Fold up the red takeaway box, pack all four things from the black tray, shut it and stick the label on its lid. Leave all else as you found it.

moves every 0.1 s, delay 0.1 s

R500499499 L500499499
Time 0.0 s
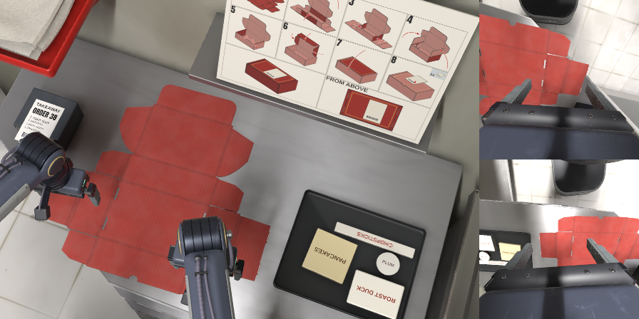C568 R488817318500600500402500518110e499750240 L412833361500600500402500518110e369757297

B502495505
B506483517
B512469530
B515461538
B514462536
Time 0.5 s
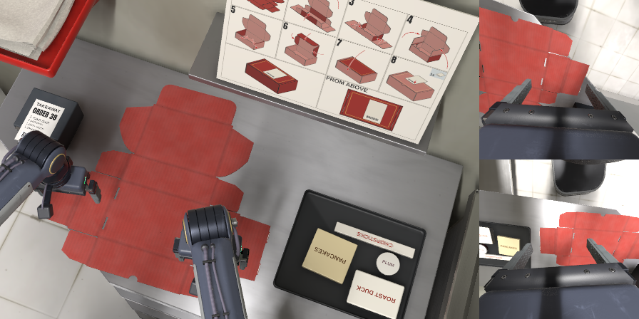C568 R491817324500600500401500512110e506750246 L413832362500600500401500512110e373757296

B510472527
L497499498
R495498498
hold
hold
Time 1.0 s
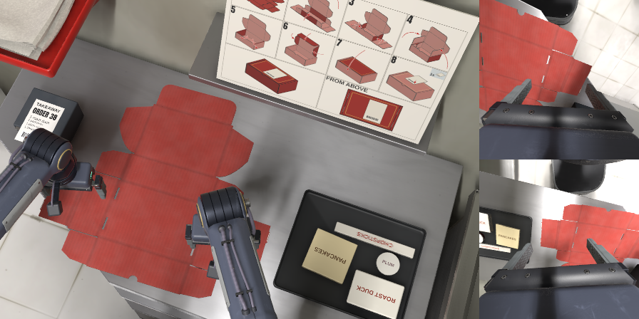C568 R495817330500600500400500506110e516750255 L414832363500600500400500506110e380757294

hold
hold
hold
R491510509500502500500 L504504486500514500460
R482521519500503500500 L509509474500528500460
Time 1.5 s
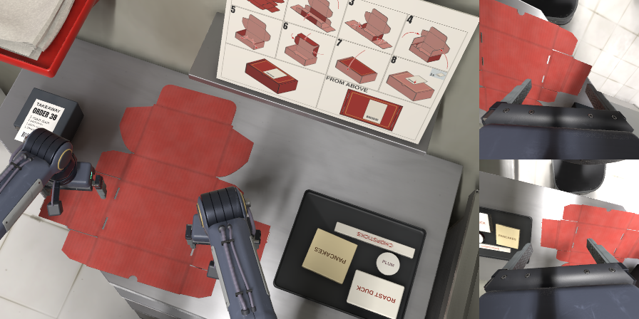C568 R495817330500600500400500506110e516750255 L415833362500600500400500508110e380757295

R478525523500503500500 L510512469500533500460
R479524523501504500500 L510512469500533500460
R480523522501504500500 L510510470500533500460
R480524522500504500500 L510510469500533500460
R479525523500504500500 L510511469500533500460
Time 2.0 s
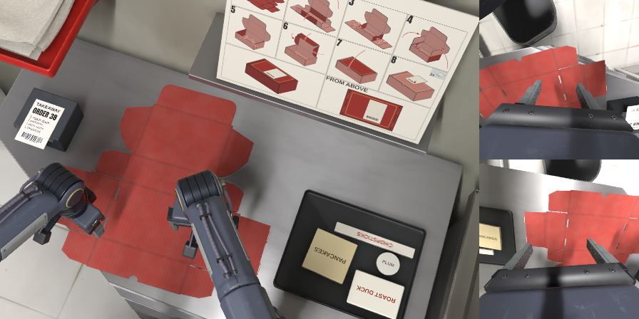C568 R484831343500600499401500513110e512752271 L421839346500600500424500565070e376754289

R479524523501504500500 L510511470500532499460
R480524523501504500500 L511511469499533499460
R480524522501504500500 L511511470500533500461
R480524522501503500500 L511513471500532500500
R480524522501503500500 L511515472500532500500
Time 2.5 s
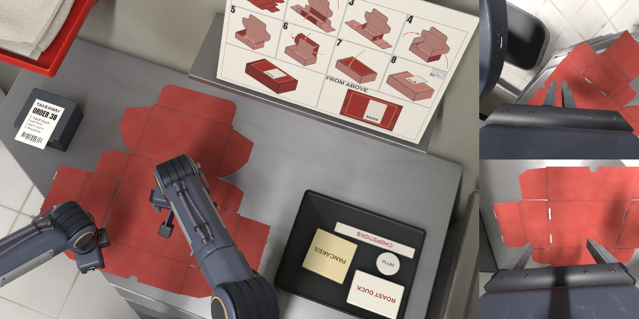C568 R473845356500600500402500521110e505758288 L427846330500600500477500597003e373753284

R481526521500504500500 L511519476500532500500
R482527519500504500500 L512524481500531500500
R488529513501504500500 L513531489500521500500
R493530507501503501500 L513536494500511500500
R498520502501502501500 L509525497
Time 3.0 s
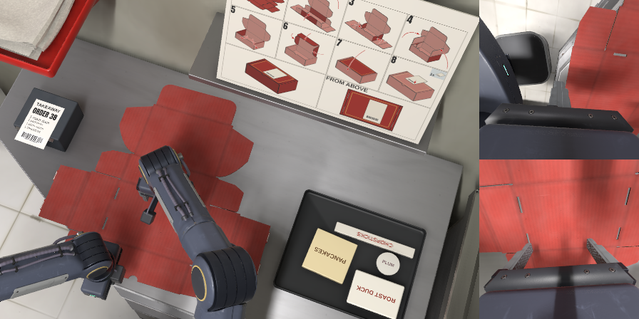C568 R464860366501600500404501528110e497767303 L433860320500600500527500596000e376754289

R500508500 L504510499
L501502499500500499500
hold
L500499499500500500500
hold
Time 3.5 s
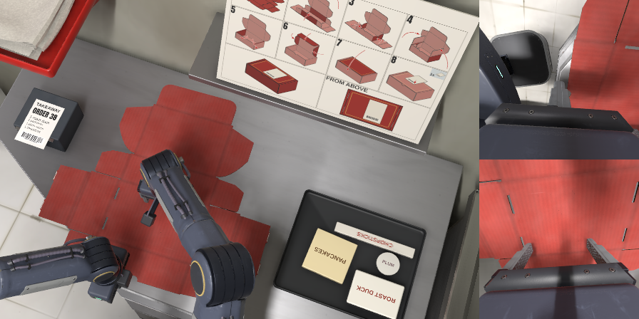C568 R464864366500600500404500529110e496769305 L435865320500600500529500596000e380757294

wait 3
R499499499
hold
L499499499
hold
hold
R501506499 L501505500
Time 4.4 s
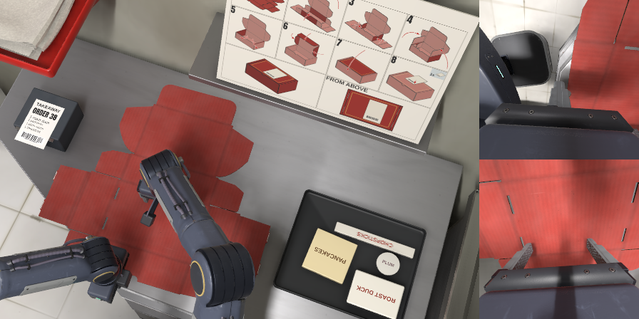C568 R463864366500600500404500529110e496768305 L435865320500600500529500596000e380756294

R501512500 L501510501
R501512500 L501509501
R500508499 L501506502
L502503505
L502501508
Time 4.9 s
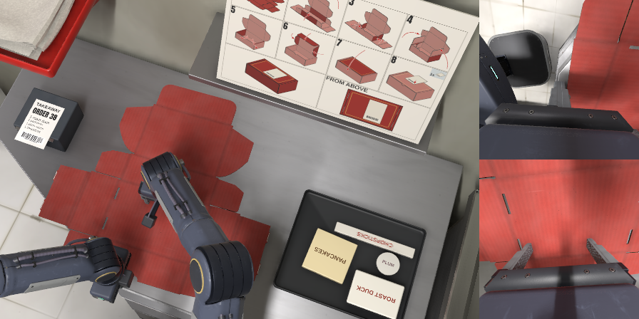C568 R464867366500600501404500529110e495770306 L435868321500600500529500596000e382758297

R500506499499500500500 L502501508
L501500504
L501498504
L501496504
L502493503
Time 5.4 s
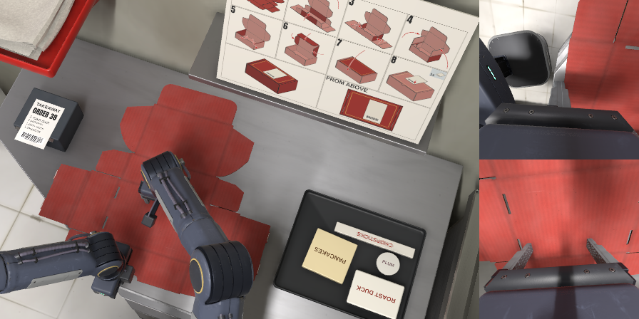C568 R464867367500600500404500529110e495770306 L436868323500600499529501596000e382759298

L502490503
L502488504
L503487504
L503487504
L503487505
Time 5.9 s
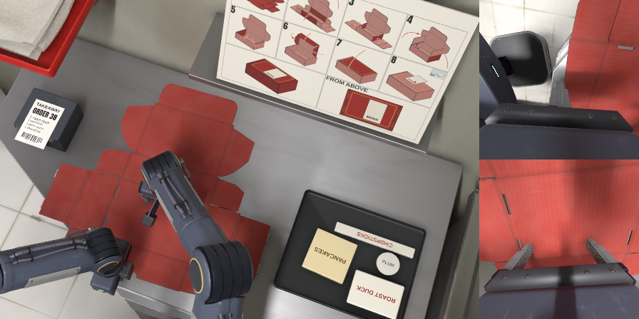C568 R464867367500600500404500529110e495770306 L436863324499600499529501596000e381758297

L503489505
L503492505
hold
L502497501
L500500494
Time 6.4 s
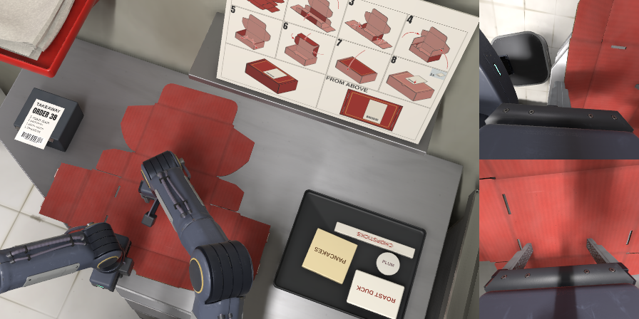C568 R464867367500600500404500529110e495770306 L436860325499600499529501596000e380757295

L498504487
L497514487
L498521493
L499515497
L500505498
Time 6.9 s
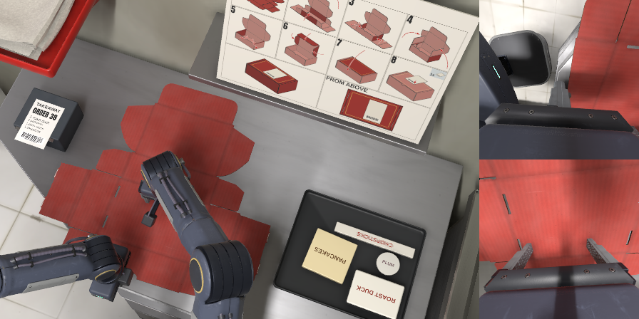C568 R464867367500600500404500529110e495770306 L435867321500600500529500596000e381757296

hold
hold
L501500506
L501501511
L501498509
L501494504
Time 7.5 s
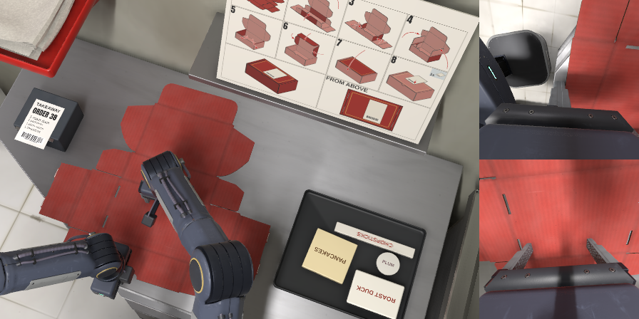C568 R464867367500600500404500529110e495770306 L436868323500600500529500596000e382758298

L501487505
L502483506
L503480509
L504479512
L504480514
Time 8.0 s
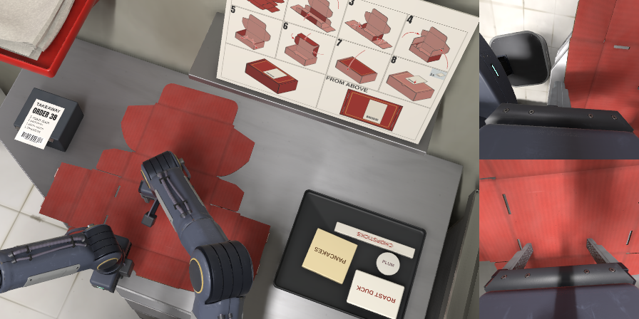C568 R464867367500600500404500529110e495770306 L436861325500600499529501596000e380757296

L505484515501500499500
L503490518500500496500
L502496522499500492500
L499500527499500490500
L498502530498500489500
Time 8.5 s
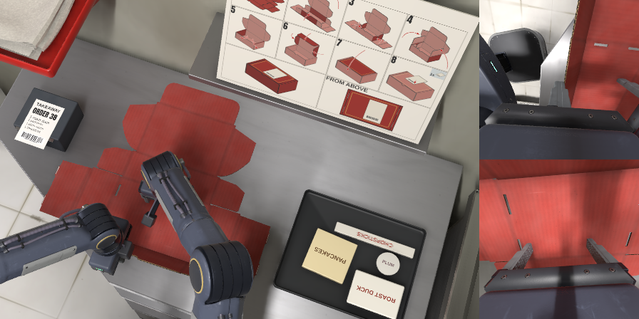C568 R464867367500600500404500529110e495770306 L438854333505600497529501596000e378758297

L496502529497500489500
L496501527497499489500
L496502525498499489500
L498504522498499489500
L500505516499500492500
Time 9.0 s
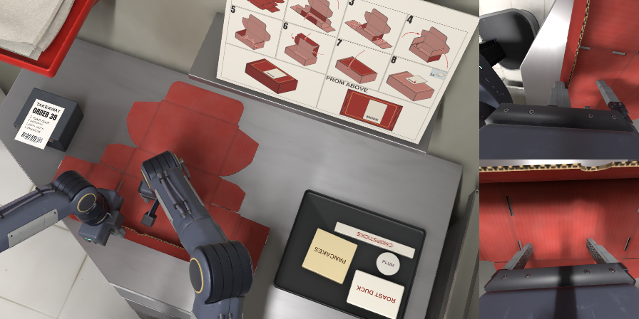C568 R464867367500600500404500529110e495770306 L436855348526596491530501595000e370765304

L502505510500500496500
hold
hold
hold
L498500499
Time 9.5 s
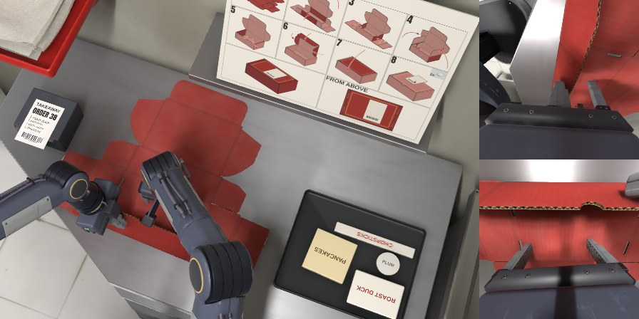C568 R464867367500600500404500529110e495770306 L437857352533594490530500595000e368768307

L496493491
L494484482
L493474478
L491469479500500501500
L482472498501500503500
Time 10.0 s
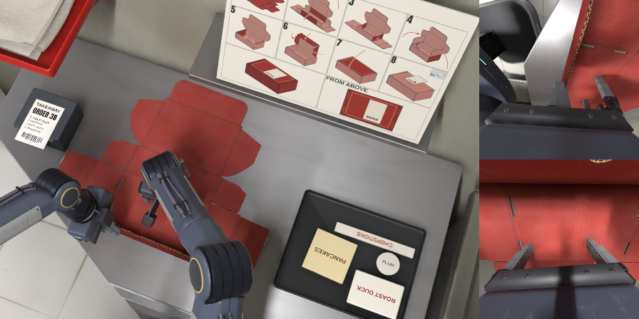C568 R464867367500600500404500529110e495770306 L434849345533594490530500596000e365764300

L472478519501500506540
L468490532502500507540
R502504497500500500460 L468498536502500508540
R512490497502500499460 L469502538502500508540
R525476496503500499460 L470504536503500507540
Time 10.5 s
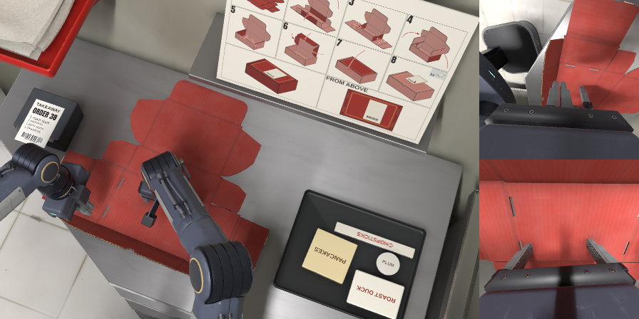C568 R464867367501600500404500529110e495770306 L418842358522597493529500596010e364763299

R537476499504500499500 L470506535503500507540
R547486502504500499460 L470510535503500508540
R551495504504501499460 L473523529503500508540
R550497503504501498460 L478534519503500508530
R549497503505500498460 L483541511503500508500
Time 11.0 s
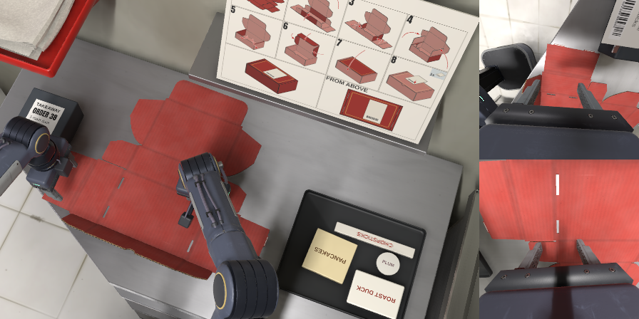C568 R487860368502600508404500530065e505764297 L403850376508600497530500596082e366770308

R549499504505500498460 L489541505502500507500
R543510503505500498460 L494527501
R532520502504500499471 L498510499501500501500
R517514500
hold
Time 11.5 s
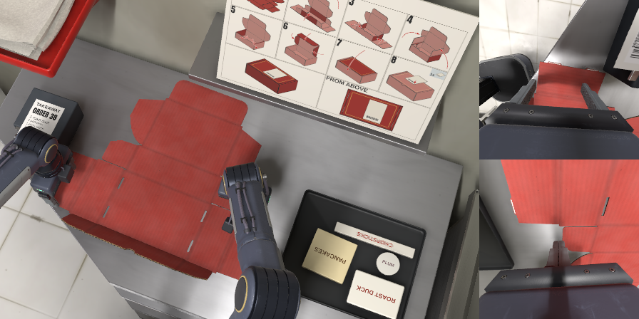C568 R509864369505599516404500530000e514764294 L399864379500600500530500595090e367775314

hold
R499500499
L501500502
L505504514500505500500
R500499500501501500500 L510508524500509500500
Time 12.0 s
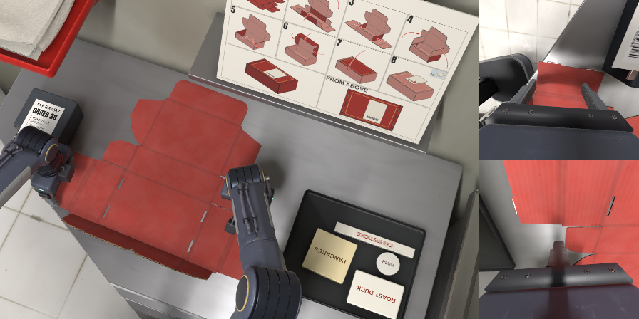C568 R509865369505599516404500530000e515765294 L399864380500600500531500595090e367775314

R501500501 L508509518500506500500
R501500500500501500500 L503508507
L500507501
L499508499
R500500500 L498509497500499500500
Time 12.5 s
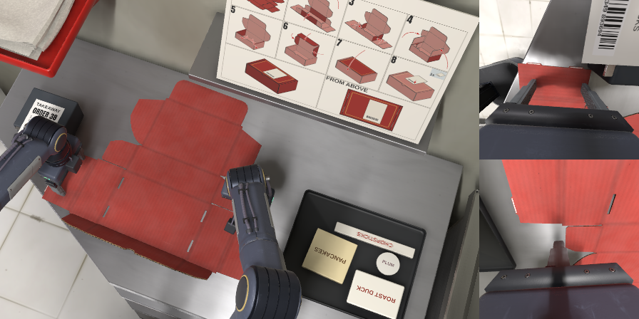C568 R510865370505598517405500531000e515765294 L402867386500600500538500593090e371781320

L497509493500498500500
L495509488500496500500
L493509484500495500500
L493509486500496500500
L495509489500497500500
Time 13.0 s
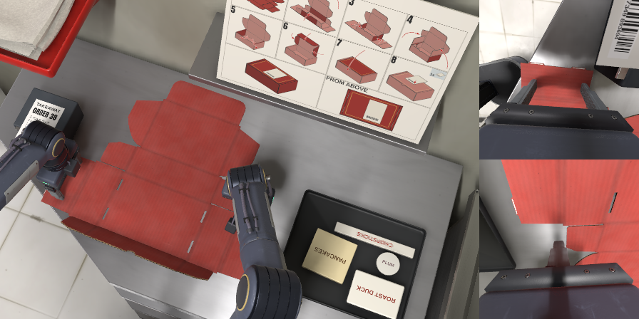C568 R510865370505599516405500531000e515765294 L400867383500600500533500594089e370779318

L496509492
hold
hold
hold
R498503497500503499500
R497507495500504500500
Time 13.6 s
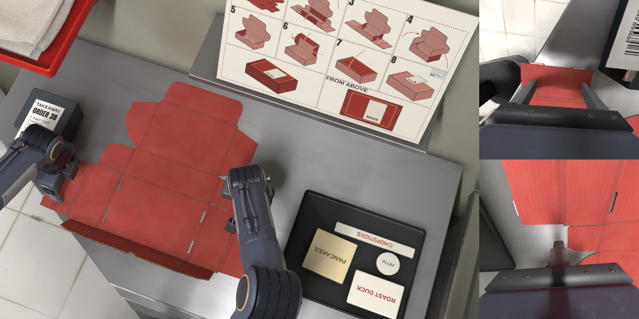C568 R510865370505598516405500531000e515765294 L400867382500600500532500595089e369778317

R497507497500502500500
R497505500
R494502501
R492501502
R492499502
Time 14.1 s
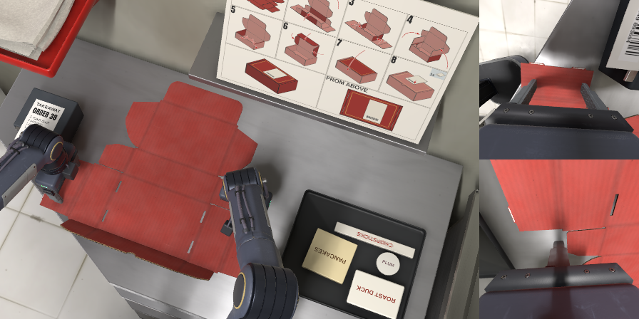C568 R509868369507598516406501535000e513765296 L400867382500600500532500595089e369778317

R493497502
R497495500
R497493500
R496490500e503499497
R496487500
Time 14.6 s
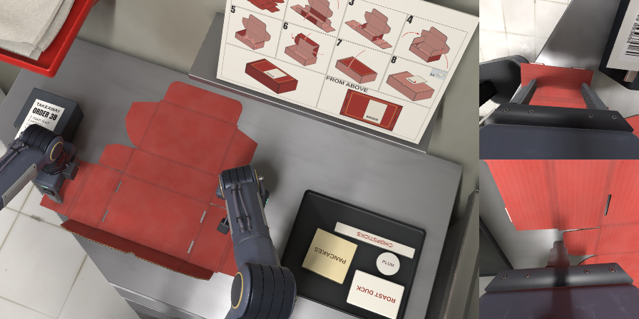C568 R507866370507599516406501535000e512765296 L400867382500600500532500595089e369778317

R494484501
R491482502
R488482503
R484482505
R479484506
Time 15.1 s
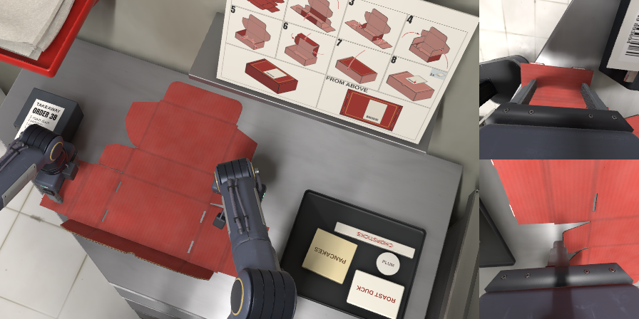C568 R504859371507598516406501534000e512763293 L400867382500600500532500595089e369778317

R476486507
R474491508500500501500
R478493507501500504500
R495492501502499519500
R514488494503498536534
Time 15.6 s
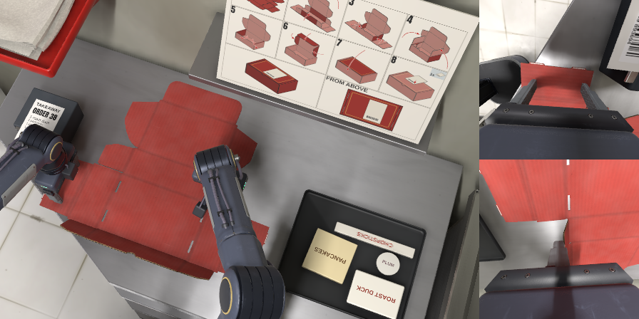C568 R493852374504599516406499534000e508763295 L400867382500600500531500595089e369778317

R521494491504495542500 L498509496500500500500
R520502492505492543500
R515505494500489537500
R508505497489483527500
R500504500481479516500
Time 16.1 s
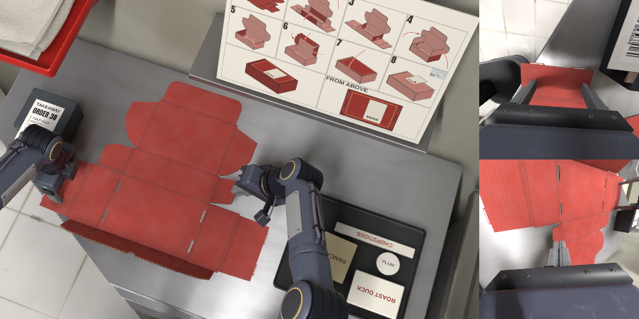C568 R502851371439578515426437524009e535774290 L400867382500600500531500595089e368778317

R496505500480479509500
R496504499483483505500
R497502499491491503500
R498500499496496501500
hold
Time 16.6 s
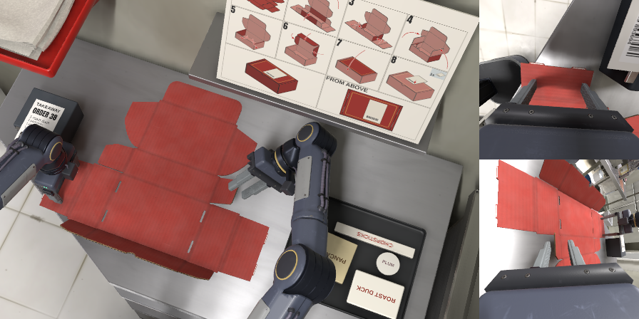C568 R502853371427564474431431522034e533798311 L400867382500600500531500595089e368778316

R498500499
hold
hold
hold
R489511505498500501490
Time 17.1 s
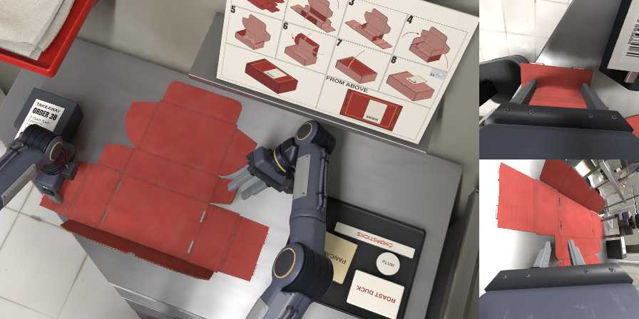C568 R501853371428563472431431522034e532799312 L400867382500600500531500595089e368778316

R480522510495499502500
R478524510
R484517506
R490509502500501500474
R496503500
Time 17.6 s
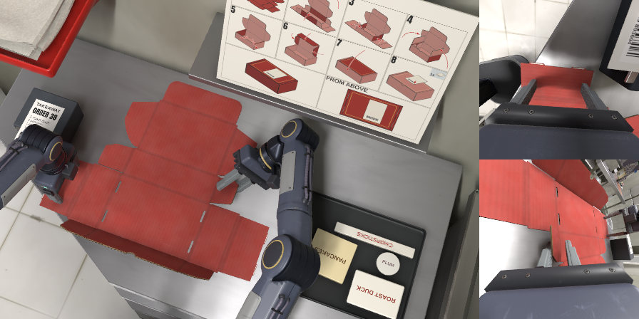C568 R493863375427560468432431524018e528807318 L400867382500600500531500595089e368778316

hold
R500500500501500499500
R500499499504500499500
R500498499507500498500
R499496498511500496500
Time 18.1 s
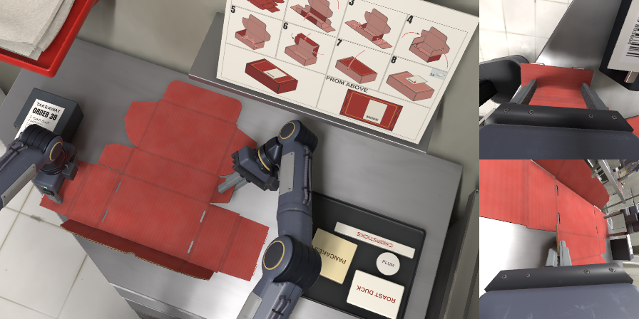C568 R493863375427562470432430522002e528806318 L400867382500600500531500595089e368778316

R499495497516500495500
R498494495521500494500
R498493493525500493500
R498493492529498493500
R498493491532496493500e515467458
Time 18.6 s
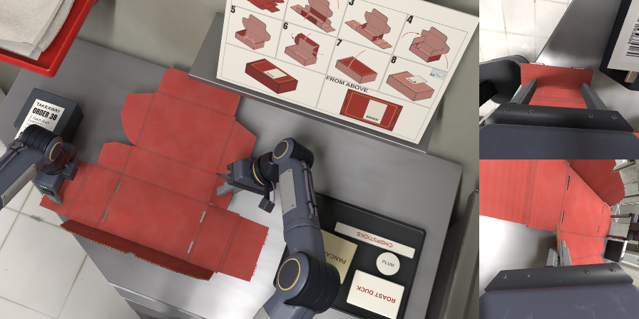C568 R492860373434575495425434497002e534788305 L400867382500600500532500595089e368778316

R498494490536494494500
R498495489538490496500
R498497490537486496500
R499499491538483496500
R499500491537479494500
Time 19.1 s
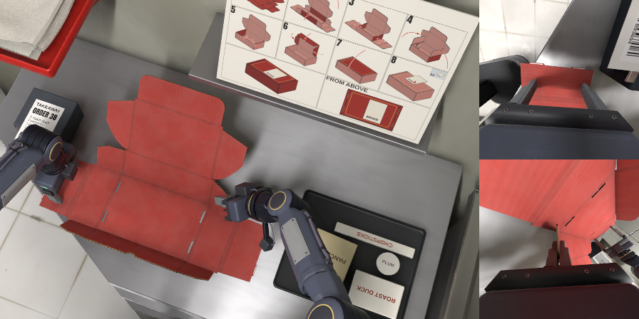C568 R491858368436568536426459447002e544778283 L400867382500600500532500595089e368778316

R499501492536475492500
R499502493534472489500
R499502494534471487500
R498502494532474484500
R497501494529479483500
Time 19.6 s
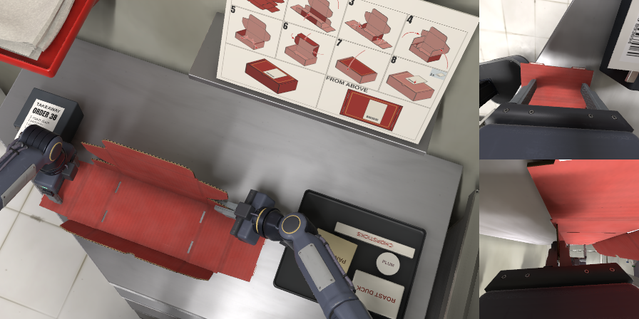C568 R491859364426552542462518409002e561795274 L400867382500600500532500595089e368778316

R497501494527484482500
R497502495524489484500
R497502495520493487500
R498501496515496491500
R498501497508498495500
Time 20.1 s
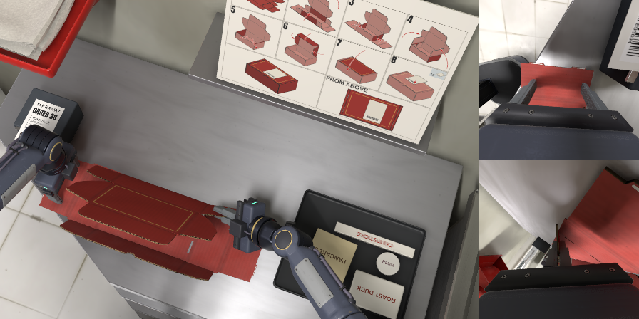C568 R490860362430552549494564423002e565801269 L400867382500600500532500595089e368778317

R499500499503499498500
hold
hold
R499500499503499498500
R499500498505499497500
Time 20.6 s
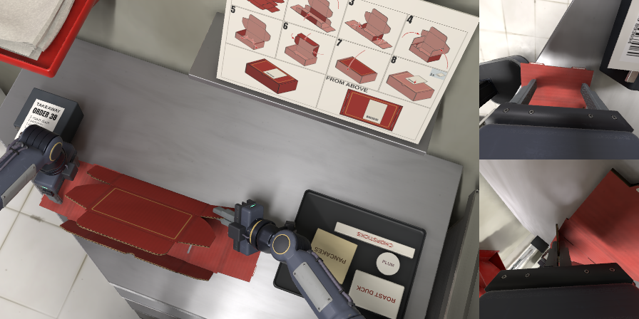C568 R490860361431552551497567426002e565801268 L400867382500600500532500595089e368778316

R499500498504499498500
hold
R499499499501500499500
hold
hold
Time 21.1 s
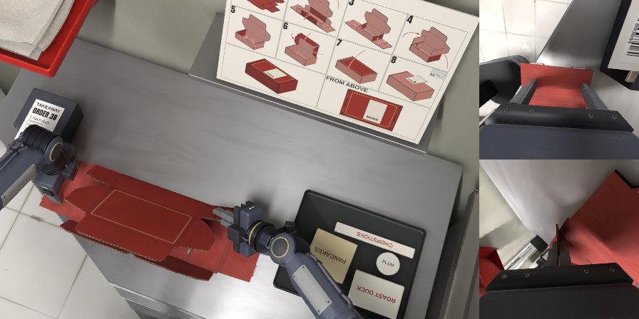C568 R490860361432552552499571429002e566802267 L400867382500600500532500595089e368778316

R499499500500500500500
R500498501495501503500
R500497502488503507500
R501497504481506511500
R502497505475508515500
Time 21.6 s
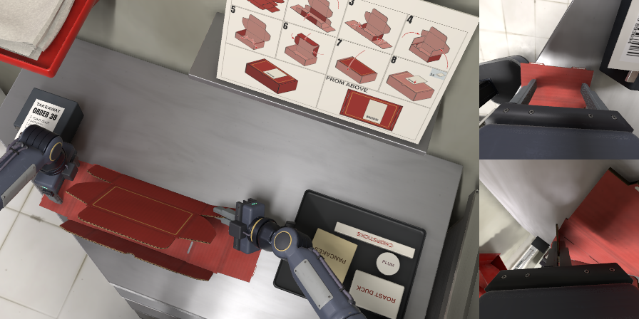C568 R490860362430553547492560421002e565801269 L400867382500600500532500595089e368778316

R502497507471510516500
R502497508469511515500
R502497507473509511500
R501498505480506508514
R501499503489503504500
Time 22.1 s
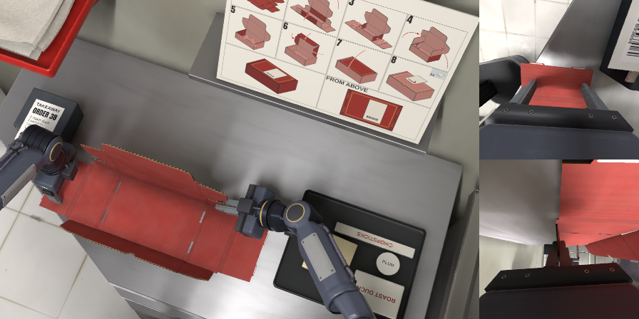C568 R491859366422554531468508406002e560797278 L400867382500600500532500595089e368778316

hold
hold
hold
hold
hold
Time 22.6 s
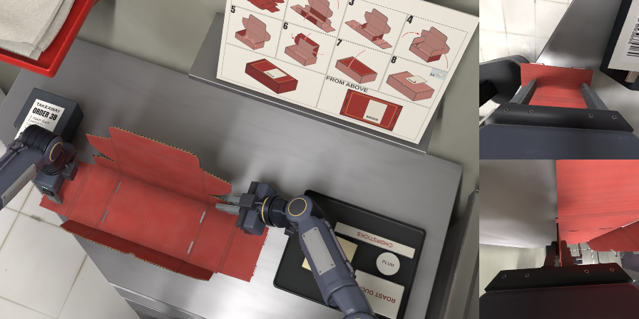C568 R492859366421554529466501406014e559797280 L400867382500600500532500595089e368778316

hold
R497499499
R489496502502500503500
R481493506502500507500
R479497506500500506500
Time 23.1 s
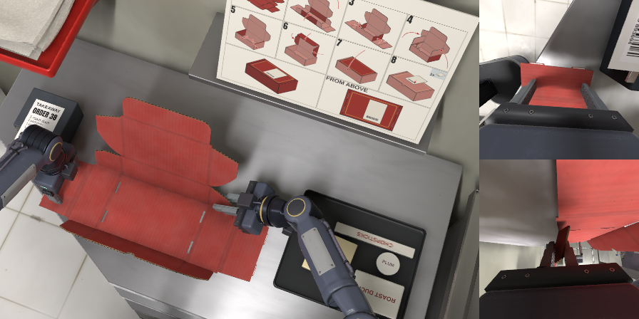C568 R490858367420552530466502406017e559798280 L400867382500600500532500595089e368778316

R482503505497500503500
R489504503497499502500
R496501501498500501484
R499500500
hold
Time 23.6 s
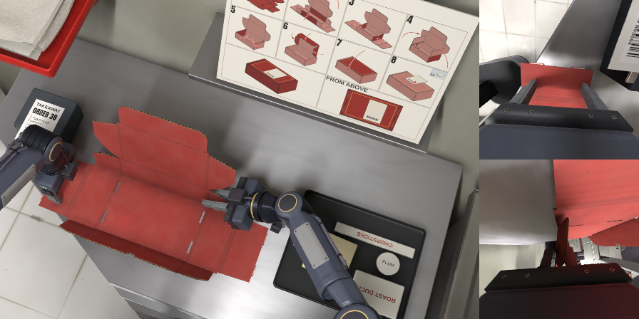C568 R484859369417548529465497406017e559801284 L399867382500600500532500595089e368778316

hold
hold
R500499500500500500500
hold
hold
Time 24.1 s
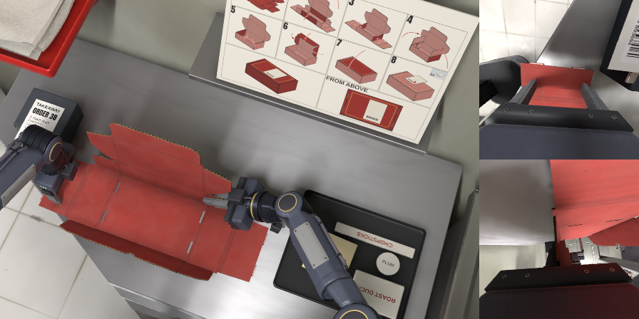C568 R484859369417548528466496406003e559801285 L399867382500600500532500595089e368778316

L500499497504499493500
L501491498508498487500
L506486502510497484500
L511484506511498484500
L514486509511498484500
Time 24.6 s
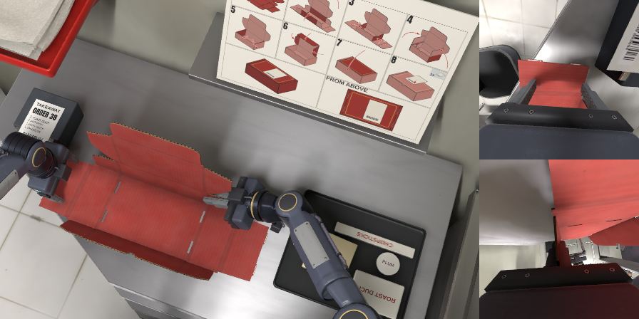C568 R484858369417548528466496406003e559801284 L401864382517598511528484595090e362775311

L515489510510499484500
L515490511510499484500
L516492509509498485500
L524496500506499490500
L530500490502500497500
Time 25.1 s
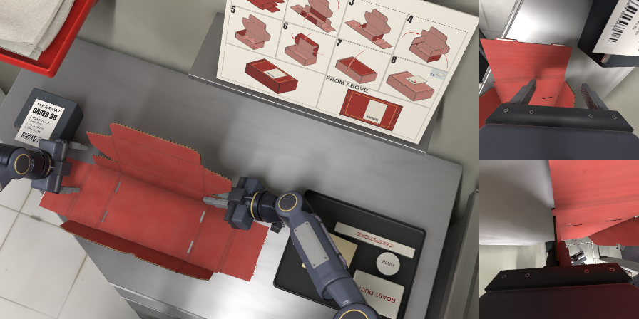C568 R484858369417548528466496406003e559801284 L410858388543586529517461590090e352776307

R500500499 L518502480497501504500
L502502474493503509479
L497502473489504511500
L502502474487505512500
L510502479488504515500
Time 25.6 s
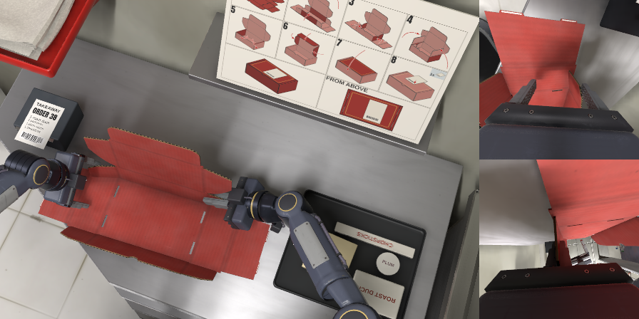C568 R484859369417548528466496406003e559801284 L416859376533593517525474593091e358771306

L517503484491503517500
L524504488493502516500
L529504490494502515500
L530504490496501512500
L530505489498501509500
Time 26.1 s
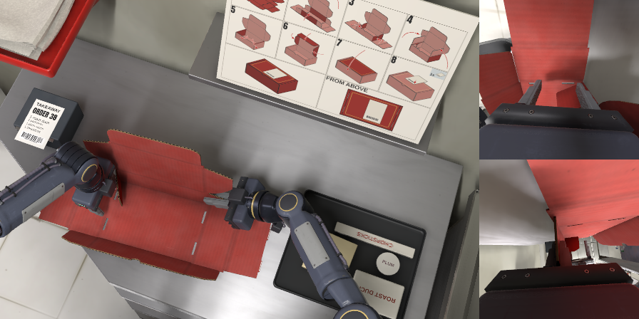C568 R484859369417548528466496406003e559801284 L427861369506600501533497594069e376771312

L523503491
L513502494
L497501499500500500500
L484500503500500500506
L468498507
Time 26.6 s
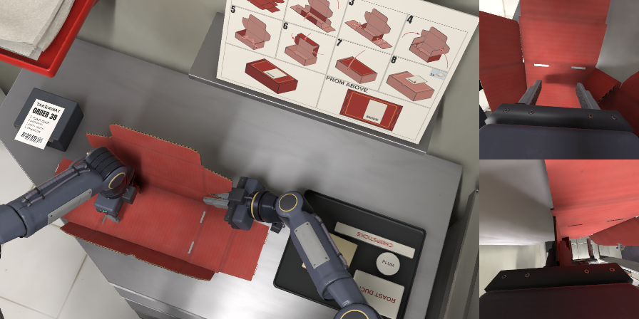C568 R484859369417548528466496406003e559801284 L434863367500600500534500594069e385772314

L457498508
L451497509
L450497509
L452498502
L455499495
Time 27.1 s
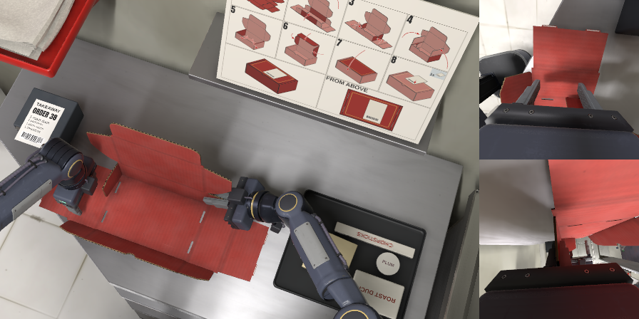C568 R484859369417548528466496406003e559801284 L410862371500600500534500594075e373771311

L473499494
L490500497
hold
hold
L492499476
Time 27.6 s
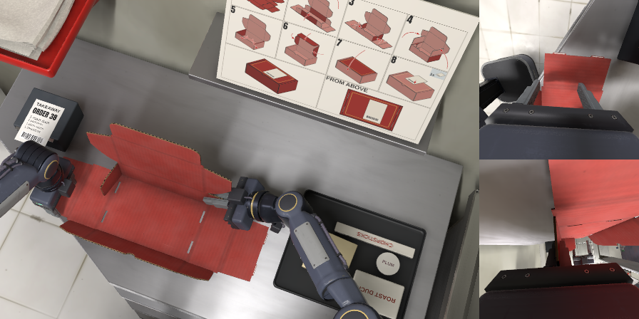C568 R484859369417548528466496406003e559801284 L401862370500600500534500594075e366769307

L486499456
L496499462500500500500
L511500478
L521501489
L523501496
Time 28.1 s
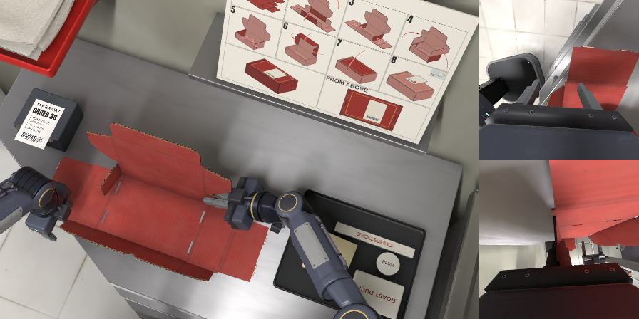C568 R484859369417548528466496406003e559801284 L401862355500600500534500594075e364763298

L522500513
L520499532
L520501539
L524502537
L529502521
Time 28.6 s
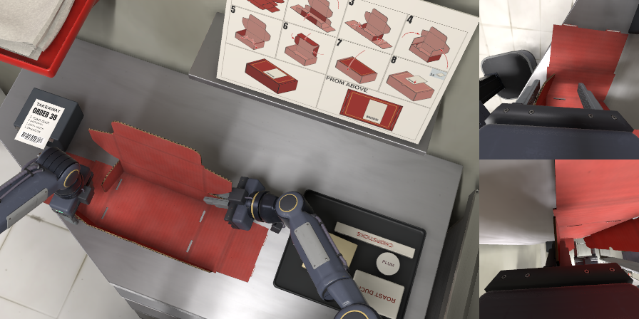C568 R484859370417548529465497406003e559801284 L413862368500600499534501594076e371768308

L534501503
L537503492
L537506488501499500514
L533506488e516505506
L526506489500500499535e512505505
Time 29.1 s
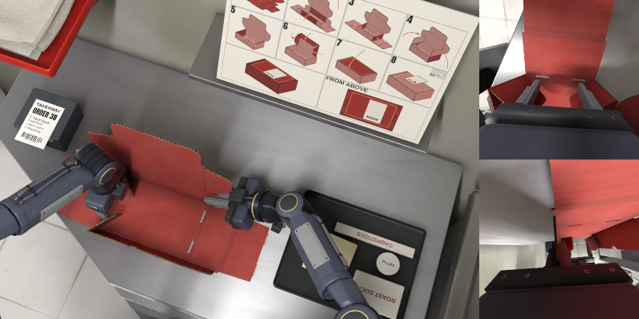C568 R484859369417548529465496406003e559801284 L431864368499600500534500594075e382773315

L514505491500500499500e507502502
L503503493
L499501495
hold
L498499499
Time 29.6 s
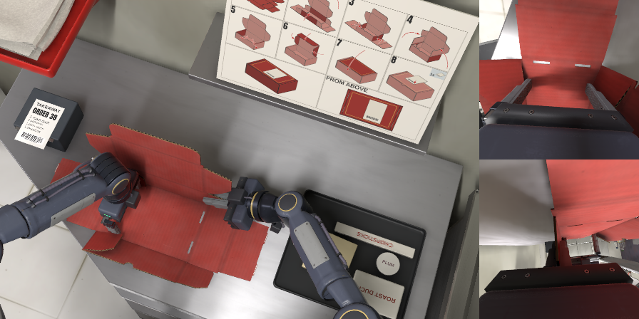C568 R484859369417548528466496406003e559801284 L437866365500600500533500594109e386773316

hold
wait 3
L498497500500500500490
L496488502500500500490
L494477505499500500490
L494465502499500500490
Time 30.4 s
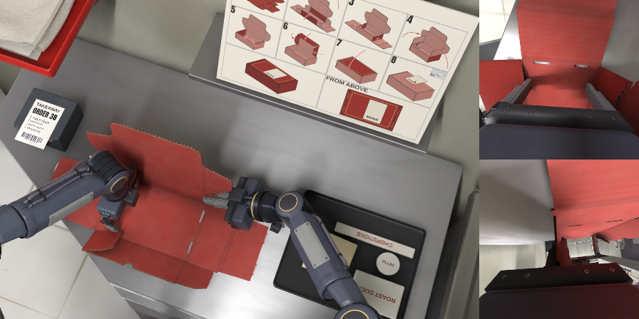C568 R484859369417547528466496406003e559802284 L436863366500600500533500594100e385773315

L492459495500501500512
L481464481504500499500
L468476470507500498500
L467492477
L476504493
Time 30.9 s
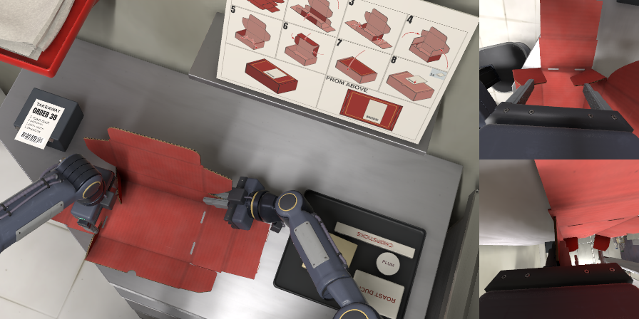C568 R484858369417549528466496406003e558801285 L425847358502600507534493594106e376762302

L487506501
hold
hold
hold
hold
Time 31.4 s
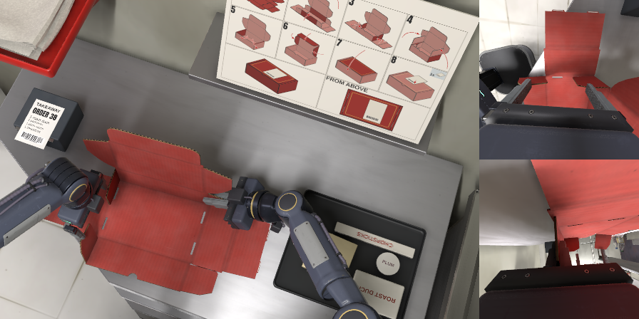C568 R484859369417549528466496406003e558801285 L421848357502600505534495594110e372761299

hold
L501496502
L501490503
L500487499
L498487494
L498491495
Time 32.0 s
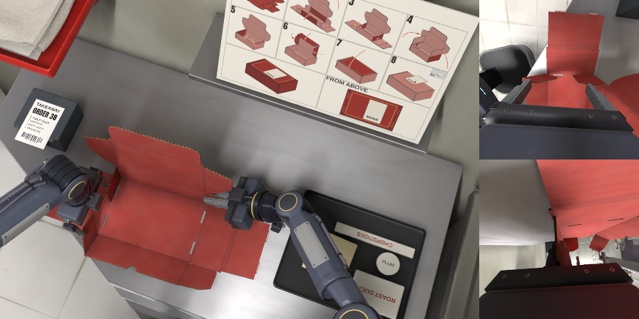C568 R484859369417548528466496406003e558801284 L421844358502600506534494594110e372760298

hold
hold
L498509490500498499490
L496518481500497499500
L496520481501498500500
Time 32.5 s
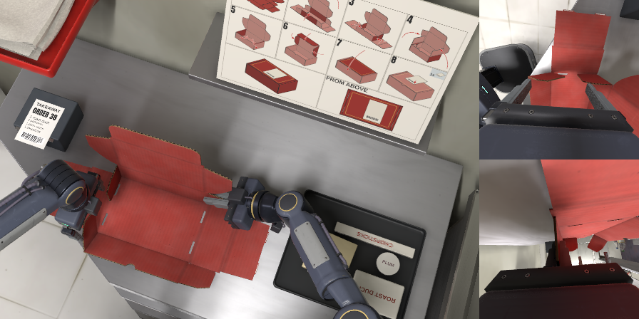C568 R484859369417548528466496406003e559801284 L420845354503600506532493595110e371759296

L498519486
L500513496
L501506505
L503499511
L504496513
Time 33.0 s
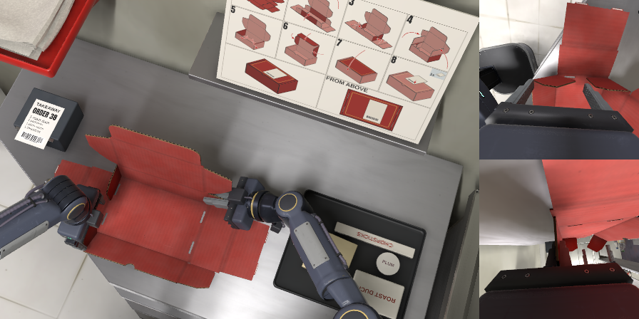C568 R484859369417548528466496406003e559801284 L420852352502600507531493595100e370759296

L505493515
L505493516
L506495518
L506496519
L506499518
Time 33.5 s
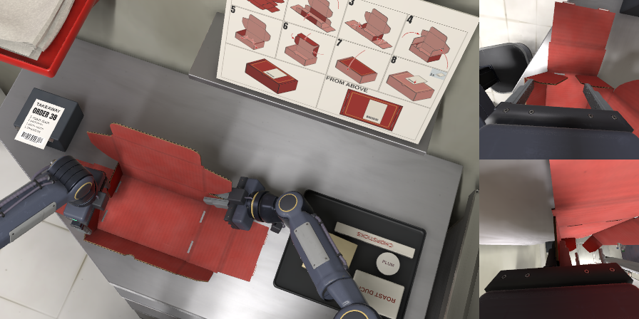C568 R484859369417548529465496406003e559801284 L423849360502600506531494595100e373762301

L505501516
L503503510
hold
L499502501
L499502500
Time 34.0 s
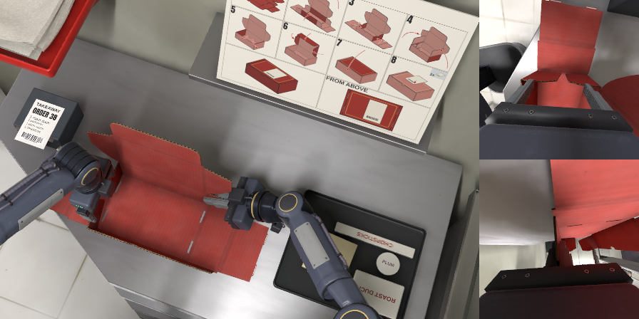C568 R484859369417548529466496406003e559801284 L425849366502600506531494595100e376765306

hold
hold
L501502504501502499500
L503503509500504500500
L503505510499503500500
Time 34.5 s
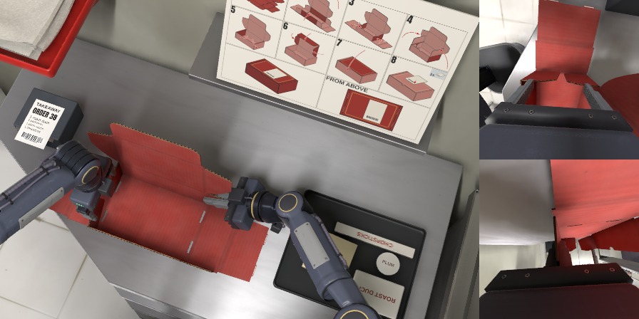C568 R484859369417548529466496406003e559801284 L426849368502600506533494594100e377765306

L503506509498501500500
L501507505497500501500
L500508502497500502500
L500507500498500501500
L499508499
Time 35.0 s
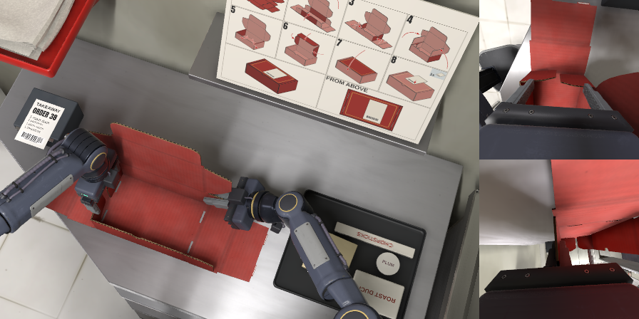C568 R484859369417548529465496406003e559801284 L427850371500600500534500594099e380770312

hold
L499508499
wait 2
R499499499500500499540
R499499498500500499540
R499499498500499500540
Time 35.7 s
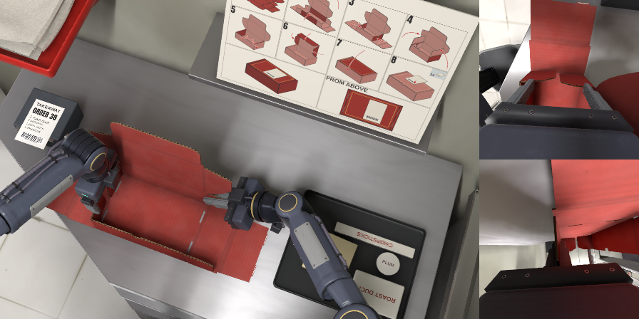C568 R484858369417548529465496406003e558801285 L427850371500600501534499594099e380770312

R500499498500499500540
R503497498501500499540
R508494496501500499540
R513493492500500500540
R516493487500501499526
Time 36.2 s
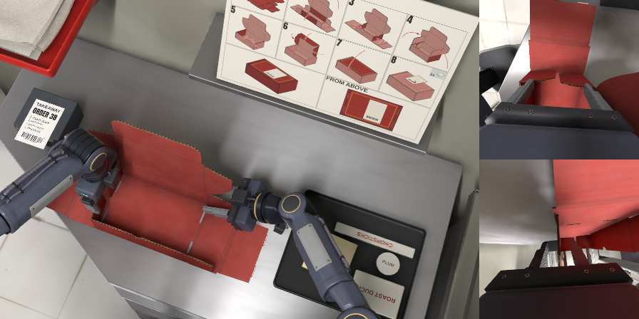C568 R487857368417549528466497406051e559800283 L427850371500600501535499594099e380770312

R515496484500503491500
R511499483500505483500
R506502482500506480500
R503503481501507480500
R500504480501507479500
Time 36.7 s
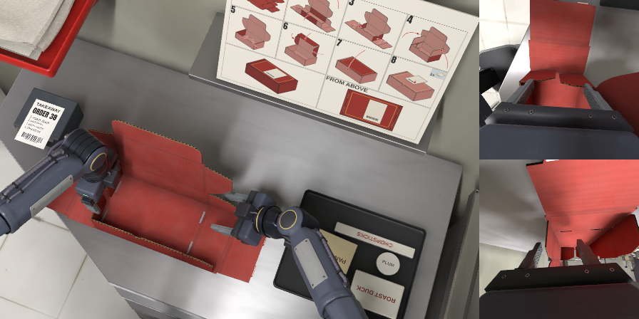C568 R493857359434567535459506409070e555785273 L427850372500600501534499594099e380770312

R497504480499506478500
R492504481496503476500
R488504482492501475500e457469507
R489503487491500476500
R491503492491500479500
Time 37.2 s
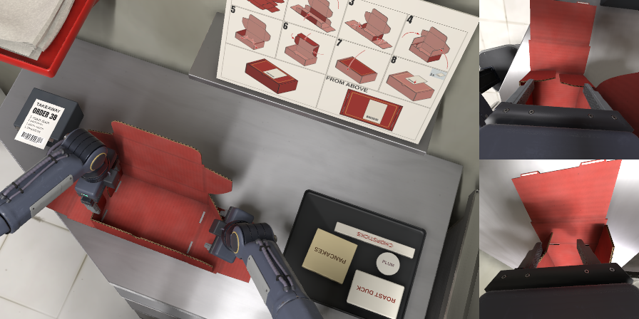C568 R490859349470590533459519411070e534763270 L427850371500600501534499594099e380770312

R486502497488499484500
R479503502485498489500
R474503507485498491500
R471503511486499492500
R470504511489499494500
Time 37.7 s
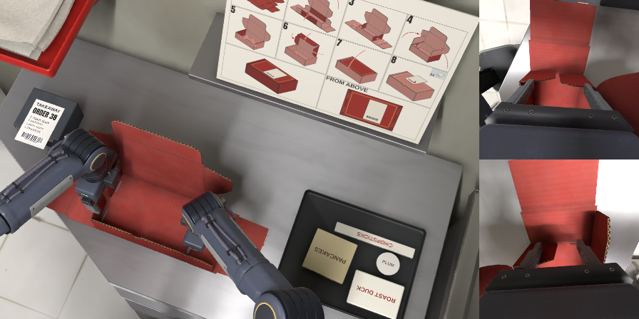C568 R480861350494599510465507407070e522763286 L427850371500600501534499594099e380770312

R471505510492499496500
R478504507496500498500
R487502504499500499500
R500501498
R513500492500500500505
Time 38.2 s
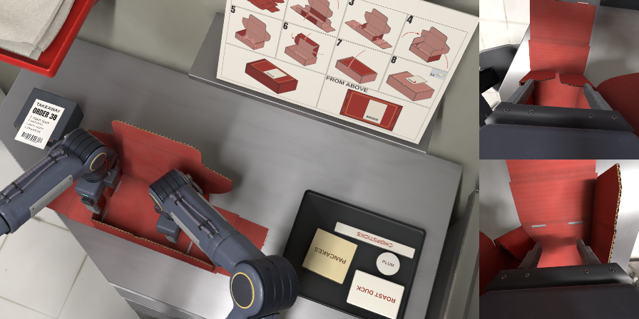C568 R469863354500600500465500406070e513769300 L427850372500600501534499594099e380770312

R528498485
R538497479
R542497477
R543498475
R538499470
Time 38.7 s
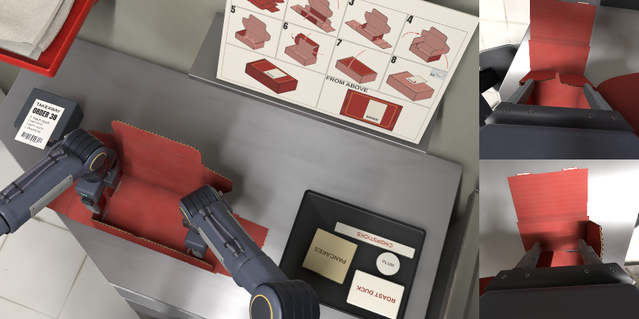C568 R487862345500600500465500406075e521764289 L427850371500600501534499594099e380770312

R531499467500500500500
R518499478
R506499492
R500500499
hold
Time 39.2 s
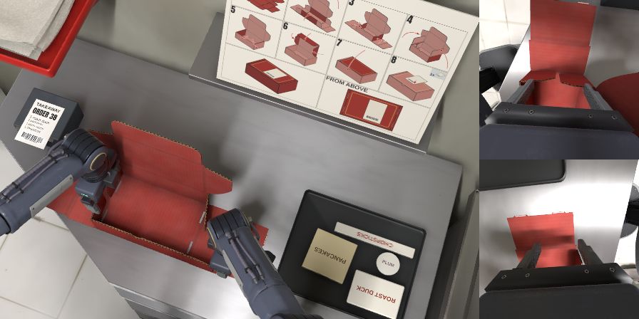C568 R498862334500600500465500406075e525759275 L427850371500600501534499594099e380770312

hold
hold
R498499495
R495499492
R488500495
R481500501
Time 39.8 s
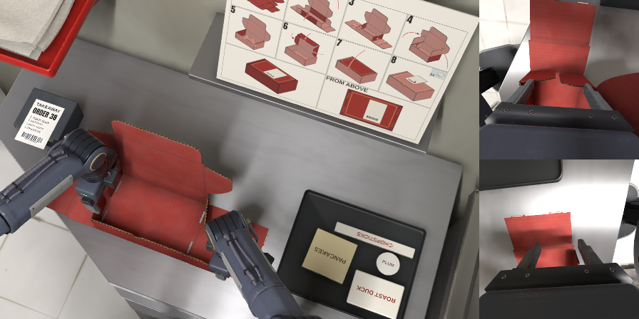C568 R497862333500600500465500406075e525759274 L427850371500600501534499594099e380770312

R478501506
R478501510
R488500515
R499500519
R502500521
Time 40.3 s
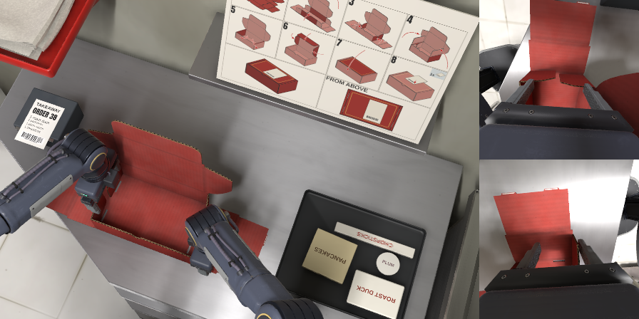C568 R488862337500600500465500406075e522761282 L427850371500600501534499594099e380770312

R499500521
R487501522
R475501521
R466503518
R463505514501500500516
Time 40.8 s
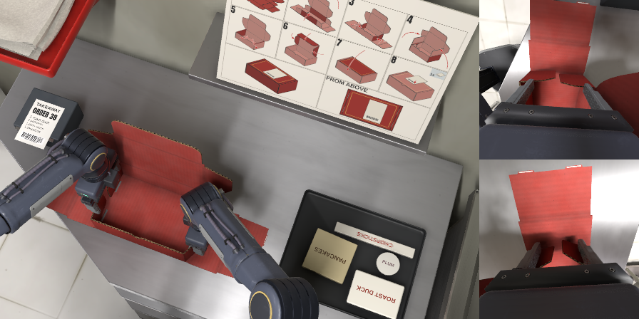C568 R483863349500600500465500406074e520765292 L427850371500600501534499594099e380770312

R467507511
R472506509500500500534
R485504505
R495501501
hold
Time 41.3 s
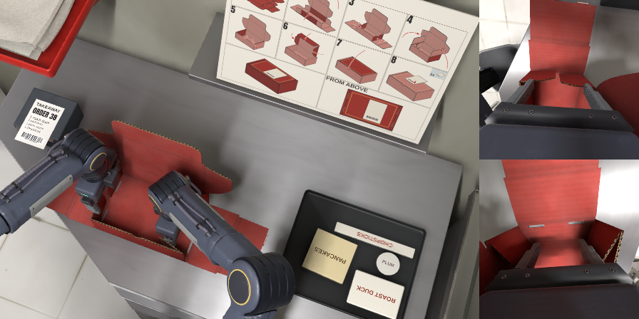C568 R468866354500600499465500406085e512770301 L427850371500600501534499594100e380770312

hold
hold
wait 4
R500499499500500500490
R501498498500500500490
R501494498500500500490
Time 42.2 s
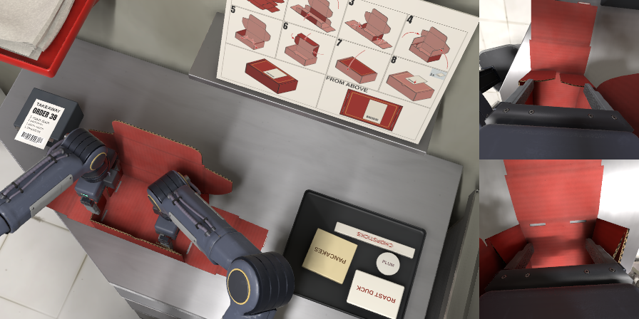C568 R468866355500600500465500406105e512770302 L427850371500600501535499594101e380770312

R503481498
R503468498501501500490
R504461491500503500490
R508459485500507500460 L499508498499500500492
R516467482500517500460
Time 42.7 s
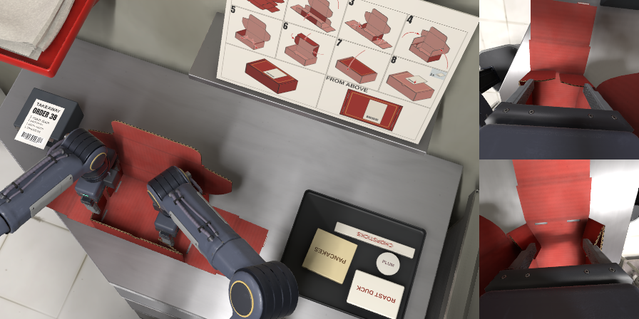C568 R470853353500600500463500407095e513765295 L427850371500600501534499594100e380770312

R525479482500527500460
R533492484499531500500
R537500485499532500500
R538504486500532500460
R538505486500533500460
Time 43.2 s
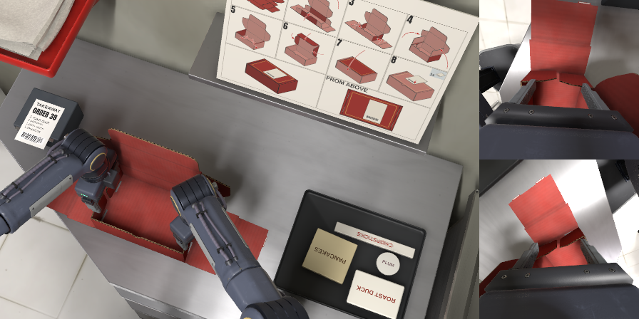C568 R484844344500600500425500434077e517757279 L427851371500600501534499594092e380770312

R537507488500532500460
R537509490500532500460
R538512493500532500466
R538514496500532500500
R536517498500532500500
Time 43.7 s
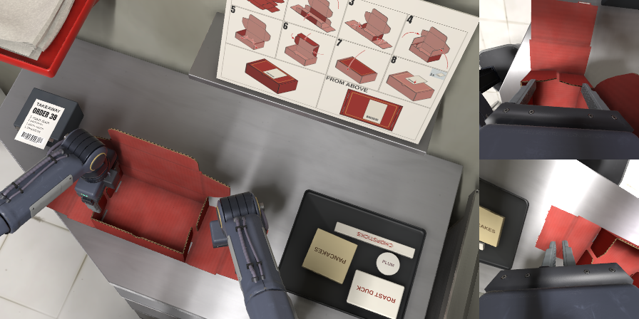C568 R505849339500600500400500490005e520755270 L427851371500600501534499594092e380770312

R533520499499530499500
R525528499499521499500
R514533499500510500500
R506525499501504500500
R502511500
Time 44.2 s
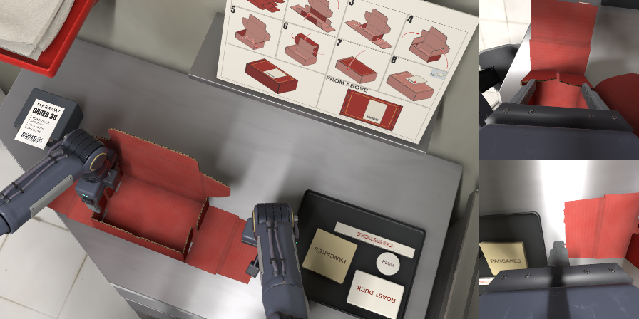C568 R520862338500600499406500534000e523758275 L427851371500600501534499594092e380770312

hold
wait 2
L499507499499500500505
hold
L499507498
hold
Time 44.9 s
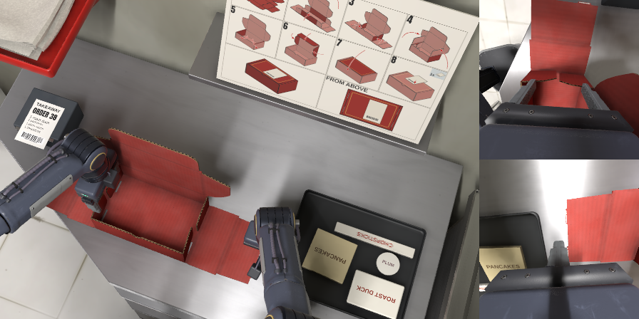C568 R521865338500600500406500535000e523758276 L427851371500600501534499594092e380770312

hold
L499508498
R499502498
R498507497500501500500
R497509498
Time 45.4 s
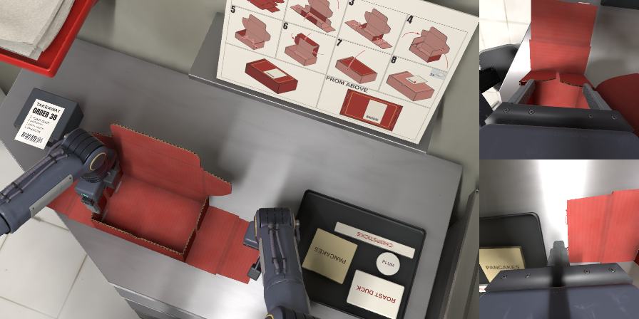C568 R520866338500600500406500535000e523758276 L427850371500600501534499594097e380770312

R497507500 L498508497
R496503501
R493501502e502502503
R492500502
R494498501
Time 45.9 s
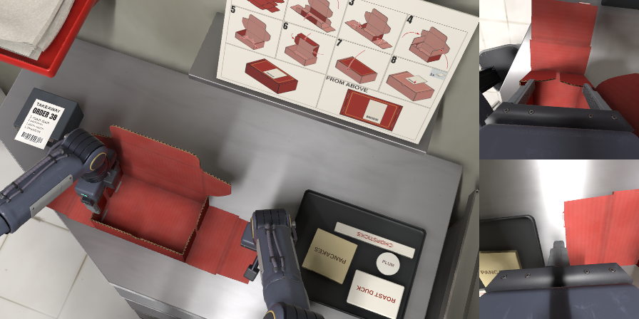C568 R519868338500600500407500536000e523759278 L427850371500600500534500594097e380770312

R497496500
R499493500
R498491500
R497489500
R496487501
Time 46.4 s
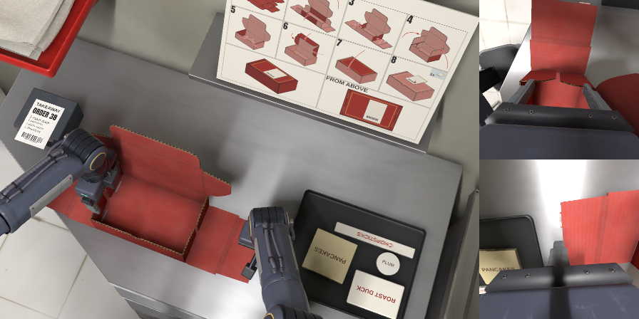C568 R518865338500600500407500536000e523759277 L427850371500600500534500594096e380770312

R494485502
R491483503
R488481504
R485483505501500503500
R482486506504500509500
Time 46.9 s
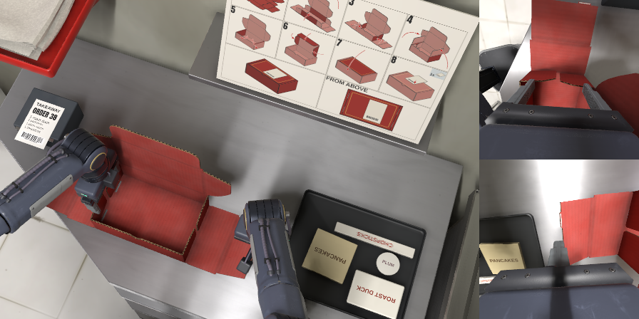C568 R515857339500600500407500536000e522757274 L427850371500600500534499594097e380770312

R481493507506500514500
R479501507507500517500
R482505506505500514500 L499508498
hold
hold
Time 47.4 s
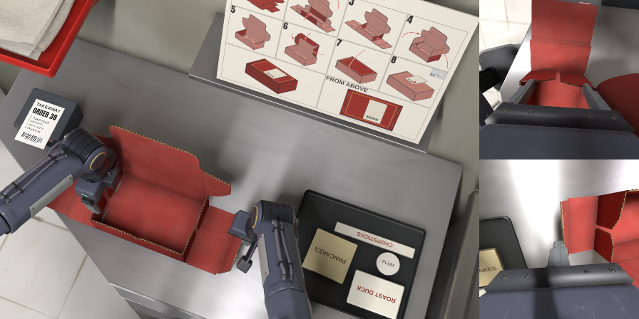C568 R507855343478597508409477535000e524757271 L427850371500600500534500594096e380770312

hold
R499500499501500500540 L499508498500500500504
R499500499500500500540 L498508497
R499500499500500500540
R499500500500500500540 L498508497499500500500
R499499500500500500540
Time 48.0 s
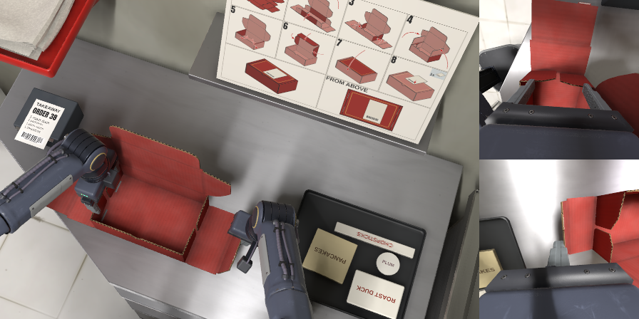C568 R507855343478597508409476535000e524757271 L427850371500600501534499594099e380770312

R499499500500500500540
R499500500500500500532
hold
hold
hold
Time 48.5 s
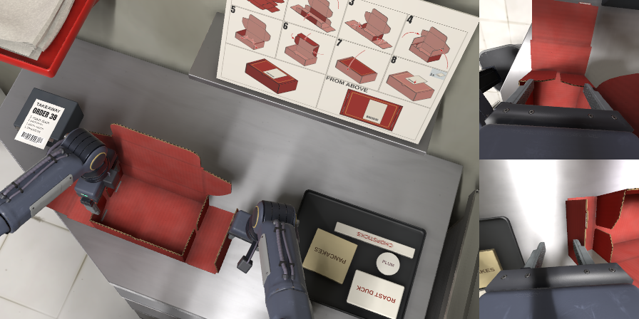C568 R507855343477597508409476535056e524757271 L427850371500600500534500594100e380770312

R499502500
R500514499
R501523499502500500500
R498510500508502498500
R493490502514504496500
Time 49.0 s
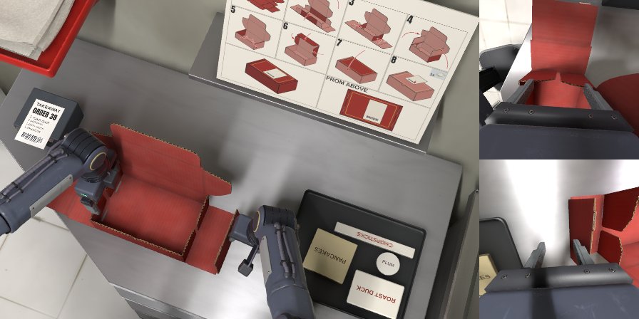C568 R507861343478597511410475535056e525758274 L427850371500600500534500594100e380770312

R486479504518505496500
R482478506520505497500
R476478508521506498500
R473480510520506499504 L499509497
R476487508515505500500
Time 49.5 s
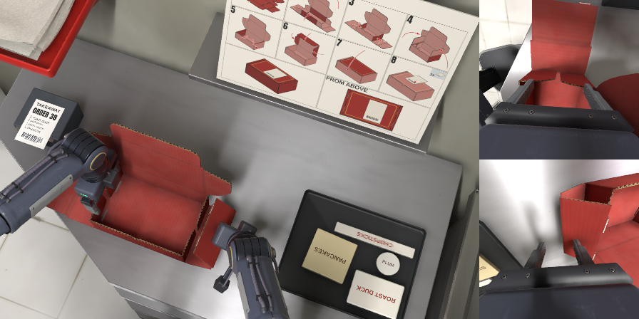C568 R499851346486588546412468535055e520752260 L427850371500600500534500594100e380770312

R481492507511504500500
R484495506509503501500
R484496505509503501500
R486497503507502501500
R489498501504501501500
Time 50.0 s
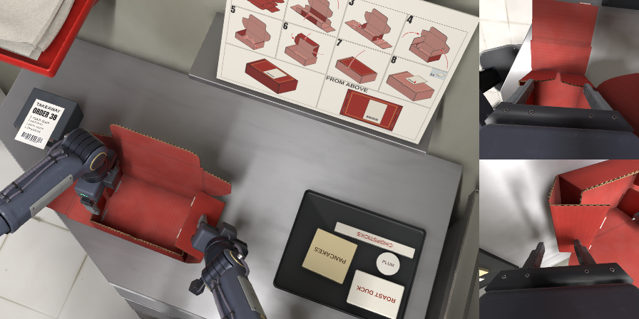C568 R489848350490577564414461533059e515750258 L427850371500600500534500594100e380770312

hold
R498500499
hold
hold
R498501501502500502506
R496503502502499504500
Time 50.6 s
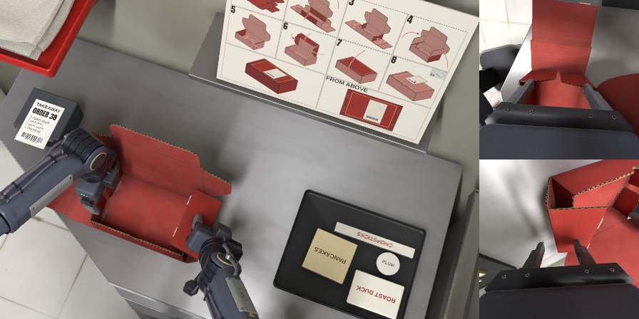C568 R487847350489575566415459533059e513749258 L427850371500600500534500594100e380770312

R495504502501499505500e501501506
R495503502502500504500e508503506
R491501503501500501500
R486500505499500498497
R484501506498500495500
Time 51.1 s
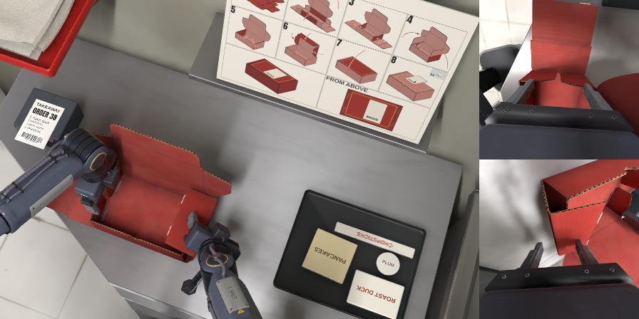C568 R484849352485572567417453531065e513750261 L427850371500600500534500594100e380770312

R485502506498500494485
R486503505498500493500
R487504504497500491500
R491507502496500489500e484500514
R496510500495500488492e483501515
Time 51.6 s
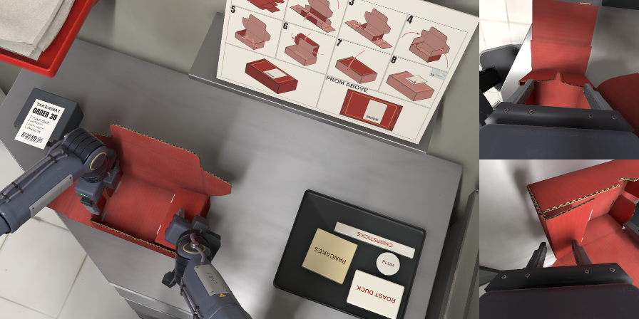C568 R477850355495577564412467534050e506750268 L427850371500600500534500594100e380770312

R500512499494500486500
R501514499494499484491
R502514499494500484500
R501514499495500487490
R503513498497500492500
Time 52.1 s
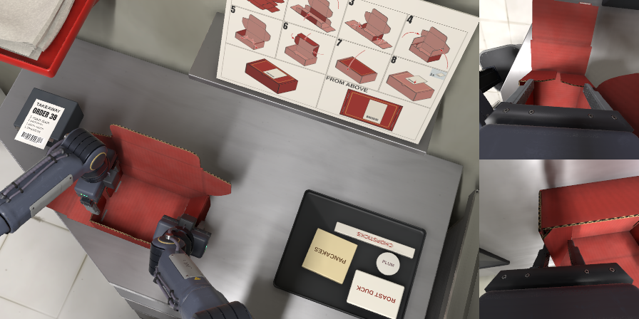C568 R477857354518582555407496536030e497751277 L427850371500600500534500594100e380770312

R502513498499499498490
R505509498
R505507498
R505505498
R505503498499501500496
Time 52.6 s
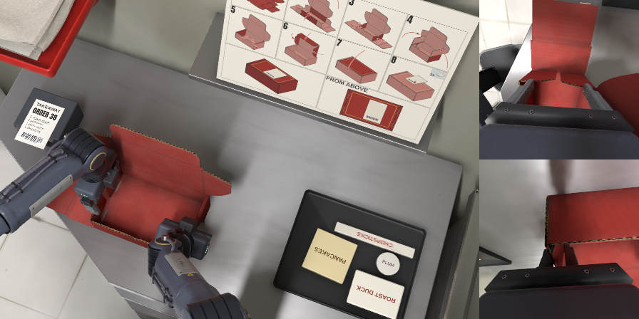C568 R479861354520582554406500535018e494752280 L427850371500600500534500594100e380770312

hold
R504501498500501500492
hold
hold
hold
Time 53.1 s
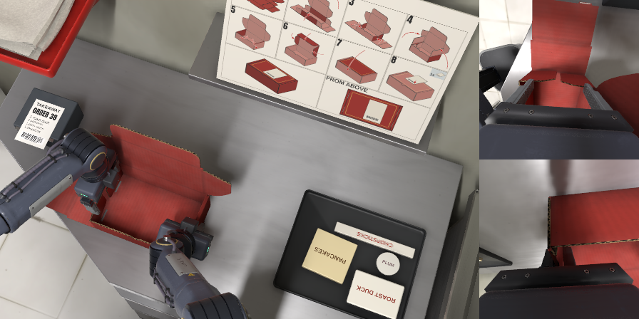C568 R479861353520582554407499536012e494752280 L427850371500600500534500594100e380770312

R503503499500500499496
R503508500
R502512501501500499497
R502514502502500499500
R502513503503500499500
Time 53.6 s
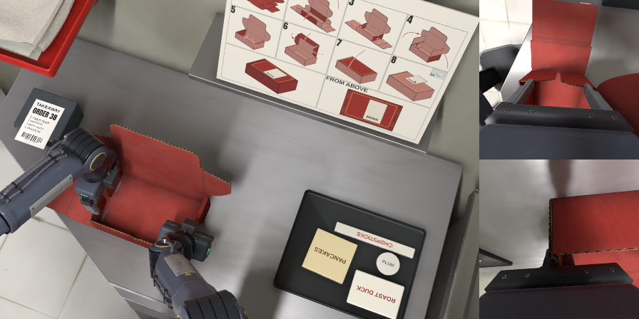C568 R480863354522581555407501536010e492753282 L427850371500600500534500594100e380770312

R502513503
R502513503503500499500
hold
R502513504
hold
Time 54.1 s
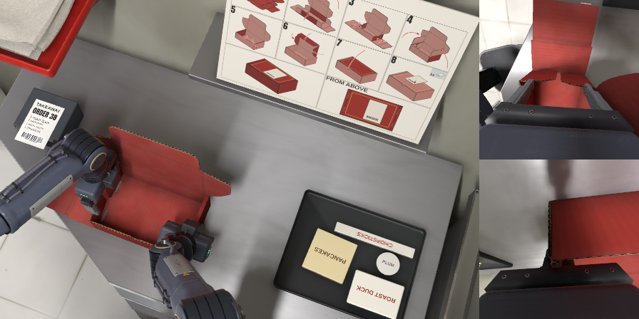C568 R480864354521581555407499536010e491753282 L427850371500600500534500594099e381770312

R502513504503499497500
hold
hold
hold
hold
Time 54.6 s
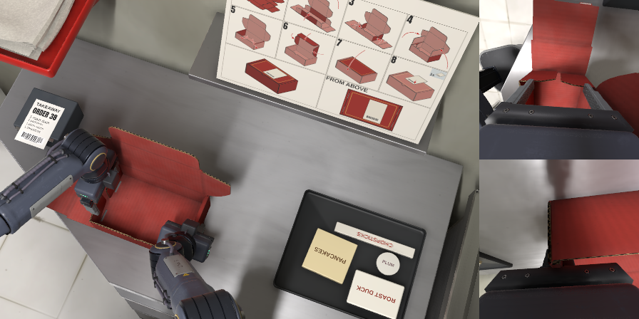C568 R480864354520581556407499536010e491753282 L427850371500600500534500594099e381770312

R501506501501499498495
R501500499500499498500 L500508499
R500499499501500499500 L499503498
L498497498500500500475
L497490497
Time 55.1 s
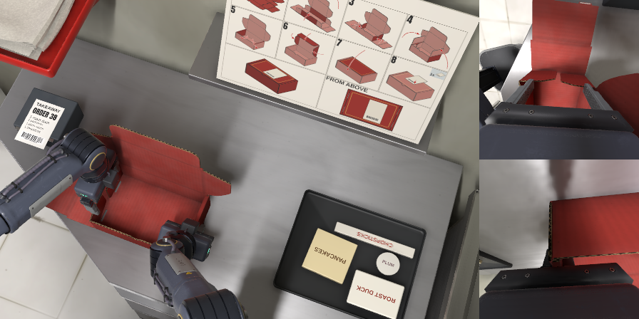C568 R480864353521582553407500536010e492753282 L427850371500600500534500594100e380770312

L494485497
R500501500 L485491500
R500503500 L477501503
R500504500 L482516504
L492526503
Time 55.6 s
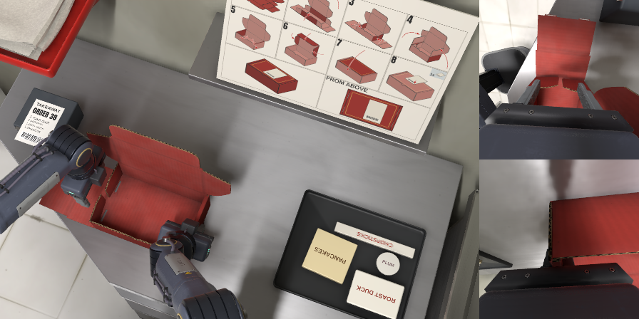C568 R480864353521582553407500536009e492753282 L420848371500600500534500594074e377768309

L500531502500501500500
L504530501500502500500
L511523497
L519514494501500500500
L527508491
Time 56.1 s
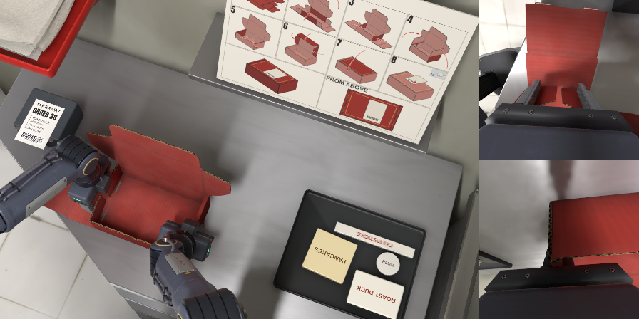C568 R480864353521582553407500536009e492753282 L422862372500600499536501593074e378773314

L530506488500500500515
L531506487
L526506489500500500534
L515503494
hold
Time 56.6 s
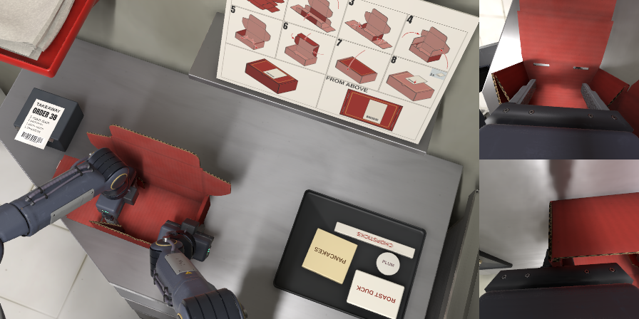C568 R480864353521582553407500536009e492753282 L436866366500600500536500593098e386774316

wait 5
L500499499500500500490
L500498499500500500490
L499494500500500500490
L498481500
L496469500500500499490
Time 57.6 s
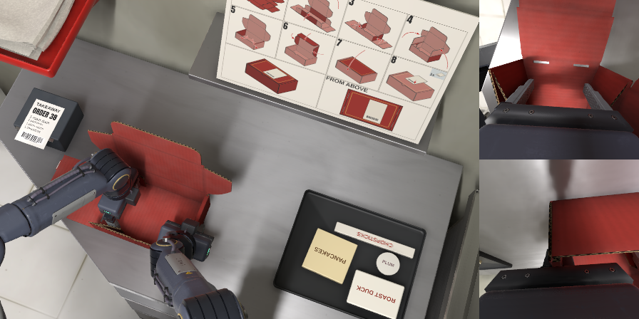C568 R480864353520582553407500536009e492753282 L437865366500600500536500593096e386774316

L491460496500497500490
L484458494500493500460
L477466498500483500460
L469479504500473500460
L464492509500468500460
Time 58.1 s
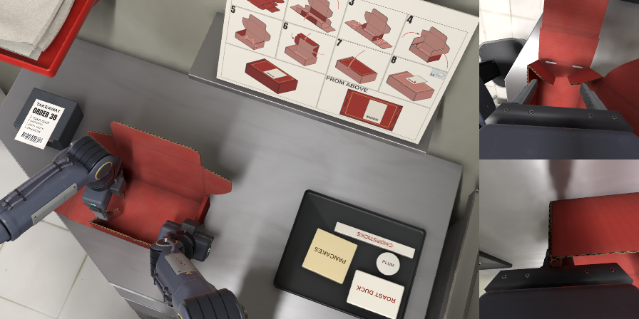C568 R480864353520582554407500535009e492753282 L430846365500600500523500597084e381766308

L463500512500467500460
L463504514500468500460
R501503500 L463505515500468500460
L463507516500468500465
L466509517500468500500
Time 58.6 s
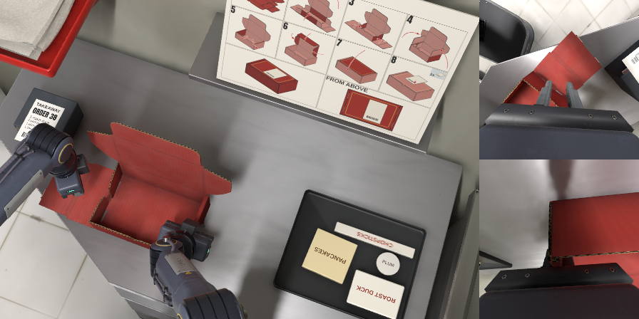C568 R480864353521582553407500536009e492753282 L410845372500600500463500593021e375764305

L468512520500469501500
L470515522500468501500
L471517523500467500500
L475520521500470500500
L481529515500479500500
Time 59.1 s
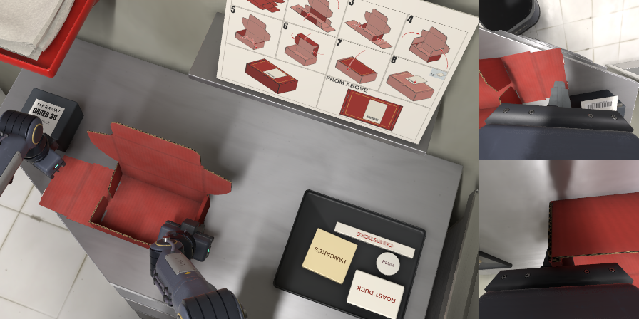C568 R480864353521582553407500536009e492753282 L392852384500600500416500555000e374770311

L489534509501489500500
L495524504
L498511501
L500502500500500500500
hold
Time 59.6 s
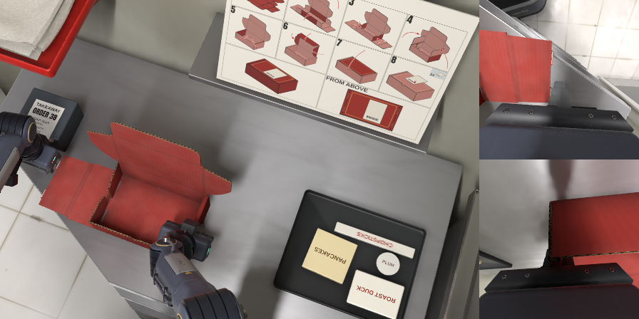C568 R480864353521582553407500536009e492753282 L386865389500600500407500536000e374777317

hold
hold
hold
L501505498
L501510496500499500500
L501509497
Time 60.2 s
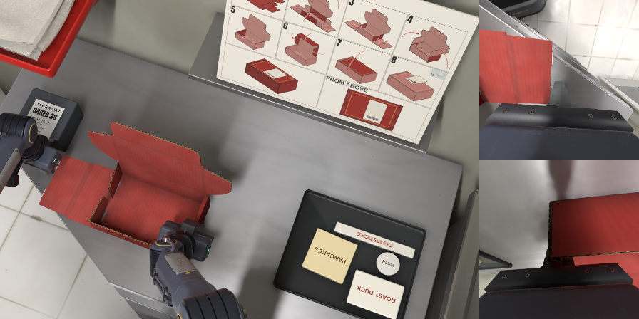C568 R480864353521582553407500536009e492753282 L387867388500600500407500536000e374777317

L503504498
L505501497
L508501496
L507499497
L504497499
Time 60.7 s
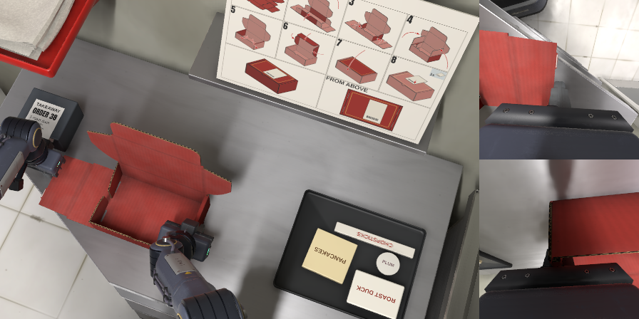C568 R480864353521582553407500536009e492753282 L389868387500600500406500535000e375777317

L502495499
L502492499
L503490498
L504488498
L505485497
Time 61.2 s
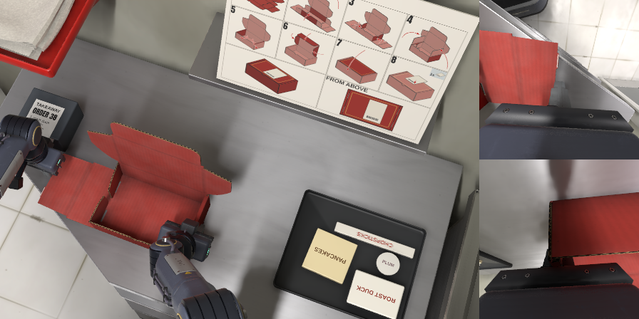C568 R480864353521582553407500536009e492753282 L389865387500600500406500535000e375776316

L507483497
L511482496
L514482494
L517485493498501494500
L520489492495501488500
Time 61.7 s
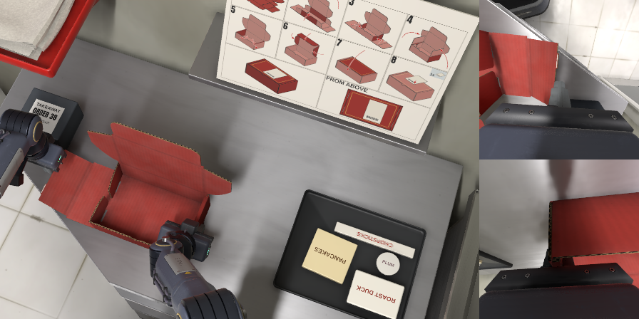C568 R480864353521582553407500536009e492753282 L393856386500600500406500535000e376772314

L520497492494500484500
L520504492494500483500
L513505494496500489500
hold
hold
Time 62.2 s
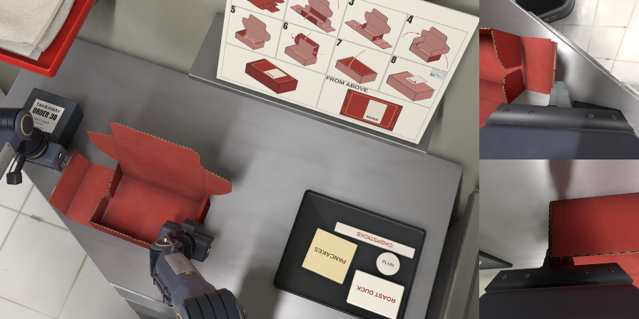C568 R480864353521582553407500536009e492753282 L400855383522597492409524534000e371775315

hold
L502500499500500500540
L501500499500500500540
L501499499500500500540
L501499499500500500540
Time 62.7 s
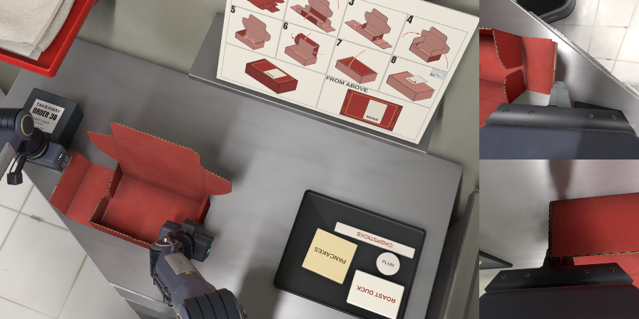C568 R480864353521582553407500536009e492753282 L400855383522597492409524534000e371775315

L501500499500500500540
L501500499500500500538
hold
hold
L501502499
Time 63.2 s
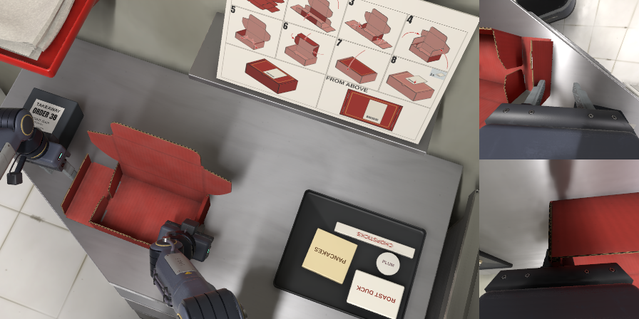C568 R480864353521582553407500536009e492753282 L400855383522597492409524534055e371775315

L499514500
L499524500501500499500
L502511499506499496500
L507491497513497493500
L513478495517495491500
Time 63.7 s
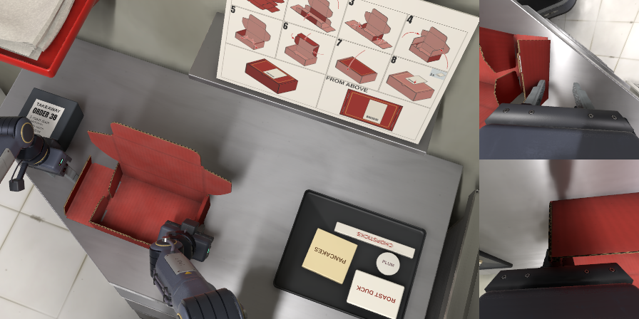C568 R480864353521582553407500536009e492753282 L401861383527596498410526534055e370775315

L518477493517494489500
L523478491516494488500
L527481489515494487503
L531485487515493486500
L530490487513493487500
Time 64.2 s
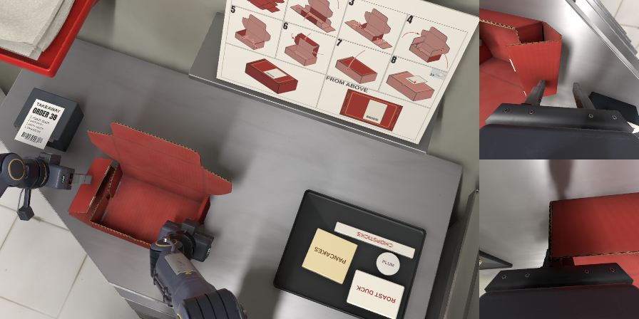C568 R480864353521582554407500536009e492753282 L412850379545584531412535533056e362763298

L520494492508496492500
L509497496504499496500
hold
hold
hold
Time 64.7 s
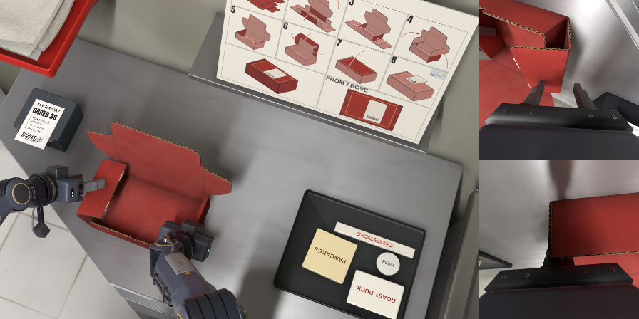C568 R480864353521582553407500536009e492753282 L419847376551575542415541532058e358761293

hold
L505503498498500496506
L509505496497500492500
L512504495
L515502494500500501503
L516501494502500505500
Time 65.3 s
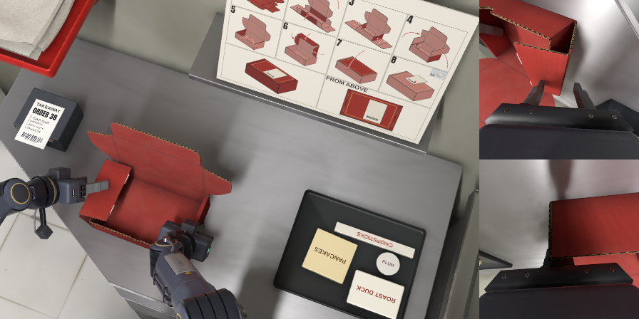C568 R480864353521582553407501536009e492753282 L422849375557572540418548531060e356764295

L515501494503500507486
L514503494503500508500
L513504494503500509496
L508507496503500511500
L503511498504500513494
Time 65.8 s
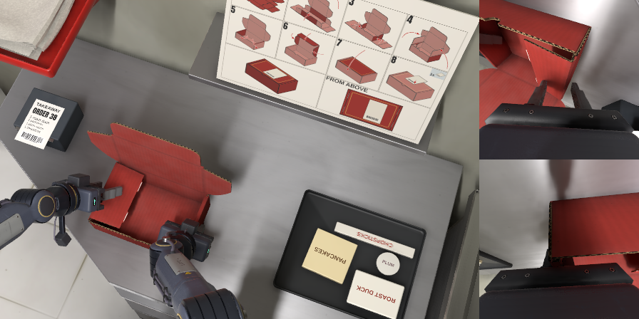C568 R480864353521582553407500536009e492753282 L430850372548576544413535533048e368759294

L500514499506500515500
L500515499506500516490
L498515501505500515500
L500515500504501513490
L498514500503500508500
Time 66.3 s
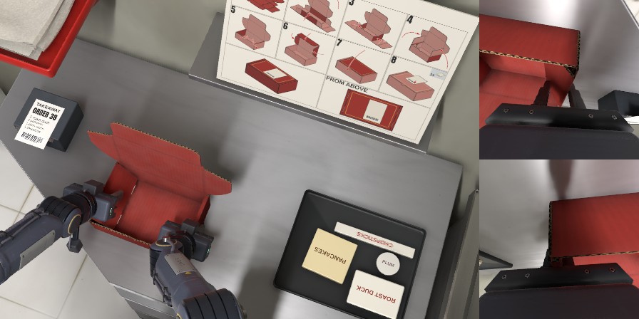C568 R480864353521582553407500536009e492753282 L430856372526582552407507535034e390754291

L498513499501500502490
L496511500499500500488
L496507500
L496506500
L496504500499500500491
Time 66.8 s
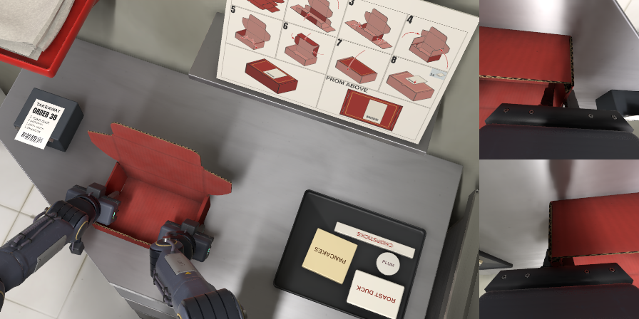C568 R480864353521582553407500536009e492753282 L428860373520581555406500535017e396755292

R501498500
R501494499501500500521 L498503500
R500494499500500500500 L498508500
R500495500 L499513501501500500500
L499515501502499500497
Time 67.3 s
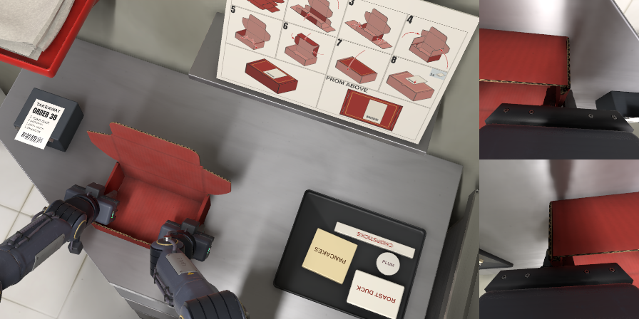C568 R480863353521582552407501536009e493753281 L428861373521581554407501536011e395755292

L500514501502499500500
L501515501502500500500
L501515502502500499500
L501515502503500499500
L501515502
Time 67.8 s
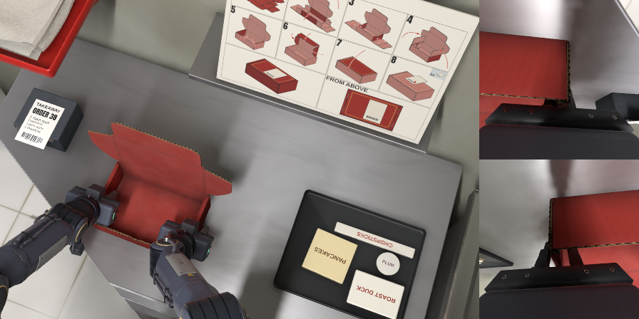C568 R480862353521582553407500536030e493752281 L427863374521580556406500535009e397756294

hold
L501515502
hold
hold
hold
L501515502503500498500
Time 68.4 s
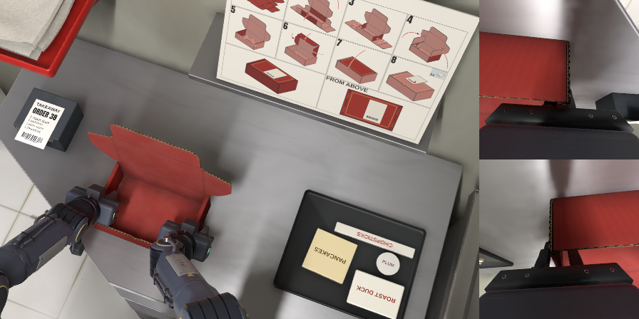C568 R480862353521582553407500536030e493752281 L428863374521580556406500535009e397757294

R500501502
hold
hold
hold
R502484501495500502500 L501507500500500500520
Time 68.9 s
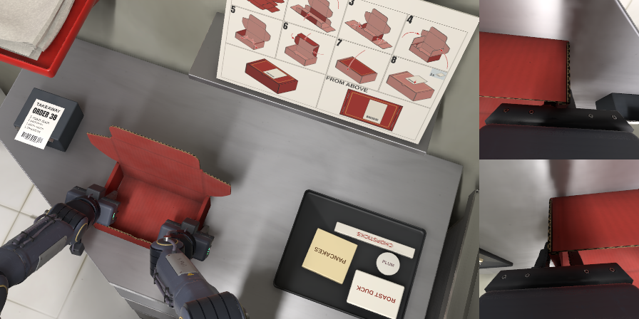C568 R480862353521582553407500536030e493753281 L428863374521580556406500535009e397757294

R502467500490500504500 L500500498497500501500
R499458496487500505500 L500497499
R500459490487500505500
R516471483492500503500 L500498499502500499500
R535485478
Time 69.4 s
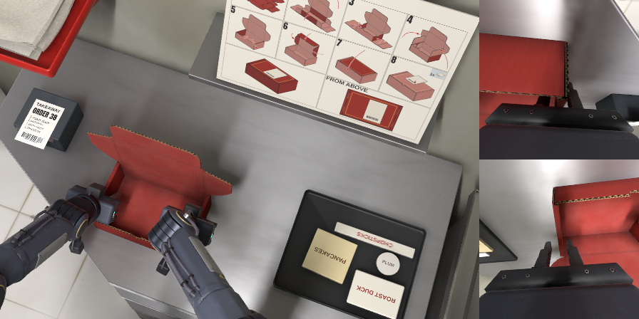C568 R481845351514592537407500536030e505751272 L427863373520582553407500536029e396756294

R544492476
R547493476500500500538 L500496499499500500500
R546495479 L500482499495500502500
R548496482499500500500 L500466499490500504500
R548498485 L499458496488500505500e483493488
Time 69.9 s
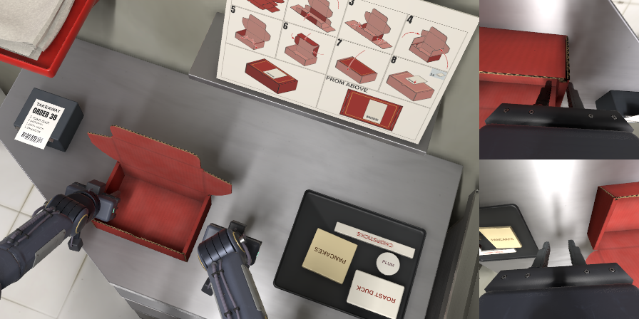C568 R505841339514592536407500536044e515750253 L428858373519585549407500536029e395755292

R550499487499500500500 L496457493488500505500e484494489
R550499488 L492463490492502503500e484494487
R549500489499500500500 L489470489497505501470e482494485
R549503489 L483474489500506500500
R549505489 L479477489501505499500
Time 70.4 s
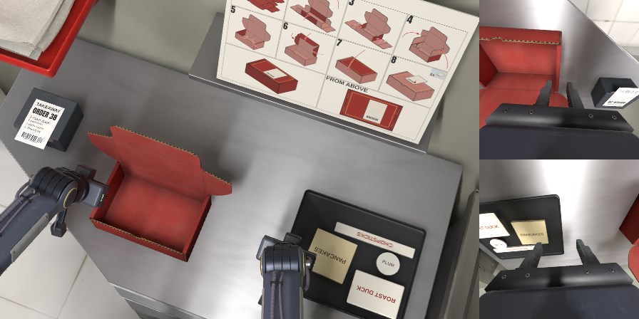C568 R533840333512593535406499535068e517750243 L424838369515592536408500540029e385751284

R549508489499500499500 L477481490500505499500
R548510489 L475483490500506500500
R549510489499500500500 L473484491500506500500
R548510488 L473485491500505500500
R548510489 L473486491501505500500
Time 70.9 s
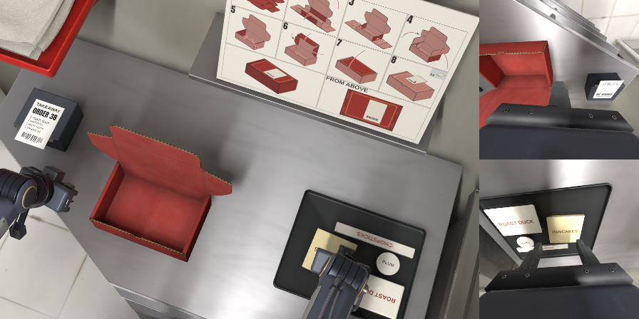C568 R560845327512594533407500536068e518750249 L411828364520592535413500549000e373749275

R549511489499499500500 L474486491501505500500
R545510489 L484492494500503500500
R542509490 L494497498
R528506493 L499499499
R511502497
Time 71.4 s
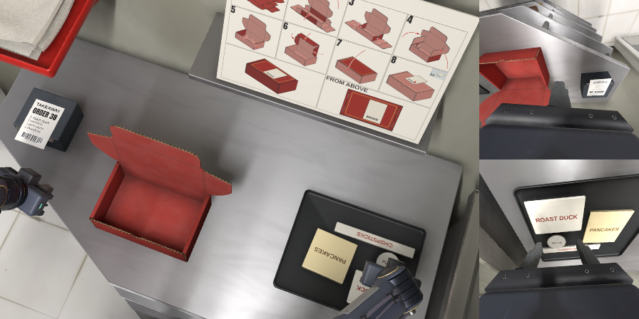C568 R584851322511594532406500535068e524754262 L402823361522591534416500554000e367749268

R502499498
hold
hold
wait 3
R498499498
hold
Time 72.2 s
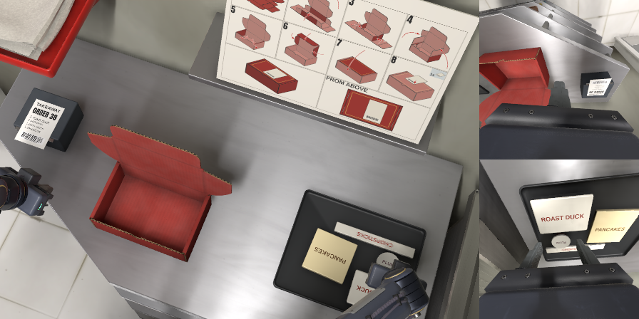C568 R586851322512594532406500535068e525755263 L402823361522591534416500554000e367749268

hold
hold
R504505513
R507512525
R507521526
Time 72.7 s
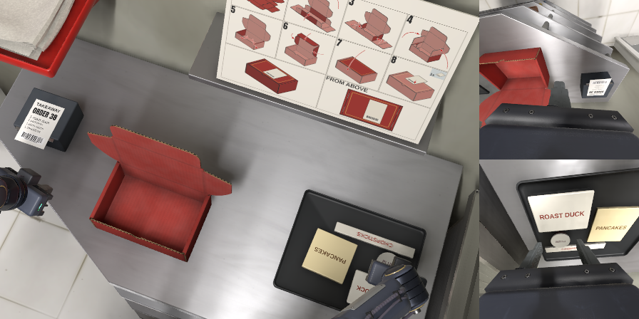C568 R587853325512594532406500535068e526756265 L402823361522591534416500554000e367749268

R505525518
R502522508
R500518501
R499512499
R499508499
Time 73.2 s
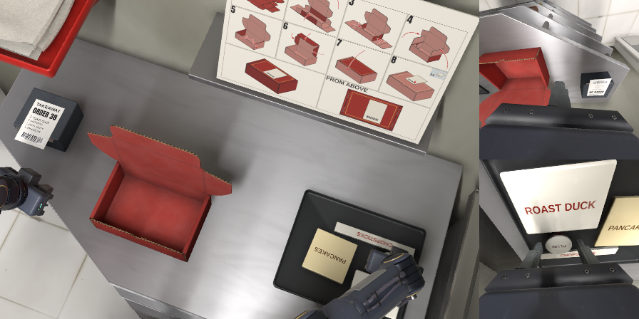C568 R589865332512594532406500535068e531762275 L402823361522591534416500554000e367749268

hold
hold
R500499499500500500495
hold
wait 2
R499499499500500500495
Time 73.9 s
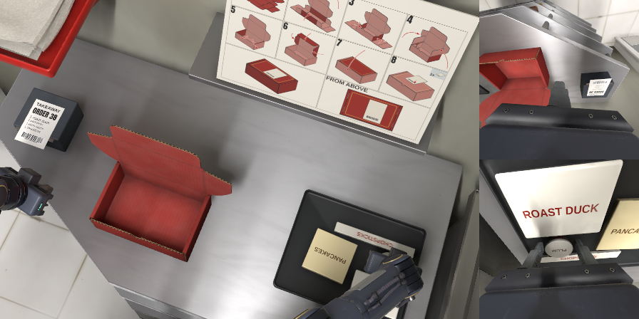C568 R589866332512594532406500535063e532763276 L402823361522591534416500554000e367749268

hold
R499499499500500500495
hold
R500499500500500500495
hold
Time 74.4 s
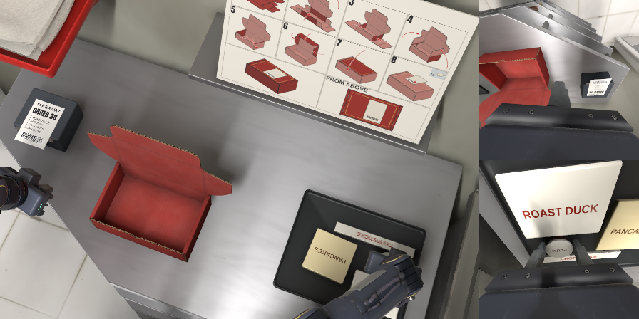C568 R588866332512594532406500535053e532763276 L402823361522591534416500554000e367749268

R499498499500500499495
R499494499
R499489499
R499482496
R498478494
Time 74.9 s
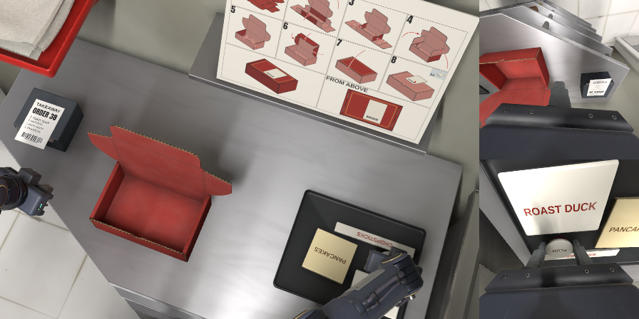C568 R588864332512594532406501535052e531762275 L402823361522591534416500554000e367749268

R498484496
hold
hold
hold
R479491501
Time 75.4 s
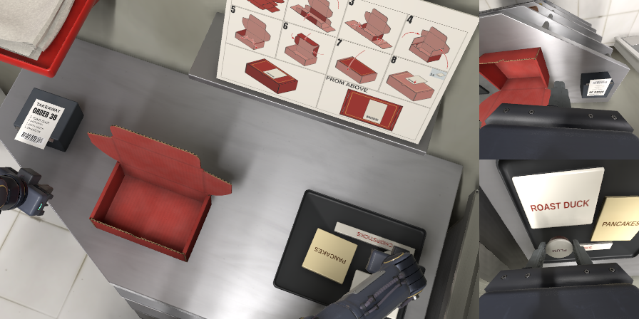C568 R588858331512594532406501535052e529760272 L402823361522591534416500554000e367749268

R458484504
R450480505
R451482504500500501500
R451482505
R450482505
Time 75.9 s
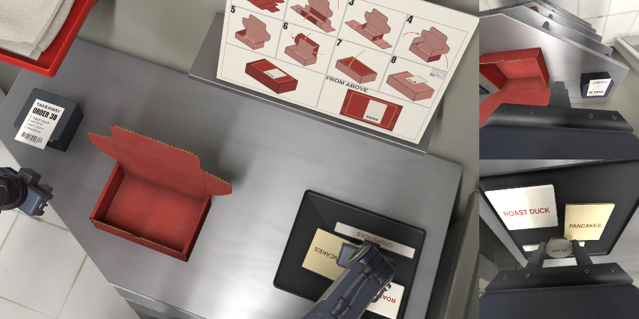C568 R569851333512594532406500535052e520753263 L402823361522591534416500554000e367749268

R450482505
R451482504
R451484504500501500500
R451488505
R450492505
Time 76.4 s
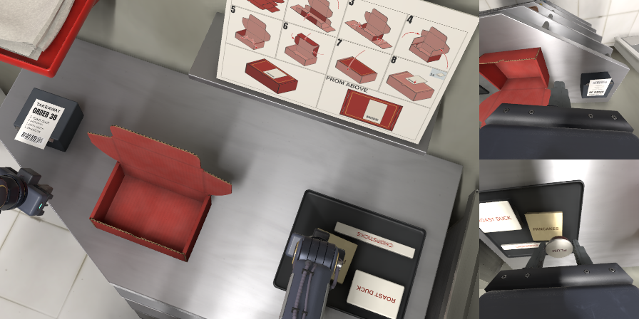C568 R542842336513594532406501535052e517750250 L402823361522591534416500554000e367749268

R448496505
R449498505
R448499505
R449500507
R450499511
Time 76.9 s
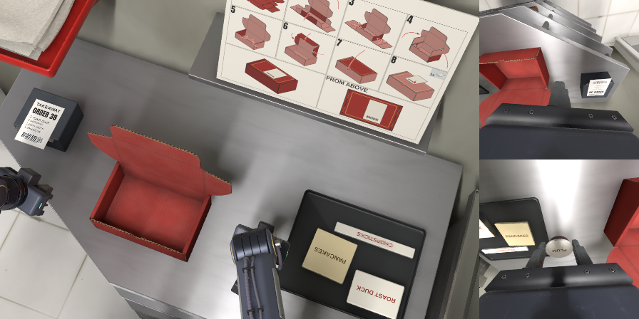C568 R514840339513594532407501536052e516750250 L402823361522591534416500554000e367749268

R452498516
R452497520e477497528
R454497521
R453497523
R454499523
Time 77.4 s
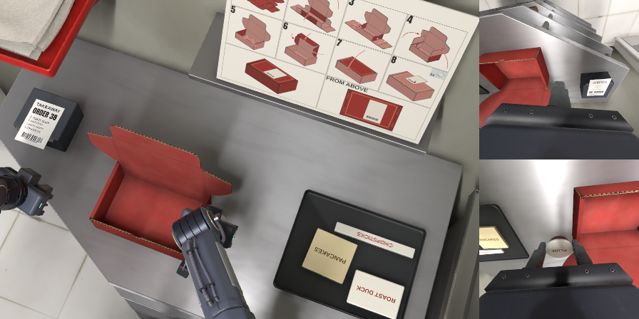C568 R488839348513594532407501536052e506749264 L402823361522591534416500554000e367749268

R456503522
R465518518
R479535511
R490546505
R498547501
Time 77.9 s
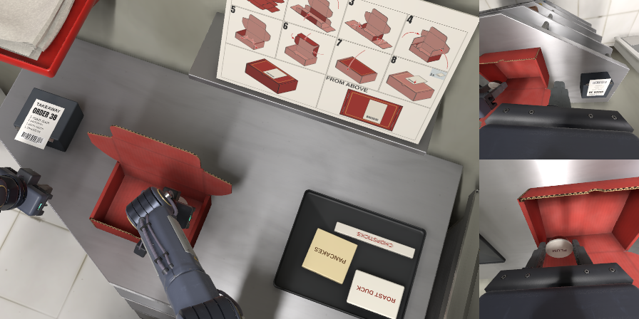C568 R468847359513594531407501536052e491752280 L402823361522591534416500554000e367749268

R501538499
R501525498
R501514498
R501508499500500500513
R501503499
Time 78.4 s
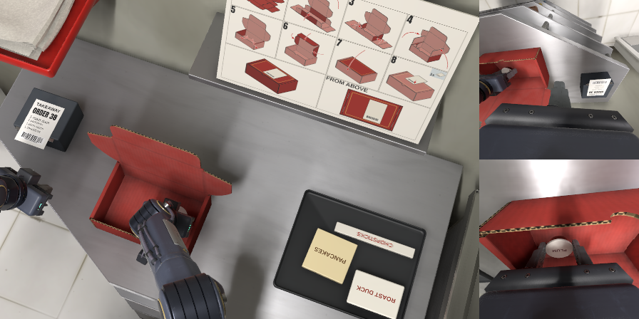C568 R467865359512594532407500536052e484756288 L402823361522591534416500554000e367749268

hold
hold
hold
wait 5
R501500499
R502500499
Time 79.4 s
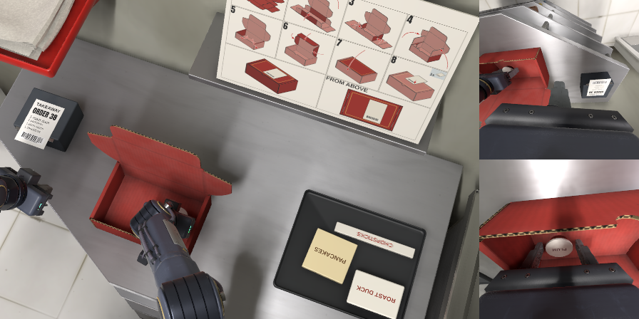C568 R467866359513594532407500536065e484756289 L402823361522591534416500554000e367749268

hold
hold
R500499499
R500495499
R500476499
R500456499
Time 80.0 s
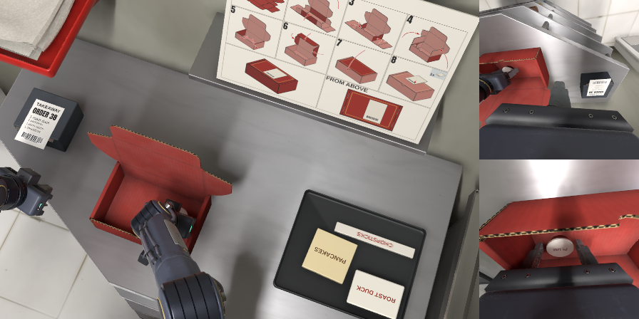C568 R468866359513594532407501536065e484756289 L402823361522591534416500554000e367749268

R502448498
R507450496
R521462489
R535477481
R545490476
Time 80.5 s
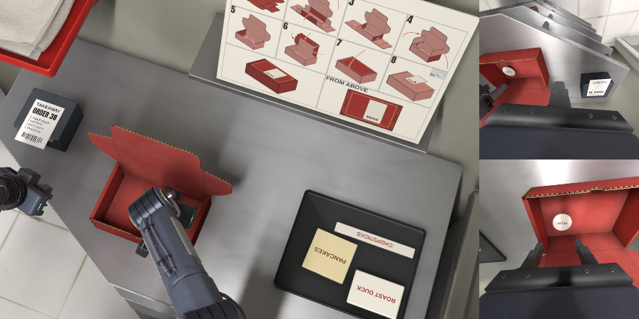C568 R471842357512594532406500535065e495750275 L402823361522591534416500554000e367749268

R547498474500500500529
R547502474500497500500
R547502475499493499500
R545501477498487499500
R545500479497482499500
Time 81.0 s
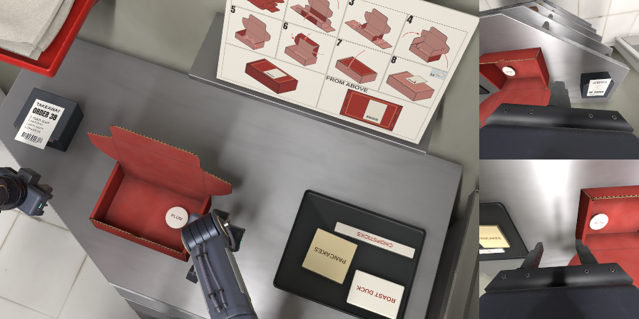C568 R497840344511594532405501530066e511749258 L402823361522591534416500554000e367749268

R546500481497479498500
R546500482497478498500
R548500482497477498500
R547499483497477498500
R546500483497477498500
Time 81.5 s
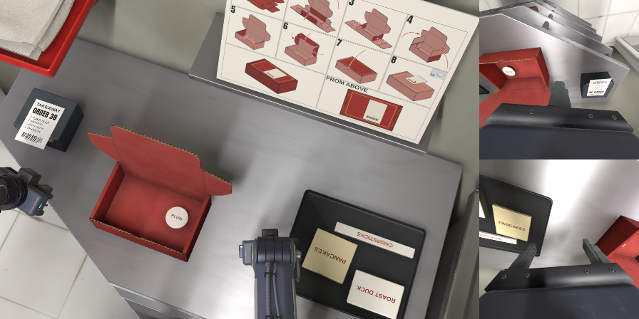C568 R522840333501596530400503492094e517750246 L402823361522591534416500554000e367749269

R547501483497477498500
R548503483497477498500
R546506483497478498500
R546507483497478498500
R545507483497477498500
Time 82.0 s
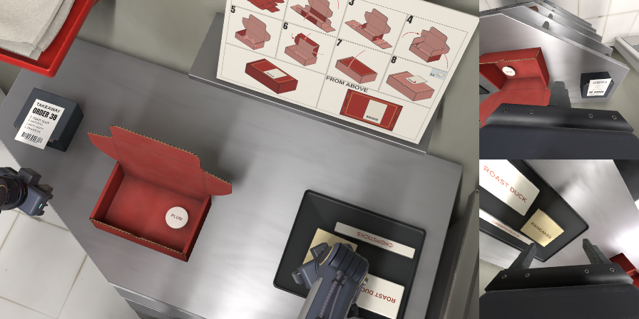C568 R548842325492597522413504452094e517750250 L402823361522591534416500554000e367749269

R546508483497477498500
R546508483497478498500
R546508483497478498500
R545508483497477498500
R543508484498478498500
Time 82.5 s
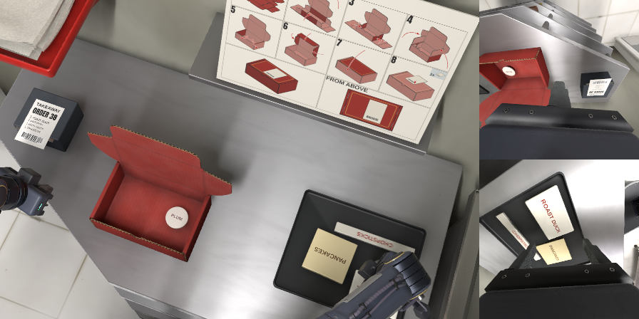C568 R573846316487598512440502420094e523755267 L402823361522591534416500554000e367749268

R539507486498481498500
R525504491498488498500
R511501496499495499500
R502499498
hold
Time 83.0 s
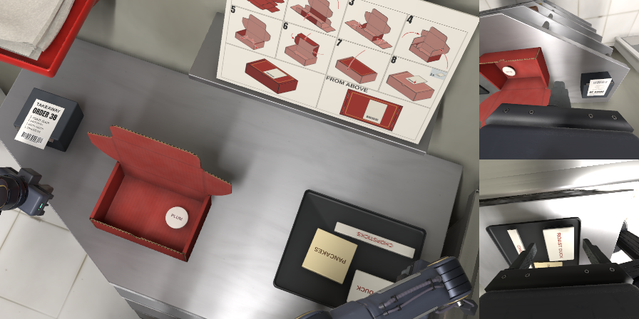C568 R590850310487599505465500406094e532763275 L402823361522591534416500554000e367749268

hold
hold
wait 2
R498498499
hold
hold
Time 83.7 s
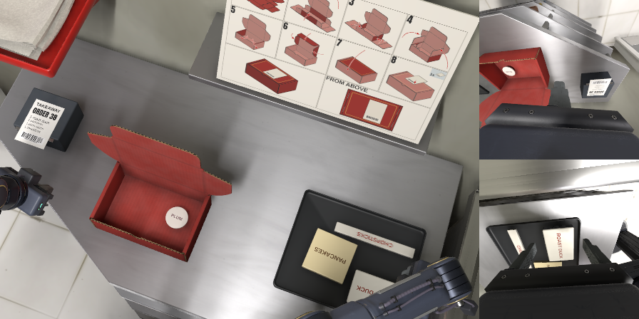C568 R590849310487599505465500406094e532763275 L402823361522591534416500554000e367749268

hold
R486505505500499500500
R474512511
R474519510e491497504
R481525507e496501508
R490524503e501504508
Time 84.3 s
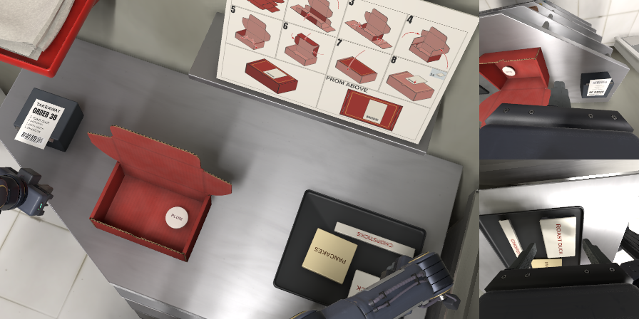C568 R582855314487599505466500406094e529761275 L402823361522591534416500554000e367749268

R496519501
R499512499
R500507499
R500503499
hold
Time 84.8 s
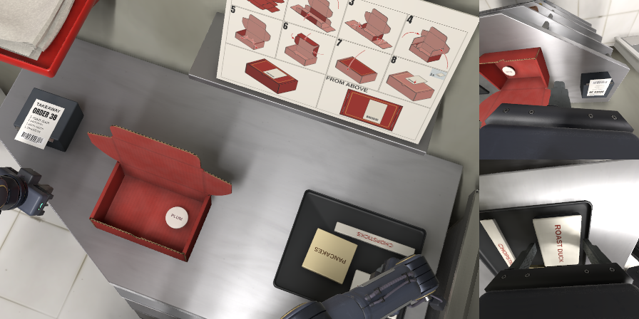C568 R579864315487599505466500406094e530763278 L402823361522591534416500554000e367749268

hold
R499499499500500500497
hold
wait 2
R499499499500500500497
hold
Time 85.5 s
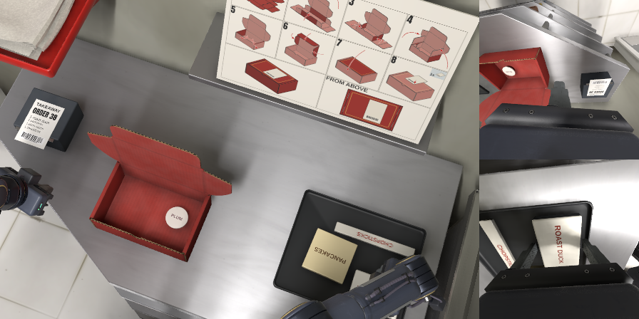C568 R579865314487599505466500406088e531764279 L402823361522591534416500554000e367749268

R499499500501500500497
hold
R500499499500500500497
hold
R499499499500500499497
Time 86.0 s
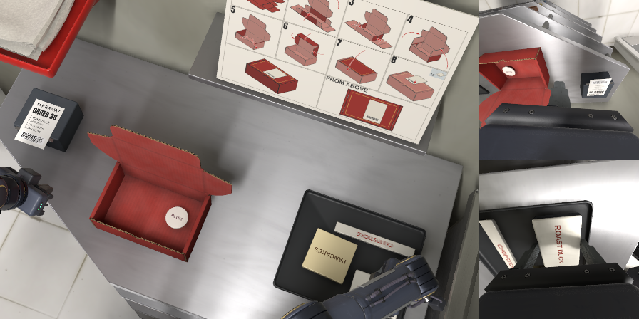C568 R579864315486599505466500406082e531764278 L402823361522591534416500554000e367749268

R499499499
R499499499500500500497
hold
R500498499500500500497
R500494499500500500497
R499489499500500500497
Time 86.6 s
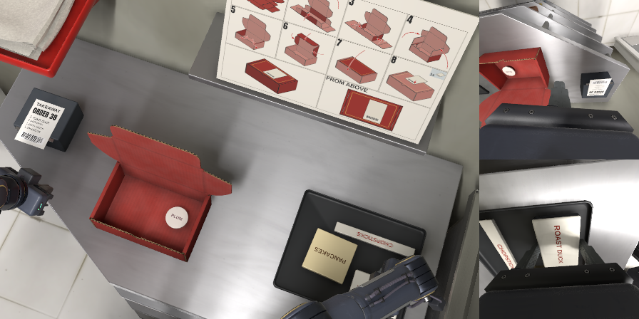C568 R579864314487599505466500406078e530763278 L402823361522591534416500554000e367749268

R498482497
R498477495500500500497
R498483495
hold
hold
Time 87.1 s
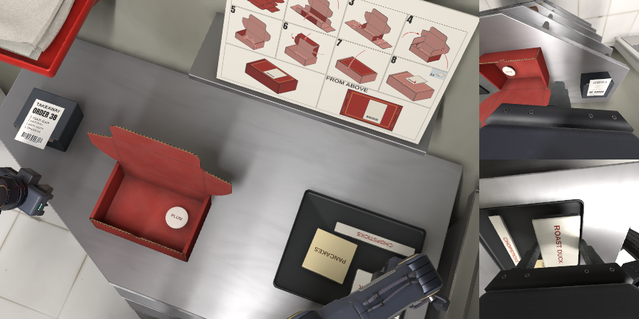C568 R579856313487599505466500406078e528760274 L402823361522591534416500554000e367749268

hold
R481491506501504500500
R462484513501510500500
R455482515500516500500
R457483514500521500500
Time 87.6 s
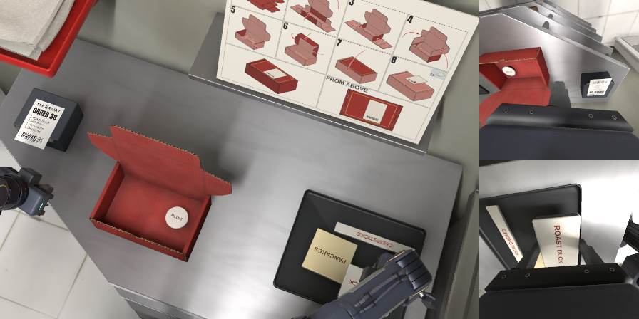C568 R571853316487599506459500409078e524757271 L402823361522591534416500554000e367749268

R458484514500523500500
R457484514500523500500
R458484514500523500500
R458484514500524501500
R457485514500524501500
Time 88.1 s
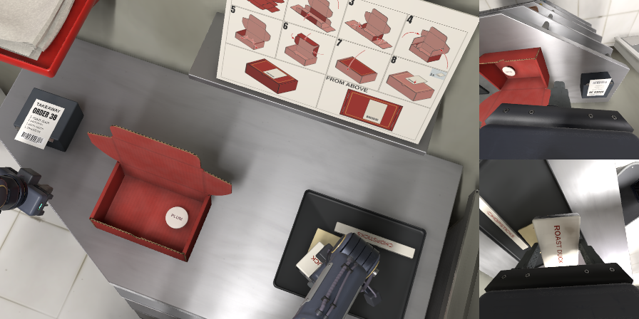C568 R548845324491599511426501433078e517751258 L402823361522591534416500554000e367749268

R458488514500523500500
R457492515500523500500
R456495515500524501500
R457497514500524501500
R456499514500523500500e487497512
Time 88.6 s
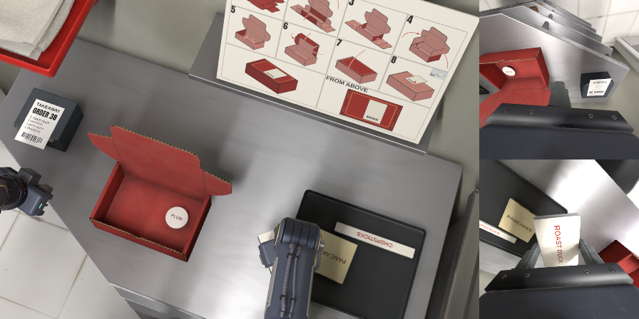C568 R524840333497599513404500472078e515750254 L402823361522591534416500554000e367749268

R456499515500523500500
R456498516500523501500
R456498517500524501500
R458498517501523500500
R457498517501518500500
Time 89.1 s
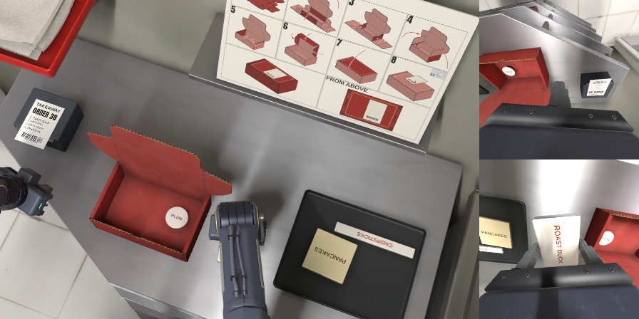C568 R500840342502599513401500516078e506748263 L402823361522591534416500554000e367749268

R454497519500513501500
R453497520500507501500
R452497521
R452497521
R451498521
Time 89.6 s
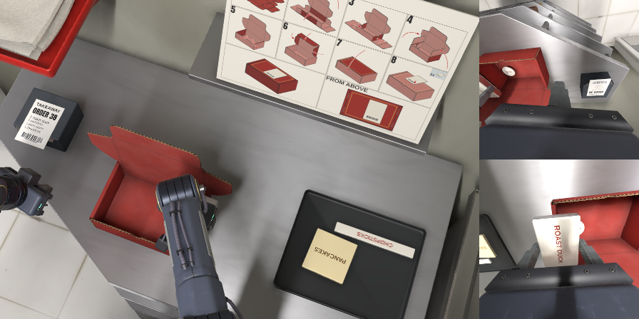C568 R475839352505599513407500536078e490750275 L402823361522591534416500554000e367749268

R452498521
R453501520
R459514517
R469529513
R483543508
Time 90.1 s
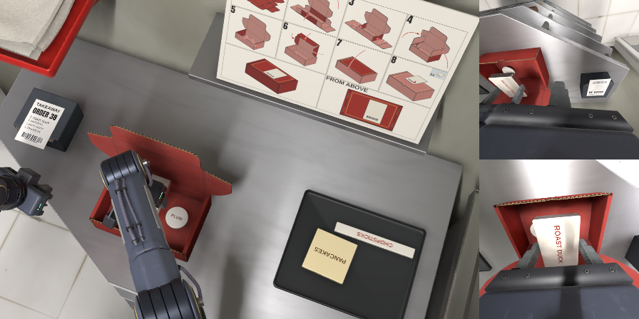C568 R450841364505599512407500536078e474757287 L402823361522591534416500554000e367749268

R496548502
R502538499
R502525498
R501514499e493505504
R501508499500500500513e494504502
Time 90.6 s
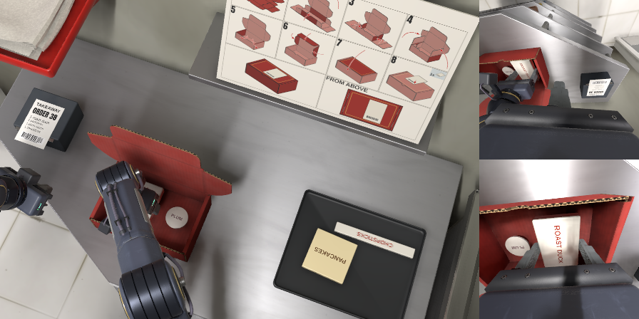C568 R445862366505599513407500536078e467764295 L402823361522591534416500554000e367749268

R501503499e498502501
Re500501501
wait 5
R501499499
hold
hold
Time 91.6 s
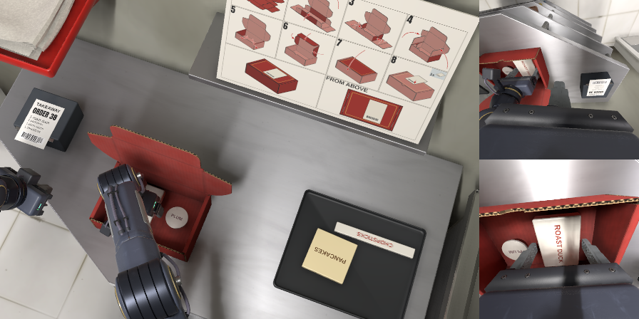C568 R445864366505599513407500536091e466765296 L402823361522591534416500554000e367749268

R501478499
R502456499
R504447497
R509451495
R524464489
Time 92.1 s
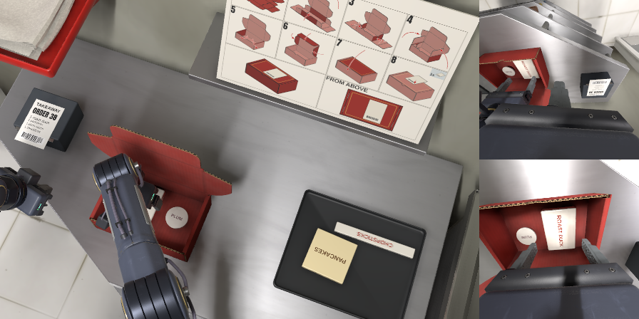C568 R447847365505599513407500536091e469760291 L402823361522591534416500554000e367749268

R538479482500500500519
R547492479
R548498478
R548501478501500499500
R547501478502501498500
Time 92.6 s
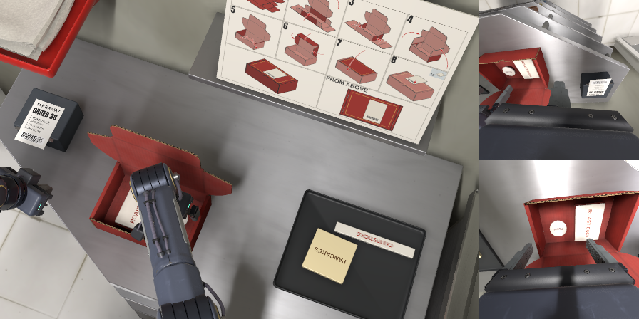C568 R468839356505599513407500536110e484752279 L402823361522591534416500554000e367749268

R548500477503501498500
R548500477503501499500
R548501478503501499500
R548501478503501498500
R547500480503501498500
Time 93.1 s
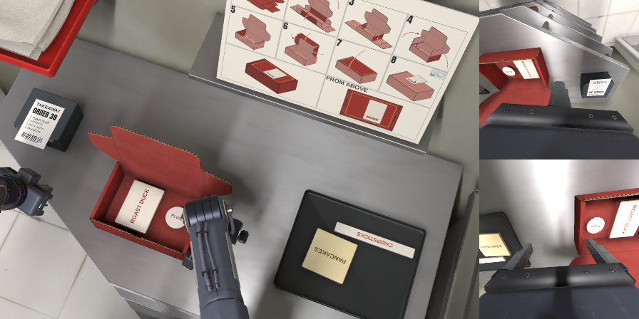C568 R494840344507598519407500537110e500748265 L402823361522591534416500554000e367749268

R548500481503502498500
R549500484503502498500
R550501486503501498500
R549505488503501498500
R547511488503501498500
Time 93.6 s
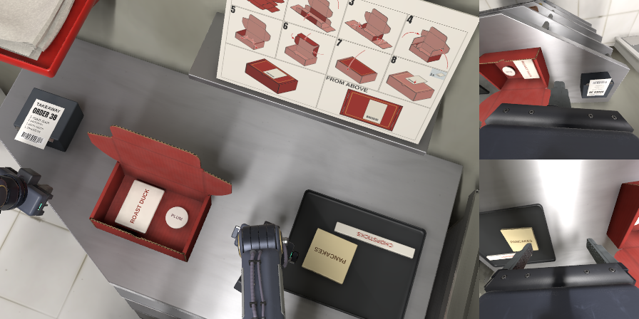C568 R521841336511596525408500539110e513749252 L402823361522591534416500554000e367749268

R547515487503501498500
R546516487503501499500
R545516488503501499500
R540515490503501498500
R527510493502501498500
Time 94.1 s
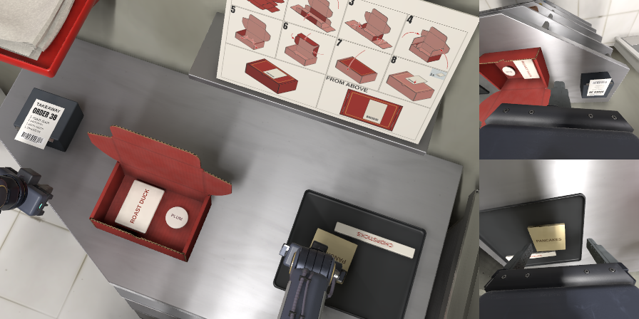C568 R546849330513595530409500541110e515750251 L402823361522591534416500554000e367749268

R512504496
hold
R500499499
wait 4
R499499500
hold
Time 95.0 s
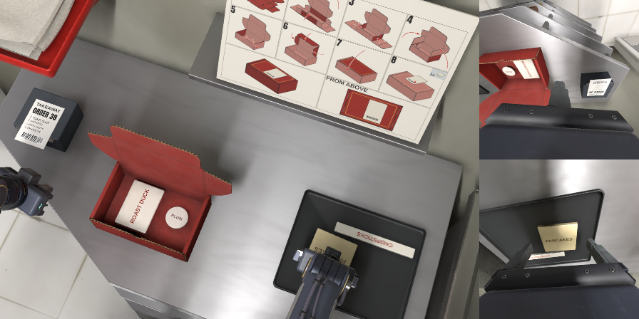C568 R551851328514594531409500541110e515750253 L402823361522591534416500554000e367749268

R499499499
R499499499
hold
R500500501
R506505511
R512512521
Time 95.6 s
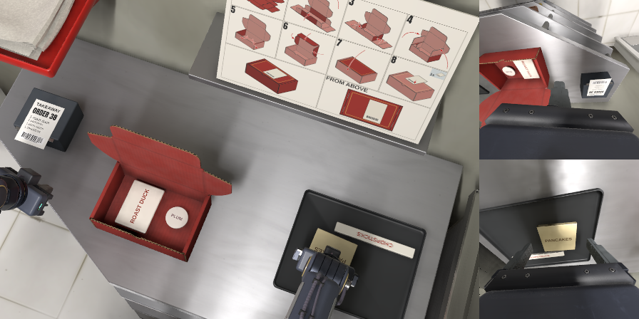C568 R551852329514594531409500541110e515750254 L402823361522591534416500554000e367749268

R512521520
R508525514501500500500
R504523506
R501518501
R499512499
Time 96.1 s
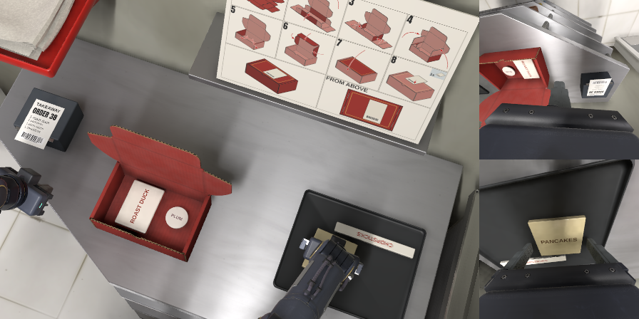C568 R556863337514594531409500541110e515754272 L402823361522591534416500554000e367749268

R499508499
hold
hold
R500499499500500500492
hold
hold
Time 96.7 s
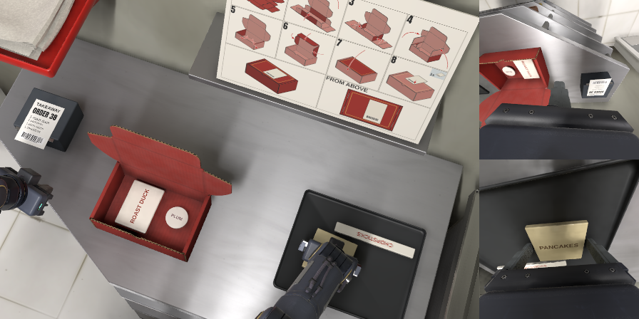C568 R556866337514594531409500541110e516755274 L402823361522591534416500554000e367749268

R499499499500500500492
hold
R500499499500500500492
R500499499
hold
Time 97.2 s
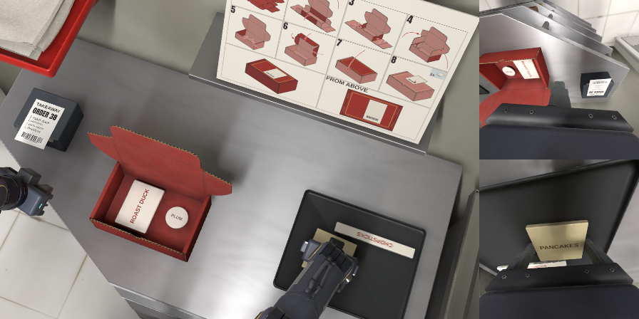C568 R556866337514594531409500541099e516755274 L402823361522591534416500554000e367749268

R499498499500500500504
R499494499
R500489499
R499482497e493494489
R498479494e493493485
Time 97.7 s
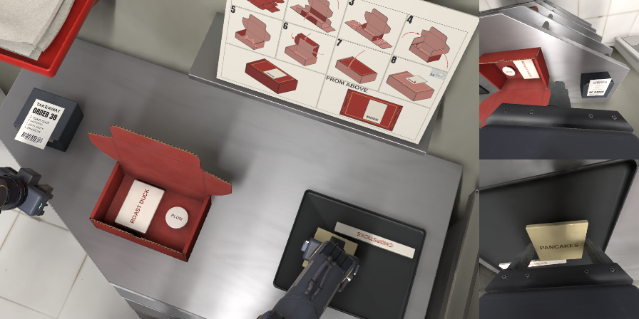C568 R556863337514594531409500541098e516754273 L402823361522591534416500554000e367749268

R498485495
hold
hold
hold
hold
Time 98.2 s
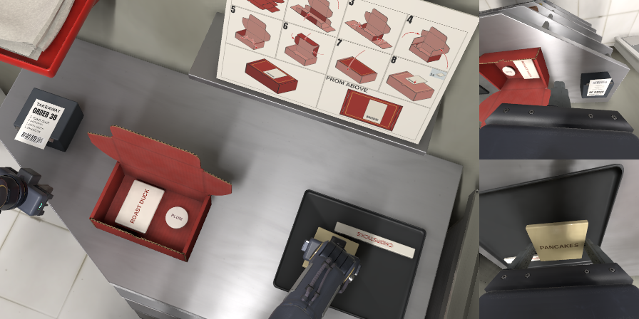C568 R556858336514594531409500541099e514752268 L402823361522591534416500554000e367749268

hold
R481488501
R463477503
R456473503500499500500
R456474502500498500500
R457475502
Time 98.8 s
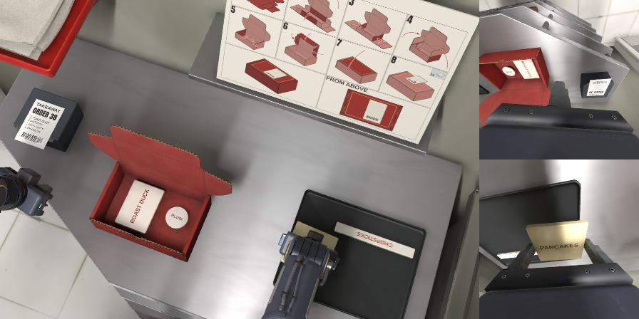C568 R541849337514594531409500540099e511749260 L402823361522591534416500554000e367749268

R456476502500499500500
R455482503
R452489503500499501500
R450495504
R450498505500498500500
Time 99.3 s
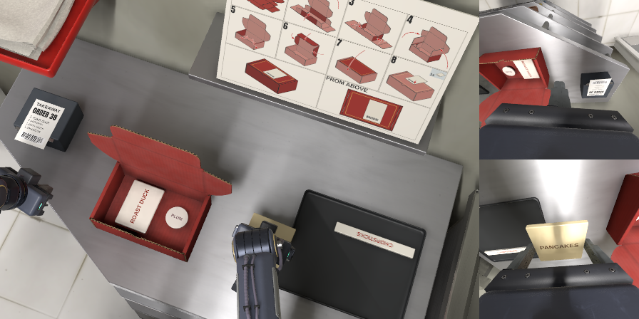C568 R515840339513594532408500539099e512749251 L402823361522591534416500554000e367749268

R452499510
R452498515e468496520
R453498518500499501500e465497521
R454498519501498501500
R456498520
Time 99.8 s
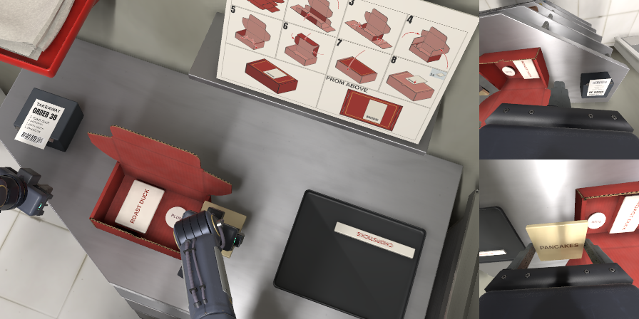C568 R489840347513594531407501537099e498747260 L402823361522591534416500554000e367749268

R455497520500499500500
R454497520
R454498521
R456498520
R455500520
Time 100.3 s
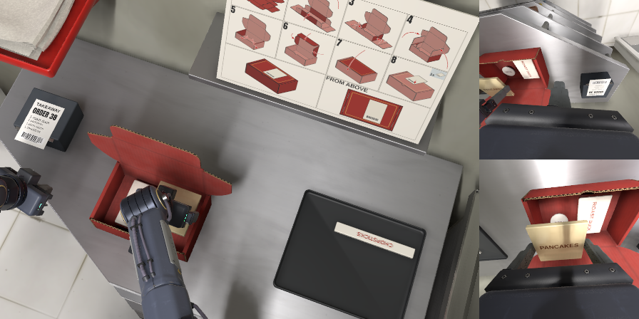C568 R464839358513594531407501536099e480749271 L402823361522591534416500554000e367749268

R459509518
R466522515
R481535509
R494543503
R501536499
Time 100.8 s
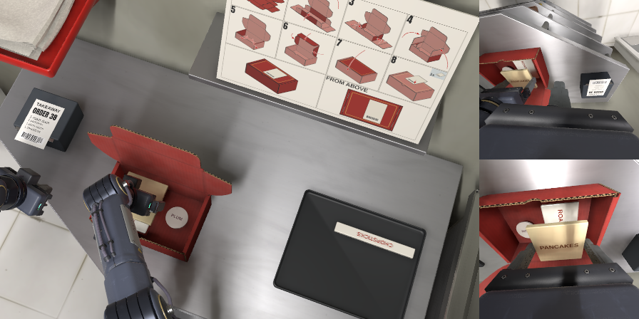C568 R447851366513594531407501536099e464757282 L402823361522591534416500554000e367749268

R502524498
R501514499
R501508499500500500511
hold
hold
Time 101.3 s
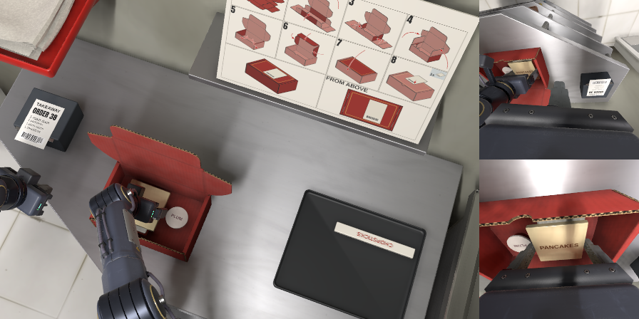C568 R447861366513594532407500536099e461761287 L402823361522591534416500554000e367749268

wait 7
R501500499
hold
hold
R501499499
hold
R501495499
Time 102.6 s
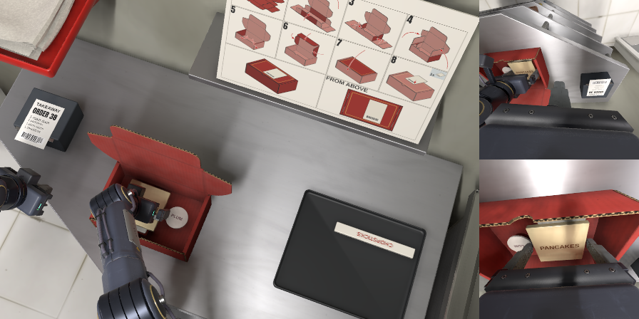C568 R447861366513594532407501536110e461761287 L402823361522591534416500554000e367749268

R501476499
R502457499
R509450495
R519456491
R533472484
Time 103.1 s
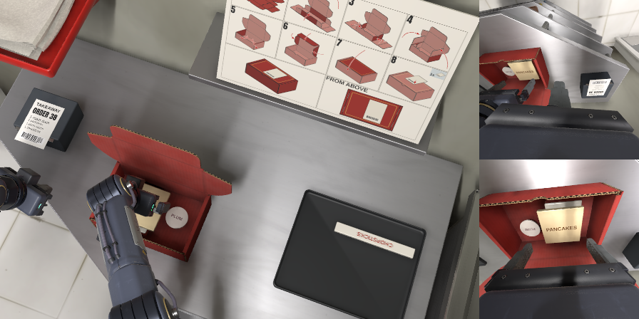C568 R450844365512594532407500536110e466756281 L402823361522591534416500554000e367749268

R544489479
R549498477
R549500476500500500460
R550501476500500500460
R549501477500499500460
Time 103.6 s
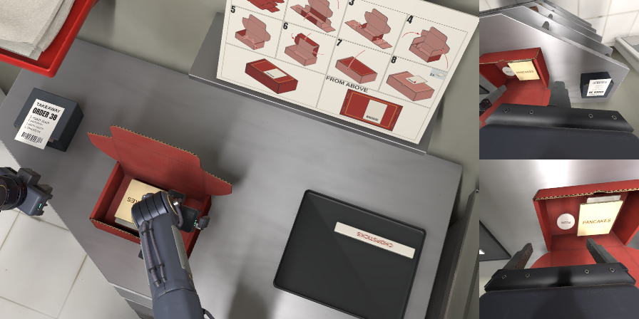C568 R474839353512594532406500535110e484748269 L402823361522591534416500554000e367749268

R547501478500492500500
R546500478500484500460
R548500479500480499460
R547500483500480499468
R549500488500479500500
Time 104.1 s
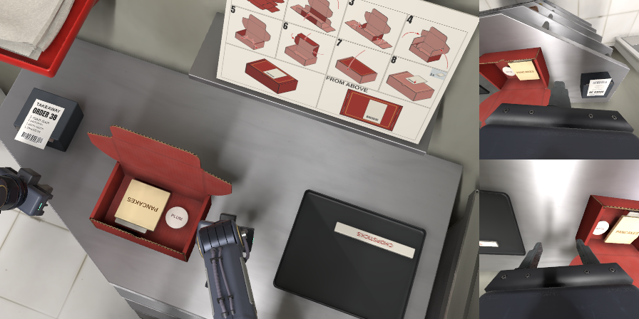C568 R500840342504594534401500512062e507748255 L402823361522591534416500554000e367749268

R550500494500479500500
R549500499500479499500
R551500501500479499500
R550500501500479499500
R549501501500479499500
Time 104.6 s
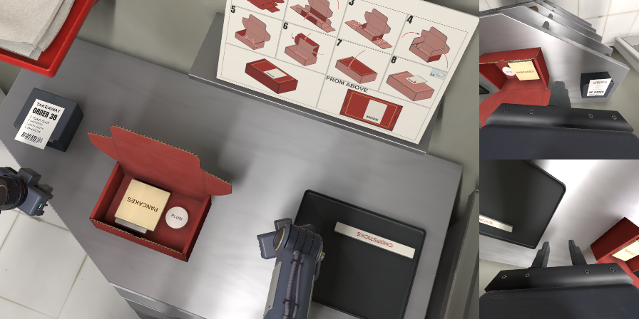C568 R527840341491594533403500474038e514749253 L402823361522591534416500554000e367749269

R551503501500478499500
R550506502500478500500e506511542
R550508502500479500500e512517544
R549509501501479499500e519522540
R548510500501479499500
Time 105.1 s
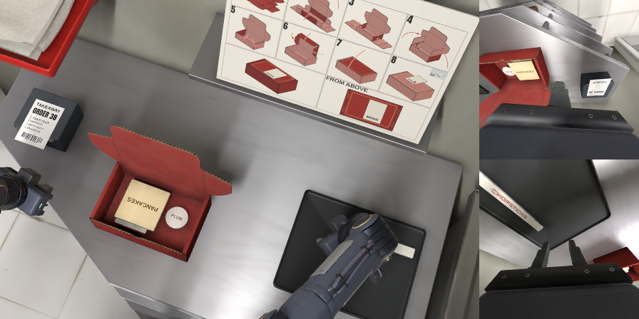C568 R555843342478594526421499438038e517755273 L402823361522591534416500554000e367749268

R548510501500479500500
R548510501500479500500
R549510501501480499500
R548509501501481499500
R543508502501482500500
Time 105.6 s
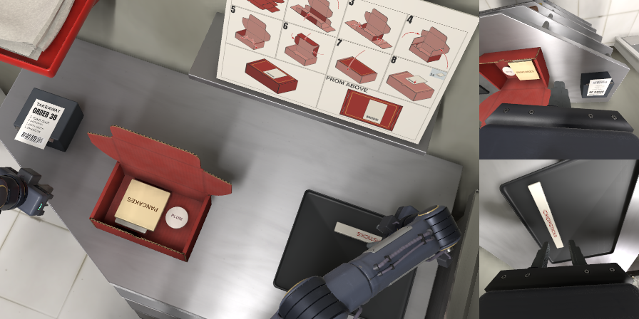C568 R582849343470594516451500413038e534773290 L402823361522591534416500554000e367749268

R527505501500488500500
R511502499500495499500
R502498500
hold
hold
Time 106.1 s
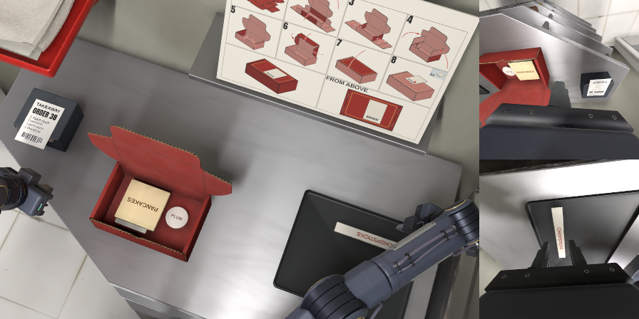C568 R592851343468594512465500406038e545789294 L402823361522591534416500554000e367749268

hold
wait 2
R498498499
hold
R498498500
hold
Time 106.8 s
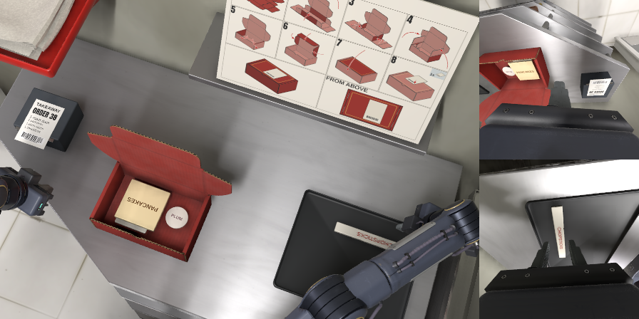C568 R592851343468594512465500406038e545788294 L402823361522591534416500554000e367749268

hold
hold
R487505503
R475513508
R475519508
R483524505
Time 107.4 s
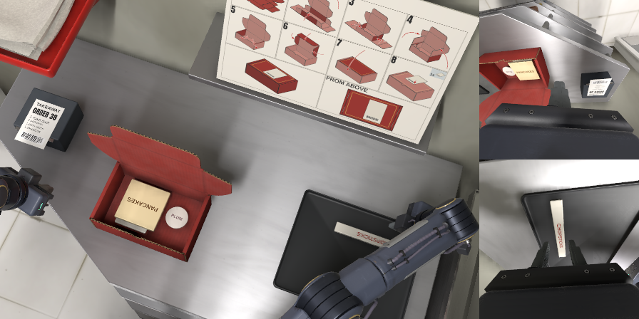C568 R587854345468594512465500406038e541785295 L402823361522591534416500554000e367749268

R492522502e496504508
R497518500
R499512500
R500507499
R499503499
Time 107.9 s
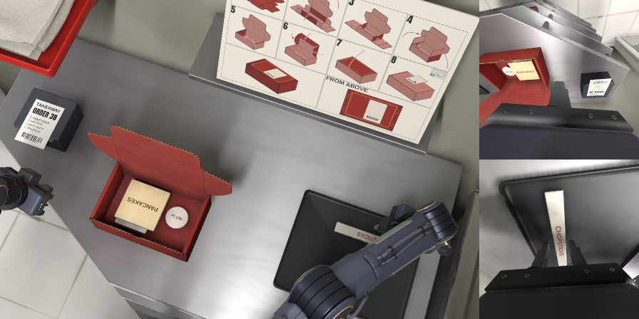C568 R582865347468594512465500406038e539786298 L402823361522591534416500554000e367749268

hold
hold
R499498499500499500494
hold
R500499499
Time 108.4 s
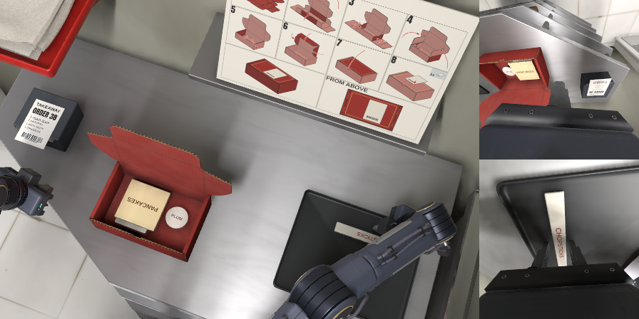C568 R582866347468594512465500406038e540786298 L402823361522591534416500554000e367749268

hold
R499499500500500500494
hold
R499499499501500500494
hold
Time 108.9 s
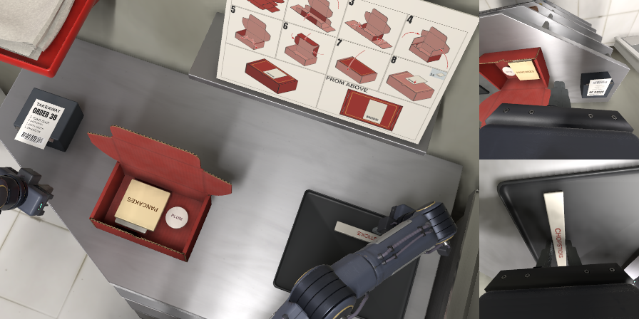C568 R582866347468594512465500406024e540786298 L402823361522591534416500554000e367749268

R499499499500500500494
hold
R500498499
R500494499
R499489499
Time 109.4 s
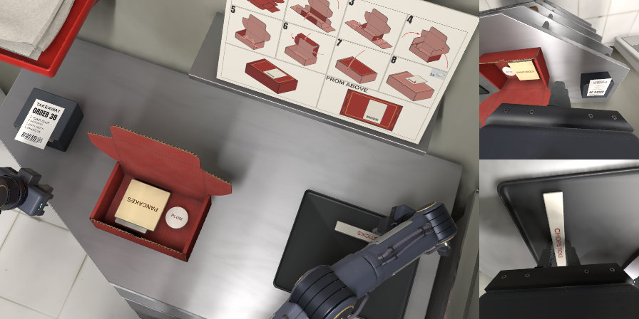C568 R582866347468594512465500406023e540786298 L402823361522591534416500554000e367749268

R498481497
R497477494
R498484495
hold
hold
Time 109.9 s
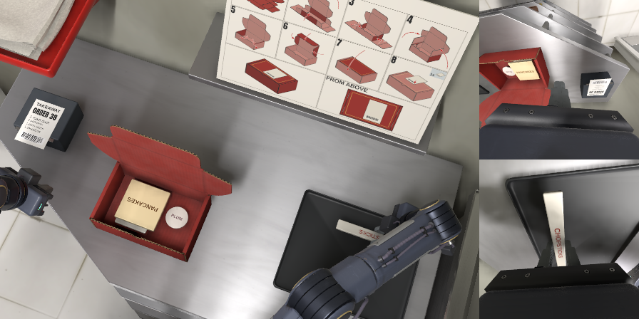C568 R582858346468594512465500406023e538782296 L402823361522591534416500554000e367749268

hold
hold
R479490498500502500500
R458482497500503500500
R450479496500505499500
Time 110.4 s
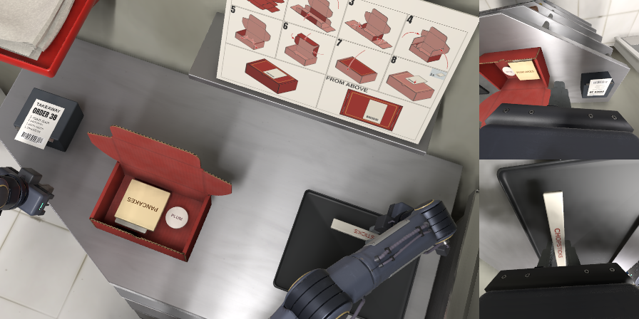C568 R576856346468594513464500407023e536779295 L403823361522591534416500554000e367749268

R452481495500506500500e470465481
R453481495500507500500
R453480496500507500500
R452480495499507500500
R451481495499507501500
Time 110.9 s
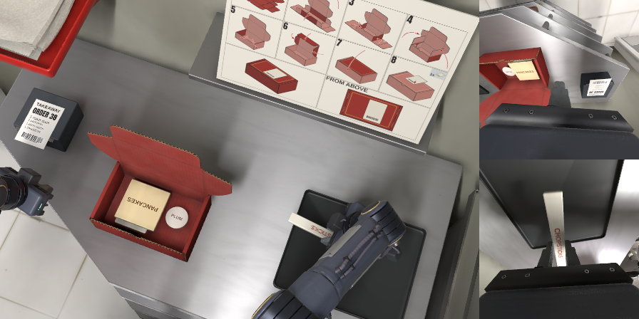C568 R550846343471594517452501412023e521760282 L402823361522591534416500554000e367749268

R451485496500506501500
R451489496500506500500
R449494496500507500500
R449497496500507500500
R449499496500507500500
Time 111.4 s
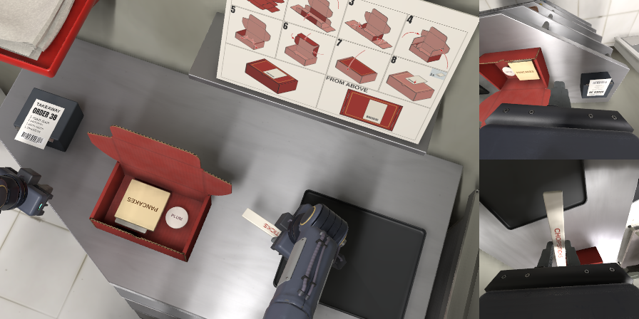C568 R523840341473594520441500419023e513751265 L402823361522591534416500554000e367749268

R448499497500507501500
R450498502500506501500
R451498508500506500500
R450498514e483498512
R451497517e479498518
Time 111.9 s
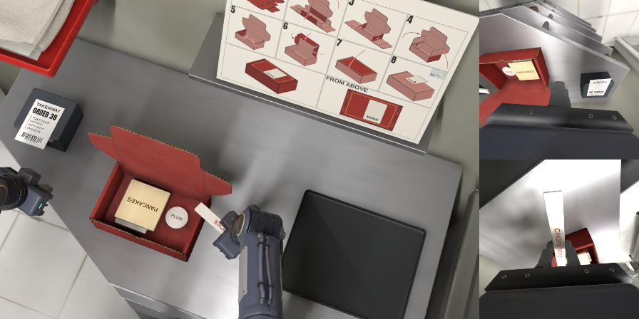C568 R495840343475594523432500427023e511749259 L402823361522591534416500554000e367749269

R451497518e478499520
R451498518e477500520
R452497518e475502520
R452498518
R454504517
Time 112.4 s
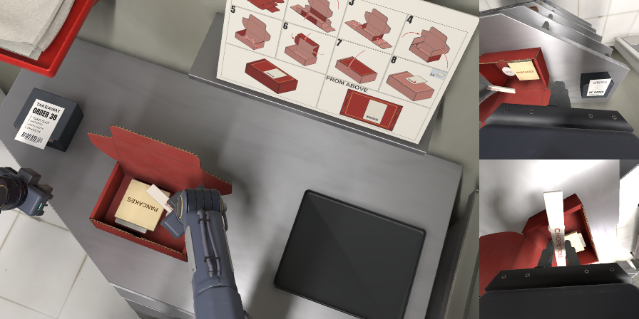C568 R468839354475594523432500427023e498749270 L402823361522591534416500554000e367749268

R457513515
R474529509
R489540504
R498536500
R501525499
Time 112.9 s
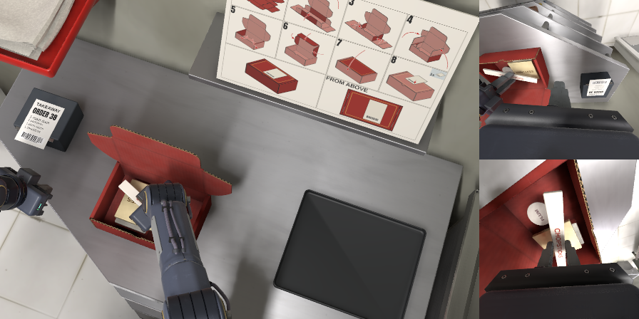C568 R453852359475594523432500427023e486753282 L402823361522591534416500554000e367749268

R502515499
R501509498500500500512
hold
hold
hold
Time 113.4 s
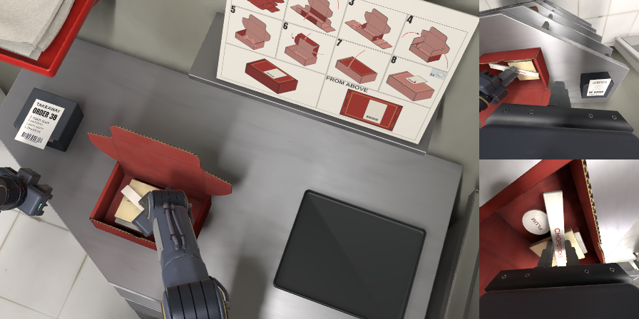C568 R453859359475594523432500427023e485755286 L402823361522591534416500554000e367749268

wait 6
R501500499
hold
hold
R501478498500500500505
R503456496501500501500e507488475
R509448493504497506500e522486469
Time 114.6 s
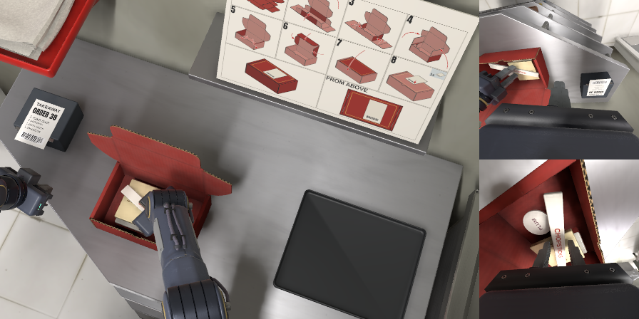C568 R453856359475594523432500427035e486754284 L402823361522591534416500554000e367749268

R516454489506493510500
R525458486507491513500
R529461485508490515500
R530464484508489515500
R532464486508489515500 L502497500
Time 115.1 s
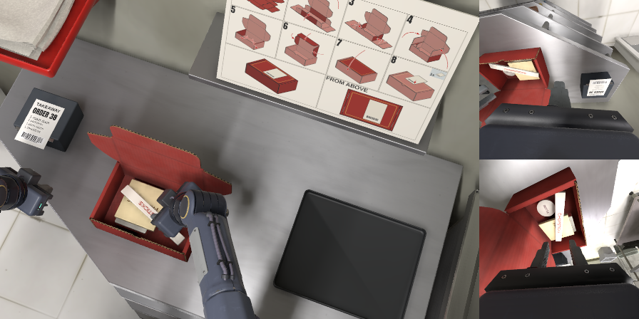C568 R463831353455584529442496419040e505749266 L402823361522591534416500554000e367749268

R536468492509489515500 L513483506
R541474501509490515500 L526467512501501500500
R544481509508491514500 L532460515501502499500
R544486516507491512500 L532460515
R539491527504494508500 L532460516501501499500
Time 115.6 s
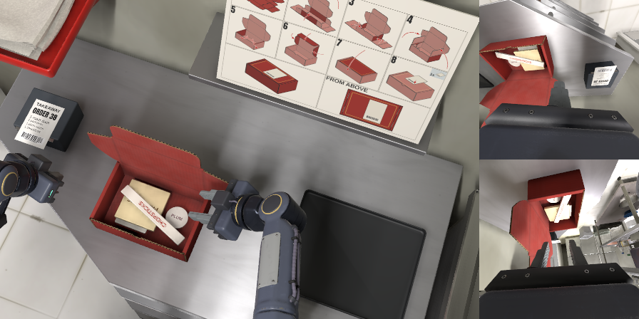C568 R484815352429563529459497409040e515751262 L411812366523591535417500555000e371749272

R526499534 L532463516501502500500
R501512532e495512536 L535468518501502499500
R479521525 L540475521
R479516514 L542486525501501499500
L544494527
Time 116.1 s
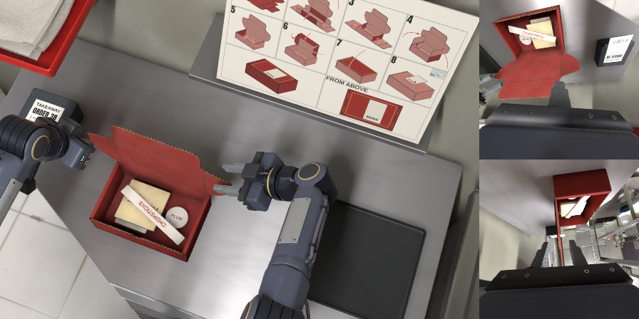C568 R491818367423557527465497406040e514757281 L431793376525590535418501558000e384752285

L545499527
L542500526
L524500516501500500500
L508500505
L499498499
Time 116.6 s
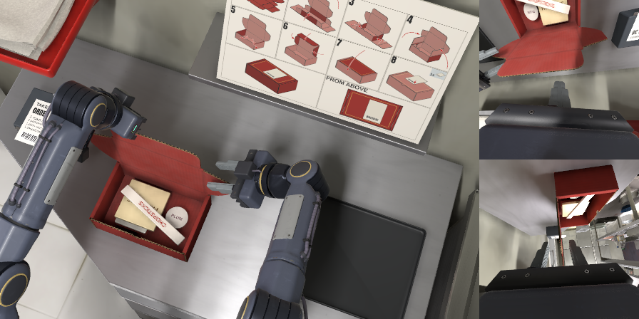C568 R490820369423557528464497407040e514757282 L452792389525590535419500558000e403763302

hold
hold
hold
R498499499 L498499499
hold
hold
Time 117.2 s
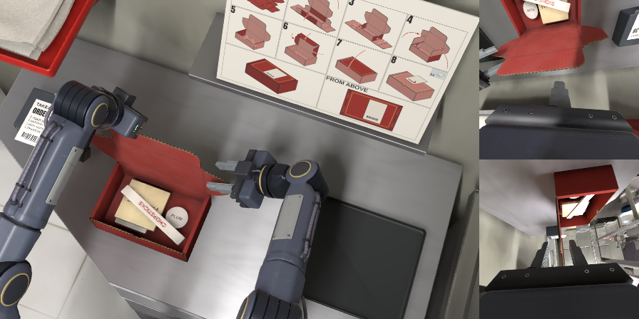C568 R490819368423557528464497407040e514757282 L452792390525590535419500558000e403762302

hold
R493504501 L499502499
R487508503 L499505499
R483511504 L498513499
R483511505 L498520499
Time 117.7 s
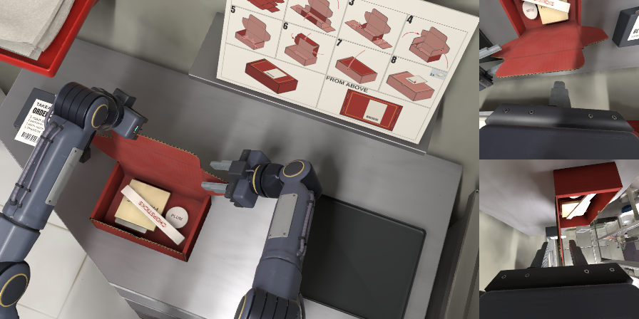C568 R486822370423557528464497407040e513757283 L452794390525590535419500558000e402762302

R485509504 L499523499
R489507502 L500522498
R495503501 L499513498
R498500500
R499499499
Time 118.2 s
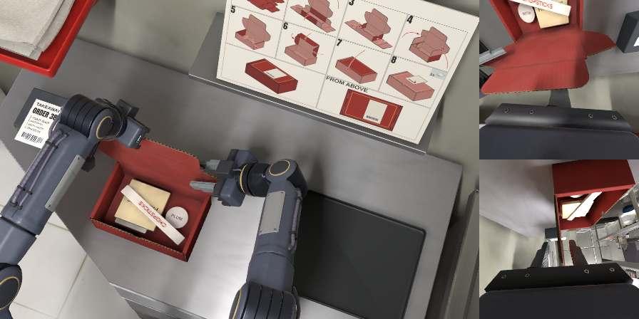C568 R480826371423557528464497407040e512758286 L452804389525590536419500558000e400760300

R499499499500500500460
L500499499
hold
hold
hold
hold
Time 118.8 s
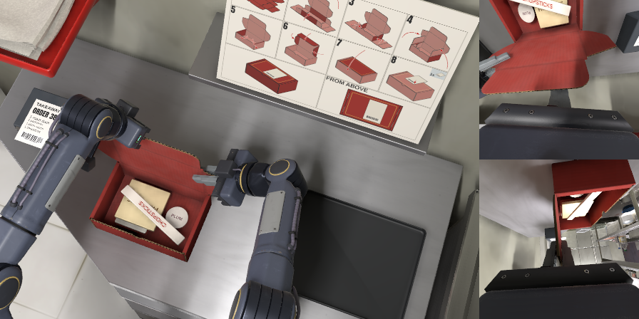C568 R480826371423557527465497407004e512758286 L452804390525590536419500558000e400761300

R499499498501500500500 L498499497
R498499495504501498500 L494496485
R497500492508501497500 L489493472
R497500490510500496500 L485495462
R497500492509500496500 L484502460
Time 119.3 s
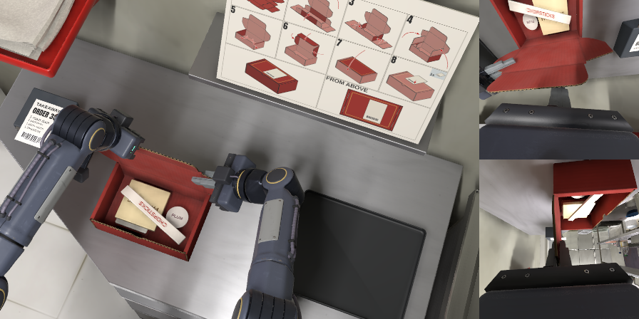C568 R479826369425557533464507407003e512756282 L449802382525590536419500558000e396757294

R499500495 L486511465e481486471
R501500499 L490518475
R502499501499502500500 L492528483
L494534491
L497533499500500501500
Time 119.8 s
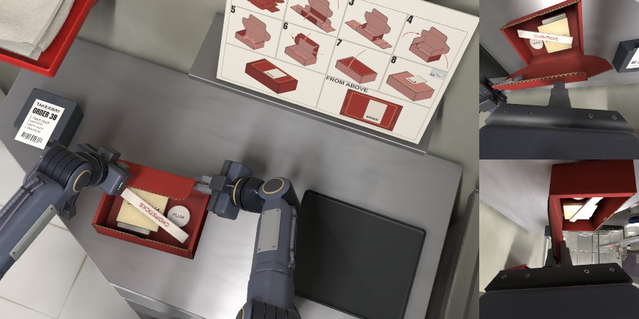C568 R478826367426556536466514407004e513755278 L444811368526589536419500558000e386750281

L499527504501500500500
L500523507502500499500
L501520508502500499500
L501518507501500499500
L502512507
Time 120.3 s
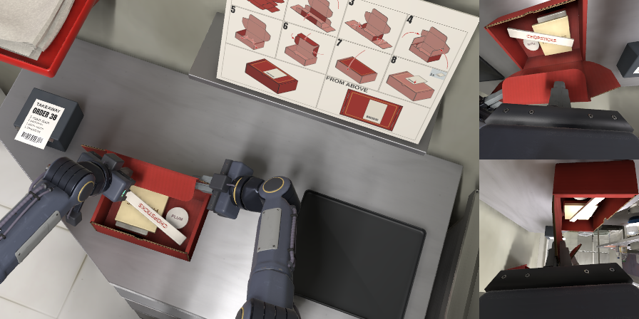C568 R479826368426557536466514407003e513755279 L444821370529587540419500559000e386751283

L501507504500500500500
L500504502500500500500
hold
hold
hold
L491497494497506502500
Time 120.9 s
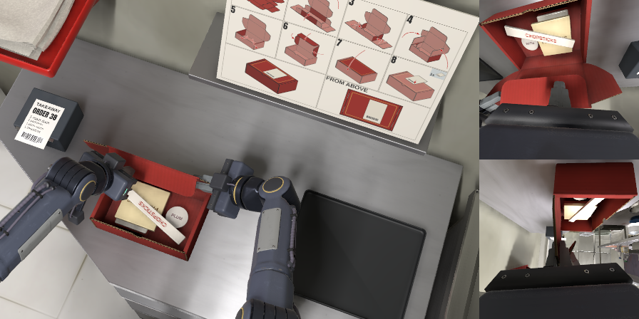C568 R479826368426557536465513407003e513755278 L445823372530586541419500559000e387751284

L481490489495514504500
L472478493495523505500
L467469499496530505500
L459465504498534503500
L455469507500533500540
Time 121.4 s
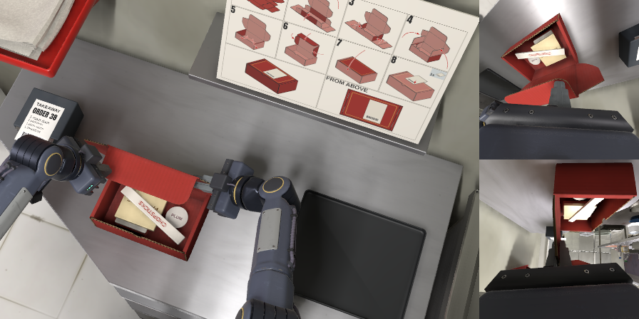C568 R479826368426557536465513407003e513755278 L432813369535591522447500584000e379752285

L460480520504523492540
L474494532507510485540
L479502540508504481540
L484506541509502480540
L493512540509502480527
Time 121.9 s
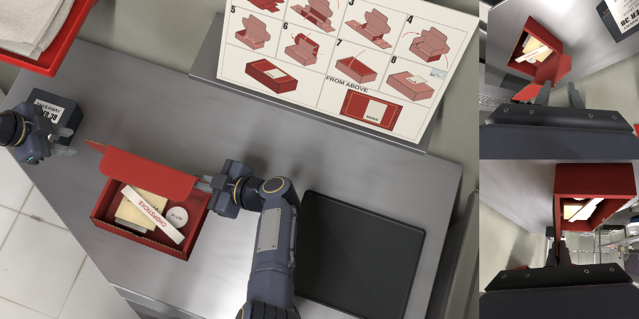C568 R479826368426557536465513407003e513755278 L416807384559579518473498596040e369759294

L504517537509502480500
L511522534509502480500
L515525529509502480500
L520529516509502481500e487529522
L520531502508502482500
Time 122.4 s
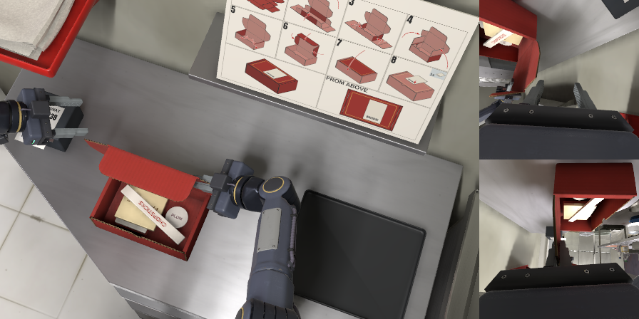C568 R479826368426557536465513407003e513755278 L420819403584548526475491597060e361774310

L508521490505501488500
L495512481502501496500
L492503477501503500500
L495502475500506501500
L503502475500511502500
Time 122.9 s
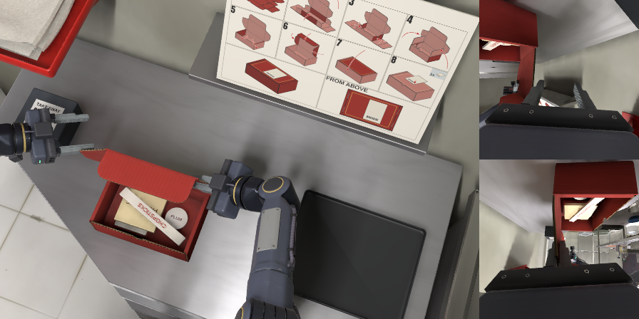C568 R478826367426557535466513407003e513755278 L421827396590535525478488597059e353778310

L508502477501515502500
L515502478501518502500
L521501479501520503500
L526501483501521503500
L528500487501521503500
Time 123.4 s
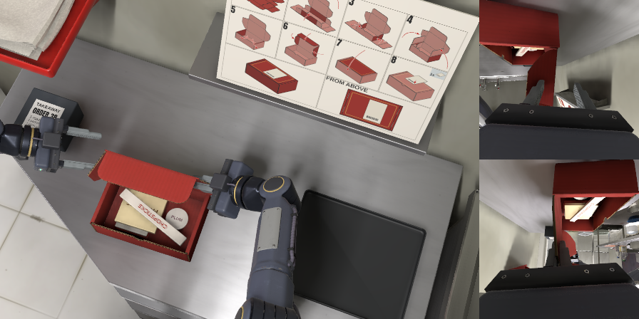C568 R479826367425557535466513407003e513755278 L428828385592539497509487599059e355780313

L527499491501519502500
L526499494501516502500
L524499495500509501500
L522498495
L516498497500500500500
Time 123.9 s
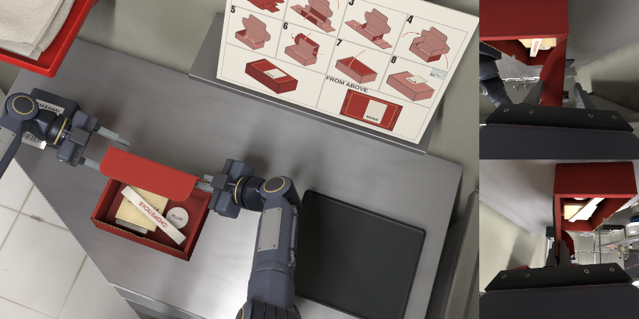C568 R479826368426557536465513407003e513755278 L441828381587542473535487593060e367788323

R498500499501500500537 L510498498501500500460
L505499499500500500460
L502499499500499500460
L500500499500499500460
L500499499500500500460
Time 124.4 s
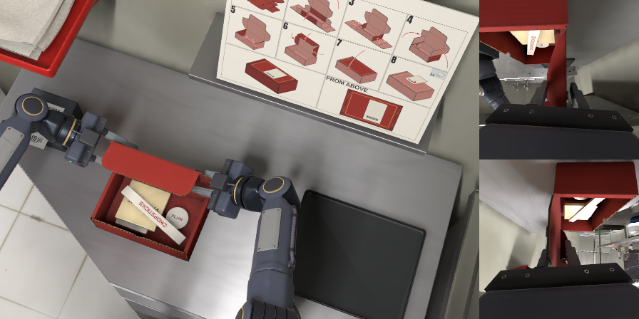C568 R479826368426557537465514407031e513755278 L444828380587542473535486593036e369788323

L500500500500500500490
L500500499500500500492
hold
R500499499 L500500499501499500495
L500499499501499500490
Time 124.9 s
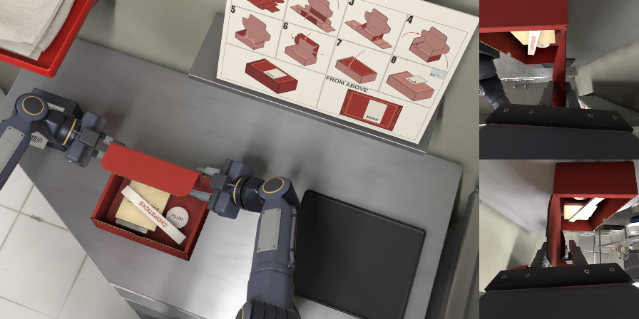C568 R479826368426557537465514408040e513755278 L445828381587542473536487592020e369788324

L500499499500500500493
hold
L500499499500500500494
L500499499500499500494
L500499499500500500494
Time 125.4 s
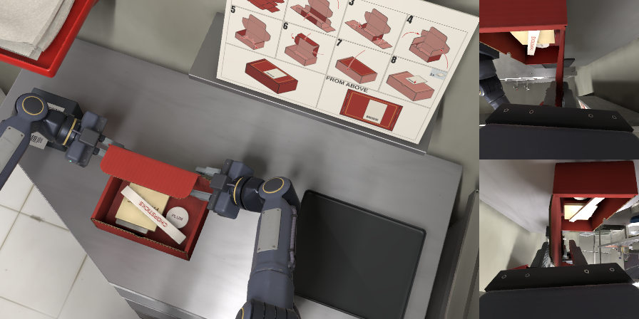C568 R479826368426557537465514408040e513755278 L445828381587542473536487593009e369788324

hold
L500499499
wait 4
L501499498
hold
hold
hold
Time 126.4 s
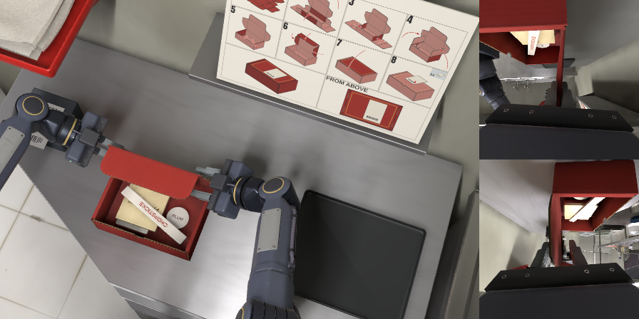C568 R479826368426557537465514408040e513755278 L445828380586542473536487592008e369788324

R513501492502504505500
R525503485505507510500
R531504483506508512500
R528504483505508511500
R514504480503505507500
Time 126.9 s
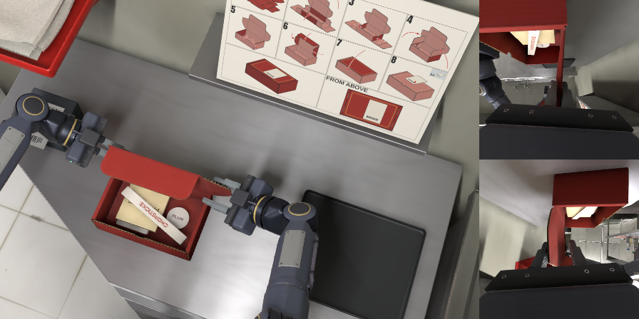C568 R489828362423543547454514412040e517755274 L445828380586542472536487592008e369788324

R498503478
R487503479
R482502481
R477502485 L500498501501498499500
R473502491
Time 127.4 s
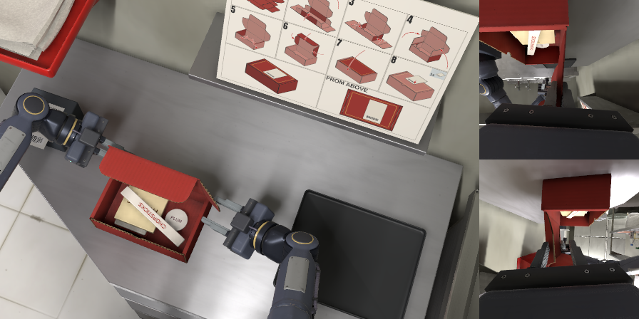C568 R487830352423539551450513415040e519753267 L445828380586542471537487592008e369788324

R471501497
R472500503
R475499508
R480499512 L501499499
R485498514e493502515
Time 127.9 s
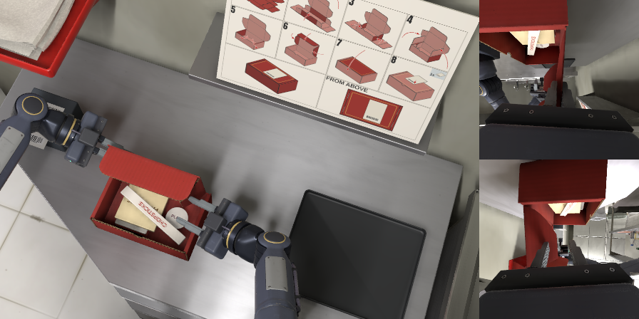C568 R473830354423539551450513414040e517753266 L444828380586542472536486592008e369788324

R488498516
R492497516
R496497514
R498497510
R499498506
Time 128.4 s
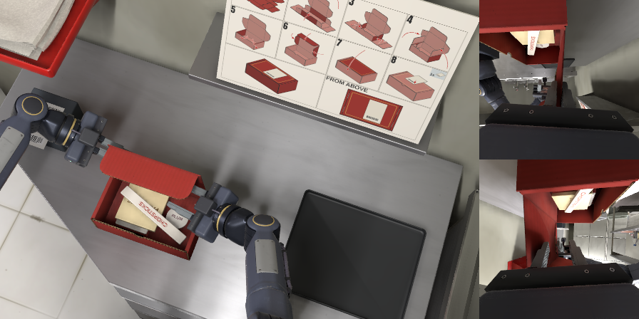C568 R469829362423540550451513414040e515754273 L444828381587542473535487593008e369788323

hold
hold
L501499498
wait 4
L501499498500500500540
L501499498500500500540
L501499498500500500540
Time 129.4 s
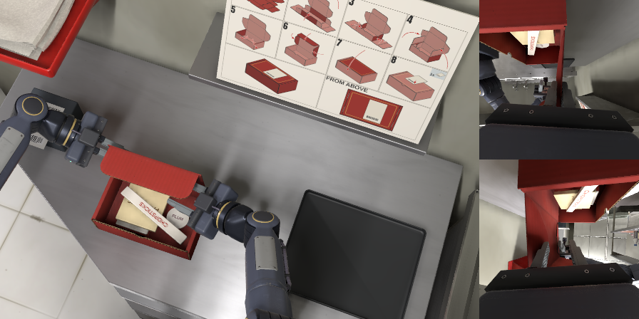C568 R469829363423539550451513414040e515754274 L445828381587542473535487593008e369788323

L500499499501500500540
L500499499501500500535
hold
hold
hold
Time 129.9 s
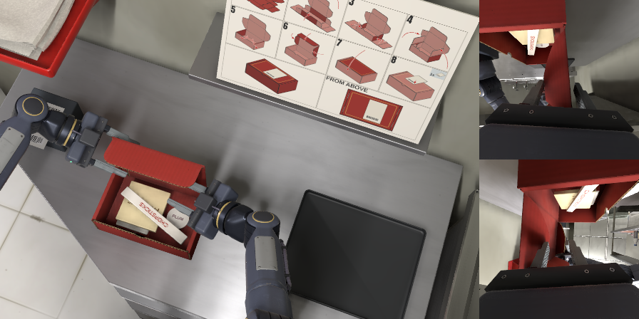C568 R469829363423539550451513414040e515754274 L445828380587542473535486593060e369787323

R501501492 L493500500500498500500
R504502480 L482500503500495499500
R510502473 L472500504499491499500
R517502474 L466500505499486498500
R524502481499498499460 L464496505500486500460e479484480
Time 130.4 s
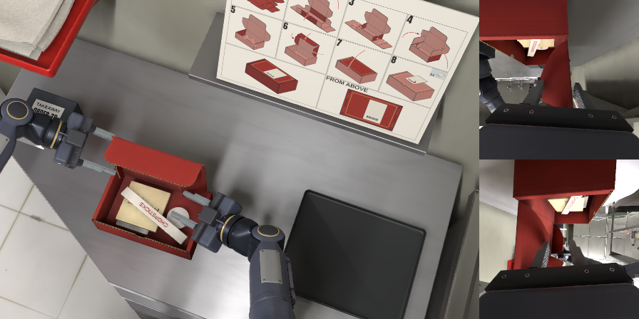C568 R472830355423539550450513414040e516753269 L436828382589541482526487596060e364786321

R529503487497495498500 L465488504499491503460
R529503499496494497500 L474482501498493509460
R525504515495493497500 L483478497497492516500
R519504526495493497500 L492475492497490520460
R516504531496494497500 L496474490496490521467
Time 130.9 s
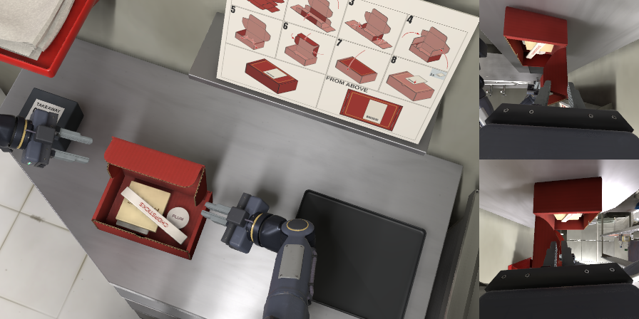C568 R486832355421546540460510409002e518754271 L422820383583555497509492599026e359775310

R513502530496494497500 L497475489496490520500
R512502532496493497500 L498474489496490521500
R504502531496493497500e494518536 L498475488496490521500
R492501528496494497500e489516532 L498474489497489521500
R479500522496494497500 L504480491497487516500
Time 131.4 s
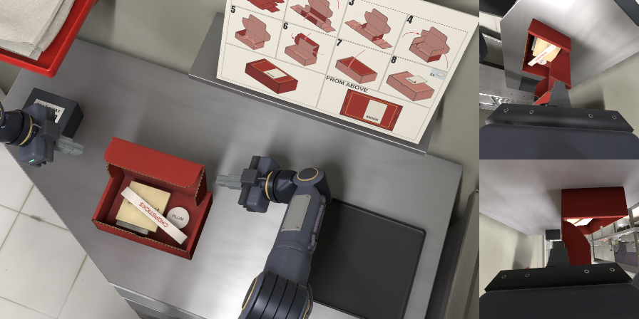C568 R491834373419553526472504404000e517763291 L421807377556583506490500600000e369761298

R471500516496494497500 L517490495497483508500
R474499509497495498500 L527498499498480503500
R488499503499498499500 L529500501499479502500
L530499500500479501500
R500499499 L529500500500478501500
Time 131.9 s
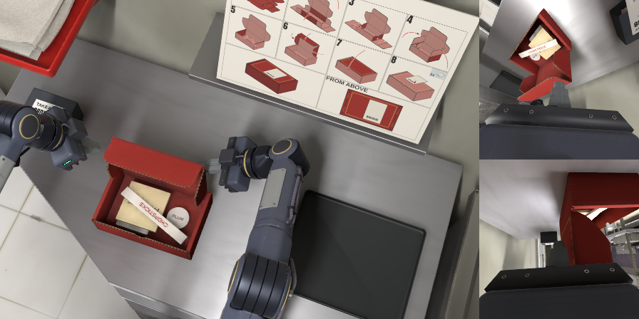C568 R481834379420557516480499402000e511768300 L432803376541589519457501590000e378756293

L529501499500478501500
L528502498499479501500
L528503496499479501500
L527506493500479501500
L520507493500483500500
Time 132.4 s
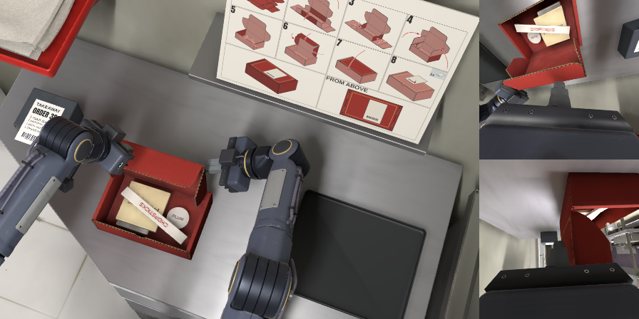C568 R481834379420557516480499402000e511768300 L448804376528591532425500566000e389754290

L509503496500491500500
L501500499
hold
hold
R497499494500499500500 L498506495500499500500
R495499489 L497514492
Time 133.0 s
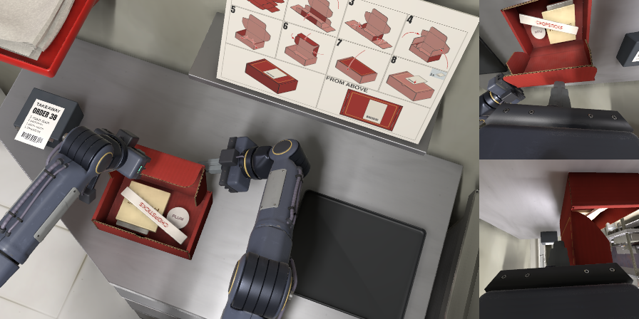C568 R481834379420557516480500402000e511768300 L452806374524591535417500556000e394753289

R496498489 L496519489500499500500
R497498491500502500500 L494521486
R497498492500506500500 L493521483
R496498490500508499500 L493521479
R494500485500512499500 L490525471
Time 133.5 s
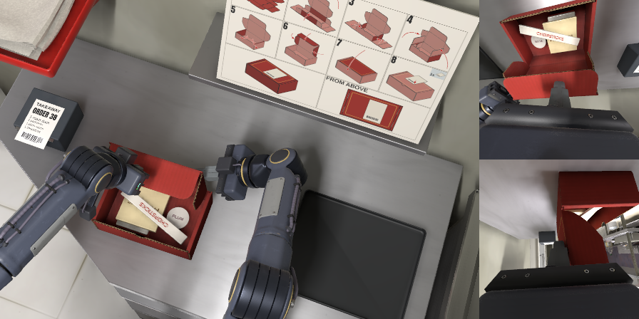C568 R479833374420557519477499403000e511764295 L450816368523591535416500555000e391751284

R493502481500515500500 L488530466
R494505479501515500500 L488536466
R494508482500512500500 L490540473
R495509485500507500500 L493536481
R496508487 L495528486
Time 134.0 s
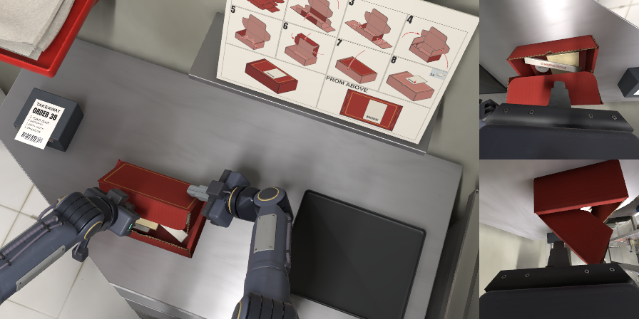C568 R476836365427557538454500411000e512756280 L445832352523590536416500555000e384749276

R497507490 L497522490
R497506492 L498517493
R497506494 L499514495
R498506494 L499512495
R498505495 L497504490
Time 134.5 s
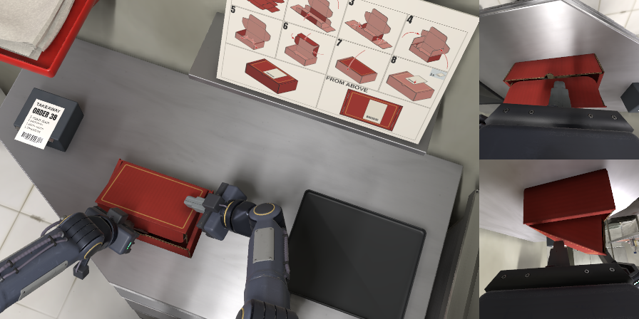C568 R475840361428557540452500412000e513755278 L443844348523591535416500555000e386749277

R499505495 L495494485
R499506496 L494484482
R499507496 L494478483
R499508496 L493472485
R499509496 L492469489
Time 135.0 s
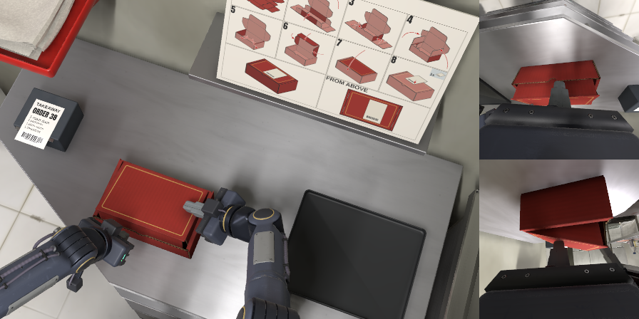C568 R474843359428557540452500412000e513755279 L441840340523591536417500555000e380747271

R499509497 L492470492
R499509497e496502507 L494476495
R499507498e496502506 L497486498
R500505499
R500503500
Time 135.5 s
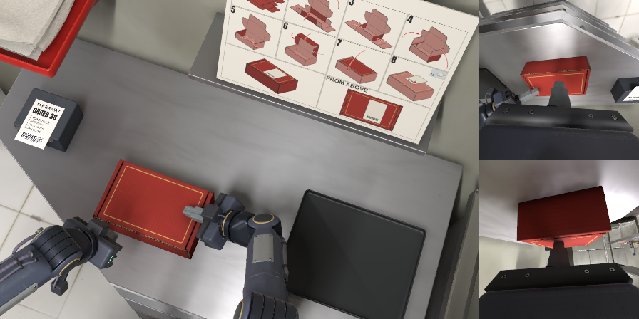C568 R474847358428557539452500412000e512756281 L437827337523591535416500555000e372747264

R500500500499501499500
R499491500496504496500
R498481500494507493500
R495479503492509490500
R492483507491511489500
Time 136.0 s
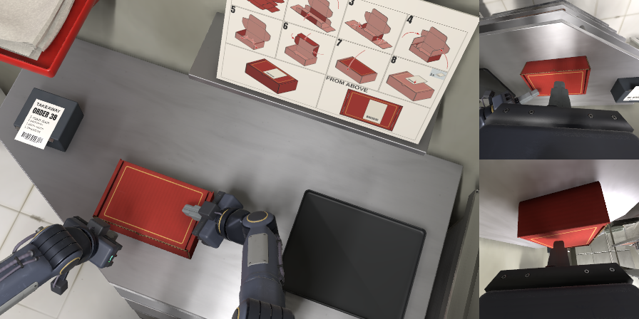C568 R474844358433563540447498415000e511754277 L437827337523591535416500555000e372748264

R490487509491512489500
R488490510490512489500
R487491510490512489500
R488492510491512489500
R488491510491512489500
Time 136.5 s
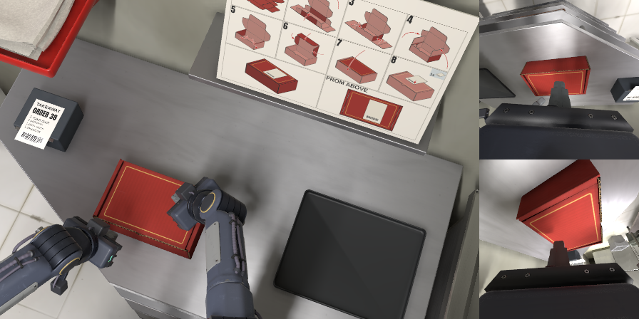C568 R468837363457582539430497429000e498750273 L437827337523591535416500555000e372748264

R489492510492512490500
R493495506495508494500
R497498501
hold
R500499499500500500500
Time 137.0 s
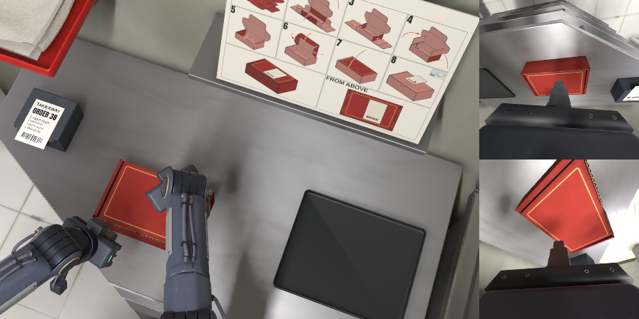C568 R464834367475591534419500441000e484750275 L437827337523591535416500555000e372748264

hold
R501500499
R503500500 L502499500 B499500502
R507500501500501500500 L506499502500501500500 B497501506
R512499502500502500500 L510500504500502500500 B495502509
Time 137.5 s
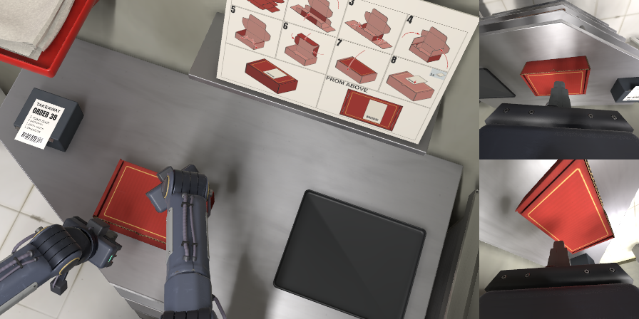C568 R464835367475591534419500441000e484750275 L437827337523591535416500555000e372747264

R516499503500503500500e501501503 L512500506500503500500 B493503512
R518499505500503500500e501501504 L515499507500503500500 B491504516
R521499506500503500500e503501505 L518499508500504500500 B489504519
R523499505500504500500 L519499509501504500500 B489504520
R526500506500505500500 L521500510501504500500 B488504521
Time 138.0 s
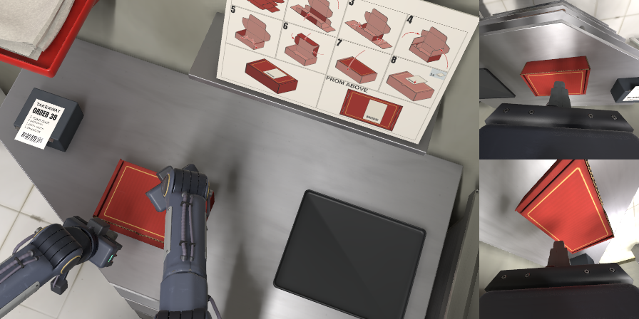C568 R464834367475591534420500441000e482751275 L437827337523591535417500555000e375747261

R525499506500504500500 L521500510500504499500e518502512 B488504521
R524499506500504500500 L520499510500504499500 B488505521
R523499506500504500500 L519499509500504500500 B489504520
R521500505500504500500 L517499509500504500500 B490504518
R518499504501503500500 L516499507500504500500 B491503516
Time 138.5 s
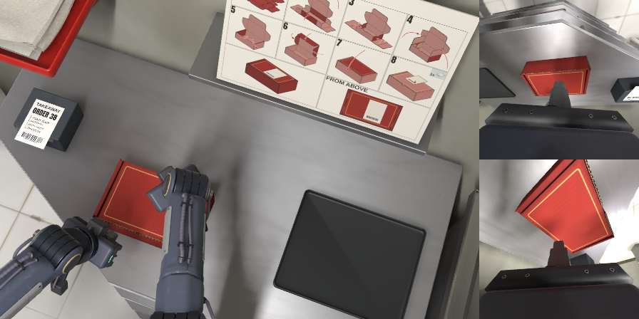C568 R464834367475591534419500441000e479752275 L437827337523591535416500555000e379748258

R513499503501502500500 L511499505 B493503512
R510499502500502500500 L508500504501501500500 B495502509
R506499501 L504500502501501500500 B497501505
hold
hold
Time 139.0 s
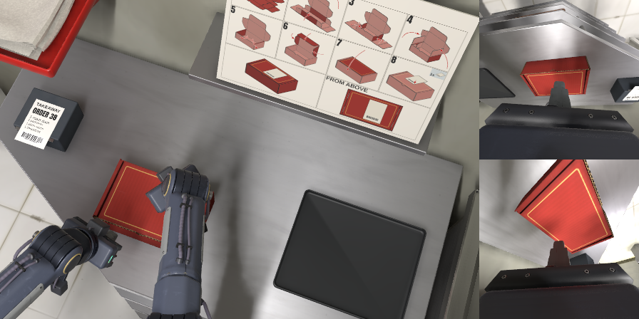C568 R464834367475591534420500441000e478752274 L437827337523591536416500555000e380749256

hold
L493511510497495492530
R500499499 L486523521495491483500
L480524528494489479500
L477517529493489479500
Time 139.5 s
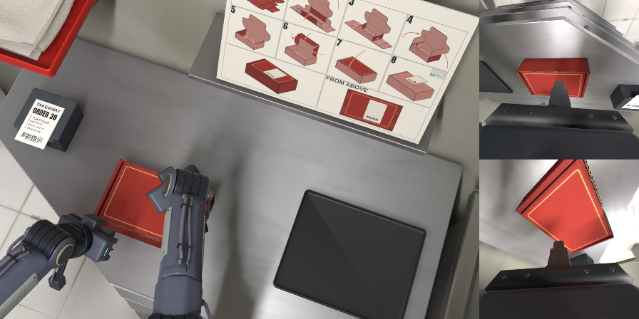C568 R464834367475591534420500441000e478752274 L435832342531589534414512549000e377751260

L475510530493489479500
L474507530494489480500
L473503529494489480500
L471502529494489480500
L469501528494489480500
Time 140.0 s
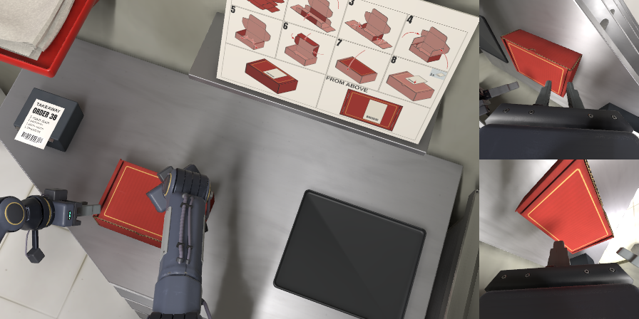C568 R464834367475591534420500441000e478752274 L422838358557576532418550527030e362760273

L469499527494489479500
L469499526494489479500
L468499525494489480500
L468499524493489480500
L467499525493489479500
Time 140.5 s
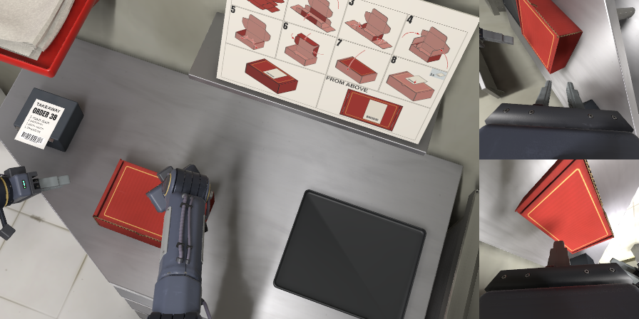C568 R464834367475591534420500441000e478752274 L404838373574555538440580504030e347772281

L468499524494489480500
L467499523494489480500
L467499522494489480500
L467499522494489481500
L466499523496492486500
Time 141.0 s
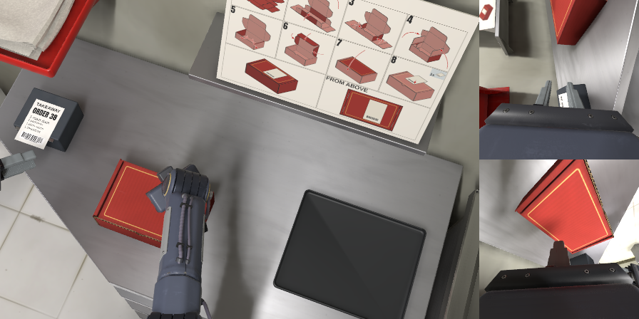C568 R464834367475591534420500441000e478752274 L386838387582530549475595483030e336786287

L469498522498496492500
L479499515499498496500
L491499505
L498499500500499500500
hold
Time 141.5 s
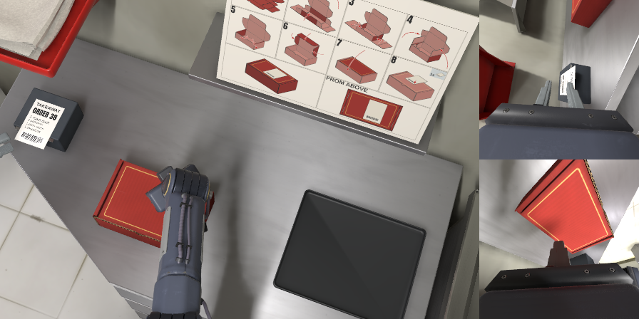C568 R464834367475591534420500441000e478752274 L373838396581520555491597477030e333797291

hold
hold
L502508500505500498500
L503518501509500496500
L504524502511500496500
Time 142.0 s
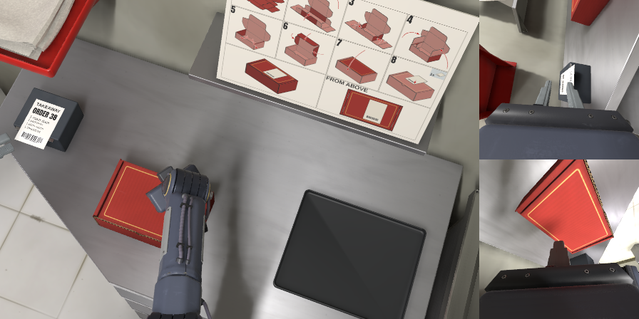C568 R464834367475591534420500441000e478752274 L373841396581516556493598482030e332798291

L505521503511500496500
L511515506
L516507509
L517502510
L513501508
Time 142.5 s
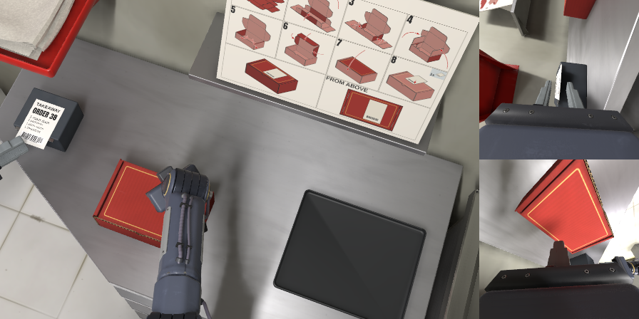C568 R464834367475591534420500441000e478752274 L378849400582506557498600493030e331811296

L507499504
hold
hold
L500499499501500500470
hold
hold
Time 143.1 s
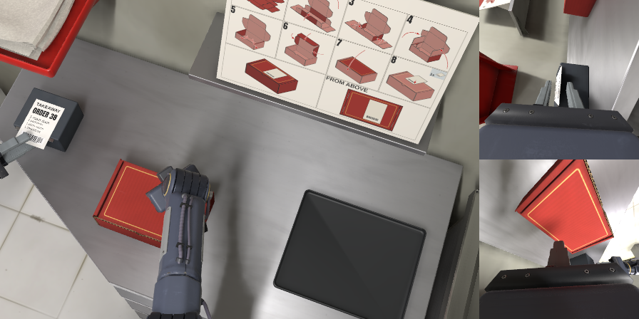C568 R464834367475591534420500441000e478752274 L381849402582506557498600494030e333812297

hold
hold
hold
hold
hold
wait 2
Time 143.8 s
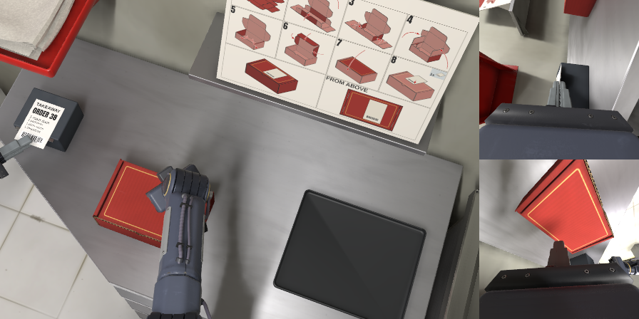C568 R464834367475591534420500441000e478752274 L381849402582505557498600494000e333812297

hold
L501497499
L501492498
L500486498
L498481497
L497479497503500499500
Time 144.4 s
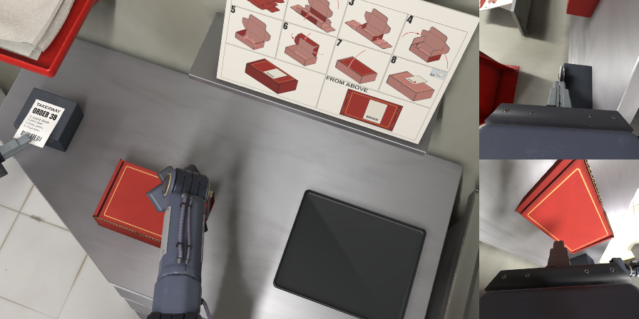C568 R464834367475591534420500441000e478752274 L381846402582505557498600494000e333810297

L498480497506500498500
L499487498505500498500
L500494498
hold
L500499499
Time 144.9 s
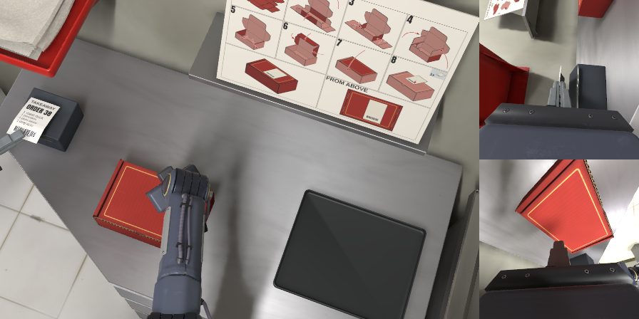C568 R464834367475591534420500441000e478752274 L379839401582500557500600500000e332808295

L502500497
L513500483e496487492
L525499468
L530498460
L531499459
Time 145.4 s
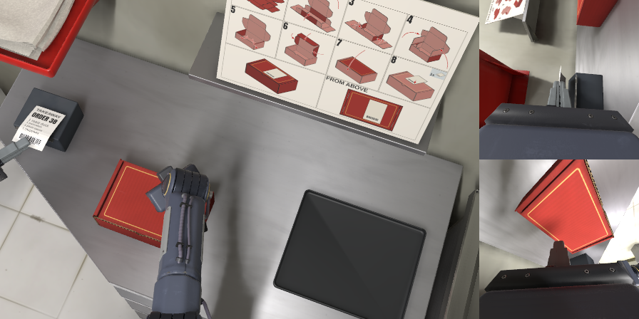C568 R464834367475591534420500441000e478752274 L385839394582500558500600500000e329802291

L530499460
L531499460
L532499461
L532499463
L536499465501501500500
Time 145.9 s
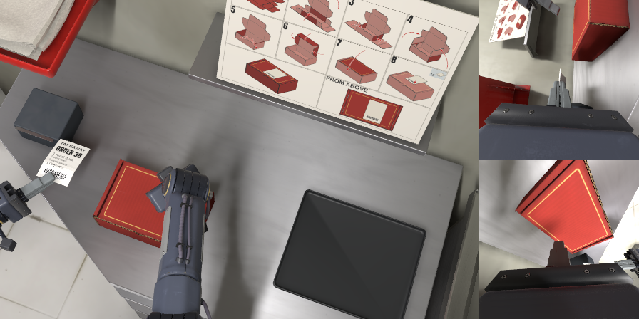C568 R464834367475591534420500441000e478752274 L401839373582500558500600500000e323795281

L539500469
L542500475500501500500
L544499480e510505514
L547499482
L548499482
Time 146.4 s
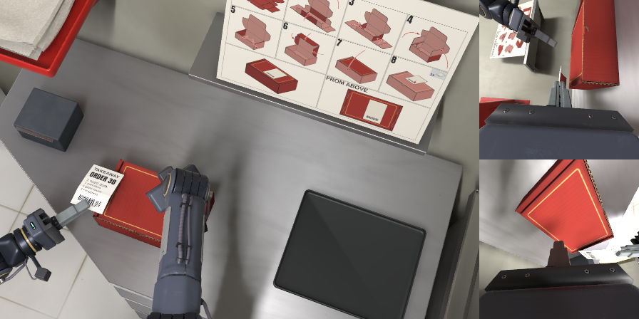C568 R464834367475591534420500441000e478752274 L423839358582500557500600500000e323797283

L546499484
L548500486
L548503491
L544505496e536504524
L527507499499500501500e522506515
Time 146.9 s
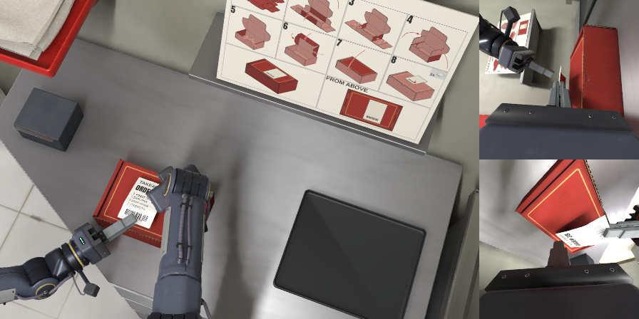C568 R464834367475591534420500441000e478752274 L449839351582500557500600500000e340795295

R499500499 L509509499498500501500
R497507502500501500500 L499508499496500501500
R495515506500502500500 L498507498494500502500
R495519508500502500500 L499506498493500503500
R496517507500502500500 L499504497493500503500
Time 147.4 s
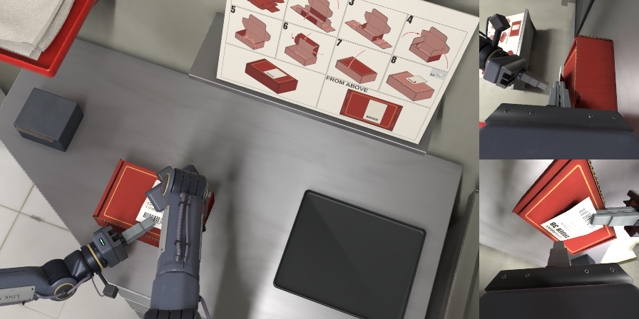C568 R463838369475591534419500442000e477753277 L456844351582505557498600494000e346796299

R497510503 L500501498495500502500
hold
R500499499 L500499499
hold
hold
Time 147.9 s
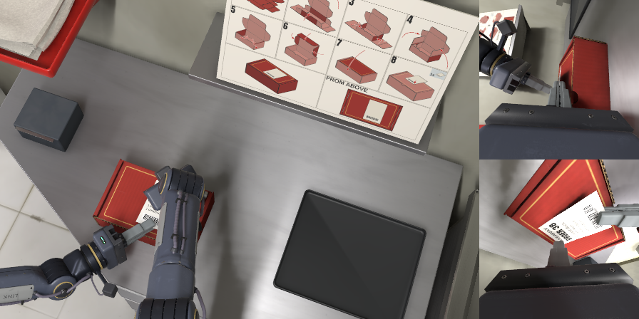C568 R462843371476591534418499443000e475755280 L456845350582512556495599487000e347793298

hold
R500507499
R500515499
R500514499
R500509499
R500505499
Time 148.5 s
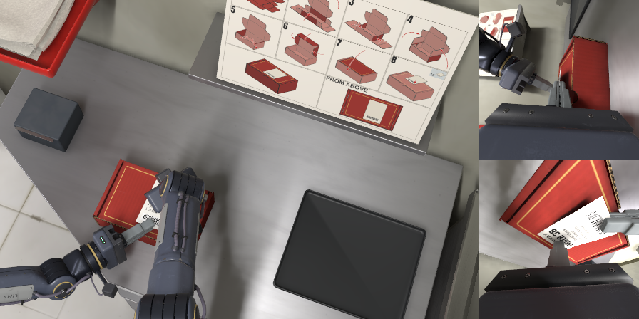C568 R462848371476591534418499443000e475756282 L456845350582512556495599487000e347793298

L500500499500500500514
hold
L500499499
L500499499
hold
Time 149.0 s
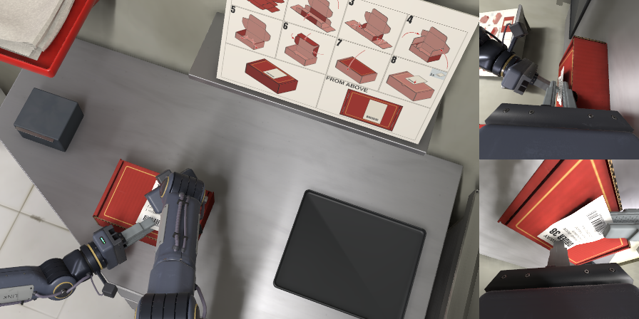C568 R462848371476591535418500443000e475756282 L456845350582511556495599487014e347793298

L497498497
L492496494
L483496487
R500501499 L475497482e476497484
R500495497 L470497479
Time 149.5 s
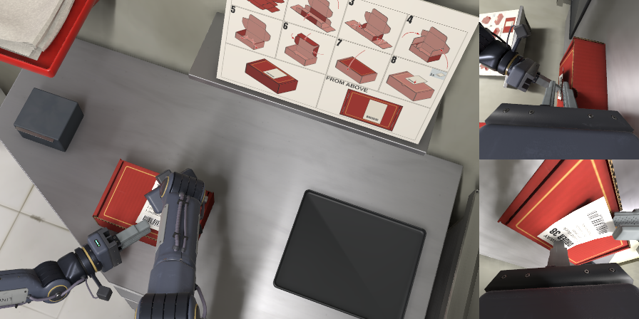C568 R461848371475591535418499443000e475756282 L452844347582512556495599487014e344791295

R498489494 L468494479
R494489482 L470489485
R490496473 L475487493e476497477
R493506480 L485492498e484501486
R498513493
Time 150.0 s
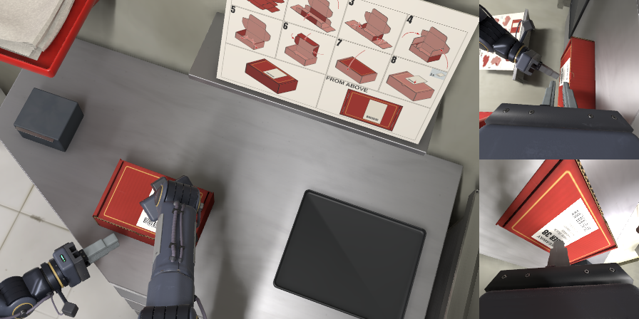C568 R459845364476591535418500443000e476753276 L436840339582512556495599487014e329788282

R501511499
R500502499 L501499499
R499495497
R498489493
R494489481e498492482
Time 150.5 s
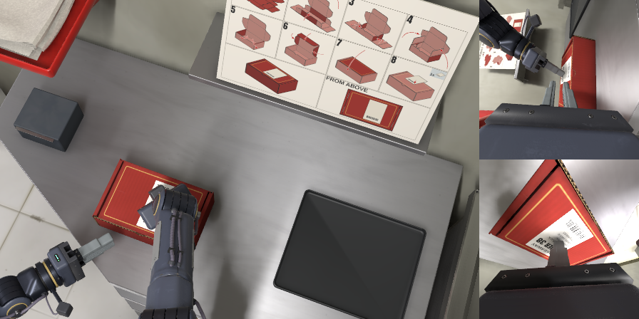C568 R458848362476591534418500443000e476753275 L435840339582512556495599487014e328788281

R490496471e499491477
R492506479
R498513493
R500511499
hold
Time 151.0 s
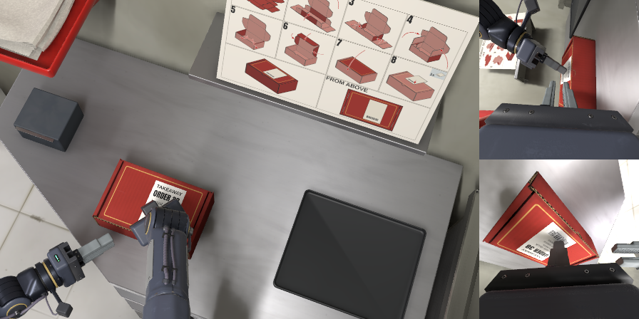C568 R455849353476591535418500443000e476750269 L435840339582512556495599487014e328788281

hold
R504481495 L500500499500500500540
R510461491500500500540 L500500499500500500540
R520455484501500500540 L500499498500500500540
R529462477500500500540 L501499499500500500540
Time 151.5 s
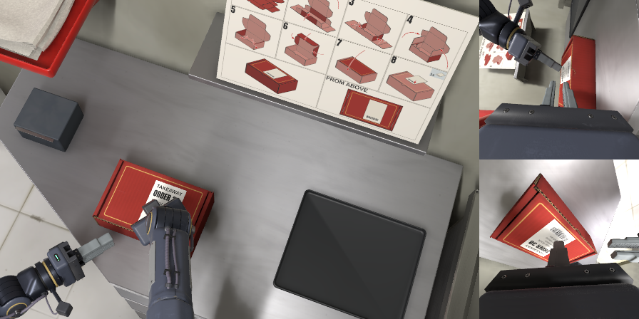C568 R457841352476590535418500443000e479748264 L435840339582512556495599487014e328788281

R534466473499500500540 L501499500500500500540
R534468472499500500540 L501499499500500500540
R533471472499500500540 L500499499500500500540
R532473474500500499540e577527477 L500499499500500500540
R522482484500501499540e549521487 L500500500500500500540
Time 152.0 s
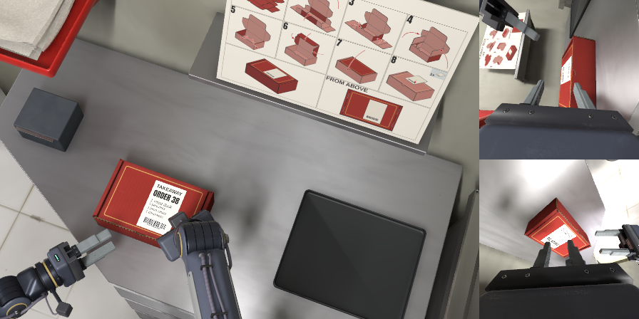C568 R474823338475591535418499443040e509750245 L435840339582511556495599487066e328788281

R510492493500501499540e516508495 L500500499500500500529
R500498498500500500540
R499499499500500500526
L500499499
hold
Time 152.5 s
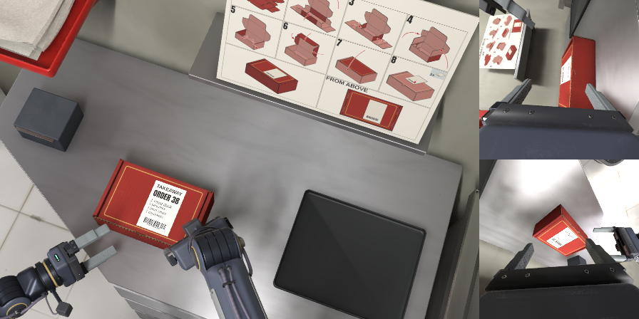C568 R479818335476591535417500444110e522756241 L435840339582512556495599486110e328788281

hold
hold
hold
hold
hold
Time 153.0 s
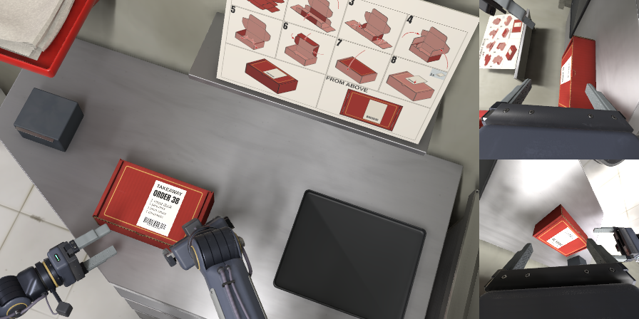C568 R479818335476591535417500444110e521756241 L435840339582512556495599487110e328788281

hold
hold
hold
hold
hold
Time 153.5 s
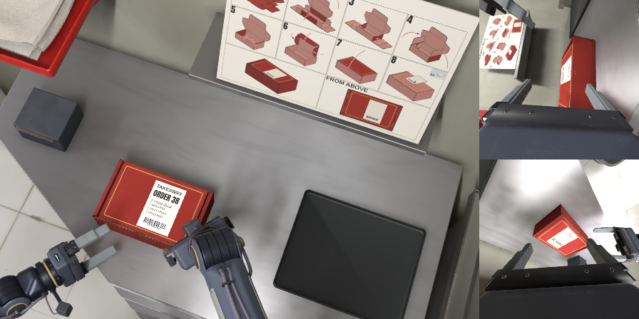C568 R479818335476591535417500444110e521756241 L435840339582512556495599487110e328788281

done
